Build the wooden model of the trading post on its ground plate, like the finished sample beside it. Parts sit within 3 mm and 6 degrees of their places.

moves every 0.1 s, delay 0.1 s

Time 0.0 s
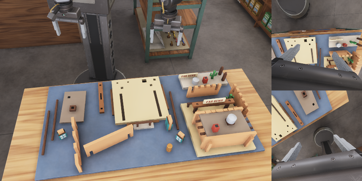C549 R431650463500600500401500515110e380559503 L536657461500600500599500485110e559570517

hold
Re498503497
Re495507492
Re492511487
Re492513486
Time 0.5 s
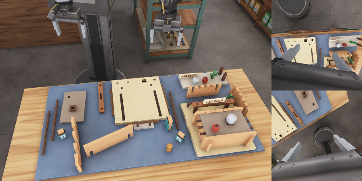C549 R431650463500600500401500515110e379561500 L536657461500600500599500485110e559570517

Re494512488
hold
hold
hold
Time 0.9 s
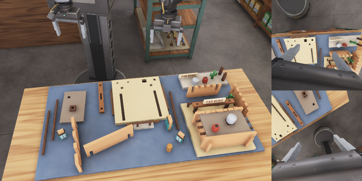C549 R431650463500600500401500515110e377564497 L536657461500600500599500485110e559570517

B500500502
B500500508
B500500519
B500500530
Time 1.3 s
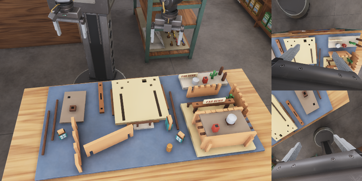C549 R434650463500600500401500511110e379564496 L540657465500600500599500488110e560570520

L502500502 B500500540
B500500550
R501499501 B500500558
L500499501 B500500566
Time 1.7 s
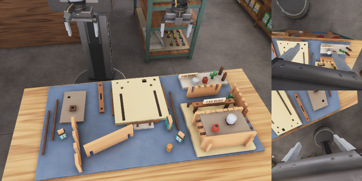C549 R449650465500600500400500499110e391564491 L554657480500600500600500501110e567570539

R501500501 B500500572
B500500577
L500500501 B500500580
B500500582
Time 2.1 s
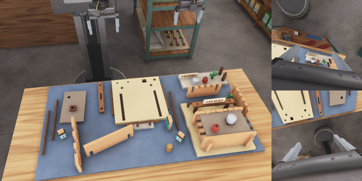C549 R473650473500600500403500477110e410564485 L572657510500600500597500523110e572570571

B500500585
L500499501 B500500584
B500500582
B500500579
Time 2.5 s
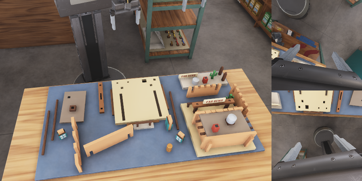C549 R496650487500600500411500455110e433564484 L583657548500600500589500545110e569570606

B500500575
B500500568
L499499499 B500500560
L499499498 B500500552
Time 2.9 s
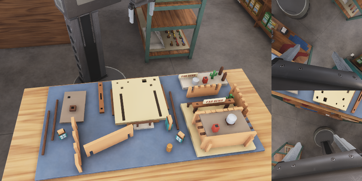C549 R513650504500600500422500438110e451564488 L586657580500600500578500562110e560570634

B500500544
R499500499 L499500498 B500500534
R499500498 B500500523
B500500512
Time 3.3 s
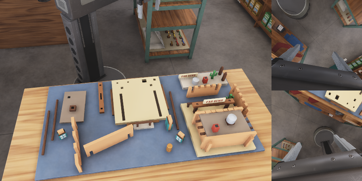C549 R520650513500600500429500430110e460564491 L585657597500600500571500570110e554570648

L500499498 B503500504
R499500498 B513500500
B526500499
L502502497 B540500500
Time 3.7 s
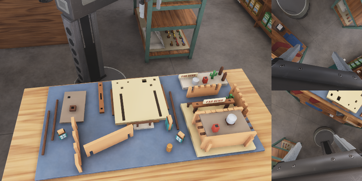C549 R524650509500600500429500429110e464564487 L589657593501600500571500571110e557570645

B551500500
B560500500
B563500499
B564500499
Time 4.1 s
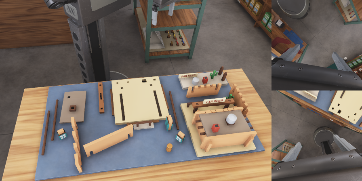C549 R540650493500600500429500429110e481564471 L605657577500600500571500571110e573570628

B562500500
B556500500
B547500500
B536500500
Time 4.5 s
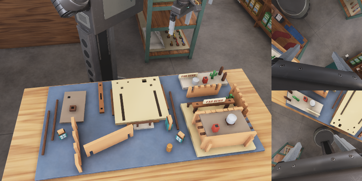C549 R557651476500600500429500429110e497564454 L622658560500600500571500570110e590570611

B522500500
B508500498
B501500491
B499500479
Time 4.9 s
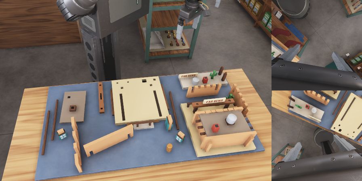C549 R561650472500600500429500430110e501564450 L626657555500600500571500570110e595570606

L499499499 B499500465
R500501496 B500500452
L501500495 B501500441
B500500432
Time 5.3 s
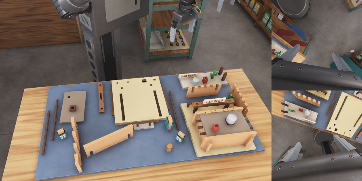C549 R551650460500600500420500440110e489564446 L627657534500600500580500560110e602570589

B500500426
L498499500 B500500422
B500500421
B500500422
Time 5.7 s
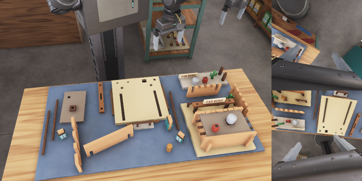C549 R530650441500600500408500461110e469564443 L621657494500600500592500539110e611570557

R499500499 B500500426
B500500431
B500500438
L500499502 B500500448
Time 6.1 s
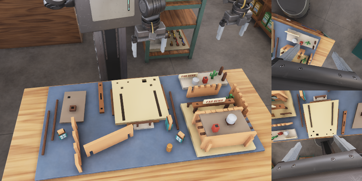C549 R512650432500600500403500478110e450564444 L611657468500600500598500522110e612570528

R501500501 B500500461
R502500501 B500500474
L501501502 B500500488
R502500501 L502500503
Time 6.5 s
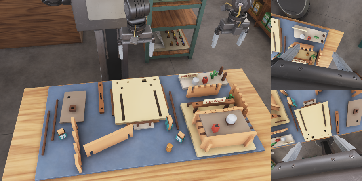C549 R503650428500600500401500486110e442564446 L605657456500600500599500514110e611570516

L501500502
hold
hold
hold
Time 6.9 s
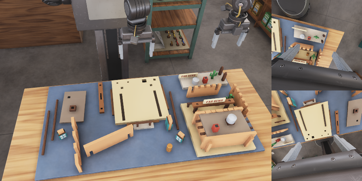C549 R504650428500600500401500486110e443564446 L605657457500600500599500514110e611570516

hold
L500500501
L502500502499500501500
L503500502498499501500
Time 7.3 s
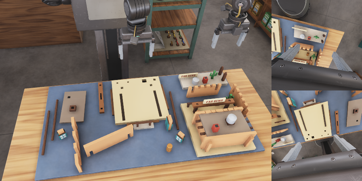C549 R504650428500600500401500486110e443564446 L606657457499600499599501514110e611571517

L504500503498499502500
L505501503497499503500e504504512
L506502504496499504500e506506516
L506502505495499504500e507509519
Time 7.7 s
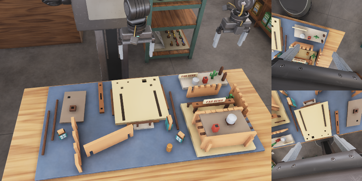C549 R504650428500600500401500486110e443564446 L608658458496600495599505515110e613573522

L506503505495500504500e509513521
L506505505494500505500e509516522
L505506504493500506500e510519523
L504508503492500507500e511522524
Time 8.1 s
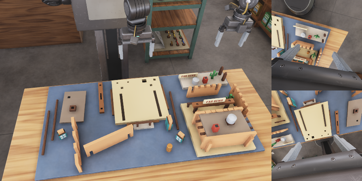C549 R504650428500600500401500486110e443564446 L610660460488598486598514515110e617579530

L502510501492501508500e511525522
L499512499491502508500e511528521
L495513496490503508500
L492514492489504509500
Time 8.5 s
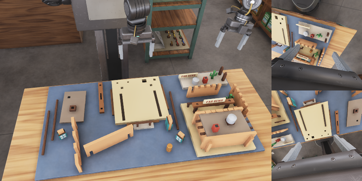C549 R504650428500600500401500486110e443564446 L610664460478594476596525510110e621590539

L488515489489505510500e511539512
L484515484489507510500e511541506
L480514480488508509500e509541500
L475512475487510509500e508540495
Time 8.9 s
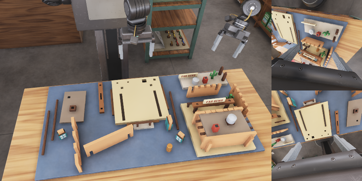C549 R504650428500600500401500486110e443564446 L604670454464586464592538497110e625605542

L470509472487511508500e507540489
L465506469487512508500e506540481
L461503466486513507500
L457499463485515506500e502533472
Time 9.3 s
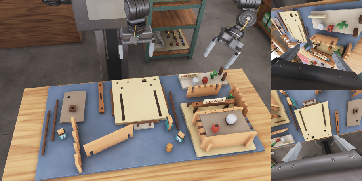C549 R504650428500600500401500486110e443564446 L592673442448574457586545475110e628620535

L454496463485516504500e501527466
L451491463486517503500e498521461
L449488465486518501500e497514456
L451488469487518499500e495508456
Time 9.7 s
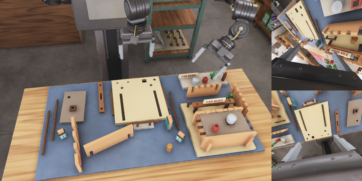C549 R504650428500600500401500486110e443564446 L573670427435563457575541448110e627630520

L455489475488518496500e494499457
L461494482491519493500e492490458
L469500489493519489500e491485461
L478506495495518486500e491482465
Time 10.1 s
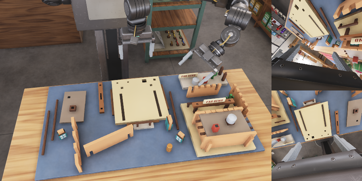C549 R504650428500600500401500486110e443564446 L557668419431564466561526425110e624627503

L488510500497517484500e491478470
L498512504498517482500e491474474
L507512506499516481500e490470478
L513510507500515481500e490471481
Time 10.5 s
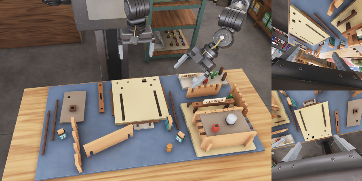C549 R504650428500600500401500486110e443564446 L555672420441578479546511412110e621618493

L518507508501513481500e489468484
L523504509501512481500e490466489
L527501509501511481500e490466492
L529497509502510482500e489469492
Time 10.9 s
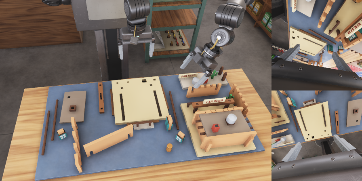C549 R504650428500600500401500486110e443564446 L564674423460591488532502405110e617605488

L530494508502509483500e489470494
L531492508502508484500e490471497
L530491509502507485500e491474499
L529489509503505487500e491475500
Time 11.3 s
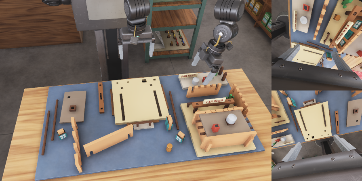C549 R504650428500600500401500486110e443564446 L576671427479598494522499402110e614594487

L527488509503504488500e491477501
L525488508502503489500e492479502
L522489508502503491500e493483502
L518490507502502493500e495485503
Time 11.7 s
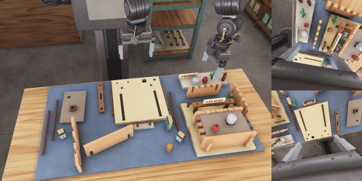C549 R504650428500600500401500486110e443564446 L587666431494600499516500401110e611586488

L514492506501502494500e495488502
L510494504501501495500
L507496502
L504498501
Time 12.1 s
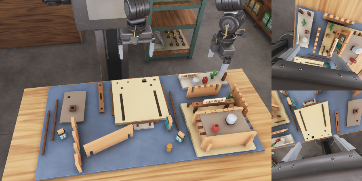C549 R504650428500600500401500486110e443564446 L590664432499600500515500401110e609582489

hold
hold
hold
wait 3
L499500500
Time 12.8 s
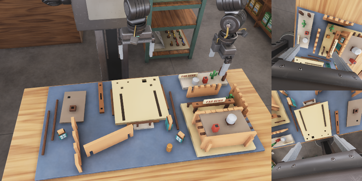C549 R504650428500600500401500486110e443564446 L591664432500600500515500401110e609582489

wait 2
R499499500 L499499500500500499460
R497496500500501500500 L499495500500500499460
R491493499500503500500 L499493500500500500460
R478494498500507500500 L499495500500500500460
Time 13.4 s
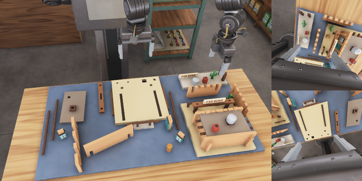C549 R501649428500600500401500489110e441563446 L591663432500600500515500401084e609582489

R464497496500512500500 L500501500500500500460
R451499494500517500500 L500512500500500500460
R442500493500519500500 L499523500500500500471
R437500492500521500500 L499533500
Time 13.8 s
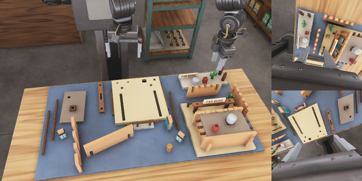C549 R482648426500600500401500511110e425561441 L591669432500600500515500401034e610584488

R436500493500521500500 L500539500e504517493
R436500493501522500500 L500542500
R438500493501521500500 L500541500
R437499493500521501500 L500539501e507528493
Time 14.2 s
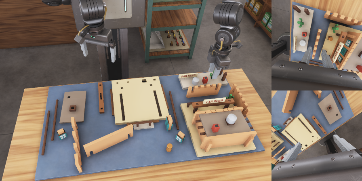C549 R460648423501600500407501536110e400562437 L591683432500600500515500401034e611591485

R437499493500521501500 L500535501e506528493
R437499493500522501500 L500524501e505519497
R437500493500522500500 L500513500e503513498
R436500493500521500500 L500504500e501506499
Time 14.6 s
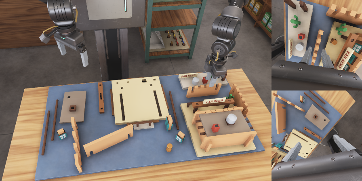C549 R433648419501600500424501565110e378563441 L591693432500600500515500401034e613600483

R436500493500521500500 L499501500
R437500493500521501500e453509520 L500500500
R437502493500522501500e458505525 L500500500
R438507493500521501500e462505525
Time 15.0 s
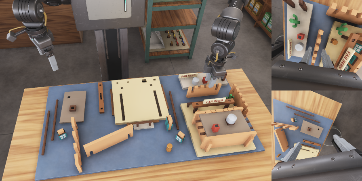C549 R411648417501600500442500582110e358567448 L591694432500600500515500401034e613600483

R438513493500521501500e462513522
R437524493500521501500e462523516
R438533492500521500500e463530513
R444536493500519500500
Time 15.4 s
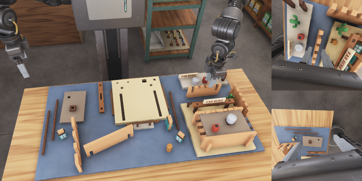C549 R387657414501600500468500595110e343575456 L591694432500600500515500401034e613600483

R454532494500515501500
R470522496500510501500
R484512498500506501500
R495504499
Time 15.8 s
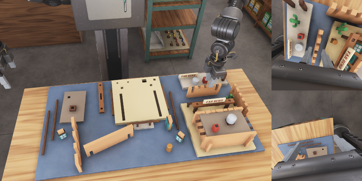C549 R373666412501600501483499599110e335583458 L590693432500600500515500401034e613600483

hold
hold
hold
L500502500
L500505500
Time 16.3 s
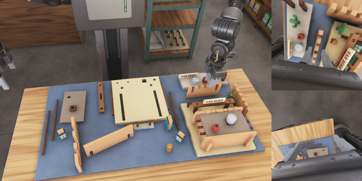C549 R373667412500600500484500599110e335583458 L591694432500600500515500401034e613600483

L500512500
L500519499
L500523499e503519497
L500522500e502520496
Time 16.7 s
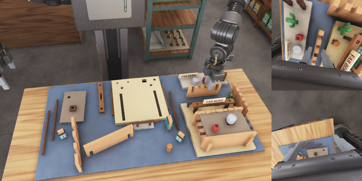C549 R373667412500600500484500599110e335583458 L591700432500600500515500401034e614605481

L501516501
L501509500
L500504500
hold
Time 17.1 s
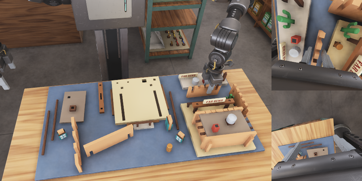C549 R373667412500600500484500599110e335583458 L591705432500600500515500401034e614608481

hold
hold
L500499500500501500466
hold
hold
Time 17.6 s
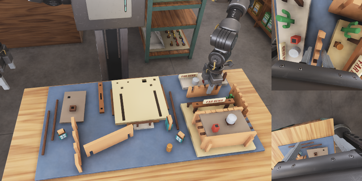C549 R373667412500600500484500599110e335583458 L591705432500600500514500401020e614608481

hold
hold
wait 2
L500496500
L499490500
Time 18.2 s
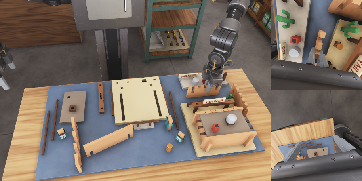C549 R373667412500600500484500599110e335583458 L591705432500600500514500401011e614608481

L496477499500502500500
L491467498500506500500
L480464494500515500500
L468469490500524500500
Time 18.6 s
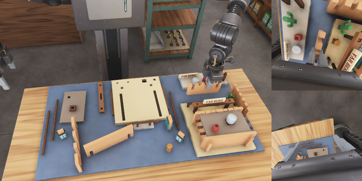C549 R373667412500600500484499599110e335583458 L589695431500600500509500400011e613603481

R499500500 L458481487500531499500e478481475
L454492486500534499500e474486470
L452498485500535500500e471490468
L452500485501536501500e471493469
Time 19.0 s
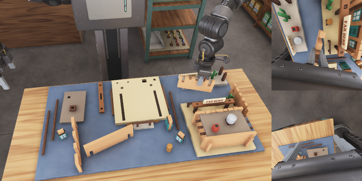C549 R372667412500600501484499599110e335583458 L572689426501600500467500405011e604597470

L452500485500536501500e468494469
L452500485500536500500
L451500486500536500500
L451501486500536500500
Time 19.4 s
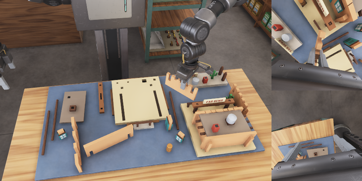C549 R373667412500600500484500599110e335583458 L551689419501600500422501437011e590594458

L453506486500535500500
L456512486500533500500
L464520489500527501500e467509478
L474524492500520501500
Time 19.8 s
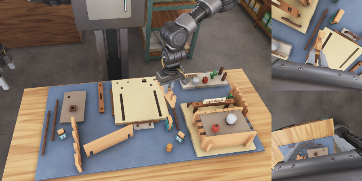C549 R373667412500600500484500599110e335583458 L536692414501600500404501472011e576596448

L486521496500511501500
L494513498500505500500
hold
hold
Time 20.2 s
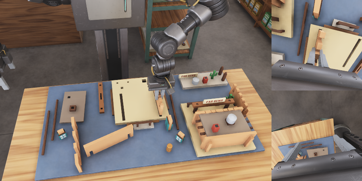C549 R373667412500600501484499599110e335583458 L530699412501600500401501487011e572600445

hold
hold
L500500500
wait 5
L501500501
hold
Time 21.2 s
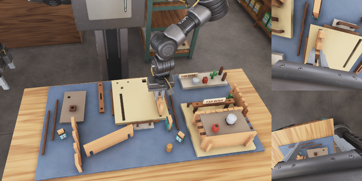C549 R373667412500600500484500599110e335583458 L530699412501600500401501486011e572600445

hold
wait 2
L501500500
L501501499
L501503499500500501500
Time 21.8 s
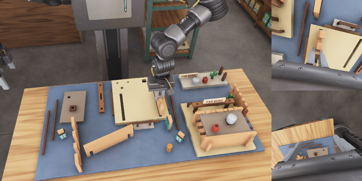C549 R373667412500600500484500599110e335583458 L531700412501600500401501486011e572600445

L500504500
L500505500
L500505500
L500500500
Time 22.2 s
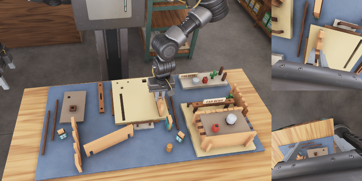C549 R372667412500600500484500599110e335583458 L531701412500600501401500486011e573601445

hold
L500499500
hold
hold
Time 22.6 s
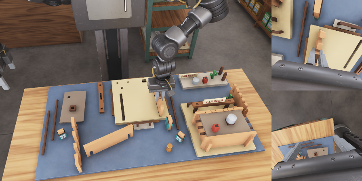C549 R373667412500600501484499599110e335583458 L531701412500600500401500486011e573601445

hold
L500499500
L500498500
L500499500
L500501500
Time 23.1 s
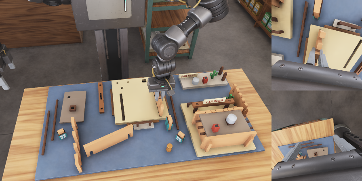C549 R373667412500600501484499599110e335583458 L531700412500600500401500486011e573600445

L500503500
L500503500
hold
hold
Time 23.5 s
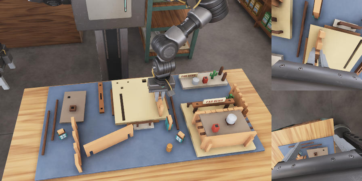C549 R373667412500600500484500599110e335583458 L530701412500600500401500486011e573601445

hold
L500502501
L500503501
L500504501
hold
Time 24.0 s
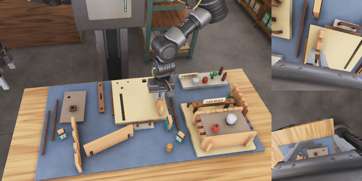C549 R372667412500600500484500599110e335583458 L530702412500600500401500486011e573602445

L501502500500500500500
hold
hold
L500500500
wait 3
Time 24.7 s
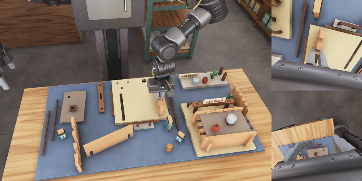C549 R373667412500600500484500599110e335583458 L530702412500600500401500486011e573602445

L500500500500500500522
hold
hold
hold
hold
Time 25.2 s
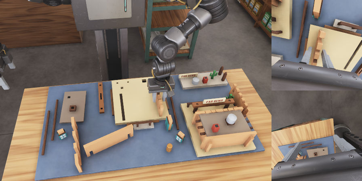C549 R373667412500600500484500599110e335583458 L530702412500600500401500486033e573602445

hold
L500499500
L500496500
L501489500
L501476501
L503466501
L507462501
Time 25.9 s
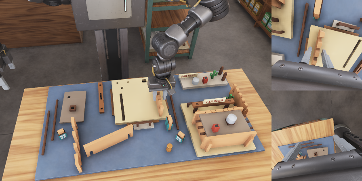C549 R373667412500600501484499599110e335583458 L531694412500600499401500486033e574596447

L517467500
L533479499
L547489499
L557497499e531496522
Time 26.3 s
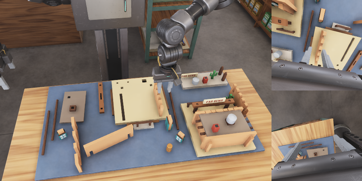C549 R372667412500600501484500599110e335583458 L542684412500600500401500486033e582591453

L562499499
L563500499
L563500500
L562500499e527510520
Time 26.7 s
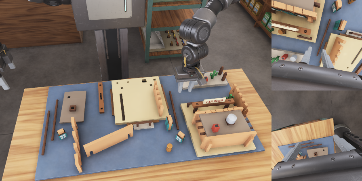C549 R373667412500600500484500599110e335583458 L566684412500600500401499486033e594591462

L563500498e525512519
L563500499500500499500e519508516
L563500499
L562499499
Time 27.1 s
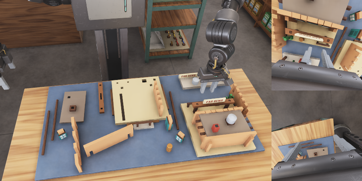C549 R373667412500600500484500599110e335583458 L588684412500600500401500486033e602595469

L561501499
L562506499e507515502
L559512499
L552520499
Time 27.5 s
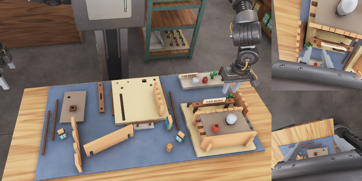C549 R373667412500600500484500599110e335583458 L615686412500600500401500486033e604600470

L540522499e499524490
L525518499e499521492
L512510500
L504504500
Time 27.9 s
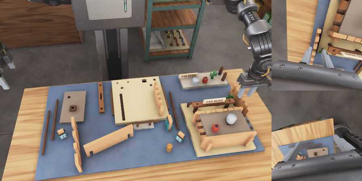C549 R373667412500600500484500599110e335583458 L626693411500600500401500486033e604607467

hold
hold
hold
hold
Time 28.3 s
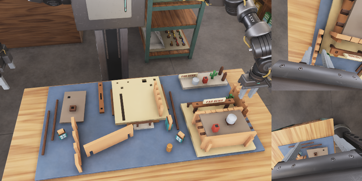C549 R373667412500600500484500599110e335583458 L627693411500600500401500486033e604607467

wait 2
L499502500
L499505499
L499512499
L499518499500501500500
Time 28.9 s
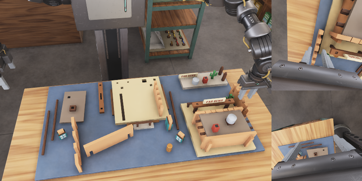C549 R373667412500600500484500599110e335583458 L626696411500600500401500486033e604608467

L499523499e499517496
L500522499e500519497
L500516500
L500509500
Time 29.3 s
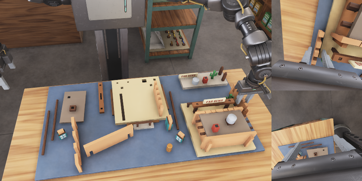C549 R373667412500600501484499599110e335583458 L626704411500600500401500487033e604615466

L500504501
L500501500
hold
hold
hold
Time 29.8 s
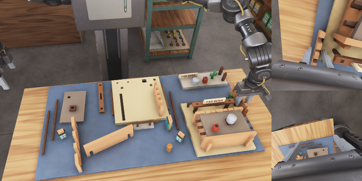C549 R373667412500600501484499599110e335583458 L626705411500600500401500487033e604615466

L500500500500500500466
hold
hold
hold
hold
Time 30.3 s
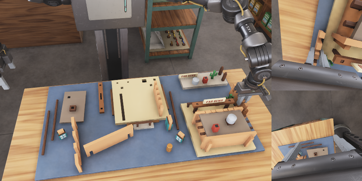C549 R373667412500600500484500599110e335583458 L626705411500600500401500487011e604615466

hold
L500499501
L500495501
L500489500
L500476500
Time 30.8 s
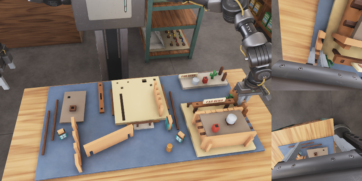C549 R373667412500600501484499599110e335583458 L626704411500600500401500487011e604614466

L499464500
L498455500
L495452500
L484452500
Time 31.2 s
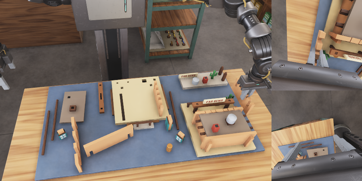C549 R373667412500600500484499599110e335583458 L626690411500600499401500487011e604605468

L471456500e496468506
L455467499e496470507
L443480499e496477505
L437492499e494483501
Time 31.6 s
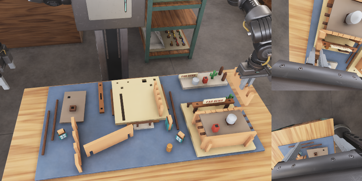C549 R373667412500600500484499599110e335583458 L610674410501600499401501487011e603594470

L435497499e491487496
L434500499e488491491
L434500498e485494487
L434501498e479489484
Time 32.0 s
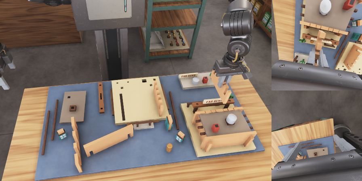C549 R373667412500600501484499599110e335583458 L588673410501600500401501487011e598590468

L434501498500499501500e476491481
L433500498e473493479
L434500499e472497478
L435500499e468497477
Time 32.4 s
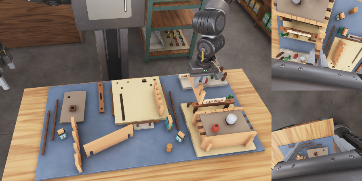C549 R373667412500600501484499599110e335583458 L559674409501600499401501486011e588587460

L435500499
L434500498
L434501498
L434504498
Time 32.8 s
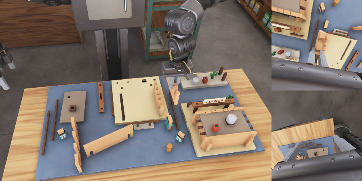C549 R373667412500600500484499599110e335583458 L537674408500600500401500486011e574587451

L435510499
L435521499e450512477
L436531499
L437538498
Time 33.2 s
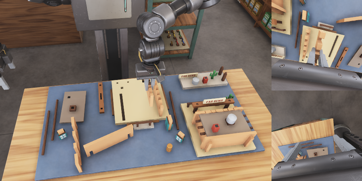C549 R373667412500600500484500599110e335583458 L508681407501600500401501486011e555591441

L442540499
L456538499
L472533500
L487523500
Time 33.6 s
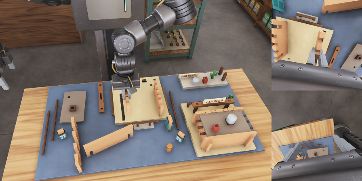C549 R372667412500600501484499599110e335583458 L490694406501600500401501486011e538603435

L496513500
hold
hold
L500500501
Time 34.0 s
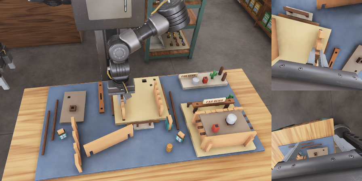C549 R373667412500600500484500599110e335583458 L488699406500600500401500486011e537605435

hold
hold
L501499500
hold
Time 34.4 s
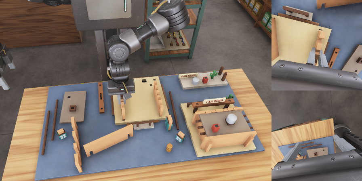C549 R373667412500600501484499599110e335583458 L488700406500600500401500486011e537606435

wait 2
L500500499
hold
L500501499
L500502499
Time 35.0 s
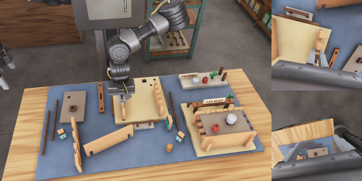C549 R373667412500600500484500599110e335583458 L488700406500600500401500486011e537606435

L500503499
L500504500
L500505500
L500506500
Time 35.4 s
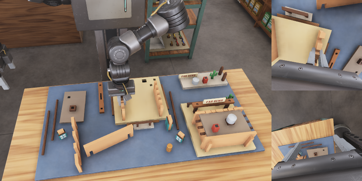C549 R373667412500600500484500599110e335583458 L488702406500600500401500486011e536607435

L500505500
hold
L500500500
hold
hold
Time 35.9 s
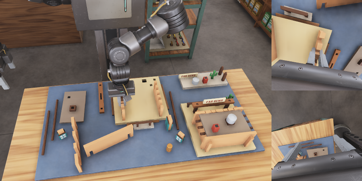C549 R373667412500600500484500599110e335583458 L488702406500600500401500486011e536607434

hold
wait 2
R500500500500500500460 L500500500500500500517
R500500500500500500460
R500500500500500500460
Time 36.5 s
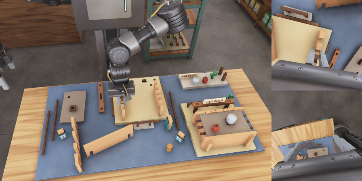C549 R372667412500600500484500599092e335583458 L488702406500600500401500486028e536607434

R500500500500500500460
R500500500500500500460
R500500500500500500464
hold
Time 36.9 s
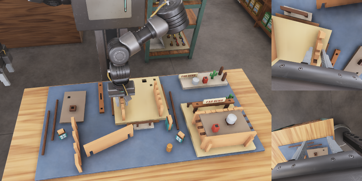C549 R372667412500600501484500599053e335583458 L488702406500600500401500486028e536607434

hold
R501499501
hold
R501498500500501500500 L500498501
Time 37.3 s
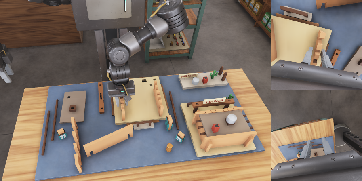C549 R373667412500600501484499599035e335583458 L488702406500600500401500486028e536607434

R501495499500503500500 L500494501
R504493497500508500500 L500486500
R509495494500517500500 L501474500
R514498491500526500500 L504463501500499500500
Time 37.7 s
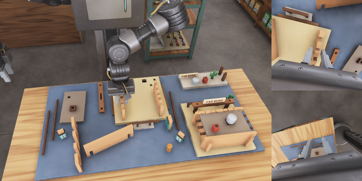C549 R374665411500600501495499600035e336582457 L488697406500600500401500486028e537604435

R518499488500533500500 L510456503500498500500
R520499486500536500500 L520454507500496500500e520463512
R521500486500538500500 L534454512500494500500e532457518
R521500487500538500500 L547454517501492500500e545459522
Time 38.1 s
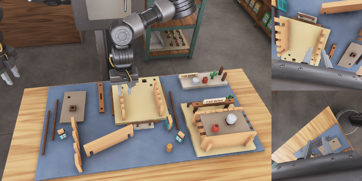C549 R381665406500600501541499591035e342582451 L495679408500600499402500481028e545590440

R521499487499538500500 L555457520501490500500e552463527
R521499486499538501500 L558465521501490500500e552466531
R520500486500539501500 L559478521501490500500e552476531
R520500486500539500500 L560488521501490500500
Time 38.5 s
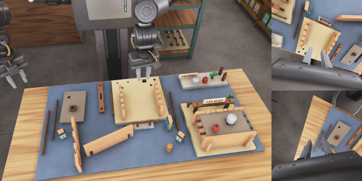C549 R389665401500600500581500559035e349581444 L517665416500600499405500469028e565577451

R520500486500539500500 L560496521501489500500
R520500486499538500500e518500487 L559499520500489500500
R520500487500538500500 L559500521500489499500
R520499487499538500500 L558500521500490499500
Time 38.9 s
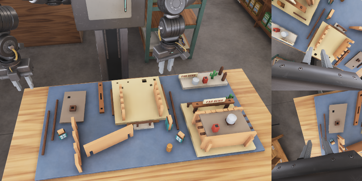C549 R397665395500600500599500511035e356581439 L540665424500600499411499455028e586578463

R520500486500538500500e521496489 L557499521501490499500e541504536
R519501486500538500500e523494489 L558500520501490500500e540505538
R519499486500538500500e522497489 L558500520500490500500e535503540
R520499486499539500500 L559500521500490500500e531501542
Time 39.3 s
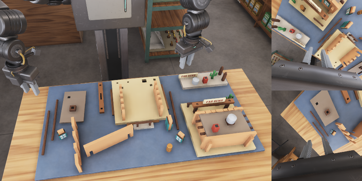C549 R405665390500600501592500460035e365580434 L563664433500600500418500443028e601580478

R520500486499539500500 L558500521500490499500e529504542
R520500486500538500500e523499490 L554499520500490499500e526509538
R519500486500538500500e524498491 L548501517500491499500e522512532
R520500486500538500500e523501491 L537503513500493500500
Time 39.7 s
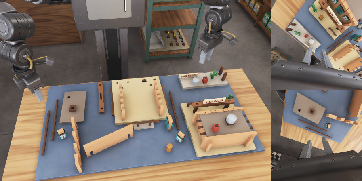C549 R413665384500600500560500420035e374581430 L584665441500600500426500433028e612583494

R520501487500538500500e522505490 L524505508501496500500
R519500486500538500500e524502491 L511505504
R519500486500538500500e525502492
R519500486500538500500e525504492
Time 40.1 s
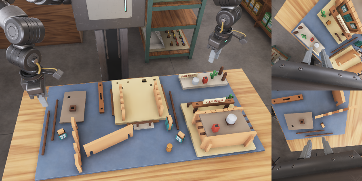C549 R421665379500600500512500401035e383582427 L590666443500600500428500430028e614585497

R520500487500538500500e526503493
R520500486500539500500e527503493 L500500500
R520501486499538500500e527506492
R520506486500538500500e527509493
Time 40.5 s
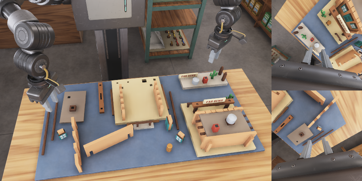C549 R429665374500600500461500408035e394584424 L590666443500600500428500430028e614585497

R520514486500538500500e527514492
R519525486500538500500e525522490
R519534486499538500500
R518539487499536500500
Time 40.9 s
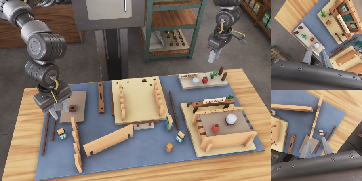C549 R437675368500600500417500444035e404592420 L590666443500600500428500430028e614585497

R517539488500533500500
R514532491500526500500
R508521494500516500500
R503510497499508500500
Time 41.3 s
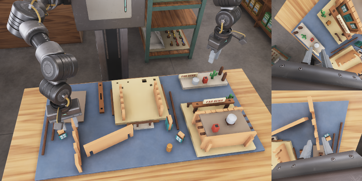C549 R442686364500600501404500471035e412604417 L590667443500600500428500430028e614585497

R501503500
hold
R500499500
hold
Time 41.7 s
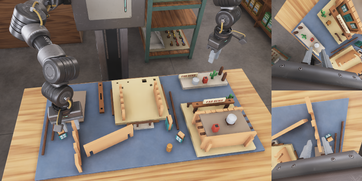C549 R442687364500600500404500474035e412605417 L590666443500600500428500430028e614585497

hold
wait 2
R500502500
R500505500
R500512500
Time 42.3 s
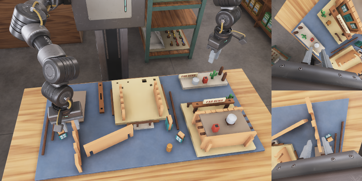C549 R442687364500600500404500473035e412605417 L590666443500600500428500430028e614585497

R499519500
R499524500
R499524500
R500523501
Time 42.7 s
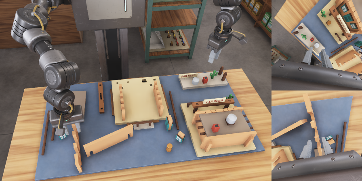C549 R442695364500600500404500474035e412611416 L590666443500600500428500430028e614585497

R500522501
R500516500
R500510500
hold
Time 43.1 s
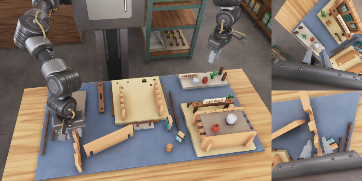C549 R442702364500600500404500474035e412615416 L590666443500600500428500430028e614585497

hold
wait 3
R500500500500500500466
hold
hold
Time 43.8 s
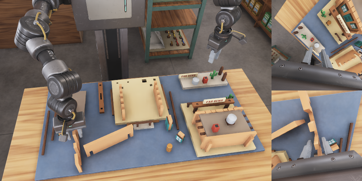C549 R442703364500600500404500473035e412615416 L590666443500600500428500430028e614585497

hold
hold
hold
R500498500
R500494500
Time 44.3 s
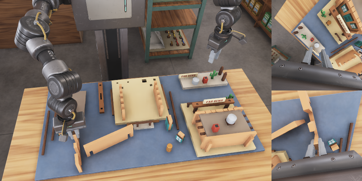C549 R442703364500600500404500473012e412615416 L590666443500600500428500430028e614585497

R500484500
R500470500
R500459501e499470504
R501452502500499500500
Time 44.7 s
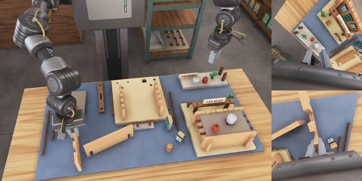C549 R442695364500600500404500473012e412609416 L590667443500600500428500430028e614585497

R506454507500496500500
R514461515500490500500e501466508
R524473526500483500500e500468508
R533485537501476500500
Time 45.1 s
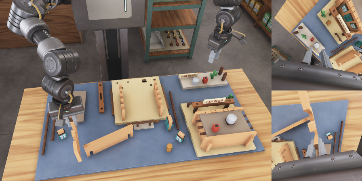C549 R446679368500600500406500465012e412595419 L590667443500600500428500430028e614585497

R540494544501471500500
R544498546500469500500
R545499547500468500500
R545500548500469500500
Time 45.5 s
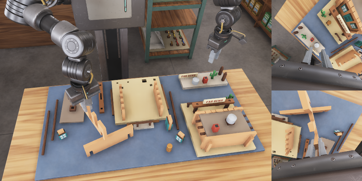C549 R461676385500600500426499432012e414590421 L590666443500600500428500430028e614585497

R544500548501469499500e524488508
R544499547501469499500e528489509
R544499547501468500500
R544499547500469500500
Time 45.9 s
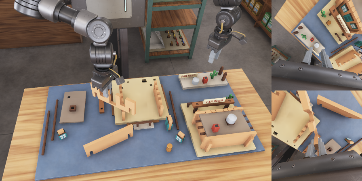C549 R478676404500600500461500408012e425586425 L590666443500600500428500430028e614585497

R543499545500470499500
R541500543500471499500
R534502536500476500500
R524505527500483500500
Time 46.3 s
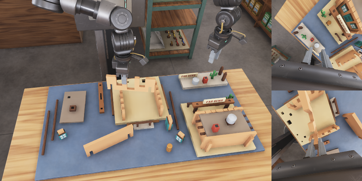C549 R496676423500600500505500400012e438585430 L590667443500600500428500430028e614585497

R514507515500490500500
R506509507501495499500
R501508501
hold
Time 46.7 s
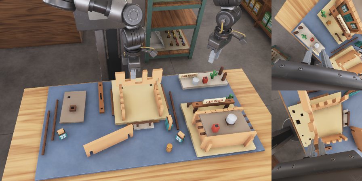C549 R500680427500600501515501401012e442587431 L590667443500600500428500430028e614585497

hold
hold
hold
hold
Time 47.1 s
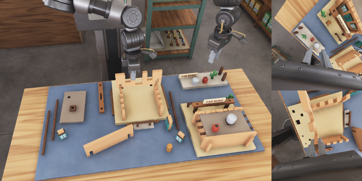C549 R500680427500600501514501401012e442587430 L590667443500600500428500430028e614585497

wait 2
R499500500
R499502500
R499503500
R499505500
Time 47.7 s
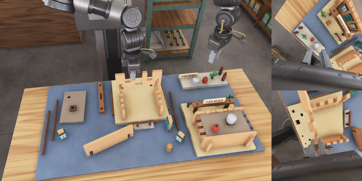C549 R500681427500600501514500401012e442588430 L590667443500600500428500430028e614585497

R500507500
R500510501
R500512501
R500514501
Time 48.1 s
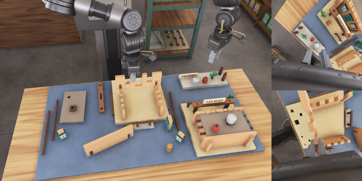C549 R500684427500600501514501401012e442590429 L590667443500600500428500430028e614585497

R500513500
R500511500
R499509500
R499507500
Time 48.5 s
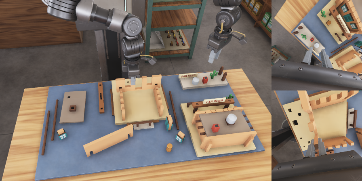C549 R500689427500600501514501401012e443593428 L590667443500600500428500430028e614585497

R499507500
R500506500
hold
hold
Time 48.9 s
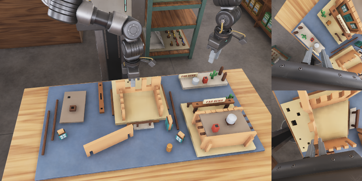C549 R500691427500600501514501401012e443595428 L590666443500600500428500430028e614585497

hold
R500502501
R500506501
R499514500
R499519500
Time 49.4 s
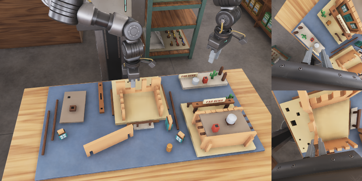C549 R500694427500600500514500401012e444597428 L590666443500600500428500430028e614585497

R500517500
R500511500
R500505500
hold
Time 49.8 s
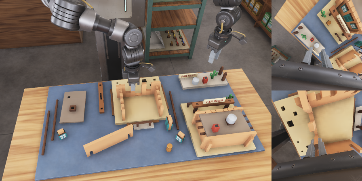C549 R500699427500600500514500401012e445601427 L590666443500600500428500430028e614585497

hold
R500501500500500500500
hold
R500500500
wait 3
R500500500500500500517 L500499500500500500513
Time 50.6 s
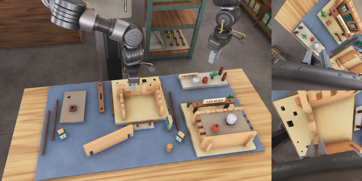C549 R500699427500600500514500401012e445601427 L590667443500600500428500430028e614585497

hold
L500500500
hold
R499499500 L499499499
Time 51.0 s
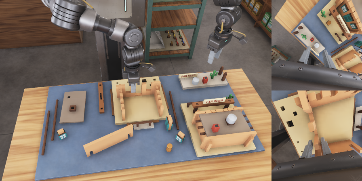C549 R500699427500600500514500401029e445601427 L590666443500600500428500430041e614585497

R499495500 L497495497
R500487500 L492493492500502500500
R500474500 L484494483500505500500
R496462500 L476497473500508500500
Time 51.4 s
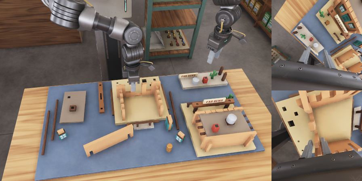C549 R500694427500600500514500401029e444598427 L588665440500600500426500432041e612583494

R489454499500502500500 L468499463499510500500
R478451497500505500500 L462501458499512500500
R462452495500508500500e459464500 L460504456500513500500
R448455494500511501500e446465499 L460509455500513500500
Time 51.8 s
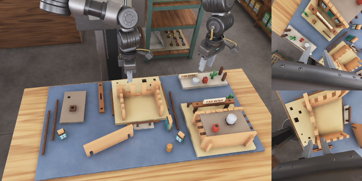C549 R492676426500600500509500400029e434585428 L575665424500600500417500444041e601580477

R439463494501513500500e438472498 L460518454500513500500
R435475494501513500500e435483498 L460527455499513500500
R434488493501514500500e435492498 L461535455499513500500
R434496493500514501500 L461538455499513500500
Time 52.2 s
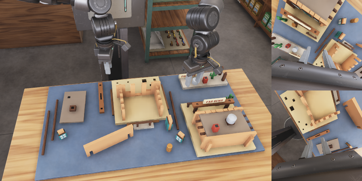C549 R468665423501600500491500400029e408577427 L559674406500600500408500460041e585585459

R434500493500514501500 L462538455499513500500e455531458
R434501493500514501500 L464537458499512500500e455533463
R434500494501514500500e440494515 L468534463499510500500
R435500494501514500500e443493520 L476527471499508500500
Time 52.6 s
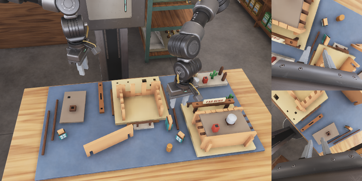C549 R442665420500600500472500404029e384576429 L545689390500600501403500475041e567597443

R436499494500514500500 L486517482499505500500
R436500494500514501500 L494509492e491513494
R436499494500513501500
R435500494500513501500
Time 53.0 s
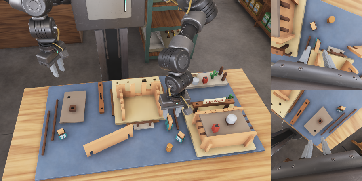C549 R417665417500600500455500411029e361578438 L541694385500600500402500480041e561602440

R435500493500514501500e454504530 L501499499
R434500493500514501500e459501533
R436499493500514500500e462505532
R439500493500513500500e464512529 L501500501
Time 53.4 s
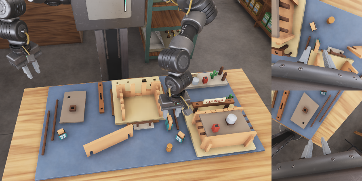C549 R391665414501600500439501421029e343581450 L541694384500600500402500480041e561602440

R446500494500512501500
R456502495500509501500
R472504496499506501500
R486506498499503501500
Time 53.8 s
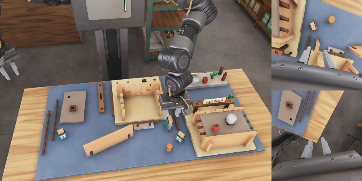C549 R374666412501600500429501429029e334586458 L541694385500600500402500480041e561602440

hold
hold
hold
hold
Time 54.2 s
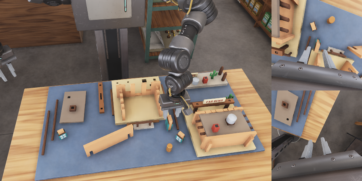C549 R372667412500600500428500430029e334586458 L541694385500600500402500480041e561602440

L500502500500501500500
L500505500500502500500
L500513500500503500500
L500519500500504500500
L500523500
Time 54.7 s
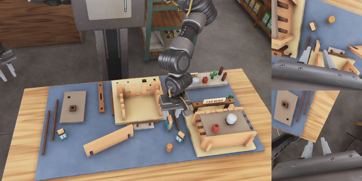C549 R372667412500600500428500430029e334586458 L541697385500600500402500482041e561605439

L499522500
L500517500e499516497
L500510500e500513498
Le501508499
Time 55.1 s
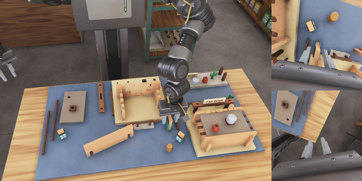C549 R372667412500600500428500430029e334586458 L541705384500600500401500484041e561611438

hold
L500500500
hold
hold
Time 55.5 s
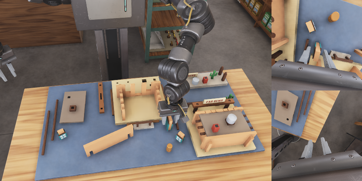C549 R373667412500600500428500430029e334586458 L541705384500600500401500484041e561611438

L501500500500500500460
hold
hold
hold
hold
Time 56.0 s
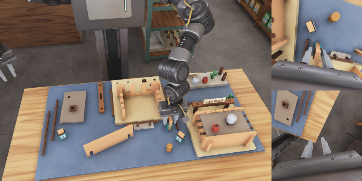C549 R373667412500600500428500430029e334586458 L541705384500600500401500484019e561611438

hold
L500498501
L500494501
L500484500
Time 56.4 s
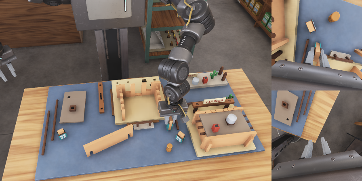C549 R373667412500600500428500430029e334586458 L541704385500600500401500484018e561611438

L500470500
L498459502500503500500
L495453506500506500500
L489453513501514500500
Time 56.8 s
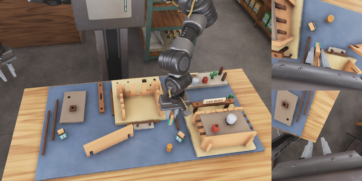C549 R373667412500600500428500430029e334586458 L540691385500600499401500488018e562601440

L484456522501522500500
L478465529501530500500
L475477533500534500500
L473489535500536500500
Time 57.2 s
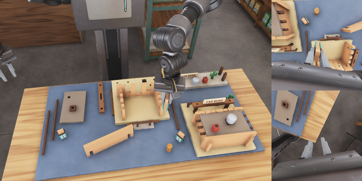C549 R372667412500600500428500430029e334586458 L532676395500600500403500524018e564589445

L473497535501536500500e501484508
L473500535501537500500e499485507
L472500535501537500500
L472499535500536501500
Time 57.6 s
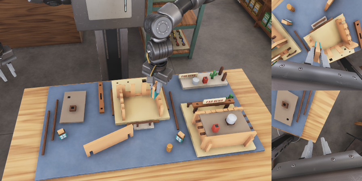C549 R373667412500600500428500430029e334586458 L521676409501600500426501567018e564583448

L472500536501536501500
R500500500 L474500535501535500500
L476500533501534500500
L479502527500528500500
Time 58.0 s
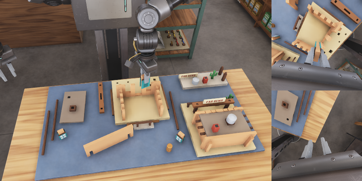C549 R372667412500600500428500430029e334586458 L510676424500600500471500596018e561580448

L485505519500520501500
L492508511500512500500
L497510505
L499508502
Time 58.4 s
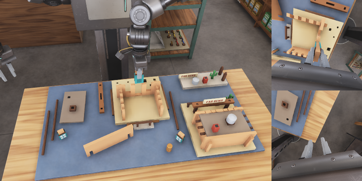C549 R372667412500600500428500430029e334586458 L507678428500600500486500599018e558580447

L500504500
hold
hold
hold
hold
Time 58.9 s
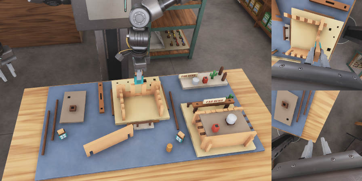C549 R372667412500600500428500430029e334586458 L507679428500600500485500599018e558581446

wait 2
L499500500
L499501500e498498500
L499503500e498499500
L500504499
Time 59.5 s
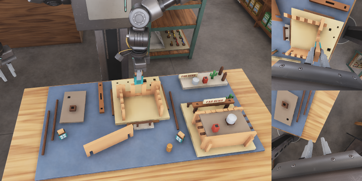C549 R372667412500600500428500430029e334586458 L506680428500600500485500599018e557581446

L500505500
L501505500
L501505500
hold
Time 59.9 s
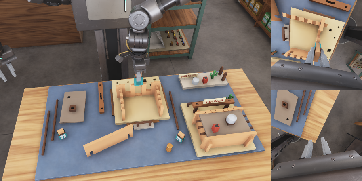C549 R372667412500600500428500430029e334586458 L506682427500600500485500599018e557582446

hold
hold
L500502501
L500505501
L500513501
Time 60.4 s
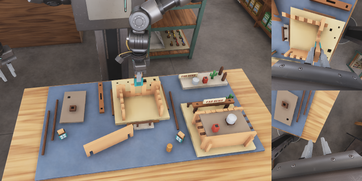C549 R372667412500600500428500430029e334586458 L506683428500600500485500599018e557583445

L500520500
L500525500
L500526500
L500526500
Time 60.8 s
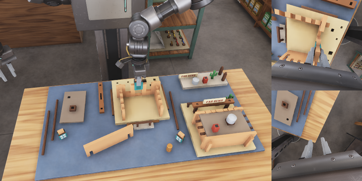C549 R372667412500600500428500430029e334586458 L506692428500600500485500599018e556590442

L500524500
L500518500
L500510500
L500504500
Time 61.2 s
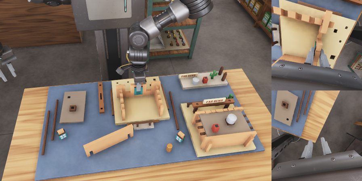C549 R372667412500600500428500430029e334586458 L506699427500600500485500599018e556596440

hold
hold
hold
L500500500
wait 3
R500500500500500500513 L500500500500500500517
hold
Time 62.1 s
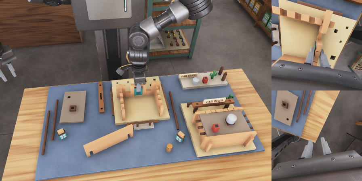C549 R372667412500600500428500430029e334586458 L506699427500600500485500599018e556596440

hold
hold
R501498500 L500499500
R503495498500498500500 L500496500
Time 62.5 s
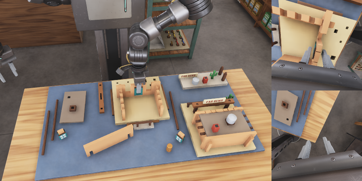C549 R372667412500600500428500430042e334586458 L506699427500600500485500599035e556596440

R509493493500493500500 L500488500
R519495485500485500500 L501475501
R530501477500478500500 L503464501500499500500
R541509468500471500500 L509456502500498501500
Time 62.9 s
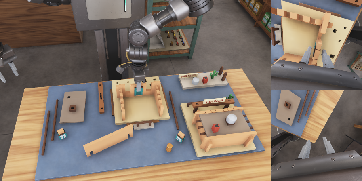C549 R377665408500600500438500421042e340584452 L506693428500600500485500599035e557589443

R546518464500467500500 L519454503501495500500
R548528462500465500500e549503458 L534452505501490500500
R548535462500464500500e551511458 L547455508500486500500e543469536
R548539462499464500500e549523459 L557461510500483500500e550475540
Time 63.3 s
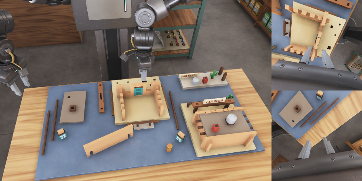C549 R395673394500600501478501402042e359585436 L515675429500600500476500597035e569577453

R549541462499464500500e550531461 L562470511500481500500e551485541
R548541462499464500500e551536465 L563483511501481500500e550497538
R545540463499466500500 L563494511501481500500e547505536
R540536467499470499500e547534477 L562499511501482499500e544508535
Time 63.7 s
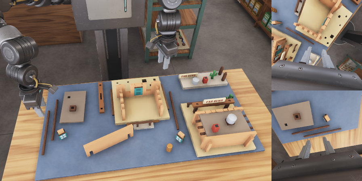C549 R414689380499600501526501404042e379597422 L539664434499600500453500588035e589574469

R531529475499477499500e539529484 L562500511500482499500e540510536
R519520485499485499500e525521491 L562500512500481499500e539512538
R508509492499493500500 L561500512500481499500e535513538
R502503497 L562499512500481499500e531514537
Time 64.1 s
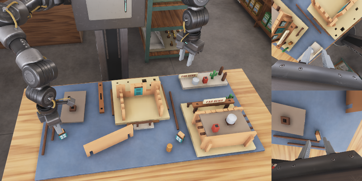C549 R425699371500600501552500415042e391606417 L564665438500600500432500573035e605579484

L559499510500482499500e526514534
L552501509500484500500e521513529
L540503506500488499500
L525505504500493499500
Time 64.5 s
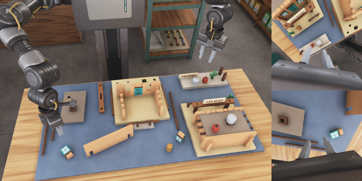C549 R425699371500600500553500415042e392606417 L585665442499600500417499556035e614584496

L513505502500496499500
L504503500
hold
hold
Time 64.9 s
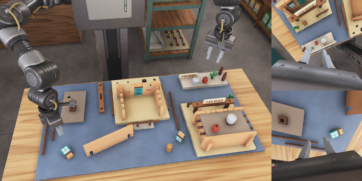C549 R425699371500600500553500415042e391606417 L590667443500600500414500551035e615586497

hold
R500495500
R500489500
R500475500
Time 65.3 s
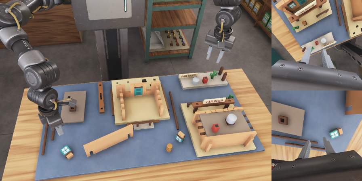C549 R425697371500600500553500415042e391604418 L590667443500600500414500551035e615586497

R500463501
R500452500 L500500501
R500450501
R500451500
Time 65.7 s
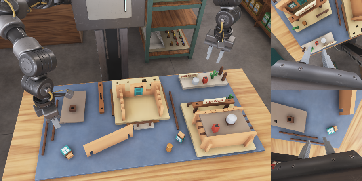C549 R425681371500600500553500415042e391594420 L590667443500600500414500551035e615586497

R500455500
R500467500
R500480501
R500492500
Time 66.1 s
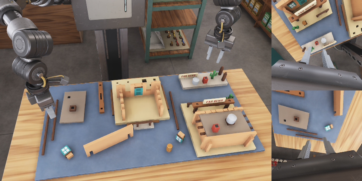C549 R425667371500600500553500415042e392587423 L590667443500600500414500551035e615586497

hold
hold
hold
hold
B500500503
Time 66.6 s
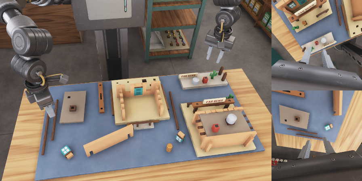C549 R425667371500600500553500415042e393586423 L590667443500600500414500551035e615586497

B500500510
B500500522
L501500501 B500500535
R502499501 B500500546
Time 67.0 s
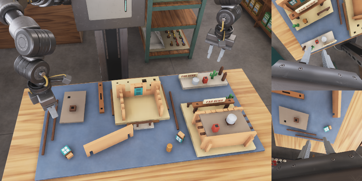C549 R432667369500600500556500417042e399586419 L594666448500600500412500548035e617586506

R503499501 B500500556
L501500501 B500500564
L501500501 B500500570
B500500575
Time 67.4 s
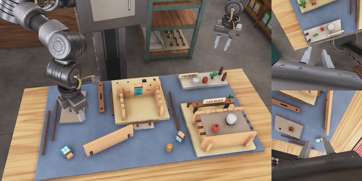C549 R461667366500600500569500428042e421586409 L607667471500600500405500533035e620586533

R500500500 L500500501 B500500580
B500500582
R501500501500499500500 B500500582
B500500581
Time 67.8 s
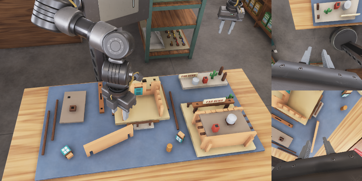C549 R505667370500600500586500448042e453587402 L619667510500600500400500507035e616586569

B500500575
L499499500 B500500570
B500500562
R498500499 B500500554
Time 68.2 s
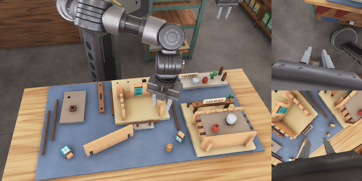C549 R535667380500600500594500466042e480587402 L622667538500600500401500489035e606586599

B500500545
B500500534
R499500499 L499499498 B500500522
R498500499500501500500 B500500510
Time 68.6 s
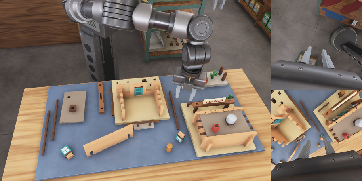C549 R553667390500600500597500477042e494587404 L620667557500600500403500477035e599586614

R498500498 L500500497
L500500498
hold
hold
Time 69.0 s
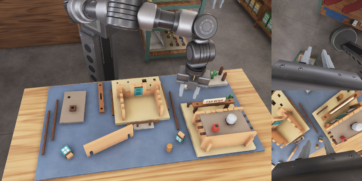C549 R554667390500600500597500477042e494586404 L620667558500600500403500476035e599586614

hold
R497496499500501500493
R492493497500502500500e492491499
R481494493500505500500e481488493
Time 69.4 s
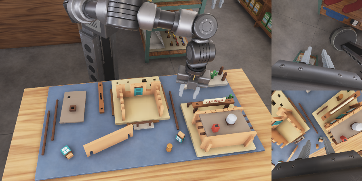C549 R553666390500600500597500476040e493585404 L620667558500600500403500476035e599586614

R469496488500509500500e469490485
R456499483500513500500
R448500480500515500500
R444500479500516500500
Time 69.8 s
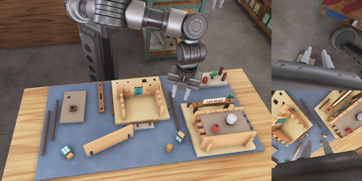C549 R538665384500600500592500461035e478583396 L620667558500600500403500476035e599586614

R444500479500517500500
R444500480500517500500e446501484
R444500480500516500500e448496490
R444501480500516500500e449497493
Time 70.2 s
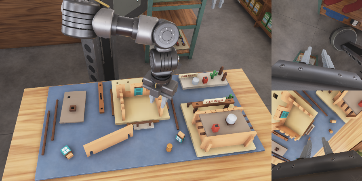C549 R519665377500600500583500444035e457583389 L620667558500600500403500476035e599586614

R444503479500517500500e449503493
R443512479500517500500
R444521478500516501500
R444530479501516501500
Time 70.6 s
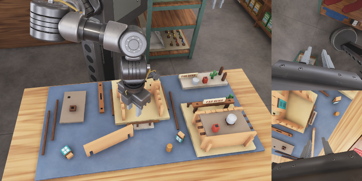C549 R496668368501600500568499427035e437587386 L620667558500600500403500476035e599586614

R446534480500516500500
R451534482500515500500
R460530486500512500500
R474520490500508501500
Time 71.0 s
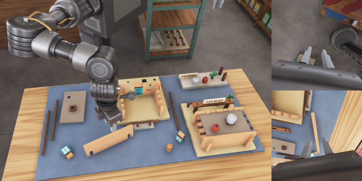C549 R476680360501600500551500414035e421598384 L620667558500600500403500476035e599586614

R486512495
R495504498
hold
hold
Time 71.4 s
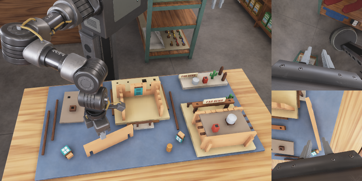C549 R471685358500600500547500412035e418601384 L620667558500600500403500476035e599586614

hold
hold
hold
hold
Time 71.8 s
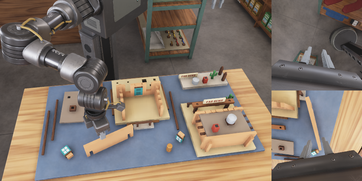C549 R471685358500600500547500412035e418601384 L620667558500600500403500476035e599586614

hold
R500502500
R500506500
R501514500
R501520501
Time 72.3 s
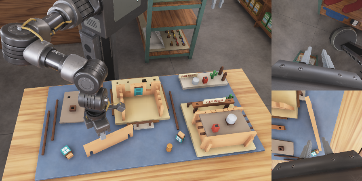C549 R471687358500600500547500412035e419602384 L620667558500600500403500476035e599586614

R501526501
R501527501e502517496
R501527500
R501525500
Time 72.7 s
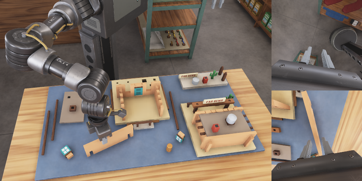C549 R472697359499600500547500412035e420607382 L620667558500600500403500476035e599586614

R500518500e501513498
R500510500
R500504500
hold
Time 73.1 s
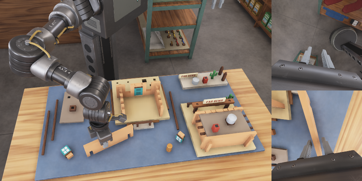C549 R472703358500600500547500412035e421611382 L620667558500600500403500476035e599586614

hold
hold
R500500500500500499466
hold
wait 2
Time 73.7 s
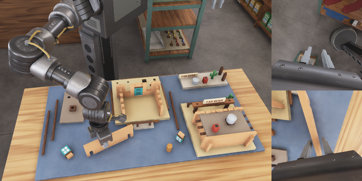C549 R472703358501600500547500412020e420611382 L620667558500600500403500476035e599586614

hold
hold
R500498501
R500495501
R501485502
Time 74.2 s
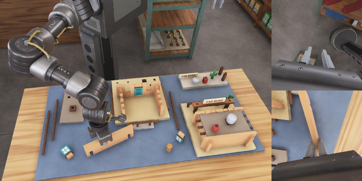C549 R472703359501600500547500412012e420611382 L620667558500600500403500476035e599586614

R503473504500501500500
R510462512500503500500
R519456522500506500500
R529456533500509501500e516472502
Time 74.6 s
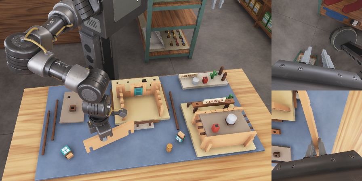C549 R474692362501600500545499411012e420606383 L620667558500600500403500476035e599586614

R535459541500511501500e524468502
R539468545500512501500e530470502
R540481547501512500500e534472503
R539492546501512499500e538475504
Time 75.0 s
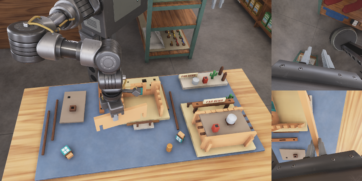C549 R489677380500600499529499404012e431595384 L620667558500600500403500476035e599586614

R537498545501511499500e539481504
R533501539501510499500e537489503
R525505529501508500500
R516508518501505500500
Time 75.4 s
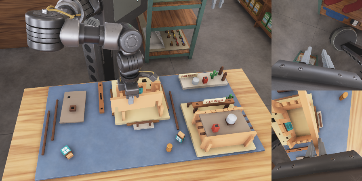C549 R501677393500600499517499401012e445589385 L620667558500600500403500476035e599586614

R508509509
R502507503
hold
hold
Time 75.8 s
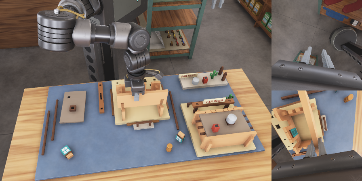C549 R504680397500600500514500401012e448590385 L620667558500600500403500476035e599586614

hold
R500500500
hold
hold
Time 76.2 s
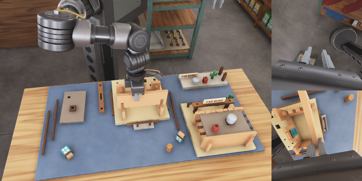C549 R504680397500600500514500401012e448590385 L620667558500600500403500476035e599586614

hold
R501500501
R502501501500500499500
R502503500
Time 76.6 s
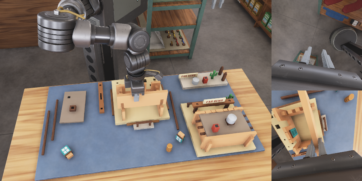C549 R504680397500600500514500401012e448590385 L620667558500600500403500476035e599586614

R500504500
R499507500
R499509500
R500513500
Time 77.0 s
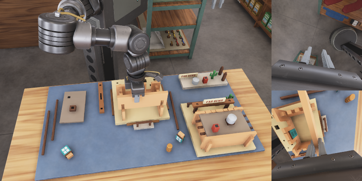C549 R504683397501600500514500401012e448592384 L620667558500600500403500476035e599586614

R500515500
R500514500
R500511500
R500509500
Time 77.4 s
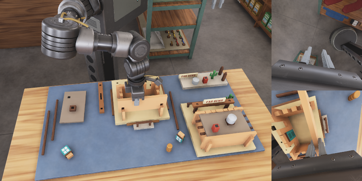C549 R504688397500600500514500401012e449596383 L620667558500600500403500476035e599586614

R500508500
R500507500
R500505500
R500503500
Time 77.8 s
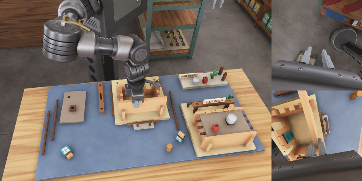C549 R504691397501600500514500401012e450597383 L620667558500600500403500476035e599586614

hold
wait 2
R500502500
R500506500
R500514500
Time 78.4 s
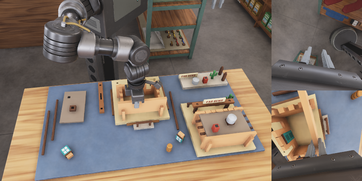C549 R504692397501600500514500401012e450598382 L620667558500600500403500476035e599586614

R500519500e506508499
R500517500
R500511500
R500504500
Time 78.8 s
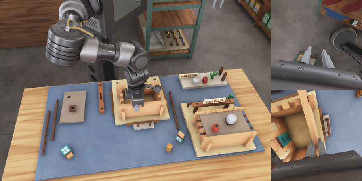C549 R504699397500600500514500401012e452601382 L620667558500600500403500476035e599586614

hold
hold
hold
R500500499
hold
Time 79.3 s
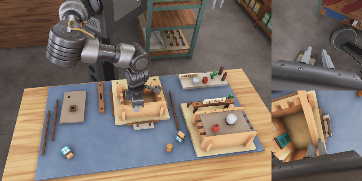C549 R504699397500600500514500401012e452601382 L620667558500600500403500476035e599586614

hold
hold
R500500500
hold
hold
hold
R500500500500500500530
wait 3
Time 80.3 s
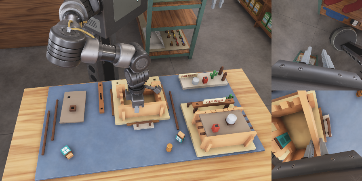C549 R504699397500600500514500401040e452601382 L620667558500600500403500476035e599586614

hold
hold
R500499500
R500497500
R500492500
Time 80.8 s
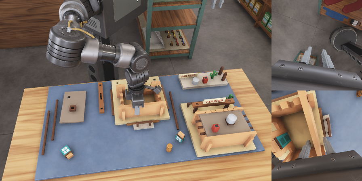C549 R504699397500600500514500401042e452601382 L620667558500600500403500476035e599586614

R500480500
R500471500
R503470499500502500500
R507477496500505500500
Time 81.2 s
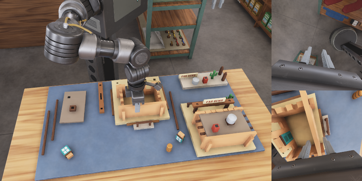C549 R504691397501600500514500401042e450596383 L620667558500600500403500476035e599586614

R519487489500511500500
R530495481500517500500e526495505
R542499474500523501500
R549500470500528500500
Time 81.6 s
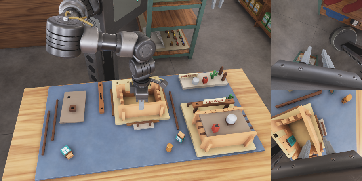C549 R515686390500600500492500400042e458594385 L620666558500600500403500476035e599586614

R552502469500530500500
R553506468500530500500
R553515468499530500500
R551523469499529499500e558526520
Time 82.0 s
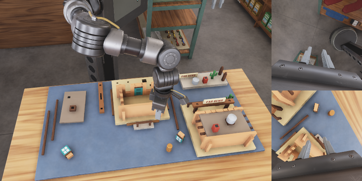C549 R536688378500600501454500411042e479599390 L620667558500600500403500476035e599586614

R545529473499526499500
R537527477499521499500
R523520486499514500500
R512512492499507500500
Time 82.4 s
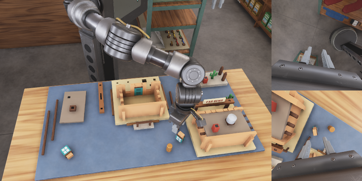C549 R550697370500600500431500427042e498611399 L620667558500600500403500476035e599586614

R504505497
hold
hold
hold
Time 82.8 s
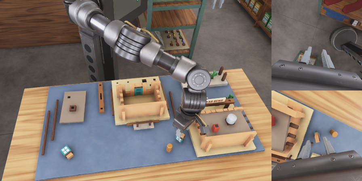C549 R552699369500600500429500430042e500613400 L620667558500600500403500476035e599586614

hold
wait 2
R500502500500501500500
R500505500
R499512500500501500500
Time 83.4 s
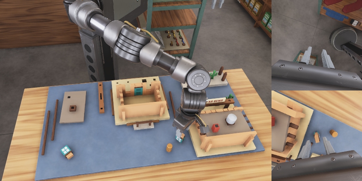C549 R552700369500600500428500430042e500613400 L620667558500600500403500476035e599586614

R499518500500501500500
R499522500
R500522500
R500516500
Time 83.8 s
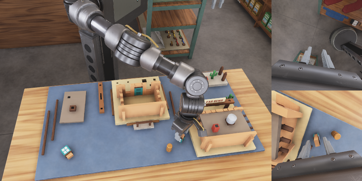C549 R552708369500600500428500431042e501619400 L620667558500600500403500476035e599586614

R500510500
hold
hold
hold
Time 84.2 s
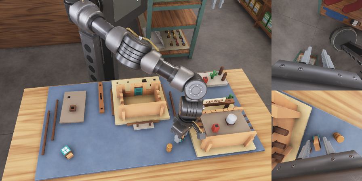C549 R552710369500600500428500431042e501621401 L620667558500600500403500476035e599586614

R500500500500501500460
hold
hold
hold
hold
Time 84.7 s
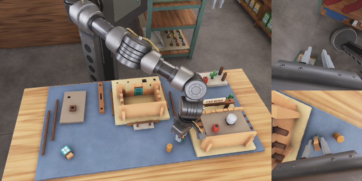C549 R552710369500600500427500432018e501621401 L620667558500600500403500476035e599586614

hold
hold
R499497500
R499491500500499500500
R498480503500498500500
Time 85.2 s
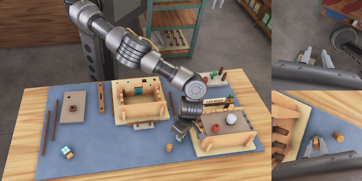C549 R551708369500600500427500431018e501620400 L620667558500600500403500476035e599586614

R496469509500496500500
R490460520500491500500e474462486
R483457532501486500500e465456484
R477456543501481500500
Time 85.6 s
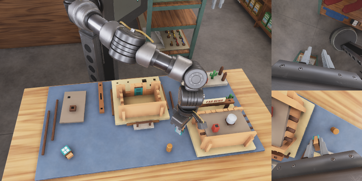C549 R548695376500600499435500424018e492607395 L620667558500600500403500476035e599586614

R474459549501479500500
R473466551501477501500
R472476552501477501500
R473488552501476501500e480483497
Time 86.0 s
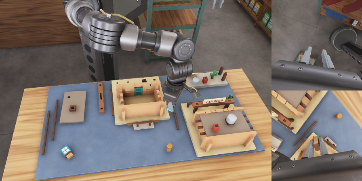C549 R536681397501600499464500407018e479595391 L620667558500600500403500476035e599586614

R473496552501477501500e485487498
R472500552501477501500
R473500553501477500500
R474500550501478500500
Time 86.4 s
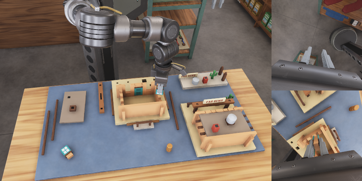C549 R527681415501600499491500400018e474591391 L620667558500600500403500476035e599586614

R477501545501480501500
R483505534500485501500
R489509522500490501500
R494510511e506503501
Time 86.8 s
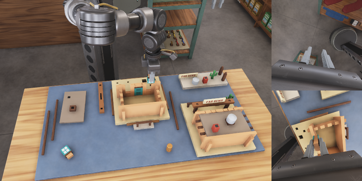C549 R520682428501600499512499401018e476591392 L620667558500600500403500476035e599586614

R497509504501498500500e503502501
R499506501e501502500
hold
hold
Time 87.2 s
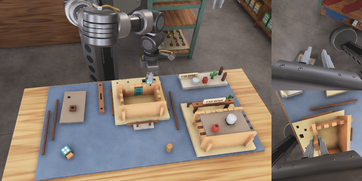C549 R519685429501600500514500401018e477591392 L620667558500600500403500476035e599586614

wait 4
R500500500
R500501500
R500503500
R500504500
R500505500
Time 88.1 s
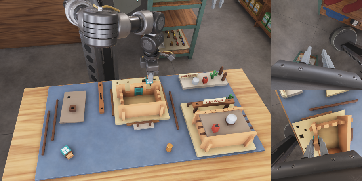C549 R519686429500600500514500401018e478592392 L620667558500600500403500476035e599586614

R499505500
R499504500
R500502500
hold
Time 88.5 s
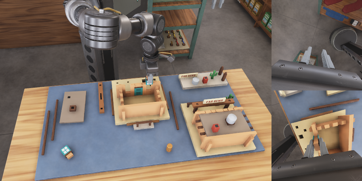C549 R519687429500600500514500401018e478593391 L620667558500600500403500476035e599586614

hold
hold
R500502500
R500506500
R500513500
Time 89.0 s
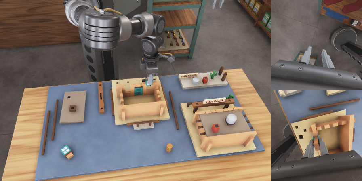C549 R519688429500600500514500401018e478594391 L620667558500600500403500476035e599586614

R500520500
R500524500
R500523500
R500517500
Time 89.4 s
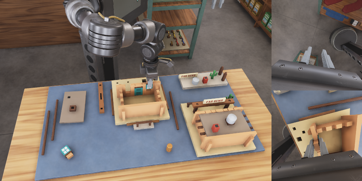C549 R519698429500600500514500401018e481601390 L620667558500600500403500476035e599586614

R499510500
R499504501
hold
hold
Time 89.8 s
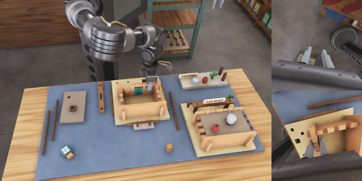C549 R519699430500600500514500401018e481603390 L620667558500600500403500476035e599586614

R500501500
hold
R500500500
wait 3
R500500500500500500526
hold
hold
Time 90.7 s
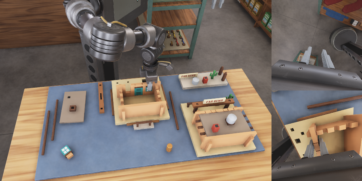C549 R519699430500600500514500401025e481603390 L620667558500600500403500476035e599586614

hold
hold
hold
R500498500
R500495500
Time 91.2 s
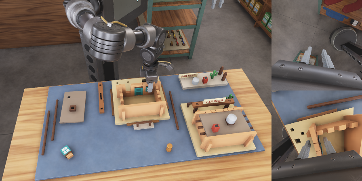C549 R519699429500600500514500401044e481603390 L620667558500600500403500476035e599586614

R500487500
R499475500
R500469498
R501472494500502500500
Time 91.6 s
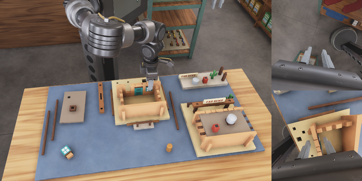C549 R519691429501600500514500401044e479597391 L620667558500600500403500476035e599586614

R504482484500507500500
R508491469500513500500
R512498454500519500500e485501494
R514500443500523501500e487503494
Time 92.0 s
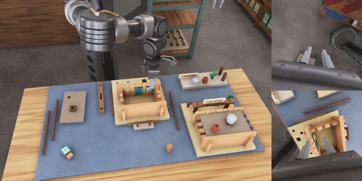C549 R522686419500600500498500400044e473595389 L620667558500600500403500476035e599586614

R516500438500525500500e490505495
R516500436500526500500e495507496
R516502436500527500500e502508498
R517505435499527500500e510511500
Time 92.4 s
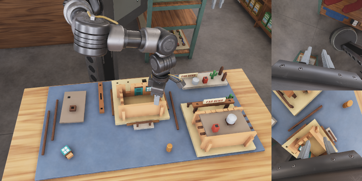C549 R529686394500600501464501407044e471597388 L620666558500600500403500476035e599586614

R517512436499527500500e517515502
R517523436499526500500e525524504
R516532438499525500500e532530507
R515536445499522500500e537534511
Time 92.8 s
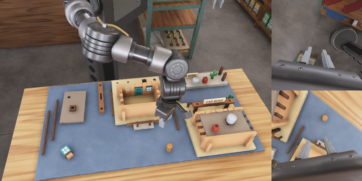C549 R535693370500600501434501425044e480605389 L620667558500600500403500476035e599586614

R512531456499518500500
R508522473499512499500
R504511487
R502504495499502500500
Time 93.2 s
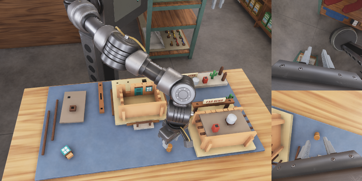C549 R538703357500600501421501438044e491615393 L620667558500600500403500476035e599586614

hold
R501501500499500500500
hold
hold
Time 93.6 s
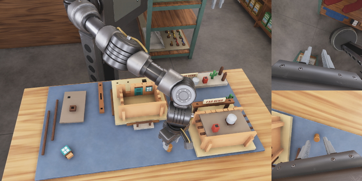C549 R539703357500600500421500438044e491616394 L620667558500600500403500476035e599586614

hold
hold
hold
R500503500
R499507500
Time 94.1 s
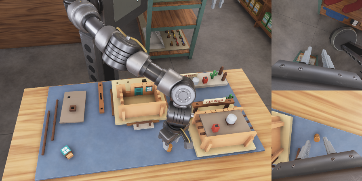C549 R539703357500600500421500438044e491616394 L620667558500600500403500476035e599586614

R499514500
R499519500
R499517500
R499512500
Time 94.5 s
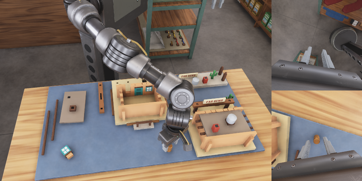C549 R539709357500600500421500438044e492620394 L620667558500600500403500476035e599586614

R500505500500500500500
hold
hold
hold
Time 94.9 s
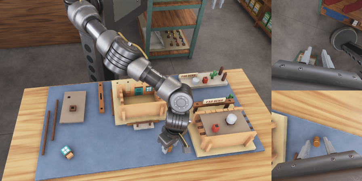C549 R539711357500600500421500438044e492621394 L620667558500600500403500476035e599586614

R500500500500500500460
R500500500500500500460
R500500500500500500460
R500500500500500500460
hold
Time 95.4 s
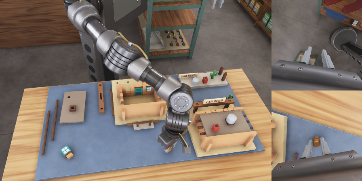C549 R539711357500600500421500438020e492621394 L620667558500600500403500476035e599586614

hold
R500497500
R500493500
R499483502500498500500
R498470505500495500500
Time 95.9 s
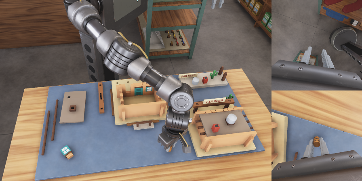C549 R539709357500600500421500438020e492619394 L620667558500600500403500476035e599586614

R497457513500488500500
R494451523500480500500
R492452531500471500500e473455494
R490456537501466500500e474457497
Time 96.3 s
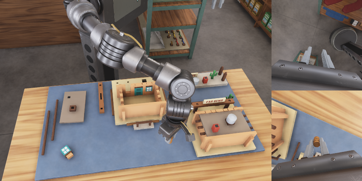C549 R537691364501600499439500421020e483604391 L620667558500600500403500476035e599586614

R490466540501463501500e478464500
R490480541501462501500e481475500
R490492540501462501500
R490498540501462500500
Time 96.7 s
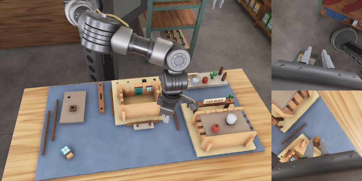C549 R533681378500600500479500402020e475593390 L620667558500600500403500476035e599586614

R490500540501462500500
R490500540500462500500
R490500540500462500500e497489503
R490500540500463500500
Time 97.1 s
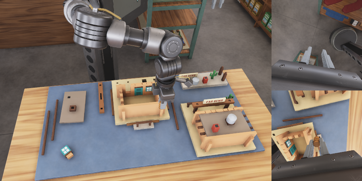C549 R529681393500600500530499405020e471590390 L620667558500600500403500476035e599586614

R490500540501463501500
R490500540501463501500
R491500539501463500500
R491500540500463500500e506491506
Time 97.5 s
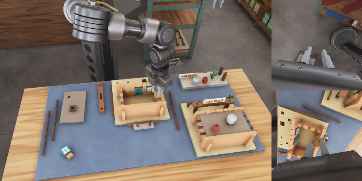C549 R525681409500600500573500432020e472587392 L620667558500600500403500476035e599586614

R490500539500463500500e509490508
R490500539500463500500
R490501540501463500500
R491503540501463500500
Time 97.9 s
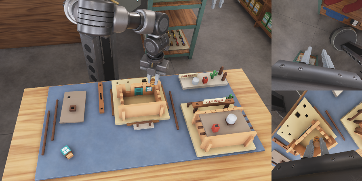C549 R521681425500600500597500476020e476583395 L620667558500600500403500476035e599586614

R491511539500463500500
R490521539500463500500e530508512
R490532539500463501500
R491538537500465501500
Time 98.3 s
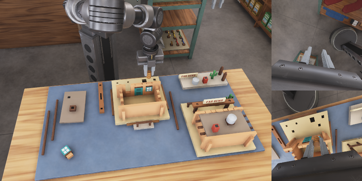C549 R517689442500600500595500532020e488586400 L620667558500600500403500476035e599586614

R492539531500471500500
R494537523501479499500
R496529514501487499500
R498519506
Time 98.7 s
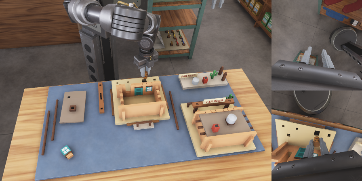C549 R515702451500600500581500559020e500599403 L620667558500600500403500476035e599586614

R499509501
hold
hold
hold
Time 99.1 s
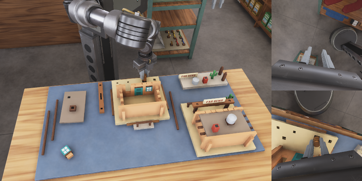C549 R514705452500600500579500561020e501602403 L620667558500600500403500476035e599586614

hold
hold
R500500500
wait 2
R500501499
R500502499
R500503499
R500504500500499500500
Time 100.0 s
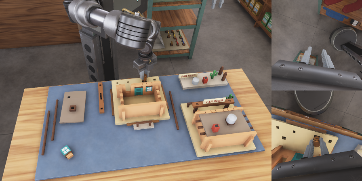C549 R515706452500600500579500561020e501602403 L620667558500600500403500476035e599586614

R500504500
R500504500
R500502500e502498503
Re502497503
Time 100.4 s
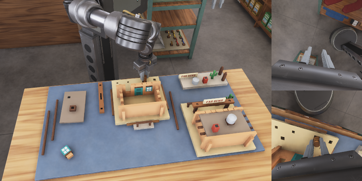C549 R515707452500600500578500562020e501603403 L620667558500600500403500476035e599586614

hold
hold
hold
R500501500
R500502500
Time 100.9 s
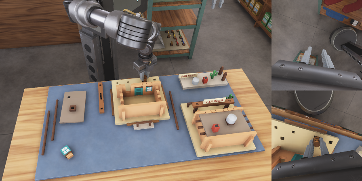C549 R515708452500600500578500562020e502603404 L620667558500600500403500476035e599586614

R500504500
R500505500
R500505500
R500505500
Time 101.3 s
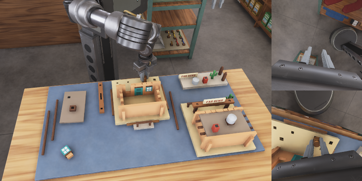C549 R515709452500600500579500562020e502605403 L620667558500600500403500476035e599586614

hold
hold
R500500500
hold
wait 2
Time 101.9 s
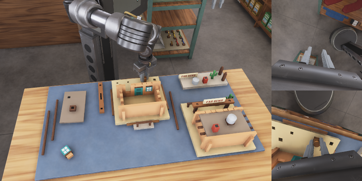C549 R515710452500600500579500562020e502605403 L620667558500600500403500476035e599586614

hold
hold
R500500500500500500518
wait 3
R500498500 L499498498
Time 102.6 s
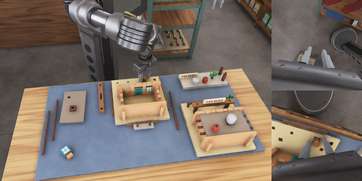C549 R515710452500600500579500562038e502605403 L620667558500600500403500476035e599586614

R500495500 L499494496500502500500
R500487500 L498493487500506500500
R499477499 L496495474500510500500
R497467495500502500500 L493498459500515500500
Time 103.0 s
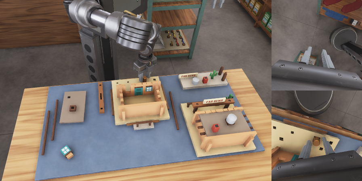C549 R515707452500600500578500562038e501601403 L620665555500600500402500481035e600584609

R495462489500505500500 L491500448500520500500
R491460478500510501500 L490500442500523500500
R487460466500515501500e449465482 L489500441500523500500e504487444
R483460457500519500500e436467479 L489499440500523500500
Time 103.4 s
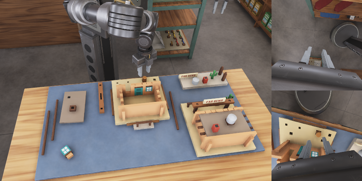C549 R512690444500600500586500552038e487587399 L616665532500600500401500511035e603579589

R480460452500521500500 L489499440499523500500
R479460450500522500500 L490501440499524500500
R480460450500523500500 L490504441499523500500
R481464451500523501500 L490511441500523500500
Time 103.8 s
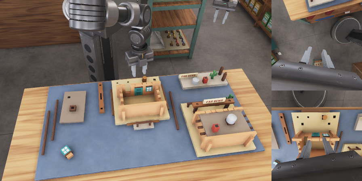C549 R505676427501600500596499529038e459579392 L613665511500600500408500539035e602577567

R481469450500523501500e446494496 L490521441500523500500
R481480450500522501500e455500497 L490530441500523500500
R480490450499522500500 L491536441499523500500
R480497450499522500500 L491538441499523500500
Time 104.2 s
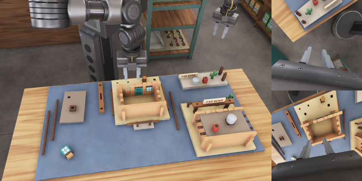C549 R498665408500600501600500498038e439579390 L609673488500600501424499565035e598584542

R480499449499523501500 L491539441499524500500
R482501452499521501500 L492537444499522499500
R484502459499518501500e484508498 L493534452499519499500e478535452
R488504470499513500500 L495526465499514499500
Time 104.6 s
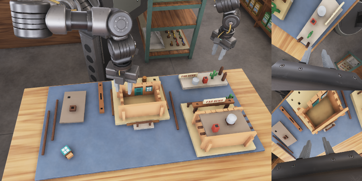C549 R490665389500600501595500469038e430584388 L605688465500600500448500585035e590596520

R494505482499508500500 L497516480500508500500
R498504492499504500500 L500507492
L501503498500501500500
R500501500
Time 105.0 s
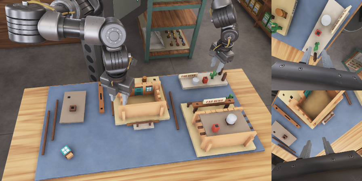C549 R488667382500600500591500459038e428586387 L604694457500600500457499590035e586601514

hold
hold
hold
hold
hold
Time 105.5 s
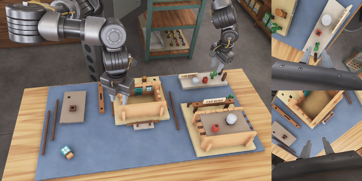C549 R488667382500600500591500459038e428586387 L604694457500600500457500590035e586601514

L500502501
L500505501
L500511501
L501517501
L501521501
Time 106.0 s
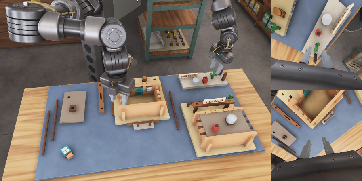C549 R488667382500600500591500459038e428586387 L604698458500600500457500590035e587604514

L501521500
L500515500499501499500
L500509500
L500503500
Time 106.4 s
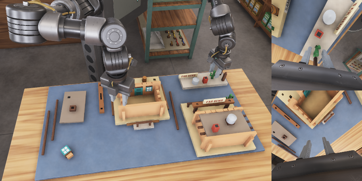C549 R488667382500600500591500459038e428586387 L605705458500600500458500591035e587608513

L500501500
hold
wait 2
L500499501500500500465
hold
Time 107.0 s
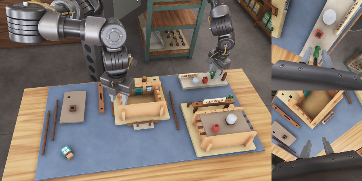C549 R488667382500600500591500459038e428586387 L605705458500600500458501591035e587608513

hold
L500500500
hold
hold
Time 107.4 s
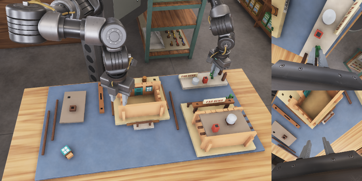C549 R488667382500600500591500459038e428586387 L605705458500600500458501591010e587608513

L500498500
L500494500
L500484500
L500472500
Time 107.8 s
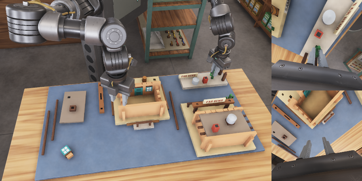C549 R488667382500600500591500459038e428586387 L605702458500600500458501591010e587606514

L498464500
L494464501
L482473500
L468485499
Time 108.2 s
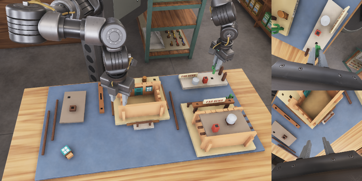C549 R488667382500600500591500459038e428586387 L602689458501600499458501591010e586597516

L453495498
L443499498
L437500498
L436500498
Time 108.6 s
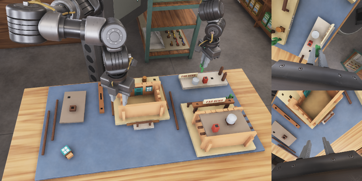C549 R488667382500600500591500459038e428586387 L581688457501600500458501591010e584594514

L435500498
L435500498
L436500498
L437500498
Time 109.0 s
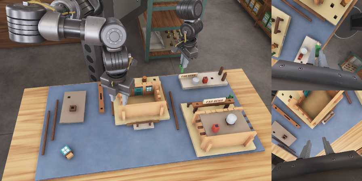C549 R488667382500600500591500459038e428586387 L556688455501600500458501591010e577593508

L438505498
L441512498
L451520499
L465526499500499501500
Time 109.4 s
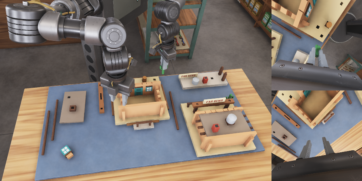C549 R488667382500600500591500459038e428586387 L533692455501600500458500591010e566596499

L480524499
L492517500
L499509500
R500499501
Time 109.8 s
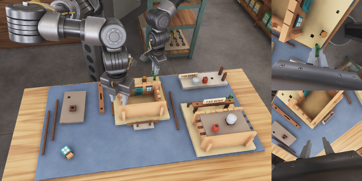C549 R488667382500600500591500459038e428586387 L528700454500600500457500590010e564602496

hold
hold
hold
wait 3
L500501501500502500500
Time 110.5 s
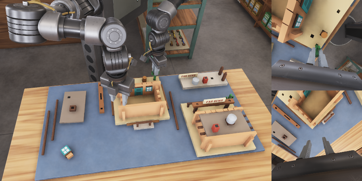C549 R488667382500600500591500459038e428586387 L528700454500600500457500590010e564602496

L500502501
L500503501500502500500
L500504501
L500504500
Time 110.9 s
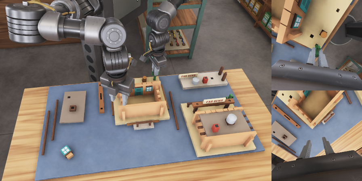C549 R488667382500600500591500459038e428586387 L528701454500600500459500591010e564603496

hold
L500501500
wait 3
L500501501
L500502501
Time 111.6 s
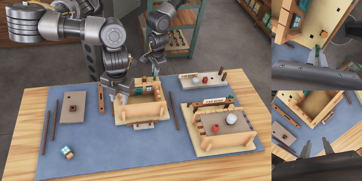C549 R488667382500600500591500459038e428586387 L528702454500600500459500591010e563604496

L500504500
L500505500
L500505500
L500504500
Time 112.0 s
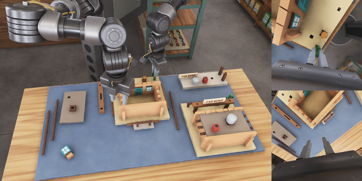C549 R488667382500600500591500459038e428586387 L528703454500600500459500591010e563605496

L500503500
hold
L500500500
hold
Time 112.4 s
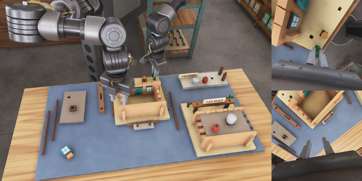C549 R488667382500600500591500459038e428586387 L528704454500600500459500591010e563605495

hold
hold
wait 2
L500500500500500500517
hold
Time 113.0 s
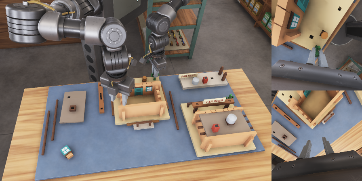C549 R488667382500600500591500459038e428586387 L528704454500600500459500591010e563605495

hold
hold
hold
L501497501
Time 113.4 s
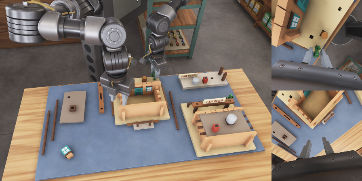C549 R488667382500600500591500459038e428586387 L528704454500600500459500591027e563605495

L501494501
L500484501
L500474501
L502464503
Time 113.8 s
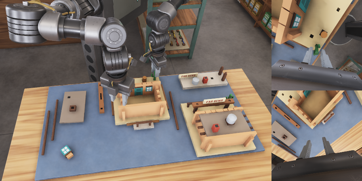C549 R488667382500600500591500459038e428586387 L528698455500600500459500591027e564601497

L506459506
L514457516
L523457525
L532457535
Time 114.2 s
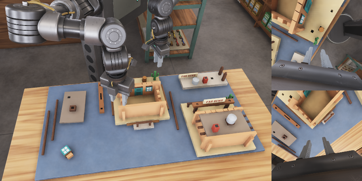C549 R488667382500600500591500459038e428586387 L534680461500600499459501591027e569589504

L536457540
L538458543
L539460543
L538468543
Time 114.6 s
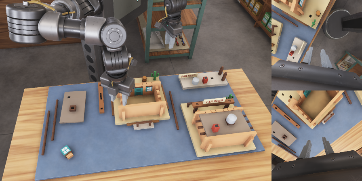C549 R488667382500600500591500459038e428586387 L547665476500600499459501591027e582577524

L539479543
L539490543e525491550
L539496543
L538499543e517492550
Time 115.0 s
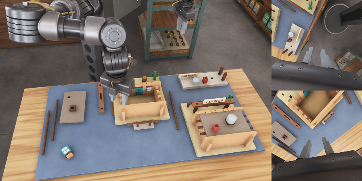C549 R488667382500600500591500459038e428586387 L562660493500600499459501591027e593573544

L538500543e513493551
L534501539e511497546
L529502533e510503538
L521504523
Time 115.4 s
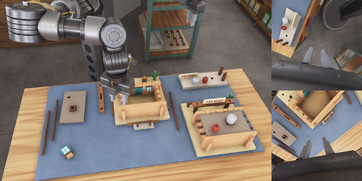C549 R488667382500600500591500459038e428586387 L577660509500600499459500591027e598572563

L512505513
L505505505
hold
hold
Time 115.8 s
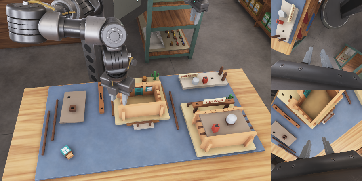C549 R488667382500600500591500459038e428586387 L579662511500600500459500591027e599573567

hold
hold
B500500498
B500500491
B500500478
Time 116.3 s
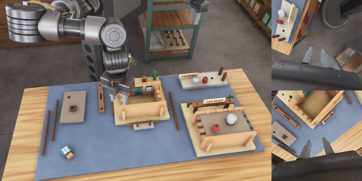C549 R487667382500600500591500459038e427586388 L579662511500600500460500591027e600573566

B500500462
R498500499 B500500448
R497500499 L498499498 B500500438
B500500431
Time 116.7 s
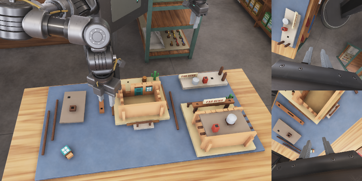C549 R465667381500600500584500446038e407586394 L574662495500600500473500596027e602573547

R498500500 L499500499 B500500426
B500500422
B500500423
B500500426
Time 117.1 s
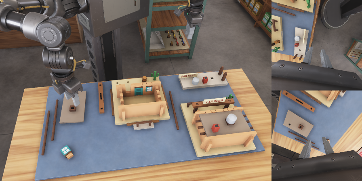C549 R431667385500600500571500429038e377586411 L562662472500600500495500600027e601573517

B500500434
B500500442
R502499501 B500500454
L502500501 B500500466
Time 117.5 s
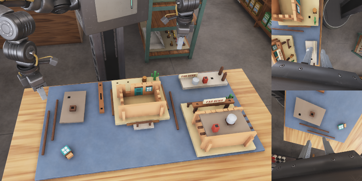C549 R405667393500600500557500418038e357586428 L549662457500600500512500599027e596573494

R502500500 B500500481
R502500500 L502500501
hold
R502499500
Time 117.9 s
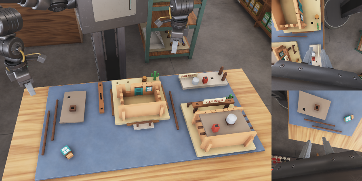C549 R400667395500600500555500416038e353586432 L547662454500600500515500599027e595573489

hold
hold
hold
R501496498500502500516
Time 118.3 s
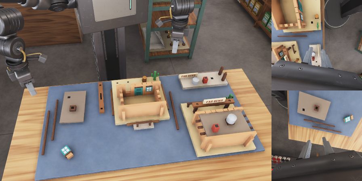C549 R401667395500600500555500416038e354586432 L547662454500600500515500599027e595573490

R504493495500505500500
R511494487500512500500
R517500480500519500500
R523510470500527500500
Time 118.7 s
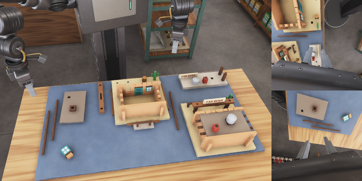C549 R404665391500600500542500409054e358584429 L547662454500600500515500599027e595573490

R526519465500533500500
R528530462500536500500
R528536462500536500500e540518470
R528540462500536500500e542523471
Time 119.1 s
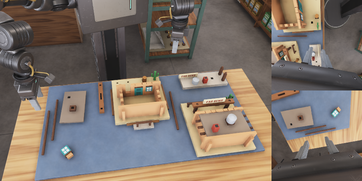C549 R414673378500600501503501400054e373589417 L547662454500600500515500599027e595573490

R529540461499536500500e543527473
R529541462499536500500e544532475
R528540463499535500500
R525538466499532500500
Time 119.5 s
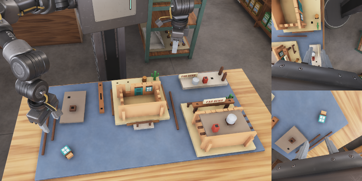C549 R425689364500600501456501410054e391600407 L547662454500600500515500599027e595573490

R521533472499526500500
R514522481499517500500
R507512490499510500500
R502504496
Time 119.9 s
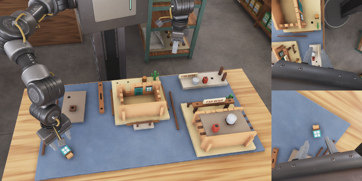C549 R433701354500600501430500429054e403610404 L547662454500600500515500599027e595573490

hold
hold
hold
hold
hold
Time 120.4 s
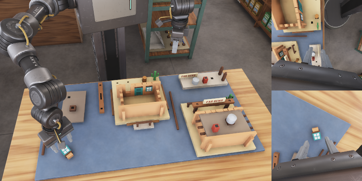C549 R433701353500600500429500429054e403611404 L547662454500600500515500599027e595573490

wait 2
R500502500
R500505500
R500511500
R499515500
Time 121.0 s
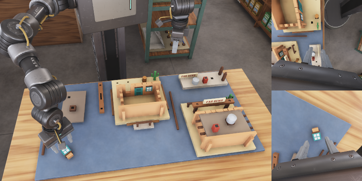C549 R433703353500600500429500429054e403612403 L547662454500600500515500599027e595573490

R499520500
R499520499
R500521500
R500518500
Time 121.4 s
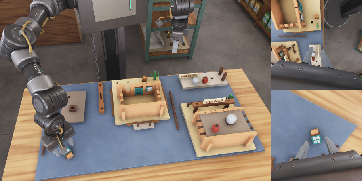C549 R432711353500600500429500429054e404617403 L547662454500600500515500599027e595573490

R500514501
R500508500
hold
hold
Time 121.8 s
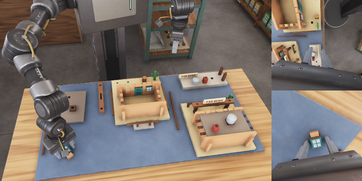C549 R432715353500600500429500429054e405620403 L547662454500600500515500599027e595573490

hold
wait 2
R500500500500500499460 L500500500500500500507
R500500500500500499460
R500500500500500500460
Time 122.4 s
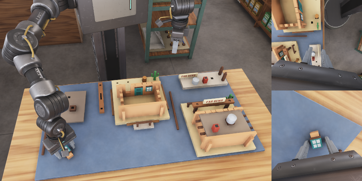C549 R432715353500600500429500429053e404620403 L547662454500600500515500599034e595573490

hold
R500499500500500500461
hold
hold
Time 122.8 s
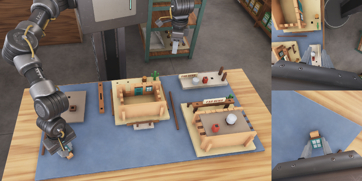C549 R432715353500600500429500429031e404620403 L547662454500600500515500599034e595573490

hold
R500499501
R500496501
R500487500
R500475500
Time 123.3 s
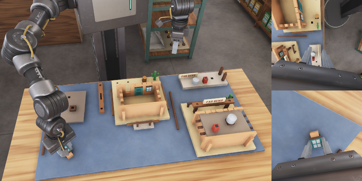C549 R432713353500600500429500429031e404619403 L547662454500600500515500599034e595573490

R501465501
R503459503500498500500
R505457507500495500500
R509458511500491500500
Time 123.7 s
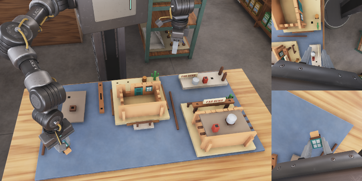C549 R433700354500600500430500428031e401609404 L547662454500600500515500599034e595573490

R513464514501489500500
R516473517501487501500
R517484518500486500500
R517493518499485499500
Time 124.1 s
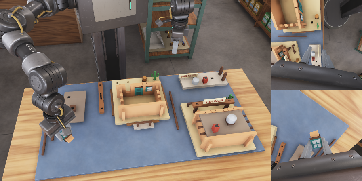C549 R439687361500600500444500417031e400601406 L547662454500600500515500599034e595573490

R517498517498485496500
R518501517497485493500
R520500518496485489500
R520500518495485487500
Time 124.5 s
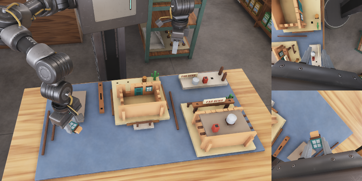C549 R446686367509600497462500407031e394601407 L547662454500600500515500599034e595573490

R520499517495486485500
R521499518496486485500
R521498518497485484500 L499498500
R521498518497485484500 L498494499500498500500
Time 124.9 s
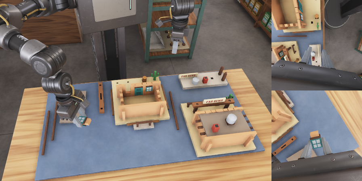C549 R453686373526596494479500402031e383604409 L547662454500600500515500599034e595573490

R520498519498486484500e477512506 L495493497500495500500
R520499519499487484500e481513505 L491495493500491500500
R521498519500489484500e481514505 L486499490500486500500
R521498519500492484500e482518505 L482500487500482500500
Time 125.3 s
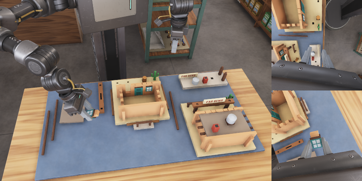C549 R461685381547588499498500400031e375609411 L545660452500600500507500600034e592572487

R520498519500496484500e482519506 L480500486500480500500
R519497518500498483500e482520507 L479500486500480500500
R519497518501500483500 L479500486500480500500
R520496518501500484500 L480500485500480500500
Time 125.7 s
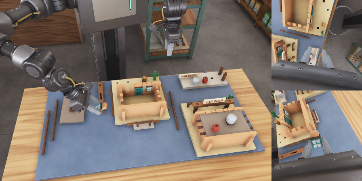C549 R469685388565576502503500400031e368617413 L537660447500600500480500598034e584572481

R520497518500500484500 L480500485500480500500
R520497519500500484500 L480500485499480500500
R519497518500500484500 L479500485499480500500
R519496518501500484500 L479500485500480500500
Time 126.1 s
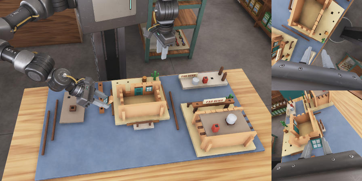C549 R477683395579561502503500400031e364626415 L529660441500600500454500589034e577573475

R519496518501500484500 L479500486500480500500
R518496518501500484500 L480500486500480500500
R518496518500500484500 L480500486500480500500e478499490
R518496518500500484500e502524503 L480500486500480500500e475494492
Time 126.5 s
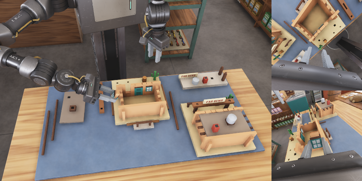C549 R484682402590543503503501400031e363635417 L521660435500600500432500573034e569574469

R518496519500500483500e504525502 L480499485499480500500e475493493
R518496519500500483500 L479500485499480500500e477498492
R518497519500500484500 L479500485499480500500
R518496518501500484500 L480500485500480500500
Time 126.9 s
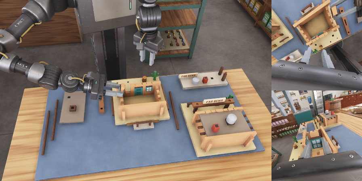C549 R491680410598522503503500400031e365645417 L513660429500600500414500552034e559573466

R516496516501500485500 L480500485500480500500
R514496514500500487500 L480500486500480500500
R510497511500500491500 L479500486500480500500
R506498507500500495500 L479500486500480500500e475500495
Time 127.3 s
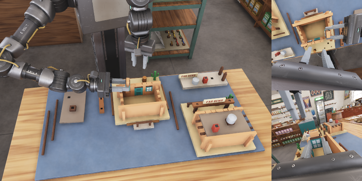C549 R498679416600502503503500400031e369655419 L504660422500600500403500523034e550575462

L481504487499481500500e475500496
R500500501500500499500 L483509488499483500500
L487513491500487500500
L493512494500492500500
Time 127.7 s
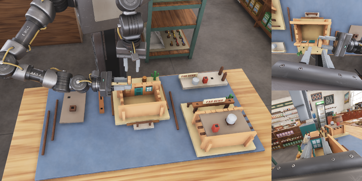C549 R498679417600500503503500400031e369657419 L498662418500600500400500502034e541577459

L498509497
hold
hold
hold
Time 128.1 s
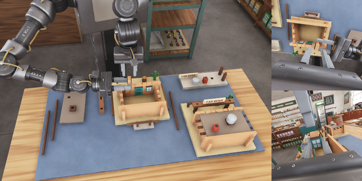C549 R498679417600500503503500400031e369657419 L497665417500600500400500497034e541579458

hold
hold
L500500500
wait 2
L500502500
L500506500
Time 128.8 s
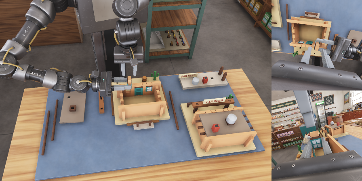C549 R498679417600500503503500400031e369657419 L497665417500600500400500497034e541579458

L499513500
L499519500
L499523500
L500522500500499500500
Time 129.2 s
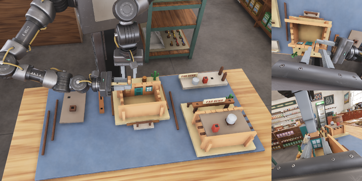C549 R498679417600500503503500400031e369657419 L496670417500600500400500497034e541584456

L500517500
L501510500
hold
hold
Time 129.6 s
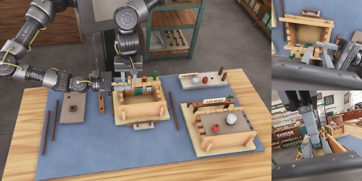C549 R498679417600500503503500400031e369657419 L496677417500600500400501496034e541587455

hold
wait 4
L500500500500500500465
hold
hold
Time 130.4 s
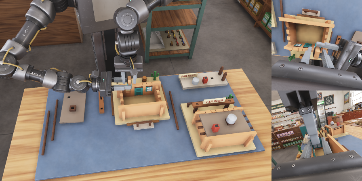C549 R498679417600500503503500400031e369657419 L496676417500600500400500496023e541587455

hold
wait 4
R501499500500500500513
hold
hold
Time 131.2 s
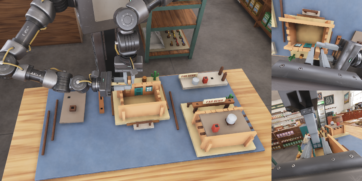C549 R498679417600500503503500400035e369657419 L496676417500600500400500496018e541587455

R500500500
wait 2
R499500500
R496500500
R490500500
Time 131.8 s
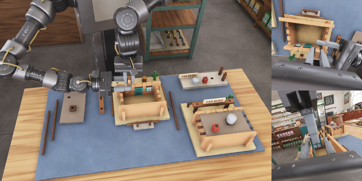C549 R498679417600500503503500400044e369656419 L496677417500600500400500496018e541587455

R481500500
R474500500
R472499500
R476499500
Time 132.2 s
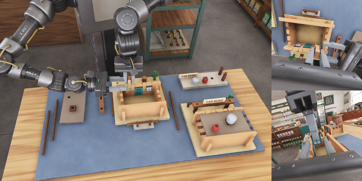C549 R490679417600500503503500400044e361654423 L496677417500600500400500496018e541587455

R484500500e488492505
R492501500
R496500499500500501500
R493501499500500504500 L500498501500501500500
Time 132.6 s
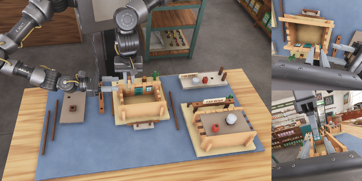C549 R484679416600500503503500400044e358652424 L496677417500600500400500496018e541587455

R488502497500500508500 L500494501500502500500
R481503496499500512500 L499493502500505500500
R476503494499500515500 L499495502500509500500
R474504493500500516500 L499498504500514500500
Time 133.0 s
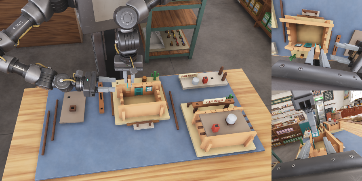C549 R478680415599514503503500400044e352644426 L496675417501600500400501503018e541585456

R474504493500500517500 L500499504500518500500
R473504493500500517500 L500500504500520500500
R473504493499499517500 L500500505500520500500
R472504493499499517500 L499500505500520501500
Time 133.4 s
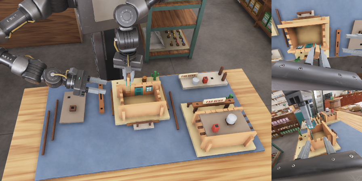C549 R467682412593536503503500400044e345635430 L496675419501600500404501528018e541583456

R472504493500500517500 L499500505500520501500
R472504493500500518500 L499500505500520500500e498492503
R472504493500500518500 L499500505500520500500e496491504
R471503492499500517500 L499499505500521500500e497492503
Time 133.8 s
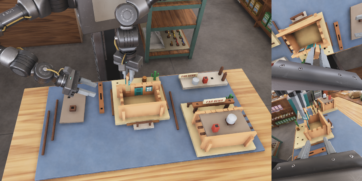C549 R456683409582557503503500400044e343627432 L495674421500600500415500553018e540580458

R470503493499500517500 L499500505500521500500
R471503492500500517500 L499499504500520500500
R472503493500500518500 L500500504500520500500
R472503493500500517500e506484496 L500500504500520500500
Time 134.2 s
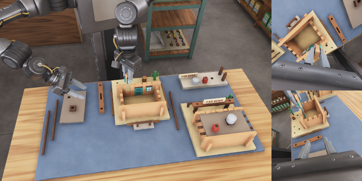C549 R444684406567574502503500400044e342622432 L495674422500600500433500575018e540579458

R471503493499499517500 L500500505500520500500
R470503493500500518500 L499500506500520500500
R470502493500500518500 L499499505500520500500
R470502493500500518500 L499501504500520500500
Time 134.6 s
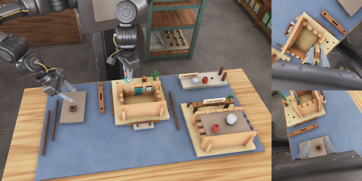C549 R432685403549587501503500400044e344616430 L495674424500600500456500590018e539577460

R470503493499499517500 L500504505501520500500
R470503493499500517500 L499511505501519500500
R471502493500500517500e511486491 L499518504500515501500
R470499493500500518500e515480490 L499521502500511500500
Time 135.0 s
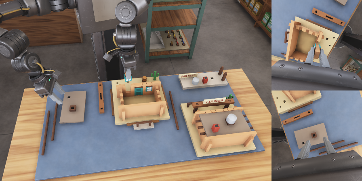C549 R420686400528596501503500400044e348612428 L494678426500600500480500598018e539578459

R470495492500499518500e515476491 L500516501500506500500
R470486493500500517500e513470495 L501510501
R470474493500500514500e511462501
R473463494499500510500e507458508
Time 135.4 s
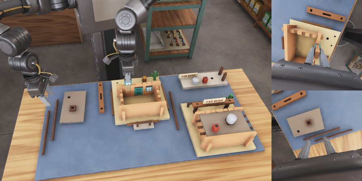C549 R410683397508600501503500400044e352601426 L494683426500600500486500599018e538580458

R476459495499500507500e504459513
R483465496e502468513
R490477497e502479509
R496488499e501489505
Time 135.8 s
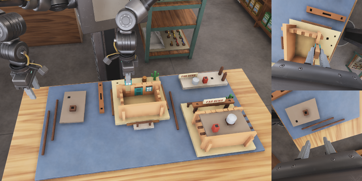C549 R401668395501600500503500400044e353588431 L494683426500600500485500599018e538580458

hold
R500499500
hold
R500500500
L500500500
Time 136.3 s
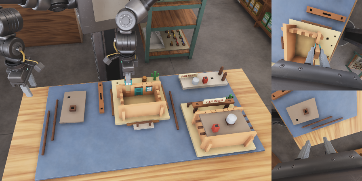C549 R401667395500600500503500400044e353587431 L494683426500600500485500599018e538580458

L499501499
L499502499
L499503500
L500504500
L500505500
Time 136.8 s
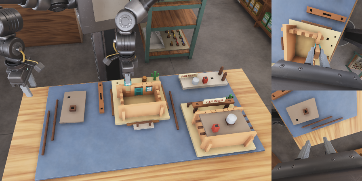C549 R401667395500600500503500400044e353587431 L494684426500600500485500599018e538581457

L501506500
hold
L500502500
hold
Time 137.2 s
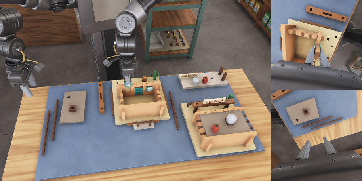C549 R401667395500600500503500400044e353587431 L494686426500600500485500599018e538582457

hold
hold
L500503500
L500506500
L500513500
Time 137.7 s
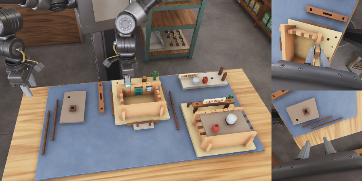C549 R401667395500600500503500400044e353587431 L494687426500600500485500599018e538583456

L500519500
L500524501
L500523500e504523491
L500517500
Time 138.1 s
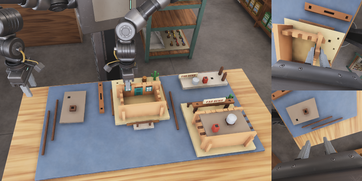C549 R401667395500600500503500400044e353587431 L494695426500600500485500599018e538590453

L500510500
L500504500499500500500
L500502501
hold
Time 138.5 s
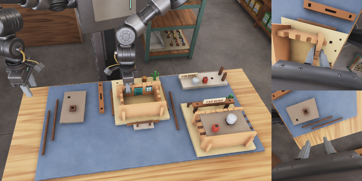C549 R401667395500600500503500400044e353587431 L494697426500600499485501599018e538592452

hold
hold
hold
hold
hold
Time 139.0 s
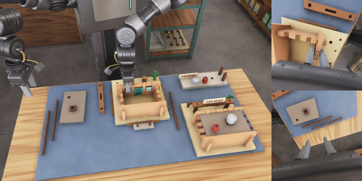C549 R401667395500600500503500400044e353587431 L494697426500600500485500599018e538592452

hold
L500500500
hold
hold
hold
R500500500500500500481 L500500500500500500517
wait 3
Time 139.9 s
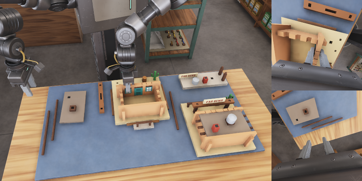C549 R401667395500600500503500400025e353587431 L494697426500600500485500599033e538592452

R500499500
R500495500500502500500 L500496501
R501492499500506500500 L500491501
R502494497500514500500 L500478501
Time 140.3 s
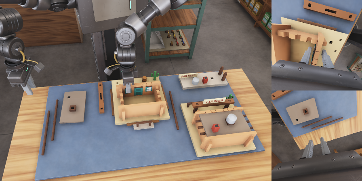C549 R401665395500600500500500400025e353587432 L494696426500600500485500599035e538591453

R502498494500522500500e507493498 L502466501
R503505492500530500500e509493496 L508457503500498500500
R503512490500535500500e509498494 L517454506500496500500
R504524491500537500500 L531453512500492500500
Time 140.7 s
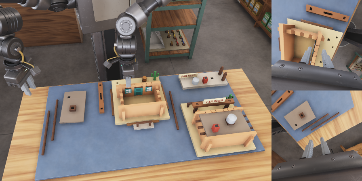C549 R401666392500600500470500405025e356585430 L496683427500600500484500599035e543581458

R504533490500538500500 L544455517500489500500
R504539490500538500500 L553463520501486500500
R504541490500538500500 L557473522501485500500
R503542490500538500500 L559485523501485500500e553487530
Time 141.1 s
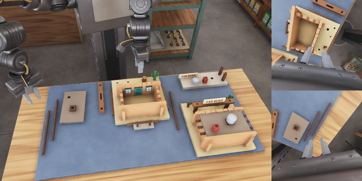C549 R403681388500600500422500437025e358593424 L515666434500600500467500594035e561570469

R503541490500536500500 L559494523500485500500e551493530
R503539491499533500500e505526488 L559499524501485500500e550498530
R502533493499527500500e504525490 L558500523501485500500e548501532
R501523496500518500500 L558501523501485500500
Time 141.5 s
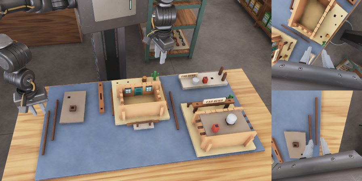C549 R404697384500600500403500477025e361603419 L538664444499600500448500586035e581568481

R500513498500510500500 L558500523500485499500
R501504499 L558500523500485499500
L558500523500485499500e538506541
L558500523500485500500e535507543
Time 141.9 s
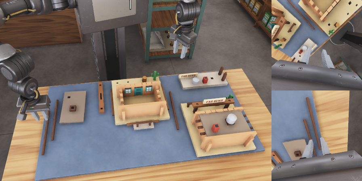C549 R404700383500600500401500486025e362605418 L561665453500600500432500573035e598571496

L558499523500485500500e532508544
L558500523500485500500e529511543
L558500523500485499500
L558500522500486499500
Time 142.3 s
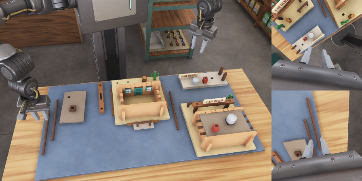C549 R404700383500600500401500486025e362605418 L581665461499600499420500560035e610575514

L556500522501486499500
L551500520501487500500
L541501516500489499500
L527504510500493499500
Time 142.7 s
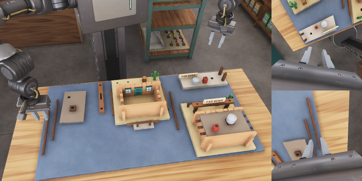C549 R404700383500600500401500485025e362605418 L603665470499600500409499542035e617581528

L515506505e502503505
hold
L501501499
hold
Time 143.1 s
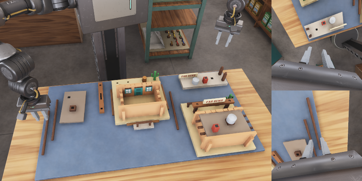C549 R404700383500600500401500485025e362605418 L607667471500600500408500540035e618582530

R500500501
L500500500500499500500
R500502500
R500505500
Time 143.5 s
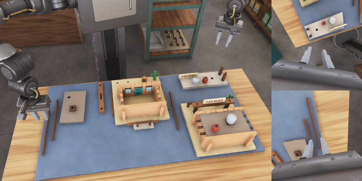C549 R404700384500600500401500485025e362605418 L607667471500600500408500540035e618582529

R500513501e497514499
R499522501
R499529501500501500500
R500530501
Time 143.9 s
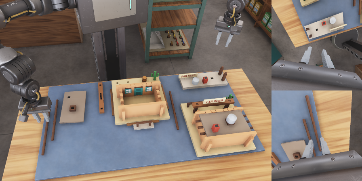C549 R404706384500600500401500486025e362611417 L607667471500600500408500539035e618582530

R500525501e499519498
R500516501e499516499
R500508500e498510500
hold
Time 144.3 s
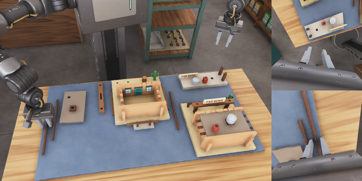C549 R404715384500600500401500486025e362617416 L607667471500600500408500539035e618582529

hold
hold
hold
R500500501500500500475
hold
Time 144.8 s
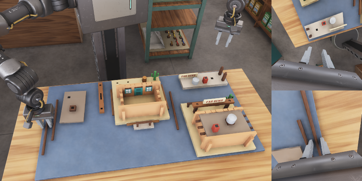C549 R404715384500600500401500486021e362617417 L607667471500600500408500539035e618582529

hold
hold
R500499500
R500495500
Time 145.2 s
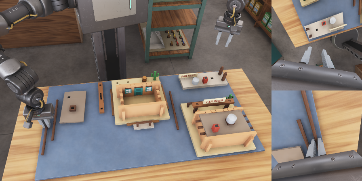C549 R404715384500600500401500486009e361617417 L607667471500600500408500539035e618582529

R501489500500499500500
R505477501500497500500
R513465503500494500500
R528456507500488500500
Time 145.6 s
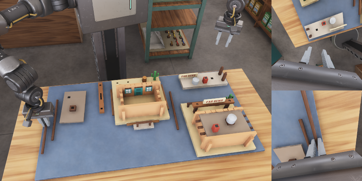C549 R405709384500600500401500484009e361613417 L607667471500600500408500539035e618582529

R542454512500481500500e521472492
R553454515500476500500e533464489
R558459516501473500500e543460488
R561471517501472500500e548468487
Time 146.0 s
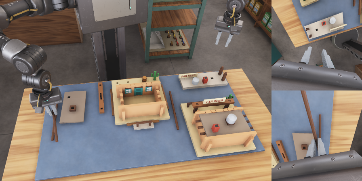C549 R422692389500600499409500459009e372600414 L607667471500600500408500539035e618582529

R560484517500472500500e550480487
R560495517500472500500e551490487
R560498516500472499500e553492489
R561500517501472499500
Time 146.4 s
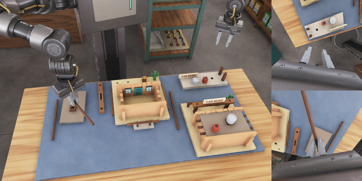C549 R445686396499600500431499428009e393594409 L607667471500600500408500539035e618582529

R561500517500472499500
R560500517500472500500
R560500516500472500500
R560500517500472500500e560496505
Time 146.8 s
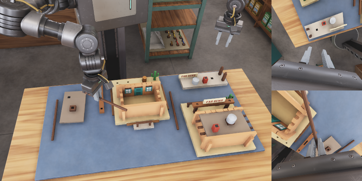C549 R469685403500600500463500407009e416593407 L607667471500600500408500539035e618582529

R560500517500472499500e559496509
R558500516499474499500
R552503514500476499500
R539511511500482500500
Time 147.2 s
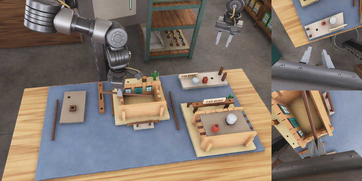C549 R492686409500600500499500400009e438593411 L607667471500600500408500539035e618582529

R525517507500488500500
R512517503
R504511500
R499505500
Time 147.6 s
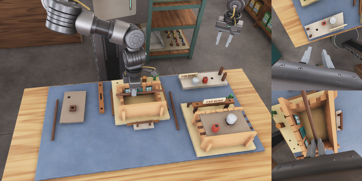C549 R502692412500600500514500401009e445597413 L607667471500600500408500539035e618582529

hold
hold
hold
hold
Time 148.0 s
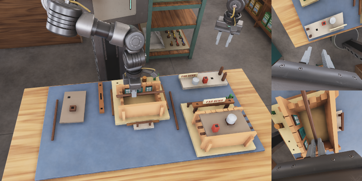C549 R501692412500600500514500401009e445597413 L607667471500600500408500539035e618582529

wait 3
R500501499
R499502499
R499504500
R499505500
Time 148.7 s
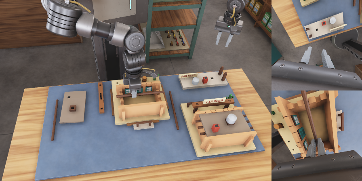C549 R501693412500600500514500401009e445598412 L607667471500600500408500539035e618582529

R500505500
R500505500
R500506500
R500506500
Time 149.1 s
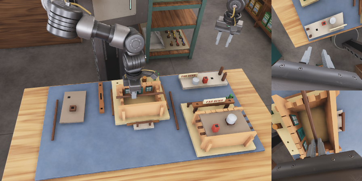C549 R501695412500600500514500401009e445599412 L607667471500600500408500539035e618582529

R500506500
R500504500
hold
R500500500
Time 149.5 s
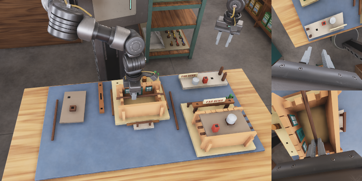C549 R501696412500600500514500401009e446600412 L607667471500600500408500539035e618582529

hold
hold
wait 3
R499500500500500500516
hold
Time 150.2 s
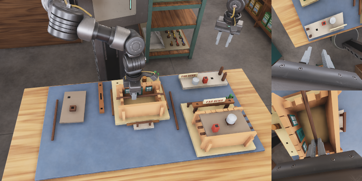C549 R501696412500600500514500401009e446600412 L607667471500600500408500539035e618582529

hold
hold
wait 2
R500498500
R500493500
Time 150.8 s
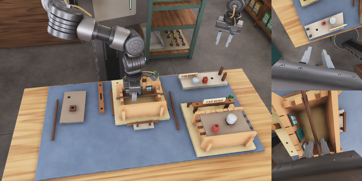C549 R501696412500600500514500401025e446600412 L607667471500600500408500539035e618582529

R499487500
R496481500500501500500
R489482499500505500500
R477488497500512500500
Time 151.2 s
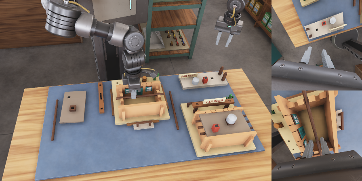C549 R500690411500600500512500401025e443596412 L607667471500600500408500539035e618582529

R462496496500519500500
R449499494500525500500e451499488
R441500493500529500500e443499489
R437500493500530500500e440500492
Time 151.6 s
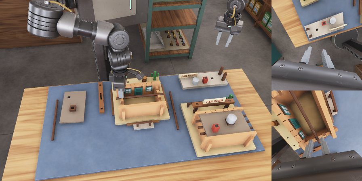C549 R482689409500600500481500402025e425595408 L607667471500600500408500539035e618582529

R437500493500531500500
R438500494501531500500
R438500493501531500500
R437500493500531501500e439504507
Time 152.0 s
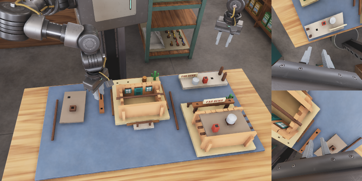C549 R457689406501600500442500419025e400597407 L607667471500600500408500539035e618582530

R438500493500530501500e441501512
R438500494500530500500
R439504493500531500500
R439511493500531500500
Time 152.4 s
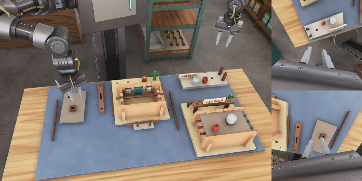C549 R430690403501600500411500454025e376599412 L607667471500600500408500539035e618582530

R441519493501529501500
R449524494501525501500e459518518
R462523496500519500500e473516514
R477517498499511500500
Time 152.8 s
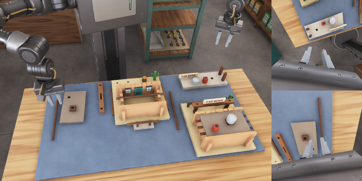C549 R413698401500600500402501482025e360606419 L607667471500600500408500539035e618582530

R489509499499505500500
R497503499500502501500
hold
R500500500500500500500
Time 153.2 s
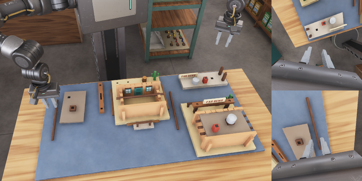C549 R410700400500600500401500487025e358608420 L607667471500600500408500539035e618582530

hold
hold
hold
hold
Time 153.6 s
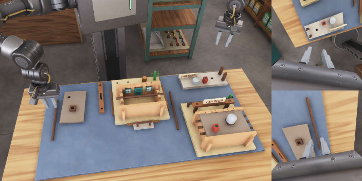C549 R410700400500600500401500487025e357608420 L607667471500600500408500539035e618582529

R501503500
R500507500
R500516501
R499525501
R499530501
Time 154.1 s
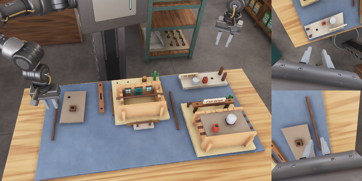C549 R410704401500600500401500487025e358611419 L607667471500600500408500539035e618582529

R500529501
R500522501
R500513500
R500505500
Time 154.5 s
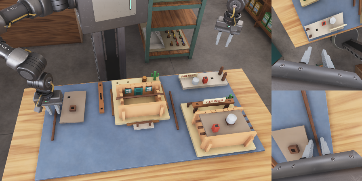C549 R410714401500600500401500487025e359617418 L607667471500600500408500539035e618582529

hold
hold
R500500500500500500475
hold
hold
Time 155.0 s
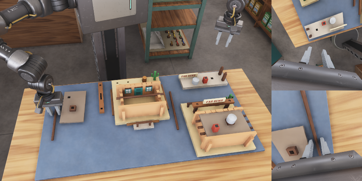C549 R410715401500600500401500487019e359617418 L607667471500600500408500539035e618582529

hold
R500499500
R500496500
R501490500500499500500e502492500
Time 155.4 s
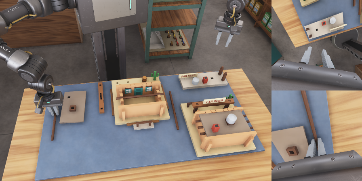C549 R410715401500600500401500487009e359617418 L607667471500600500408500539035e618582529

R505478501500497500500e503484500
R512466503500494500500
R526458505500488500500
R539455508500481500500
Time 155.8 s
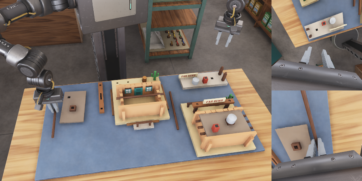C549 R413705401500600500402500481009e361609418 L607667471500600500408500539035e618582529

R551455510500474501500
R558459512501471501500e550467483
R562470512501469500500e556471484
R562482512501469500500
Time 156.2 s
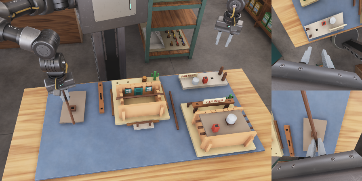C549 R433689405500600500414500449009e379597412 L607667471500600500408500539035e618582529

R561492512500469500500
R560498512500470500500
R561500512500470499500
R561500512500470499500e560495497
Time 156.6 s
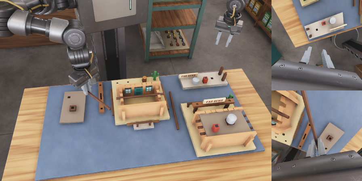C549 R457686410499600500443500418009e404594407 L607667471500600500408500539035e618582529

R561500512500470499500e560495501
R561500512500469500500e561495505
R560500512500470500500e559498508
R557500511500471499500e557498512
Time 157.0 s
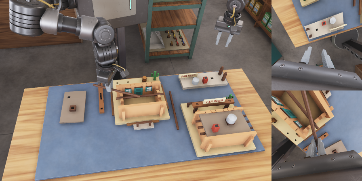C549 R484686416499600500486500401009e428593409 L607667471500600500408500539035e618582529

R548501510500476499500e545500511
R537503507499481499500
R522510504500489499500
R510516502500495500500
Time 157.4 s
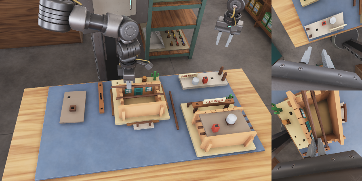C549 R499686419500600500512500401009e443594413 L607667471500600500408500539035e618582529

R502517500
R500512500
hold
hold
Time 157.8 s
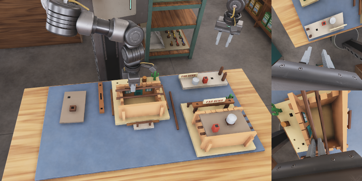C549 R500692419500600500514500401009e445597412 L607667471500600500408500539035e618582529

R500500500
hold
hold
hold
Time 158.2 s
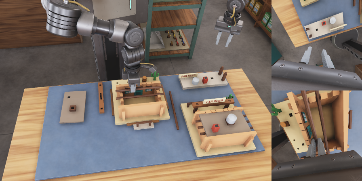C549 R500692419500600500514500401009e445597412 L607667471500600500408500539035e618582529

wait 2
R499501500
R499502500
R500504500
R500505500
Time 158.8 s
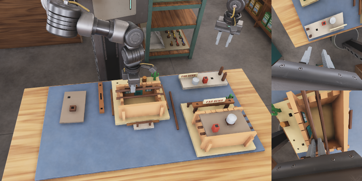C549 R500693419500600500514500401009e445598412 L607667471500600500408500539035e618582529

R500506500
R500506500
R500506500
R500506500
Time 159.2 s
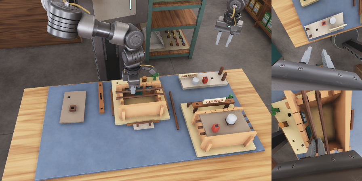C549 R500695419500600500514500401009e445600412 L607667471500600500408500539035e618582529

R499505500
R499503500
R500500500
hold
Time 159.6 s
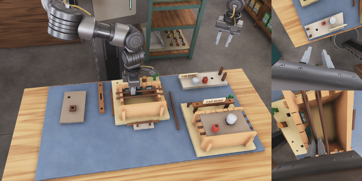C549 R500696419500600500514500401009e445600412 L607667471500600500408500539035e618582529

hold
hold
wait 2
R499500500500500500510 L500500500500500500485
R499500500500500500507
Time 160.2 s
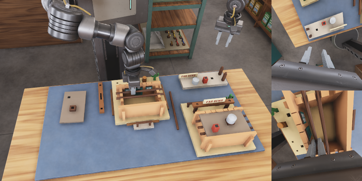C549 R500696419500600500514500401009e445600412 L607667471500600500408500539035e618582529

hold
hold
hold
R500497500 L499497499500499500500
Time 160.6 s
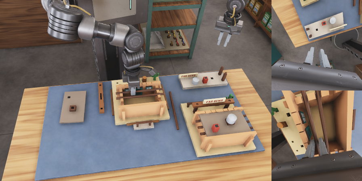C549 R500696419500600500514500401016e445600412 L607667471500600500408500539020e618582530

R500494500 L498494498500497500500
R499483500 L494493495500491500500
R499470500 L490496492500483500500
R493459498500501499500 L485498487500475500500
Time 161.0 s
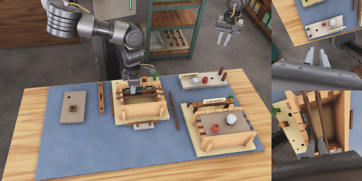C549 R500688419500600500514500401016e444596412 L605665469500600500403500524020e617581528

R484454497500503500500 L482499483500468500500
R469454493500507500500 L479500481500465500500
R455455489500510500500e452461505 L478500481500464500500e491494477
R444462486500513500500e442462506 L478499481500464500500
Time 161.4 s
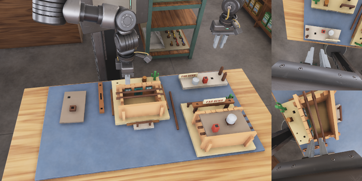C549 R490673416500600500506500400016e431584413 L598665462500600500401500484020e615580519

R439471486500514500500e439472506 L479499481500463500500
R437485487501514500500e438489502 L479499481500463500500
R438494486501514501500 L479500480499463500500
R438499485501514501500 L479500480499464500500
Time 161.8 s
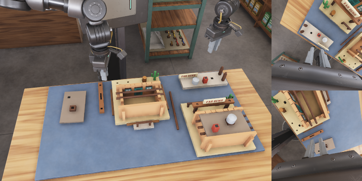C549 R463665410500600500484500401016e406577414 L589665454500600500425500434020e611578510

R438501485500515501500e442504507 L480501481500463500500
R438500485500515500500e444497515 L480500481500463500500
R437500486500514500500e446498518 L479500481500463500500
R437499486500514500500e446504518 L479499481500464500500
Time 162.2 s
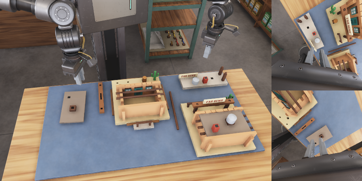C549 R441665405501600500467500406016e383577419 L582665447500600500460500408020e606578501

R438500486500514501500e449511517 L480500482500464500500
R439500485500515501500e453513518 L480500481500464500500
R439500485500514501500e454514520 L480500481500463500500
R443500487500513501500e460513520 L480499481499464500500
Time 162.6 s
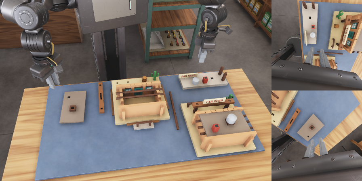C549 R417665399501600500450501414016e364582426 L574665439500600500508500400020e601579492

R449501489499512501500e467513518 L479500481499463500500
R463503492499509501500e478511512 L479505481500463500500e482500479
R479505494e488508506 L480511481500463500500e481500478
R491505497500502501500 L481522481500464500500e483509476
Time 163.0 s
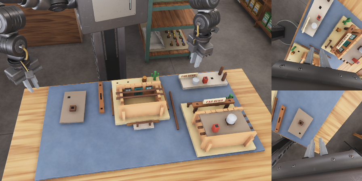C549 R401666395500600500439500420016e353587431 L565667431500600500560500420020e594579484

R498503498 L481531481500464500500
L480538481500464500500
R501500500500500500500 L480540481499463500500
L479541481499463500500
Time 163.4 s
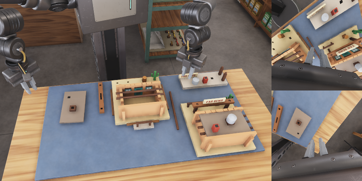C549 R401667395500600500439500421016e353587431 L557682423500600500591500458020e589590473

L479541481499464500500
L481539483500466500500e484532478
L484536485499471500500e485528482
L489527489499478500500
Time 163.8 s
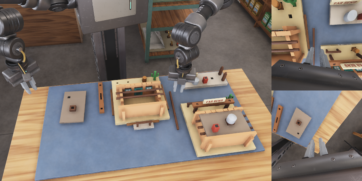C549 R401667395500600500439500421016e353587431 L551695417500600500600500496020e582602464

L493516494499487501500
L497506497
L499502499500499500500
hold
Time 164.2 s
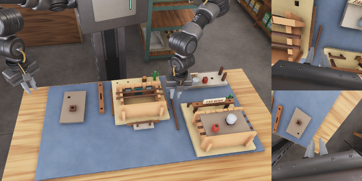C549 R401667395500600500439500421016e353587431 L549700415500600500600500508020e581606462

L500500500500500500500
hold
hold
hold
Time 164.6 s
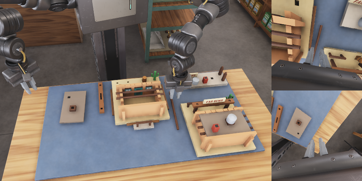C549 R401667395500600500439500421016e353587431 L549700415500600500600500508020e581606462

L500502501
L500507500
L499516500
L499525500
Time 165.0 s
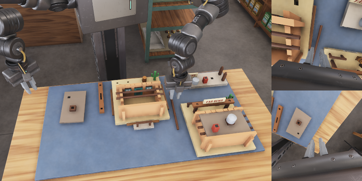C549 R401667395500600500439500421016e353587431 L548704415500600500600500508020e581608461

L499530500
L500530500
L500522500
L501513500
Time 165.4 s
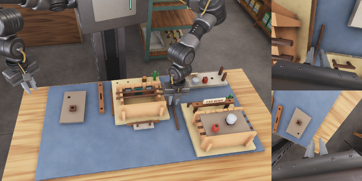C549 R401667395500600500439500421016e353587431 L548714415500600500600500508020e580616460

L500505500
hold
hold
hold
L500499500500500500480
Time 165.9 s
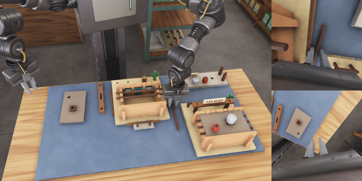C549 R401667395500600500439500421016e353587431 L548715415500600500600500508020e580617460

hold
hold
hold
hold
hold
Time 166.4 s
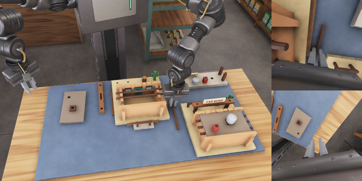C549 R401667395500600500439500421016e353587431 L548715415500600500600500508008e580617460

L500498500
L500494500
L500484500e499485501
L501471501
L499459500500502500500
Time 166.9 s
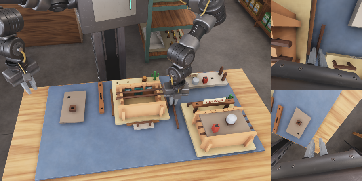C549 R401667395500600500439500421016e353587431 L548709415500600500600500508008e580612460

L495452499500506500500
L490453497500514500500
L483456496500523500500
L477466494501531500500
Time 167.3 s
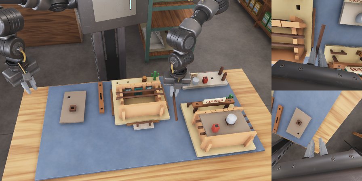C549 R401667395500600500439500421016e353587431 L545691414499600499600500491008e578600462

L474479493501535499500e473478493
L473491493500536500500e473485492
L474497493500536500500
L474499493500536500500
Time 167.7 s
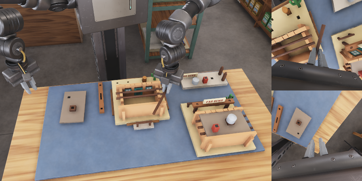C549 R401667395500600500439500421016e353587431 L535685412500600500584500446008e568594459

L473500492500537500500
L473500493499537500500
L473500493499537500500
L475500493500534500500e473493495
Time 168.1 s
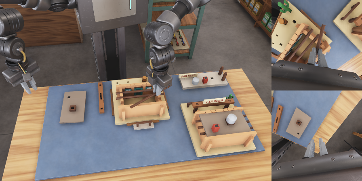C549 R401667395500600500439500421016e353587431 L524685409500600500547500412008e558592456

L478501494500530500500
L484506495500522500500
L491514498500514500500
L496518499
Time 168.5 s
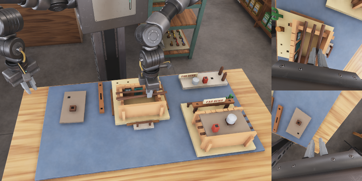C549 R401667395500600500439500421016e353587431 L517689406500600500515500401008e550592454

L500515500500502501500
L500509500
hold
hold
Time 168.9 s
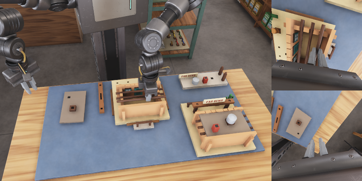C549 R401667395500600500439500421016e353587431 L517692406499600500515500401008e550595453

hold
hold
L501500500
hold
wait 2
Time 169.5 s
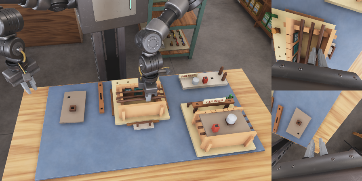C549 R401667395500600500439500421016e353587431 L517692406499600500515500401008e550595453

hold
L500501500
L501502499500500499500
L501503499
L500504500
L500505500
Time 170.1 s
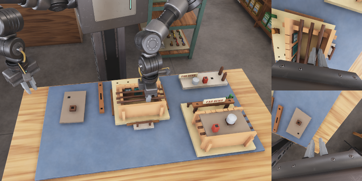C549 R401667395500600500439500421016e353587431 L517693406500600500515500401008e549596453

L500506500
L501506500
L501506501
L500500500
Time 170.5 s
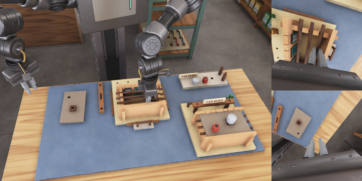C549 R401667395500600500439500421016e353587431 L517695406500600500515500401008e550597452

hold
hold
L500499500
hold
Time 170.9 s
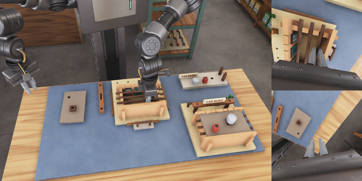C549 R401667395500600500439500421016e353587431 L517695406500600500515500401008e549597452

hold
L501499500
L500497500
L500495500
L500493500
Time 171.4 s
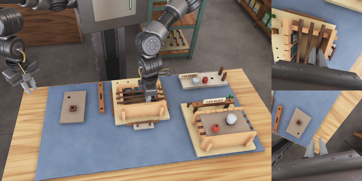C549 R401667395500600500439500421016e353587431 L517694406500600500515500401008e549596452

L500494500
L500495500
hold
hold
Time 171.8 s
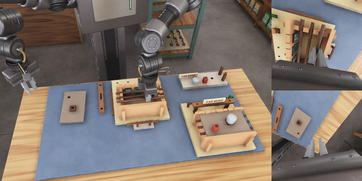C549 R401667395500600500439500421016e353587431 L517692406500600500515500401008e549595453

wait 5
L500501501
L500502501
L500503500
L500504500
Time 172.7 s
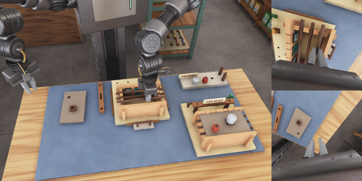C549 R401667395500600500439500421016e353587431 L517693406500600500515500401008e549596453

L500504500
L500504500
hold
hold
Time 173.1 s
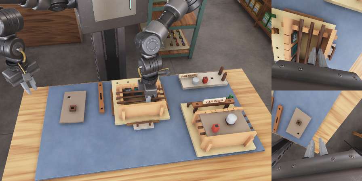C549 R401667395500600500439500421016e353587431 L517694406500600500515500401008e549597452

L500500501
hold
hold
L500501500
L500502500
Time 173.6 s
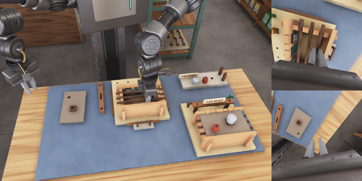C549 R401667395500600500439500421016e353587431 L517694406500600500515500401008e549597452

L500504500
L501505500
L501505500
L500503500
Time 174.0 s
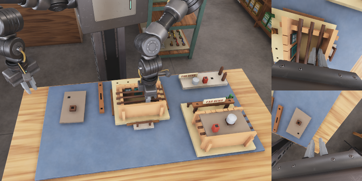C549 R401667395500600500439500421016e353587431 L517696406500600500515500401008e549598452

L500503500
hold
L500500500
hold
hold
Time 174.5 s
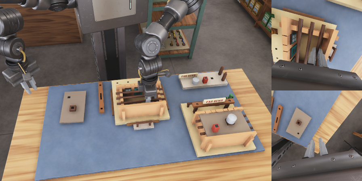C549 R401667395500600500439500421016e353587431 L517696406500600500515500401008e549598452

hold
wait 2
R500500500500500500534 L500500500500500500515
hold
hold
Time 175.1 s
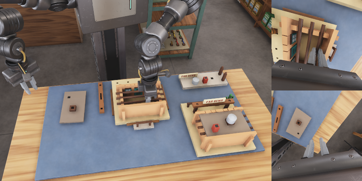C549 R401667395500600500439500421041e353587431 L517696406500600500515500401023e549598452

hold
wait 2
R501499500 L500499500
R502496501500499500500 L500496500
R505493502500497500500 L500490500
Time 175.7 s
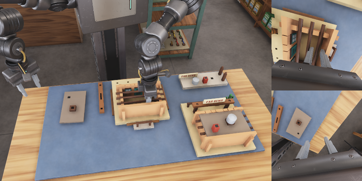C549 R401666395500600500439500421050e353587431 L517695406500600500515500401023e549598452

R511495504500492500500 L501477501
R518500506500487500500 L503466503500499500500
R524509509500482500500 L510457507500498500500
R528518511500479500500 L519455513500496500500
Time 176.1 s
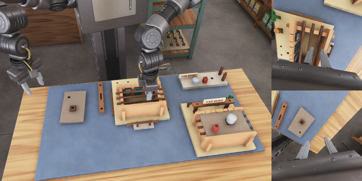C549 R407666397500600500452500412050e357585429 L518684407500600500516500401023e551590455

R531527511500477500500 L532454521500494500500
R533534512500477500500e524507480 L542457529500492500500e543465531
R533537511500477500500e526509478 L548467534500491501500e548471534
R532538512500478500500e527511478 L551477536501490501500
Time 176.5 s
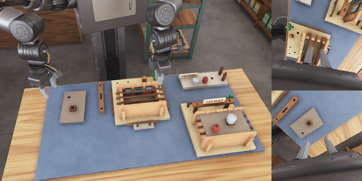C549 R419679402499600500482500402050e366588421 L533667417500600499525499403023e567577466

R528538510500480500500 L551489536501490500500
R523539509500482500500e522525479 L551497536501490500500
R516539505500487499500e515531483 L551501536501490500500
R510538503500493499500e508530487 L551500536501490500500
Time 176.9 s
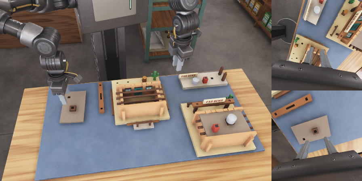C549 R429696405500600500507500400050e375597413 L555665433499600500540500408023e586574480

R504534502e507528490 L550500536500490499500
R501528501e502525493 L550499536500490499500
R500519500e500520496 L550500537500490500500
R499511500e496514499 L551500537501490500500
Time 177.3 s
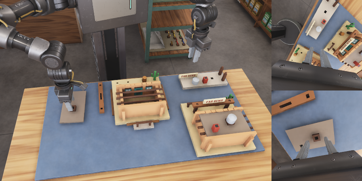C549 R430706405500600500508500400050e377607410 L572665446500600499550499414023e602576497

R500503500e497507500 L551500536501490500500
L550500536501490500500
L549500535500490500500
L548500534500490499500
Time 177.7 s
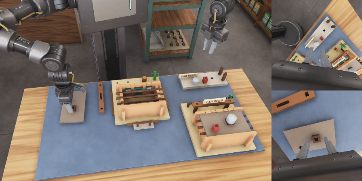C549 R430707405500600500508500400050e377609410 L592665460499600500562500421023e614580516

L544500531500491499500e516510539
L537502526501493499500e512508533
L524504517501495500500
L512506508
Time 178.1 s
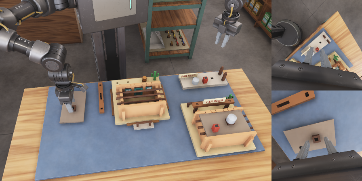C549 R430706406500600500508500400050e377609410 L607666471499600500570500428023e619584529

L504504502
L501502500500500499500
hold
hold
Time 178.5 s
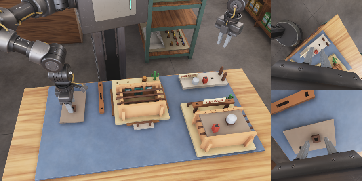C549 R430707405500600500508500400050e377608410 L607667471500600500570500429023e619585529

R500502501
R500505500
R500510500
R500513500
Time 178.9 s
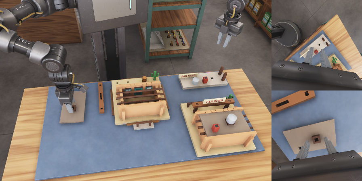C549 R430708406500600500508500400050e377610410 L607667471500600500570500429023e619585529

R500512500
R500508500
hold
R500501501
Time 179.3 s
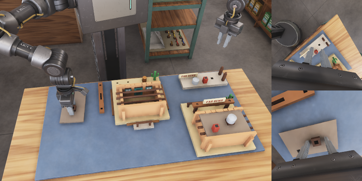C549 R430712405500600500508500400050e377612409 L607667471500600500570500429023e619585529

hold
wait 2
R500500500500499500460
R500500500500499500460
R500500500500500500460
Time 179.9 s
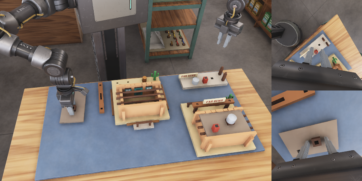C549 R430712406500600500509500400050e377612409 L607667471500600500570500429023e619585529

R500500500500500500460
R500500500500500500470
hold
R500498500
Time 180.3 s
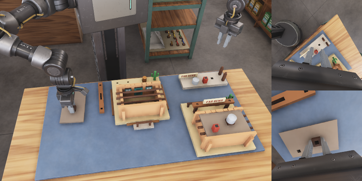C549 R430712406500600500509500400027e377612409 L607667471500600500570500429023e619585529

R500494500
R502485500500499500500
R506473501500497500500
R517462502500491500500
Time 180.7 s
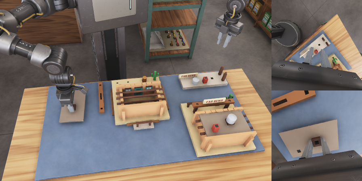C549 R431707406500600500510500401027e377609410 L607667471500600500570500429023e619585529

R531456503500483500500e525466498
R545455504500475500500
R555456504500470500500
R559463505500468500500
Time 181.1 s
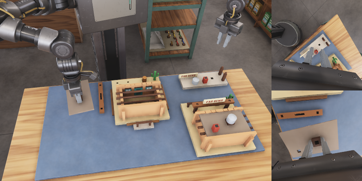C549 R449688407500600500544500410027e390596409 L607667471500600500570500429023e619585529

R560474505500467500500
R560486505500466500500e559486499
R560494505500466500500e561491501
R560498505500467500500e560494504
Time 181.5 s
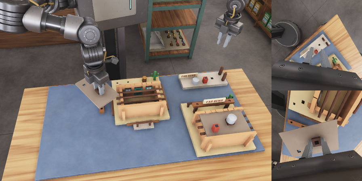C549 R470682409499600500576500435027e413590408 L607667471500600500570500429023e619585529

R561500506500467500500e559498507
R560500505500467499500e558498511
R560500505500466499500
R558499505500467499500
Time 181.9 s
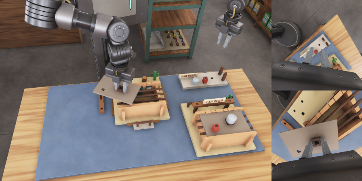C549 R496683412500600500598500481027e437589412 L607667471500600500570500429023e619585529

R555500505500469500500
R545503504499475500500
R532508502499482500500
R517511501500490499500
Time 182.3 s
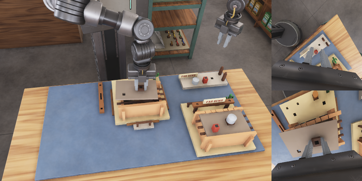C549 R512684413499600500599501510027e455590419 L608667471500600500570500429023e619585529

R507511500500495499500
R501508500
hold
hold
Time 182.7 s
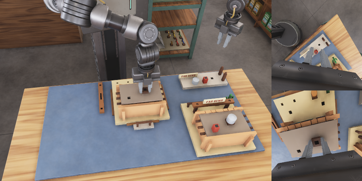C549 R514687413500600500599500515027e457593420 L607667471500600500570500429023e619585529

hold
hold
hold
hold
hold
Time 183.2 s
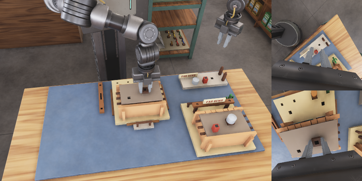C549 R514687413500600500599500514027e457593420 L607667471500600500570500429023e619585529

hold
R499501499498500500500
R498502498497500500500
R498503498495500499500
R499503499495500499500
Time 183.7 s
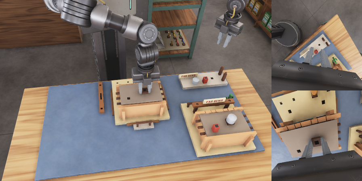C549 R513688413501600495599500514027e456593419 L607667471500600500570500429023e619585529

R499502501496500499500
R499501503
hold
R500500502501500501500
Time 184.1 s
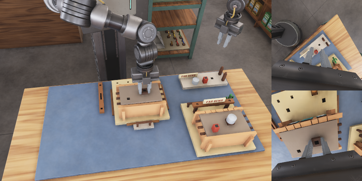C549 R513689413501600493599500514027e456593419 L607667471500600500570500429023e619585529

R500501501502500501500
R500501501504500501500
R500502500505500501500
R500503499505500502500
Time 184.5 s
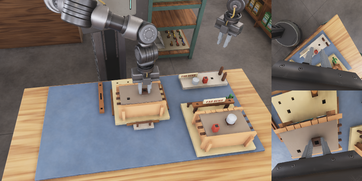C549 R513689414500600497599500514027e457594419 L607667471500600500570500429023e619585529

R500504499503500503500
R500503499501500503500
R501501500
R501500500
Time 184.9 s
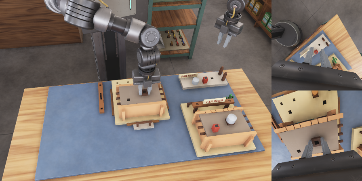C549 R513691413497600500599503514027e459595420 L607667471500600500570500429023e619585529

R501500500
R501500500500500499500
R501501500500500498500
R500502500500500497500
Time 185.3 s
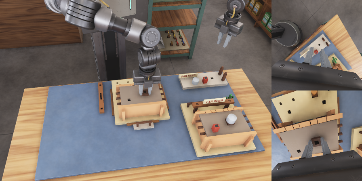C549 R514691413498600500599502514027e459596420 L607667471500600500570500429023e619585529

R499502500
R498502500
hold
hold
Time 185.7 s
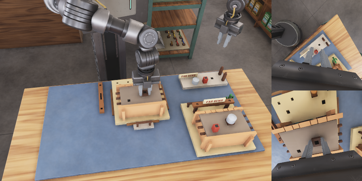C549 R514692413500600500599500514027e457596419 L607667471500600500570500429023e619585529

R500500500
hold
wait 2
R500500500500500500517 L500500500500500500532
hold
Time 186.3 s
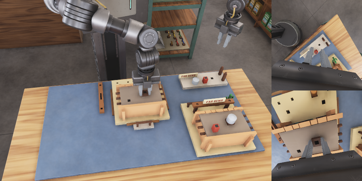C549 R514692413500600500599500514030e457596419 L607667471500600500570500429023e619585529

hold
hold
hold
hold
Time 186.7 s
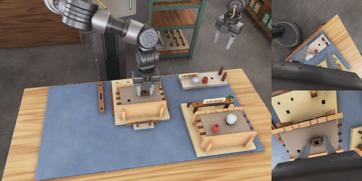C549 R514692413500600500599500514044e457596419 L607667471500600500570500429055e619585529

hold
R499497500 L499496499
R499493500 L497493498500502500500
R496480500500501500500 L491494493500506500500
R492466499 L484498488500511500500
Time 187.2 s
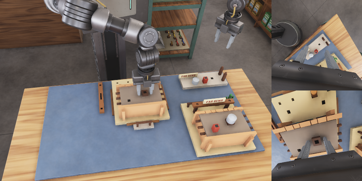C549 R513689413500600500599500514044e456594419 L606665470500600500568500426055e619584528

R479455497500504500500 L476507482500515500500
R464452495500506500500 L471516478500518500500
R449456492500509500500 L469526475500520500500
R439463490501511500500e438472493 L468533474500521500500
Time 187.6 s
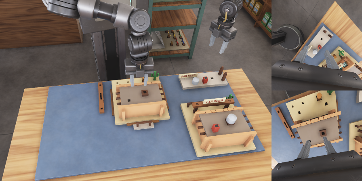C549 R501671411500600499600500507044e442582418 L596671462500600500549500413055e616583517

R433477489501512500500e434481492 L468538475500521500500
R432489490501512500500e434490492 L469540476499520500500e492523459
R432497490500512501500 L473540479499518501500
R434500490500512501500 L478540482500515501500
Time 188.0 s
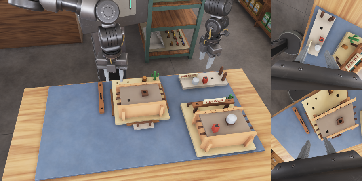C549 R472665406500600499599500489044e416577414 L583688452500600500521500402055e612591500

R434500490500512501500 L486536488500510500500
R434500490500512500500 L492532494499505500500e500527486
R433500491501512500500e438504510 L497522498e504524495
R433499491500512500500e440504514 L500513500
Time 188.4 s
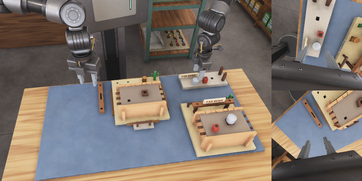C549 R446665402501600500596499472044e391579416 L580699449500600500515500401055e611601493

R434499491500512501500e445499520 L501505500
R434500490500512501500e447500522 L500502501500500500500
R433500490500512501500e449505523
R435500490500511500500e450511523
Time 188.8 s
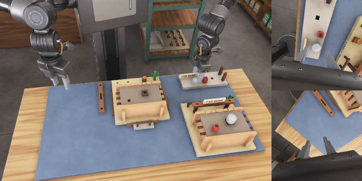C549 R424665399500600500591500459044e369580424 L580700449500600500515500401055e612602493

R440501491500510500500
R448501492500509501500
R463503494500507501500
R479505497500504501500 L501500500
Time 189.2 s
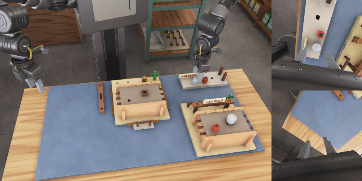C549 R403665396500600500585500448044e354585431 L580700449500600500515500401055e612602493

R492505498
hold
hold
hold
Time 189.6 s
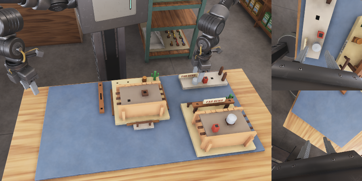C549 R401667395500600500585500447044e353587431 L581700449500600500515500401055e612602493

hold
L500503500
L500508500
L501517501
L501522501
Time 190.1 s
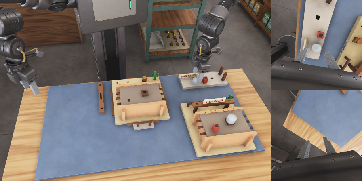C549 R401667395500600500585500447044e353586431 L580702449500600500515500401055e612604492

L501520501
L500513500
L500506500
hold
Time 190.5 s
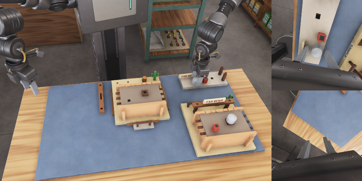C549 R401667395500600500585500447044e353586431 L581709449500600500515500401055e612608491

hold
hold
L500499500500500500460
L500500500500500500460
L499500500500500500460
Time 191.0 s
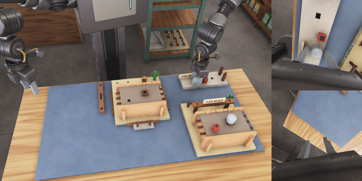C549 R401667395500600500585500447044e353586431 L581709449500600500515500401046e612608491

L499500500500500500461
hold
hold
L500498500
L500494500
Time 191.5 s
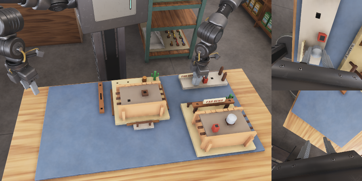C549 R401667395500600500585500447044e353586431 L581709449500600500515500401032e612608491

L500485500
L500473500
L497462499e497473506
L492455496
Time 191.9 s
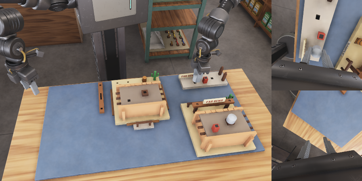C549 R401667395500600500585500447044e353587431 L580698449500600500515500401032e612602493

L481453491
L469455484
L457462477
L449474473
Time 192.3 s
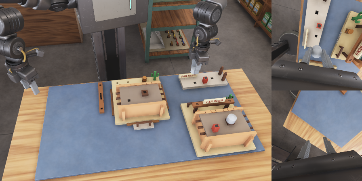C549 R401667395500600500585500447044e353587431 L570682444500600500515500401032e605591488

R499500500 L445485471e459487461
L444495471e457493461
L445499471e455497463
L445501471
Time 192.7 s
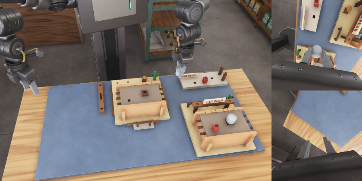C549 R401667395500600500585500447044e353587431 L548679432500600500515500401032e588588473

L445500471
L444500471
L447500473
L450499474
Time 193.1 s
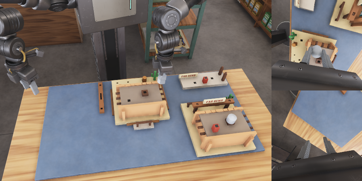C549 R401667395500600500585500447044e353587431 L524679419500600501515501401032e569589461

L459502479e457504483
L471506485e469504489
L484508492
L494509496
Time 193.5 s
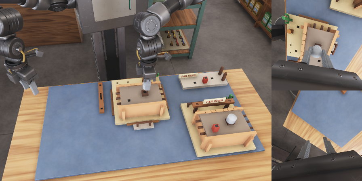C549 R400667395500600500585500447044e353587431 L514681414500600500515500401032e555591455

L499507499
L501504500
hold
hold
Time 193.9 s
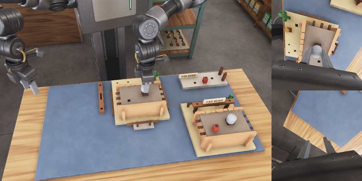C549 R401667395500600500585500447044e353587431 L514683413500600500515500401032e555593455

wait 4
L500500500
L500501500
L501503499
L501504500
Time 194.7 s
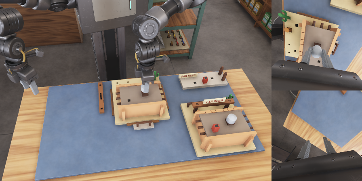C549 R401667395500600500585500447044e353587431 L514683413500600500515500401032e555593455

L500505500
L500506500
L500506500
L500506500
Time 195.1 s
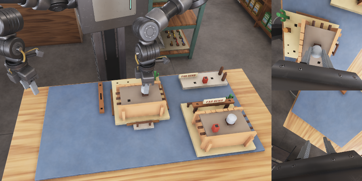C549 R401667395500600500585500447044e353587431 L514685413500600500515500401032e555595454

L500505501
L501505500
L501504500
L500500500
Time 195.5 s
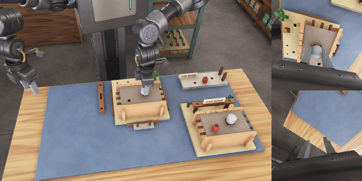C549 R401667395500600500585500447044e353587431 L514687413500600500515500401032e555595454

hold
hold
hold
hold
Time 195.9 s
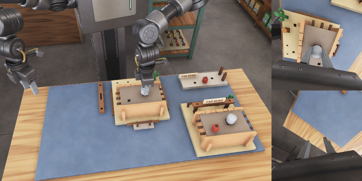C549 R401667395500600500585500447044e353587431 L514687413500600500515500401032e555595454

hold
L501500500500500500516
hold
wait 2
L500498501
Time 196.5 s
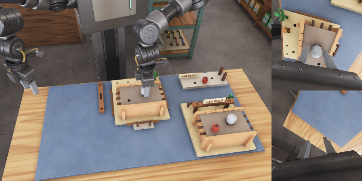C549 R401667395500600500585500447044e353587431 L514687413500600500515500401048e555595454

L500494501
L500488500
L500478500
L503473501
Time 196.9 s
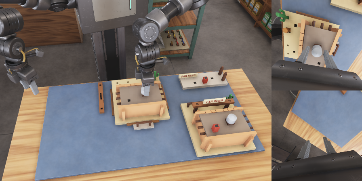C549 R401667395500600500585500447044e353587431 L514684413500600500515500401048e555593455

L511477506
L523486511
L537494517
L548498521e545493520
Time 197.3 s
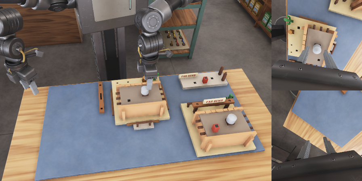C549 R400667395500600500585500447044e353587431 L522676417500600500515500401048e563588459

L554500524
L556499526
L557500527
L556501526
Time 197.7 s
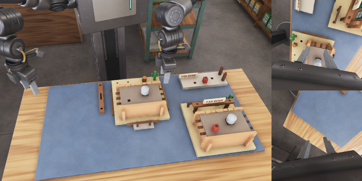C549 R401667395500600500585500447044e353587431 L540676426500600500515500401048e583587470

L556506526e543502533
L557513526e541505534
L557523526
L556531526
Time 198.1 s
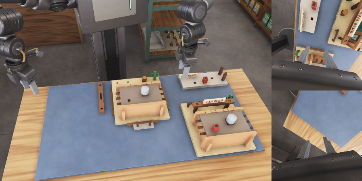C549 R401667395500600500585500447044e353587431 L565680437500600500515500401048e600589483

L556537526
L555538525
L548536522e525523527
L539530518e518517522
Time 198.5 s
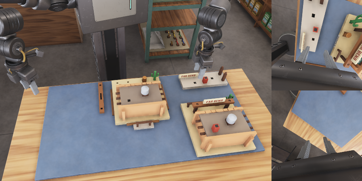C549 R401667395500600500585500447044e353587431 L584693446500600500515500401048e613600496

L525520512
L513510506
hold
hold
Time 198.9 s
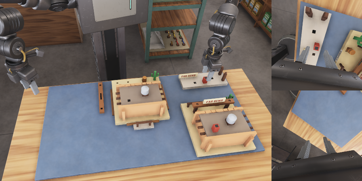C549 R401667395500600500585500447044e353587431 L593700450500600500515500401048e616603500

hold
L500500500
hold
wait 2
L500503500
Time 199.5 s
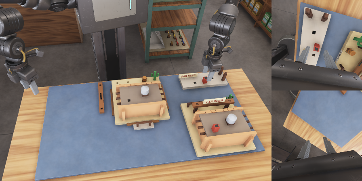C549 R401667395500600500585500447044e353587431 L593700450500600500515500401048e616603500

L500508500
L500516501e502514498
L500521501e503521498
L500520501e503519499
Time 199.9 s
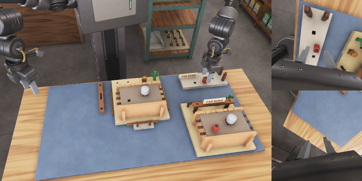C549 R401667395500600500585500447044e353587431 L593707451500600500515500401048e616607499

L500513500e500512497
L500506500
hold
hold
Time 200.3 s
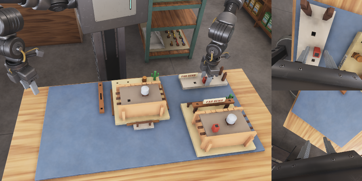C549 R401667395500600500585500447044e353587431 L593709450500600500515500401048e616611498

hold
L500500500500501500460
L500500500500501500460
L500499500500500500460
L500499500500499500461
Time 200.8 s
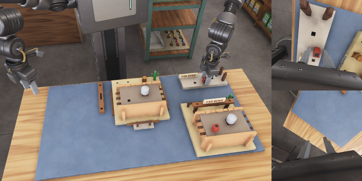C549 R401667395500600500585500447044e353587431 L593709450500600500514500401019e616610498

hold
hold
hold
L500496500
L500490500
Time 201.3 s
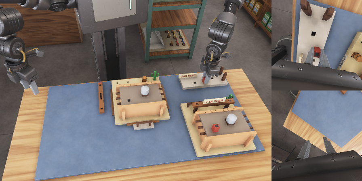C549 R401667395500600500585500447044e353587431 L593709450500600500515500401019e616610498

L500477500
L498465500
L493455497
L484452493
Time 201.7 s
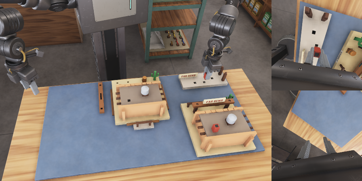C549 R401667395500600500585500447044e353587431 L592697450500600500515500401019e616604501

L470451486e482467485
L456452479e471458475
L447456475e463458468
L443463473e461467466
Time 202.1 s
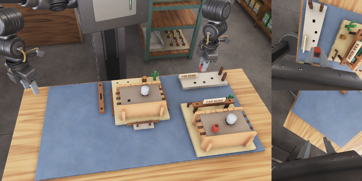C549 R401667395500600500585500447044e353587431 L577678443500600500515500401019e607589493

L440475472e460481463
L441488473e459491462
L441497473e457497461
L442500472e456499463
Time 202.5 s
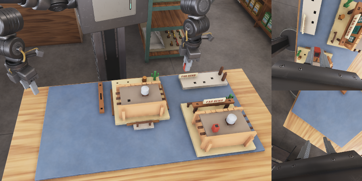C549 R401667395500600500585500447044e353587431 L554671432500600500515500401019e590583478

L440500472
L441500472
L441500472
L441501472
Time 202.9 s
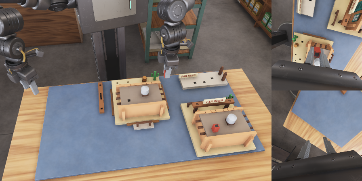C549 R401667395500600500585500447044e353586431 L528671419500600501515501401019e571584464

L441503473e442505477
L441505473
L444514474
L449524476
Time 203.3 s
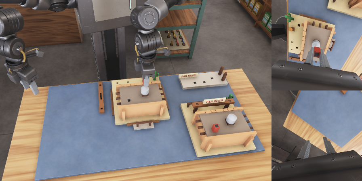C549 R400667395500600500585500447044e353587431 L506675409500600501515501401019e547588455

L462531482
L475531488
L488524494
L496514498
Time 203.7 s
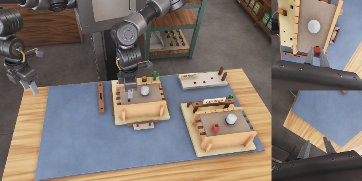C549 R400667395500600500585500447044e353587431 L496685404500600500515500401019e533598451

L500505500
hold
L501500500
hold
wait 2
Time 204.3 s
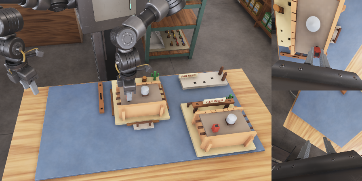C549 R401667395500600500585500447044e353587431 L496687404500600500515500401019e534599450

hold
L500500500
L500501499500501499500
L500502498
L500502499
L500503500
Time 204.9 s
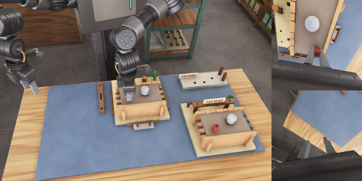C549 R400667395500600500585500447044e353587431 L496687403501600500514500401019e532599450

L500504501
L500505500
L500506500
L500506500
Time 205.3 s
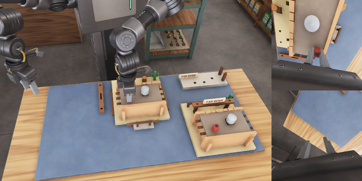C549 R401667395500600500585500447044e353587431 L496689403501600500514500401019e532601450

L500506500
L500500500
hold
hold
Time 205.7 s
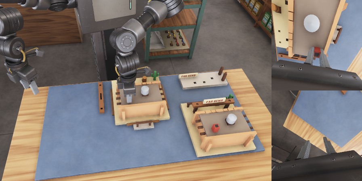C549 R401667395500600500585500447044e353587431 L496690403501600500514500401019e532601450

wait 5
L500501500
L500502500
hold
L500503500
L500504500
L500505500
L500500500
hold
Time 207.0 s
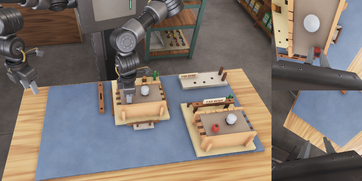C549 R401667395500600500585500447044e353587431 L496690403501600500514500401019e532601450

hold
hold
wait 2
R500500500500500500486 L500500500500500500517
hold
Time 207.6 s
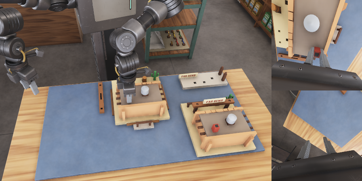C549 R401667395500600500585500447044e353587431 L496690403501600500514500401019e532601450

hold
hold
hold
hold
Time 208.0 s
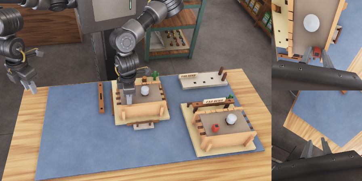C549 R401667395500600500585500447030e353587431 L496690403501600500514500401036e532601450

R502498500 L501498501
R505494500500501500500 L501494501
R514493499500503500500 L501484500
R528495498500506500500 L501471501
R543498496500509500500 L506459503500499500500
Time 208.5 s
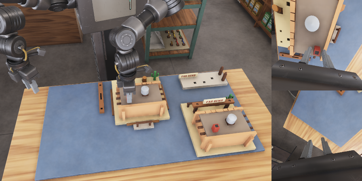C549 R405665395500600500583500444030e357584429 L496684404501600500514500401036e533597451

R554499495500512500500 L514454508500497500500e514462513
R560500494500513500500 L528458516500495500500e530460516
R564500494500514500500 L541465524500494500500e546464519
R564500494500514500500 L551477530500493501500e556470521
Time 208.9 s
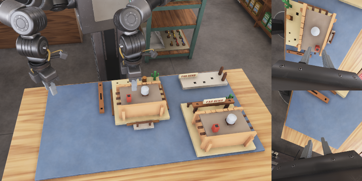C549 R428665392499600500572500430030e375581420 L505668409501600499519499402036e543583457

R564499494500514500500 L556488533501492501500e560478523
R563499494499513499500 L556497534501492500500e560487524
R562500494499513499500 L556500534501492500500e559495525
R561502494500514499500 L555500533500491500500e557497528
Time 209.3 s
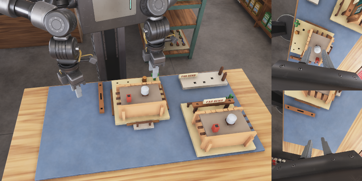C549 R453665390500600500558500418030e398579414 L527665422501600500530500404036e567577466

R562505494500514500500 L556500533500491500500e555498531
R562513494500514500500 L556500534501492500500e552499534
R563523494499513500500 L557500534501492500500e549501536
R562532494499514499500 L556500533501492500500e546502539
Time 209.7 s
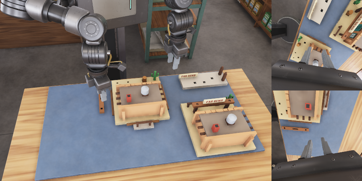C549 R480671388499600500539500408030e422584411 L552665437500600500542500409036e588577480

R562538494499514499500 L555500533500491500500e544503543
R560541494500514500500 L555500533500491500500
R559541494500513500500 L556499533500492500500
R552539494499511500500 L557500534501492499500
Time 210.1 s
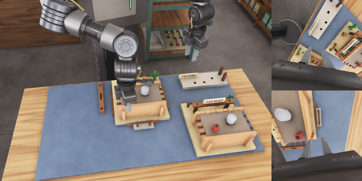C549 R504686386499600501521501402030e449598414 L573665450500600499552500415036e604579497

R539535495499508499500 L556500534501492499500e528504548
R524527496499505499500 L555499534501491500500e522500550
R509516497 L553498533500491500500e520503550
R502507499499501500500 L550499531500492499500e519510544
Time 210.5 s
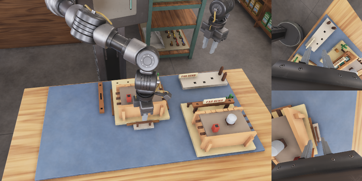C549 R513696385500600500515500401030e463609419 L592665462499600500561500421036e614580517

L546501528500493499500e516513537
R500501500 L535503520500495499500e510510525
L521505512500497500500
L509505505
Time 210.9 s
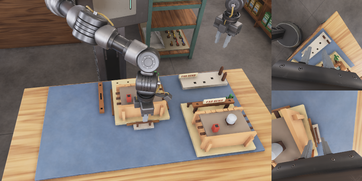C549 R513696385499600500515500401030e463610419 L607666471500600500566500425036e619585529

hold
L500501500
R500500500
hold
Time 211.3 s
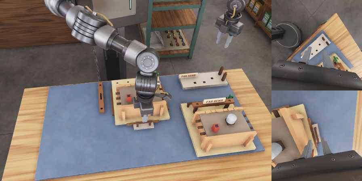C549 R513696385500600500515500401030e463610419 L607667471500600500566500425036e620586530

hold
hold
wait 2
R500502500
R500506500
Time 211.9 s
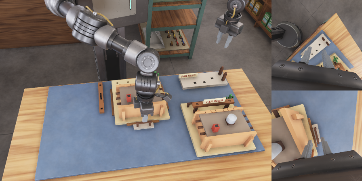C549 R513697385500600500515500401030e463610419 L607667471500600500566500425036e620586529

R500515500
R500523500
R500527500
R500526500
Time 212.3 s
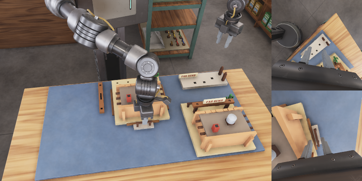C549 R513704385500600500515500401030e464616419 L607667471500600500566500425036e620586529

R500520500
R500512500
R499505500
hold
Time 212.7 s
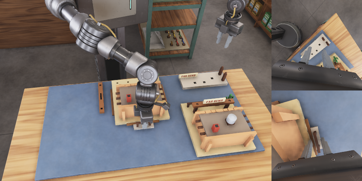C549 R513710385500600500515500401030e465620419 L607667471500600500566500425036e620586529

hold
hold
R500500500500501500470
hold
hold
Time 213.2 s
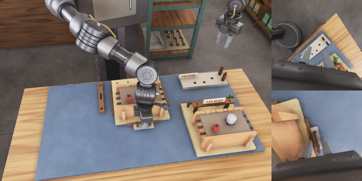C549 R513710385500600500514500401021e464620419 L607667471500600500566500425036e620586529

hold
hold
hold
R500497500
R500494500
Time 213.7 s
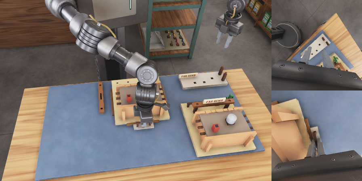C549 R513710385500600500514500401007e464620419 L607667471500600500566500425036e620586529

R500484500
R500472500
R499460501e492469498
R498455503e492464500
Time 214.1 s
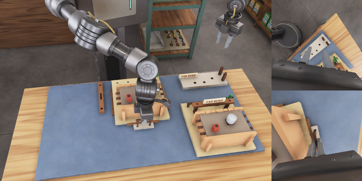C549 R513700385500600500514500401007e463613419 L607667471500600500566500425036e620586529

R495452510
R492452521
R487453532e470456496
R483454543e465453498
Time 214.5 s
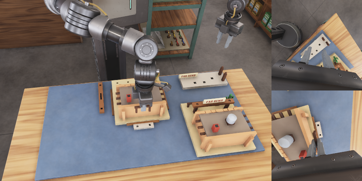C549 R510682392500600499514499401007e455597417 L607667471500600500566500425036e620586529

R479461550e465453502
R478474553e469465502
R478491554e474480499
R478505553e480496494
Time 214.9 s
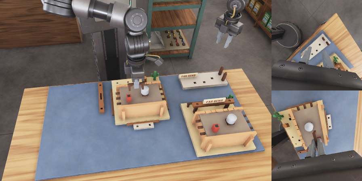C549 R501671414500600499514499401007e443582417 L607667471500600500566500425036e620586530

R478519553e487507492
R478531553e495515491
R479538554
R480540552
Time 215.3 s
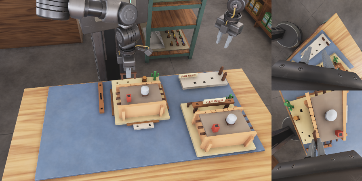C549 R492683434500600499514499401007e440587414 L607667471500600500566500425036e620586529

R482541547
R485541538
R489539526
R494535514e513527498
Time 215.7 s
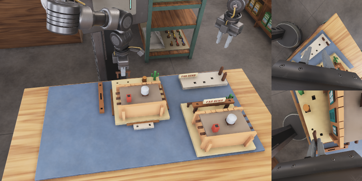C549 R487697447500600499514500401007e446599412 L607667471500600500566500425036e620586529

R497527505
R499518501
R500508500
hold
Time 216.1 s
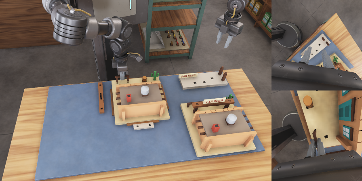C549 R486705449500600500514500401007e449605412 L607667471500600500566500425036e620586530

hold
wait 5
R500501500
R500502500501500500500
R500503500
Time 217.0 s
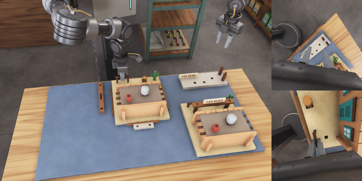C549 R486705449499600500514501401007e449606412 L607667471500600500566500425036e620586530

R500503499
R500504500
R500505500
R500506500
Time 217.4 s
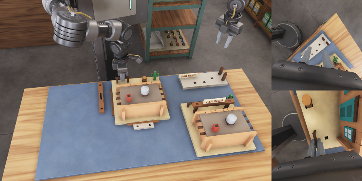C549 R486707448499600501514501401007e448607411 L607667471500600500566500425036e620586530

R500507500
R499507500
R499506500
R500504500
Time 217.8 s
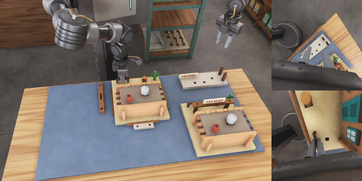C549 R486709448500600501514501401007e449610411 L607667471500600500566500425036e620586530

R500500500
hold
hold
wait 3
R500500500500500500517
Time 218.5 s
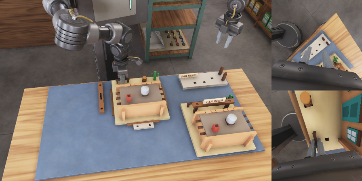C549 R486709448500600501514501401007e449610411 L607667471500600500566500425036e620586530

hold
hold
hold
hold
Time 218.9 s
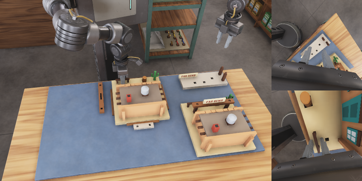C549 R486709448500600501514501401024e449610411 L607667471500600500566500425036e620586530

R499497501 L500497499500501500500
R499494501 L501494498500502500500
R500484500 L503494495500505500500
R500472499 L506498490500510500500
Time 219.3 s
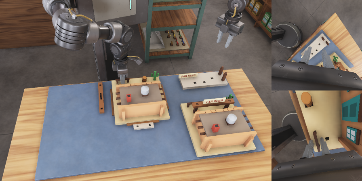C549 R486705448500600501514501401024e448608411 L608665470500600500563500422036e619585529

R497462493500503500500 L509506485500515500500
R492458485500505500500 L511516481500519500500
R484456471500510500500 L512526478500521500500
R476456460500514500500 L513534477500521500500
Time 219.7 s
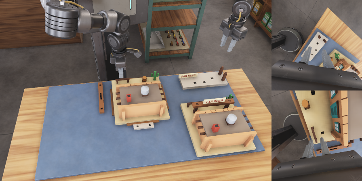C549 R484691443500600500507500400024e439595411 L612671463499600500544500410036e619587522

R470456453500517500500e439466499 L512538477500521499500
R466456452500518500500 L511540479499520499500e501523476
R463457454500519500500 L509538484499516499500e503528480
R461460458500519500500e445473512 L507535490499511500500e505529487
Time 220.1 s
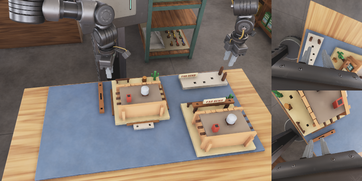C549 R471673424500600501483501401024e414583411 L617686455500600500519500402036e619595512

R459470461500519501500e450476514 L504527494499506500500e503521492
R456482464500519501500e455487512 L502517497e502512496
R454492468500520501500e456500507 L500507499
R452497470499520500500e456506506
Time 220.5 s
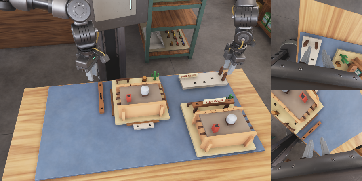C549 R454665410500600501458501409024e395577416 L618694454500600500514500401036e620601510

R451500473499519500500e457505509 L499499500500500500500
R448501476499519500500e459499514
R446500480500519501500e459500516
R445499484500520501500e458505516
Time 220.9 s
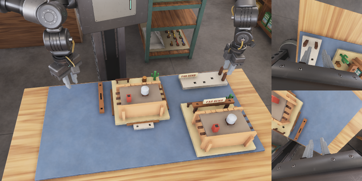C549 R434665400501600500436501423024e378578420 L618693453500600500514500401036e620601510

R442500488500520501500e456510517
R440500490500519500500e455512520
R443500493499517500500
R450501497499515501500
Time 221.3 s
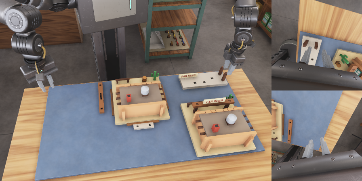C549 R409665395501600500417501444024e360583428 L618693453500600500514500401036e620601510

R463503499500511501500
R478506500500507501500
R490505499
R497503500
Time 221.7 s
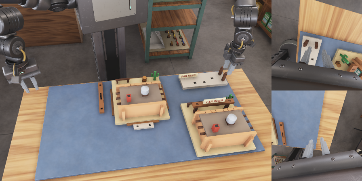C549 R401667395500600500412500452024e353587431 L618693453500600500514500401036e620601510

hold
hold
hold
L500502500
L500506500
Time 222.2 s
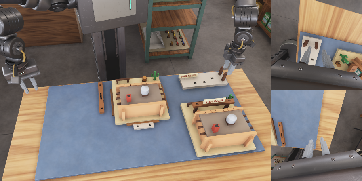C549 R401667395500600500412500452024e353587431 L618693454500600500514500401036e620601510

L500513501e503512500
L500520502e504518500
L501524503e504519500
L501523501
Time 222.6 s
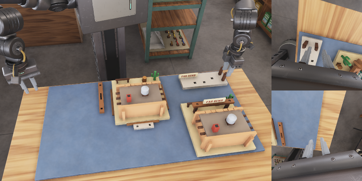C549 R401667395500600500412500452024e353587431 L618700454500600500514500401036e621606510

L500517500
L499510500
L499504500
hold
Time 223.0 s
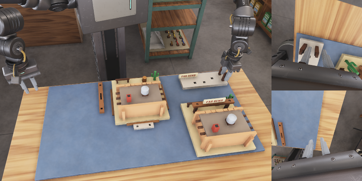C549 R401667395500600500412500452024e353587431 L618705454500600500514500401036e621609509

L500500500
hold
hold
L500500500500500500464
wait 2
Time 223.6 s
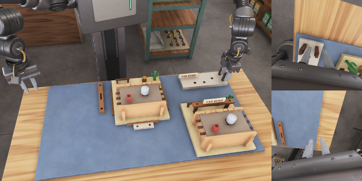C549 R401667395500600500412500452024e353587431 L618705454500600500514500401033e621609509

hold
hold
hold
L500497500
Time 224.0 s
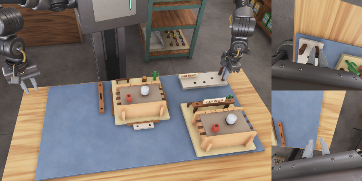C549 R401667395500600500412500452024e353587431 L618705454500600500514500401011e621609509

L500493500
L500483500
L500471501
L497466500
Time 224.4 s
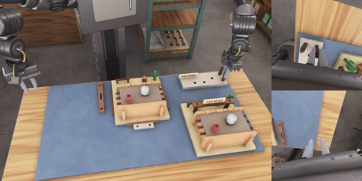C549 R401667395500600500412500452024e353587431 L618700454500600500514500401011e621606510

L491471500
L479483498
L463492496
L449498495e492493484
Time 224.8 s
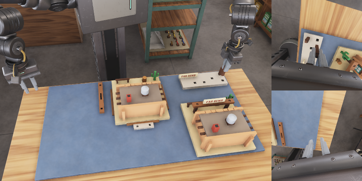C549 R401667395500600500412500452024e353587431 L610691453500600500514500401011e620602510

L439500494e488493476
L435500494e485494471
L433500494e482496467
L433500494e479496464
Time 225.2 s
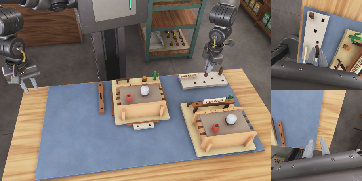C549 R401667395500600500412500452024e353587431 L586691451501600500514500401011e614600499

L434500494e474495461
L434500494
L433500494
L433500494
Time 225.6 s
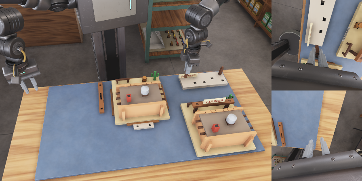C549 R401667395500600500412500452024e353587431 L560691448500600500514500401011e603598483

L433500494
L436502495e454498461
L437504495
L447510495
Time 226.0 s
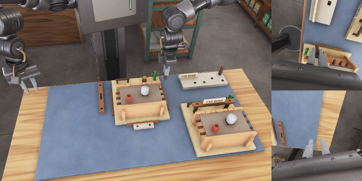C549 R401667395500600500412500452024e353587431 L534692446500600500514500401011e585598467

L461518496
L478522498
L491518500
L499510500
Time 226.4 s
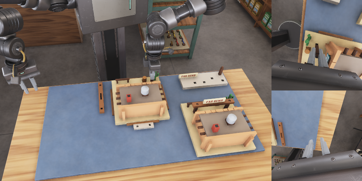C549 R401667395500600500412500452024e353587431 L523699444500600500514500401011e576604460

hold
hold
hold
hold
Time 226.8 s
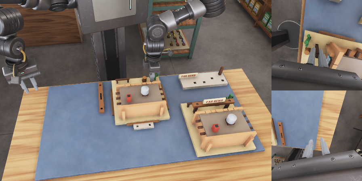C549 R401667395500600500412500452024e353587431 L523700444500600500514500401011e576605459

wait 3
L500500500
L500501500
L501503500
L501504501
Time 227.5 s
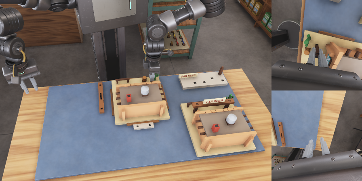C549 R401667395500600500412500452024e353587431 L523701444500600500514500401011e576605459

L500505500
L500506500
L500506500
L500506501
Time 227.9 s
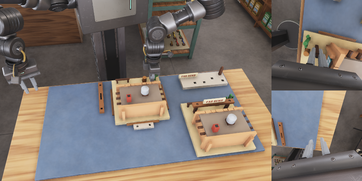C549 R401667395500600500412500452024e353587431 L523703444500600500514500401011e576607459

L500506500
L500506500
L500504500
L500500500
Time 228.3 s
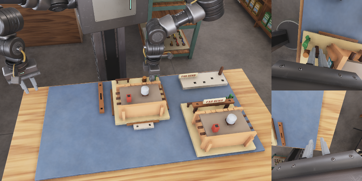C549 R401667395500600500412500452024e353587431 L523704444500600500514500401011e576609459

hold
hold
hold
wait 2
L500500500500500500523
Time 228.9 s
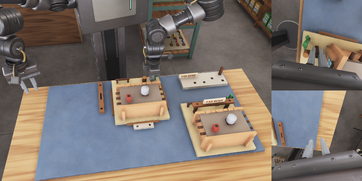C549 R401667395500600500412500452024e353587431 L523704444500600500514500401011e576609459

hold
hold
hold
hold
hold
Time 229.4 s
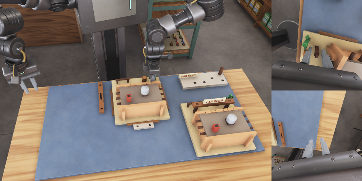C549 R401667395500600500412500452024e353587431 L523704444500600500514500401034e576609459

hold
L500497501
L500493501
L500482500
L500471500
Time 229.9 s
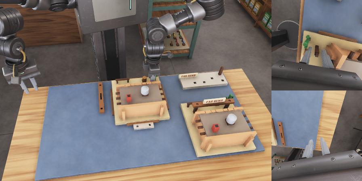C549 R401667395500600500412500452024e353587431 L523702444500600500514500401034e576606459

L503468501
L507473502
L519483504
L533493507
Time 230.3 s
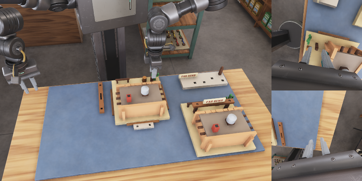C549 R400667395500600500412500452024e353587431 L528691445500600500514500401034e579599463

L548499510e539497527
L557500512
L561500513
L561500513
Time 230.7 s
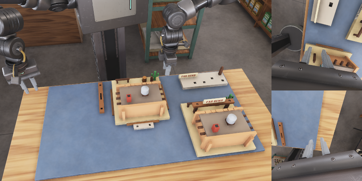C549 R401667395500600500412500452024e353587431 L547691450500600500514500401034e596598476

L562500513
L562500513e538502547
L562500513e533502547
L562500513e529503546
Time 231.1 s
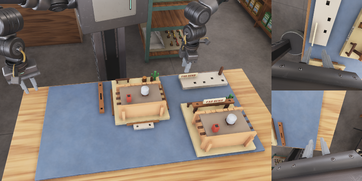C549 R401667395500600500412500452024e353587431 L571691455499600500514500401034e612600494

L561500513e525506544
L562500513e521506542
L561500512e517506539
L561500512e514506536
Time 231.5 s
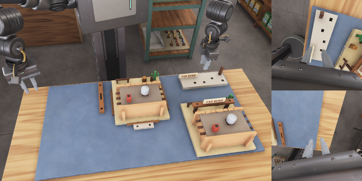C549 R401667395500600500412500452024e353587431 L598691461499600500514500401034e621602512

L555501512e511507530
L549503511e508506523
L534506507
L520508503
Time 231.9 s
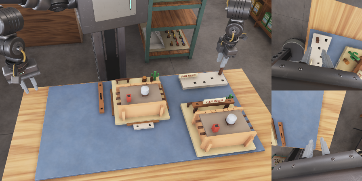C549 R401667395500600500412500452024e353587431 L614692464499600500514500401034e624605521

L508507501
hold
hold
hold
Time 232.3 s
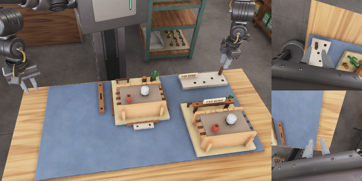C549 R401667395500600500412500452024e353587431 L616694465500600500514500401034e624606522

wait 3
L500502500
L500505500
L500513501
L500519501
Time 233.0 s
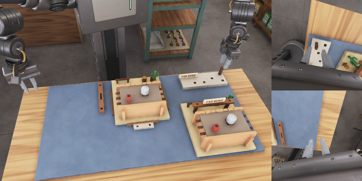C549 R401667395500600500412500452024e353587431 L616695465500600500514500401034e624607521

L500523501
L500522500
L500517500
L499511500
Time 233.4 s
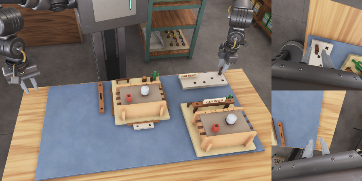C549 R401667395500600500412500452024e353587431 L616704465500600500514500401034e625611520

hold
hold
hold
L500500501500500500466
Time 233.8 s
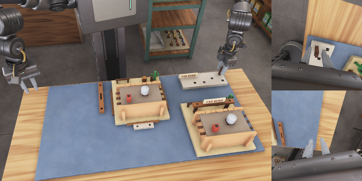C549 R401667395500600500412500452024e353587431 L616705465500600500514500401034e625612520

hold
hold
hold
hold
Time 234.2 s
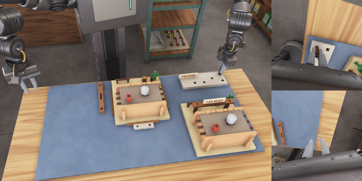C549 R401667395500600500412500452024e353587431 L616705465500600500514500401011e625612520

hold
L500499500
L500496500
L500490500
L500477500
L499464499e498482504
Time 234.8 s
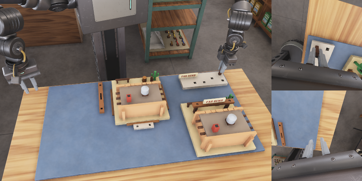C549 R401667395500600500412500452024e353587431 L616703465500600500514500401011e625610521

L492456498e496476502
L483455497e494470500
L467461494e490469490
L453471492e488474482
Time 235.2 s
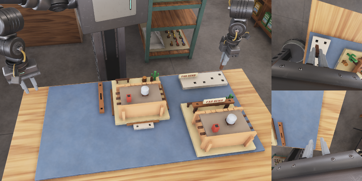C549 R401667395500600500412500452024e353587431 L612686464500600499514499401011e622599521

L442484489e487482473
L438494488e485488467
L436500488e482490461
L435501488e478491458
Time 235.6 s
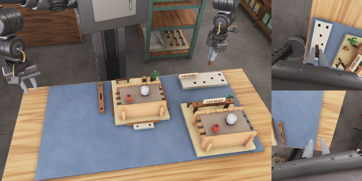C549 R401667395500600500412500452024e353587431 L590681460501600500514500401011e616593508

L436500488e474492456
L435501488e470493454
L435500488e465493453
L435500488e461493453
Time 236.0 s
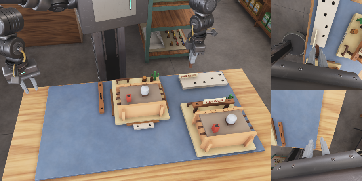C549 R401667395500600500412500452024e353587431 L565681455501600500514500401011e605590490

L435500488e456495454
L436500487e454496457
L436500488e451497460
L436500488e447497463
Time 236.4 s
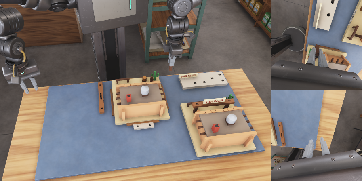C549 R401667395500600500412500452024e353587431 L540681450500600500514500401011e587587473

L435500488
L435502488
L435507488
L436515488
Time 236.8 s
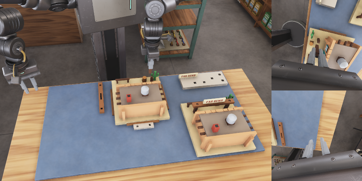C549 R401667395500600500412500452024e353587431 L514681445500600500514500401011e565588460

L440526489e441521476
L445534490e444526480
L458536492
L472533494
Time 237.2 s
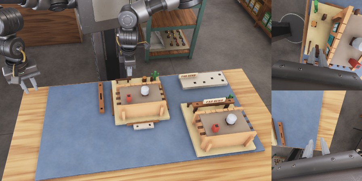C549 R401667395500600500412500452024e353587431 L491692440500600501514501401011e543598451

L487524497
L497514499
L501505500
hold
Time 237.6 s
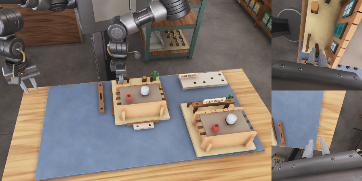C549 R401667395500600500412500452024e353587431 L486700439500600500514500401011e539603450

hold
hold
hold
hold
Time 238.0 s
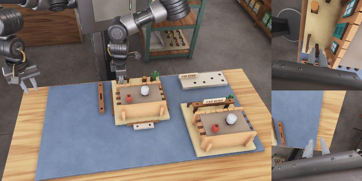C549 R401667395500600500412500452024e353587431 L486700439500600500514500401011e539603450

hold
L500500500
L500501500500500499500
L500503500
L500504500
L500505500
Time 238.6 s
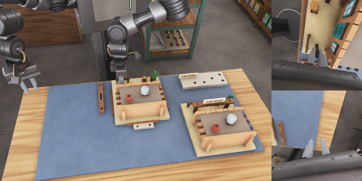C549 R401667395500600500412500452024e353587431 L486701439501600500514500401011e539604449

L500506500
L500506500
L500506500
L500506500
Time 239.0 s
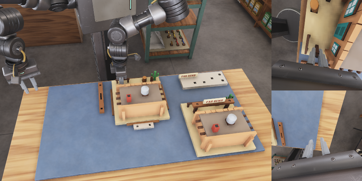C549 R401667395500600500412500452024e353587431 L486703439501600500514500401011e538606449

L500506500
L500505500
L500500500
hold
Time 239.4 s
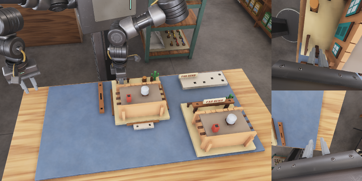C549 R401667395500600500412500452024e353587431 L486704439501600500514500401011e538607449

hold
hold
hold
hold
R500500500500500500520 L500500500500500500517
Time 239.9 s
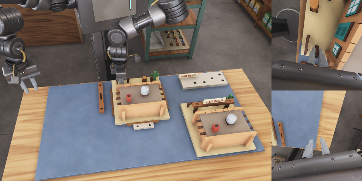C549 R401667395500600500412500452024e353587431 L486704439501600500514500401011e538607449

hold
hold
hold
hold
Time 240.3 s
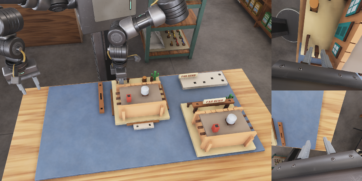C549 R401667395500600500412500452044e353587431 L486704439501600500514500401028e538607449

hold
R501499500 L501499501
R502496501500498500500 L501496501
R504493502500494500500e504490502 L500491500
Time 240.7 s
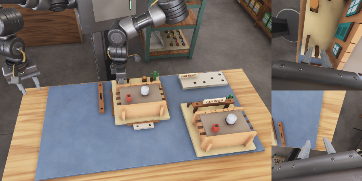C549 R401666395500600500413500451044e353587431 L486704439501600500514500401028e538606449

R511493504500486500500e508485501 L500479500
R518496507500477500500e512486498 L501467500
R524499510500469500500e514489495 L505459500500498500500
R527500511500465500500 L511456500500497500500
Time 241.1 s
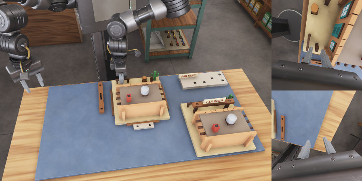C549 R408665398500600500434500425044e357582431 L487691439501600500515500401028e540598451

R529500511500463500500 L526455499500494500500
R529500511500462500500 L540455499500491500500
R530500511500462500500 L553456500500487500500e547460526
R530500511500462500500 L558457501500485500500e549459532
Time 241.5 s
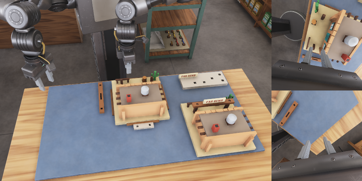C549 R418665402500600500474500404044e364579427 L500675439501600500526499403028e554585458

R529499511500462500500 L560466503500485500500e550469533
R529500512500461500500 L560476504501485500500e551484530
R529501511500462500500 L560488506501485500500e550495528
R529503511500463500500 L559495507500485500500e548500527
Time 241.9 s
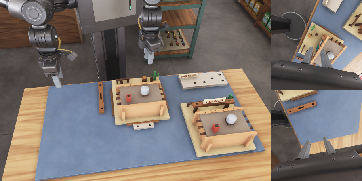C549 R429665406500600499525500403044e374576424 L523665440500600500545500411028e574576470

R529511511501462500500 L559500509500485500500e543497530
R529521511501462500500 L558500511500485500500e538493534
R528533511500462500500 L558500513500485500500e537496536
R528539511500462499500 L558500514500485500500
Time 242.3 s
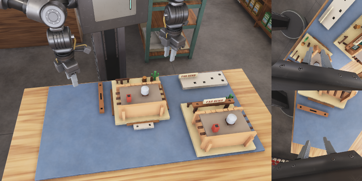C549 R442674411499600500574500433044e386577418 L549664445500600500564500424028e590575484

R529542511500462499500 L557500516500485499500
R529543511500462499500 L557500518500485499500
R529543511500462500500 L556500520500485499500
R528542511500463500500 L556499521500485500500e529508541
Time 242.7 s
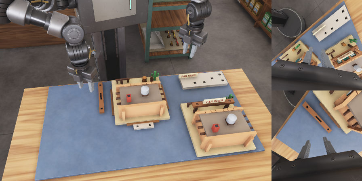C549 R452689415500600500596500472044e400587410 L568665452500600500577500436028e605579499

R526540510500466500500 L556500523500485500500e523502543
R522536508500471499500 L555499524500485500500e520500544
R514525506500480499500 L553499526500485499500e519505543
R507514503500489499500 L552499527500485499500e518510541
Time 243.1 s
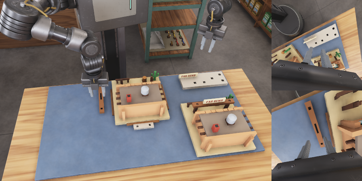C549 R461703418500600500599500512044e413597406 L590665461500600500588500453028e614580516

R502505501499496500500 L547500526500486499500e516513537
R501501500499499500500 L539502523500489500500e512512529
L526504516501493500500
L515506509501496500500
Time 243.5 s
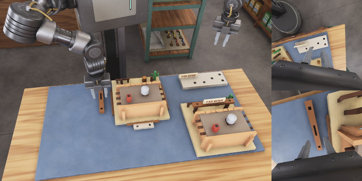C549 R462704419500600500599500516044e414598406 L607666471499600500595501468028e619585529

L505504503
L501502501500499499500
hold
hold
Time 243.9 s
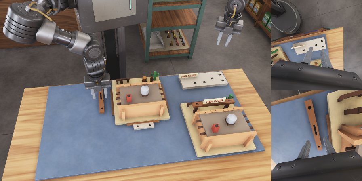C549 R461705419500600500599500516044e414598406 L607667471500600500595500469028e620586530

hold
hold
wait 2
R500502501
R500505501 L500500500
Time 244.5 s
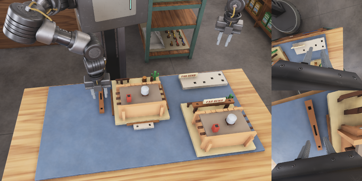C549 R461705419500600500599500516044e414598406 L607666471500600500595500469028e620586530

R500511501e498514496
R500517500e496524494
R499521500
R500521500
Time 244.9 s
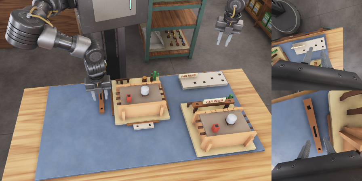C549 R461710419500600500599500516044e414606404 L607667471500600500595500469028e620586530

R500515501
R500509501
hold
R500501500
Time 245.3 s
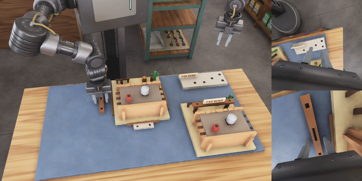C549 R461715419500600500599500516044e415609403 L607667471500600500595500469028e620586530

hold
R500500500
hold
R500500500500500500460
R500500500500500500460
R500500500500500500460
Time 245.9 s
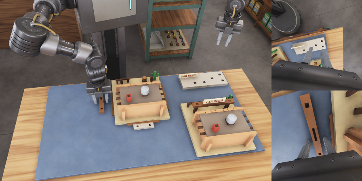C549 R461715419500600500599500516036e415609403 L607667471500600500595500469028e620586530

R500500500500500500465
hold
hold
R500497500
R500493500
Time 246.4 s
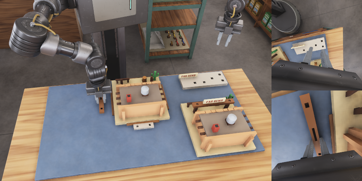C549 R461715419500600500599500516021e415609403 L607667471500600500595500469028e620586530

R500482501
R501469501500498500500
R507457504500493500500
R517451508501485500500e509459511
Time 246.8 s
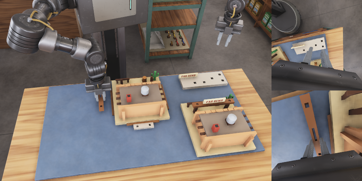C549 R462706419500600499598500517021e413601405 L607667471500600500595500469028e620586529

R527452513501476500500
R536456517500469500500
R541467520500464500500
R543481520500462500500
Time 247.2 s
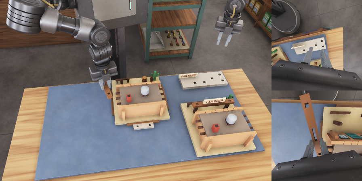C549 R475687426500600500584500555021e424587410 L607666471500600500595500469028e620586529

R542493520500462500500
R542499520500462500500e546495514
R542500521500462500500e545496516
R543500520500462500500e543497517
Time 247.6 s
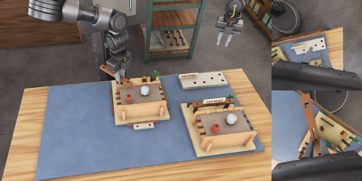C549 R489685433500600500551500586021e442584416 L607666471500600500595500469028e620586529

R542501520500463499500e540500518
R540503519500463499500e539500519
R533510516500469499500
R525518512500477500500
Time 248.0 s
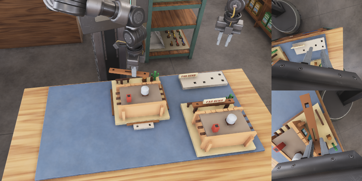C549 R506686441500600500502500600021e457585423 L607666471500600500595500469028e620586529

R515522507500486500500
R507517503
R501510500
R499504500
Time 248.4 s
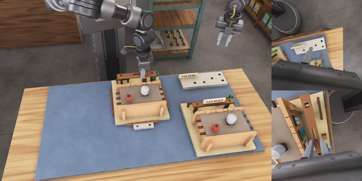C549 R511694443500600500485500599021e462590425 L607667471500600500595500469028e620586529

hold
hold
hold
hold
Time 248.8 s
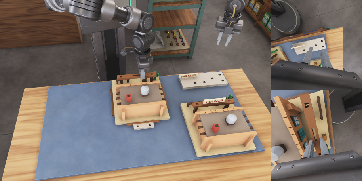C549 R511694443500600500486500599021e462590424 L607667471500600500595500469028e620586529

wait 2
R500500500
R500501500
R501503500
R500504500
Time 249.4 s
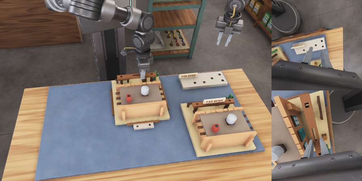C549 R511695443500600500486500599021e463591424 L607667471500600500595500469028e620586529

R500505500
R500505500
R500506500500500499500
R500507500
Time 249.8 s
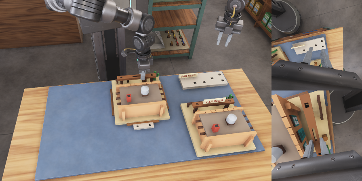C549 R511696443499600500486500599021e464592424 L607666471500600500595500469028e620586529

R500507500
R500506500
R499500500500500500500
hold
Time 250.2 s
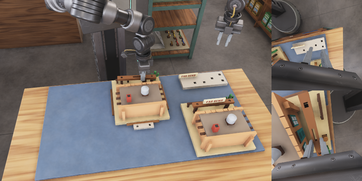C549 R511697443500600499486501599021e464593424 L607666471500600500595500469028e620586529

hold
hold
R500500500500500500500
hold
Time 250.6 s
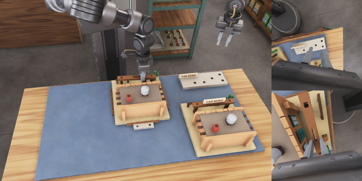C549 R511697443500600500486500599021e463593424 L607667471500600500595500469028e620586529

R500500500
R499499500
R499497500
R500494500
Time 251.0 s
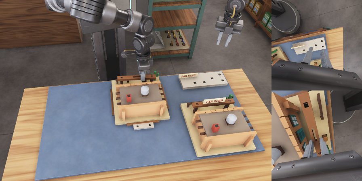C549 R511697443500600500486500599021e463592424 L607667471500600500595500469028e620586529

R500493500
R500494500
R500496500
hold
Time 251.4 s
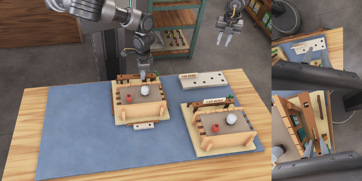C549 R511695443500600500486500599021e463591424 L607667471500600500595500469028e620586529

hold
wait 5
R499499501501500498500
R499499501501500496500
R499499500501500495500
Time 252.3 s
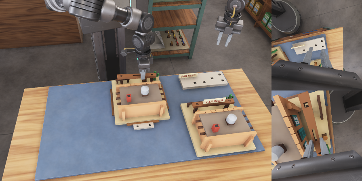C549 R511694443502600500486500599021e461591423 L607667471500600500595500469028e620586529

R499499499501500496500
hold
R501500500500500499500
R501500501
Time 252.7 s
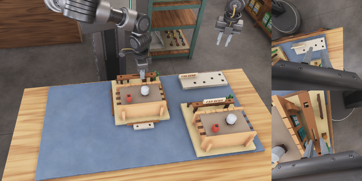C549 R511694443507600501486500599021e458591421 L607666471500600500595500469028e620586529

R500500501
hold
hold
hold
hold
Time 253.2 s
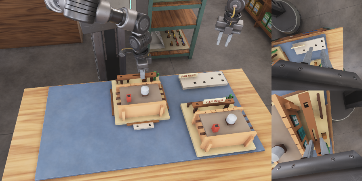C549 R511694443507600501486500599021e459591422 L607667471500600500595500469028e620586529

R500501500
R499502500
R499503500
R499504500
R500504500
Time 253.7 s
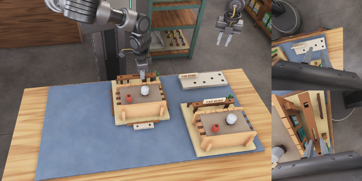C549 R511695443507600501486500599021e459592421 L607667471500600500595500469028e620586529

R500503500
R500502500
hold
R500500500
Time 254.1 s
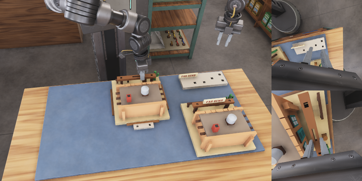C549 R511696443507600501486500599021e459593421 L607667471500600500595500469028e620586529

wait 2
R500500500
R500502500
R500504500
R500505500
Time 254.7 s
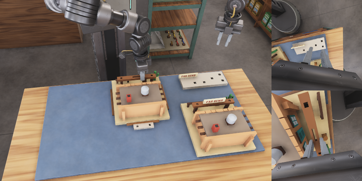C549 R511697443507600501486500599021e459593421 L607667471500600500595500469028e620586529

R500505500
R499504500
hold
R499502500
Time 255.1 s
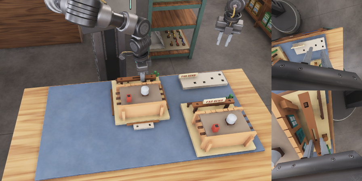C549 R511698443507600501486500599021e459594421 L607666471500600500595500469028e620586529

hold
hold
R500500500500500500500
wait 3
R499500500500500500517
hold
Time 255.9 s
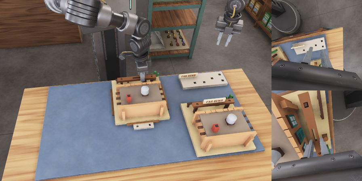C549 R511698443507600501486500599021e459594421 L607667471500600500595500469028e620586529

hold
hold
R500500500
hold
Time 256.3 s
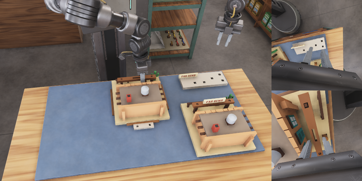C549 R511698443507600501486500599038e459594421 L607667471500600500595500469028e620586529

R500499500 L499498500
R500496500 L498495499500502500500
R499489500 L494494498500506500500
R498477499 L487497496500512500500
R494466496500502500500 L479503494500518500500
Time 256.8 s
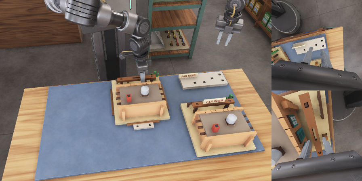C549 R511695443507600501486500599038e458591421 L606665471500600500593500464028e619585528

R485458488500505500500 L473514492500524500500
R474455480500508501500 L470524490500527500500
R463455471500511501500 L468533489500529500500e495506471
R456458466501514501500 L468538488500529500500
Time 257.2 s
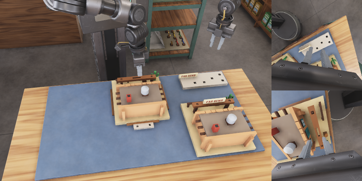C549 R504679438507600500493500600038e445579420 L596671467500600500577500437028e617586520

R451462465501516501500e441474496 L468541489500529500500
R450471467500516501500e445480498 L468541489500529500500e497526464
R449483468500516502500e448489498 L468541490500529501500
R449494470500516502500e450498496 L471541491500527501500
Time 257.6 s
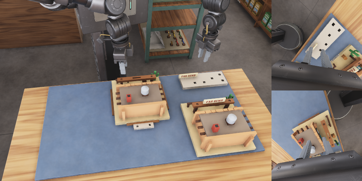C549 R485665424506600499514500599038e422571418 L583687463501600500546500411028e615594505

R449499471500516502500e451502496 L475536491499524500500
R447500472500516501500e451503498 L479530493499519500500e493523475
R446500475501516501500 L486519496500512500500e497521485
R446500477500515501500 L493510498500506500500e501516494
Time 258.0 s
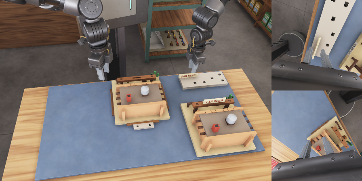C549 R463665411504600499538499592038e402573417 L573702459500600500517500401028e613602495

R445499479500515502500 Le500506498
R445500481500516502500
R444500482501516501500
R443500483501516501500
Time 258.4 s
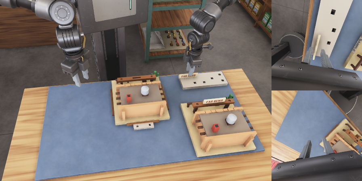C549 R444665404502600499555500584038e383576420 L573702459500600500514500401028e613604494

R441500484500516501500e455509515
R441500487500516501500e457509517
R442500489500515501500e459511518
R444500491501515502500e462512518
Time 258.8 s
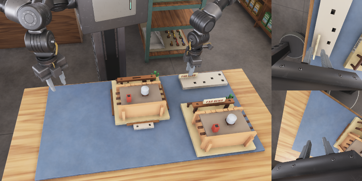C549 R421665398502600499571499570038e365580426 L573702459500600500515500401028e613604494

R449501493501513501500e468512517
R460502495501511501500
R475505497500507501500
R488506498
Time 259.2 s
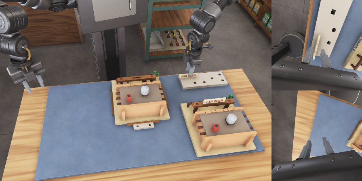C549 R403666395501600501582499557038e354585432 L573702459500600500515500401028e613604494

R496504499
hold
hold
L500503501
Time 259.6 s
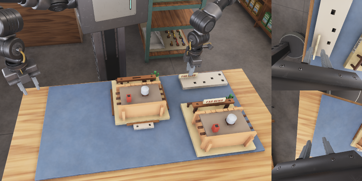C549 R401667395500600500583500556038e353585432 L573702459500600500515500401028e613604494

L500507501
L501514501
L501519500
L500518501
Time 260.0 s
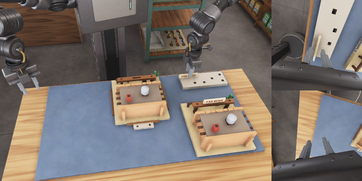C549 R401667395500600500583500556038e354585432 L573706459501600500515500401028e613607493

L500512500
L500505500
hold
hold
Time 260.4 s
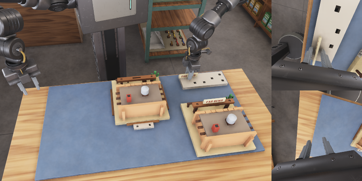C549 R401667395500600500583500556038e354585432 L573710459500600500515500401028e613610492

L500500501500500500472
hold
hold
hold
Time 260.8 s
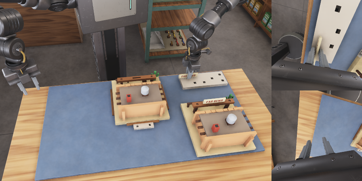C549 R401667395500600500583500556038e354585432 L573710459500600500515500401005e613610493

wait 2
L500499500
L500496500
L500490500
L500476500
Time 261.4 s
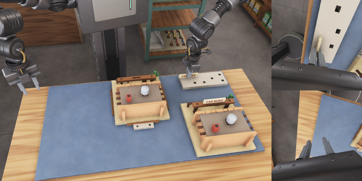C549 R401667395500600500583500556038e354585432 L573709459500600500515500401005e613609493

L498463499
L491455498
L482455496e488466497
L466463492e478469482
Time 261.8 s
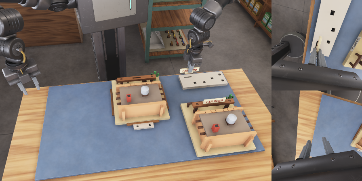C549 R401667395500600500583500556038e354585432 L570693459500600499515499401005e611598495

L452475487e470476469
L442488485e461486458
L438496484e454492454
L436500484e451496455
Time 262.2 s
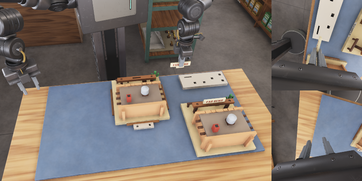C549 R401667395500600500583500556038e354585432 L552686454501600500515500401005e597591480

L436500484e449498458
L435500484e447500462
L435500484e445500466
L438500485e445501471
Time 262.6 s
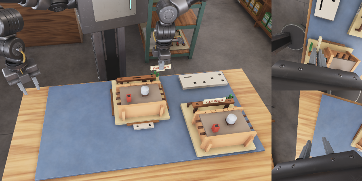C549 R401667395500600500583500556038e354585432 L527686447501600500515500401005e576590464

L443500486e449502477
L457503490e459505483
L471507493e473506489
L486509496
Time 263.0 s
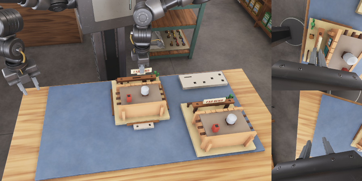C549 R400667395500600500583500556038e354585432 L506687442501600500515500401005e559592456

L496510499
L500506500
hold
hold
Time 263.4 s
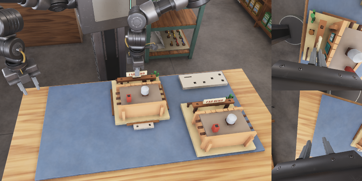C549 R401667395500600500583500556038e354585432 L505690442500600500515500401005e557594455

hold
hold
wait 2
L500501501
hold
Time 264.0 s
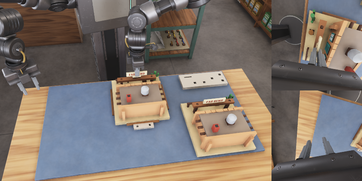C549 R401667395500600500583500556038e354585432 L505690442500600500515500401005e557594455

L501503501
L501504501
L501505500
L500505500
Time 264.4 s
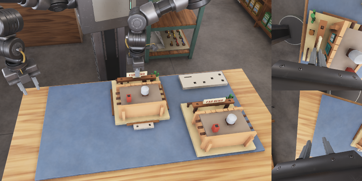C549 R401667395500600500583500556038e354585432 L505692442500600500515500401005e558595455

L500506500
L500507501
L500506500
L500505500
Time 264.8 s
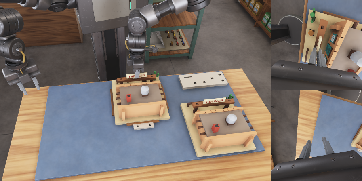C549 R401667395500600500583500556038e354585432 L505694442500600500515500401005e557597454

hold
L500500500
hold
hold
hold
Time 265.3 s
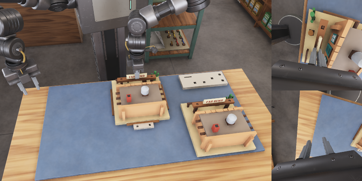C549 R401667395500600500583500556038e354585432 L505694442500600500515500401005e557597454

hold
hold
L500500500500500500517
hold
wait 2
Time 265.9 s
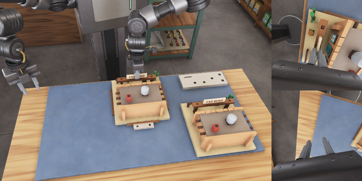C549 R401667395500600500583500556038e354585432 L505694442500600500515500401021e557597454

hold
L501497501
L501493501
L501482500
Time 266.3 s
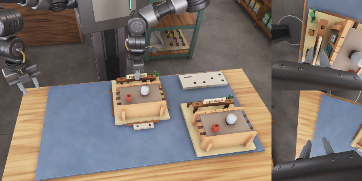C549 R401667395500600500583500556038e354585432 L505693442500600500515500401022e558596455

L501470500
L508460500
L517456500
L532455500
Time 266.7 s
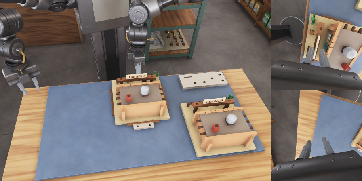C549 R400667395500600500583500556038e354585432 L508679442501600500515500401022e562586459

L546454500e539467533
L556458502e545471538
L560464504e545477540
L561476507e540479541
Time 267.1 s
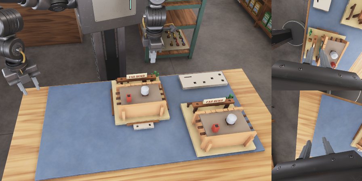C549 R401667395500600500583500556038e354585432 L528663443500600500515500401022e578575473

L560487508e537485540
L559496510e536494537
L559499511
L559500514
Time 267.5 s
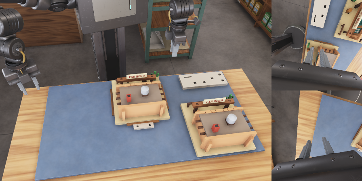C549 R401667395500600500583500556038e354586432 L551660446500600500514500401022e593572489

L558500516
L557500518
L556499520e528507539
L556499522e523503541
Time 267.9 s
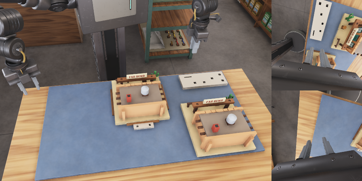C549 R401667395500600500583500556038e354586432 L573660453500600500514500401022e606576504

L555500524e519499542
L554500526e517502541
L553500527e518507541
L548500527
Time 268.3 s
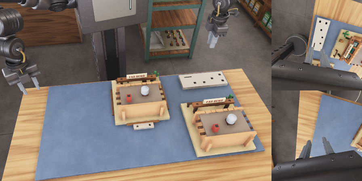C549 R401667395500600500583500556038e354585432 L595660463500600500514500401022e614577521

L541501524
L528504517
L516506509
L506505503
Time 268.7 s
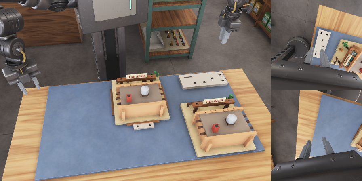C549 R401667395500600500583500556038e354585432 L607661471500600500514500401022e618582530

L501502501
hold
hold
hold
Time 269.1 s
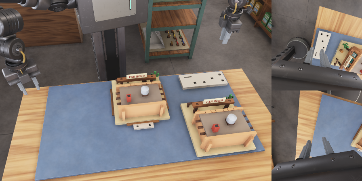C549 R401667395500600500583500556038e354585432 L607662471500600500515500401022e618582530

hold
hold
hold
hold
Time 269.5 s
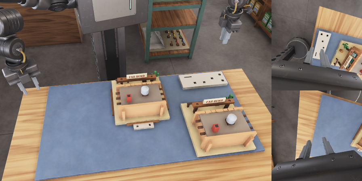C549 R401667395500600500583500556038e354585432 L607662471500600500515500401022e618582530

hold
hold
hold
hold
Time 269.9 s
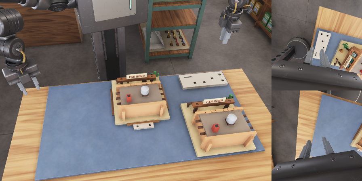C549 R401667395500600500583500556038e354585432 L607662471500600500515500401022e618582530

done
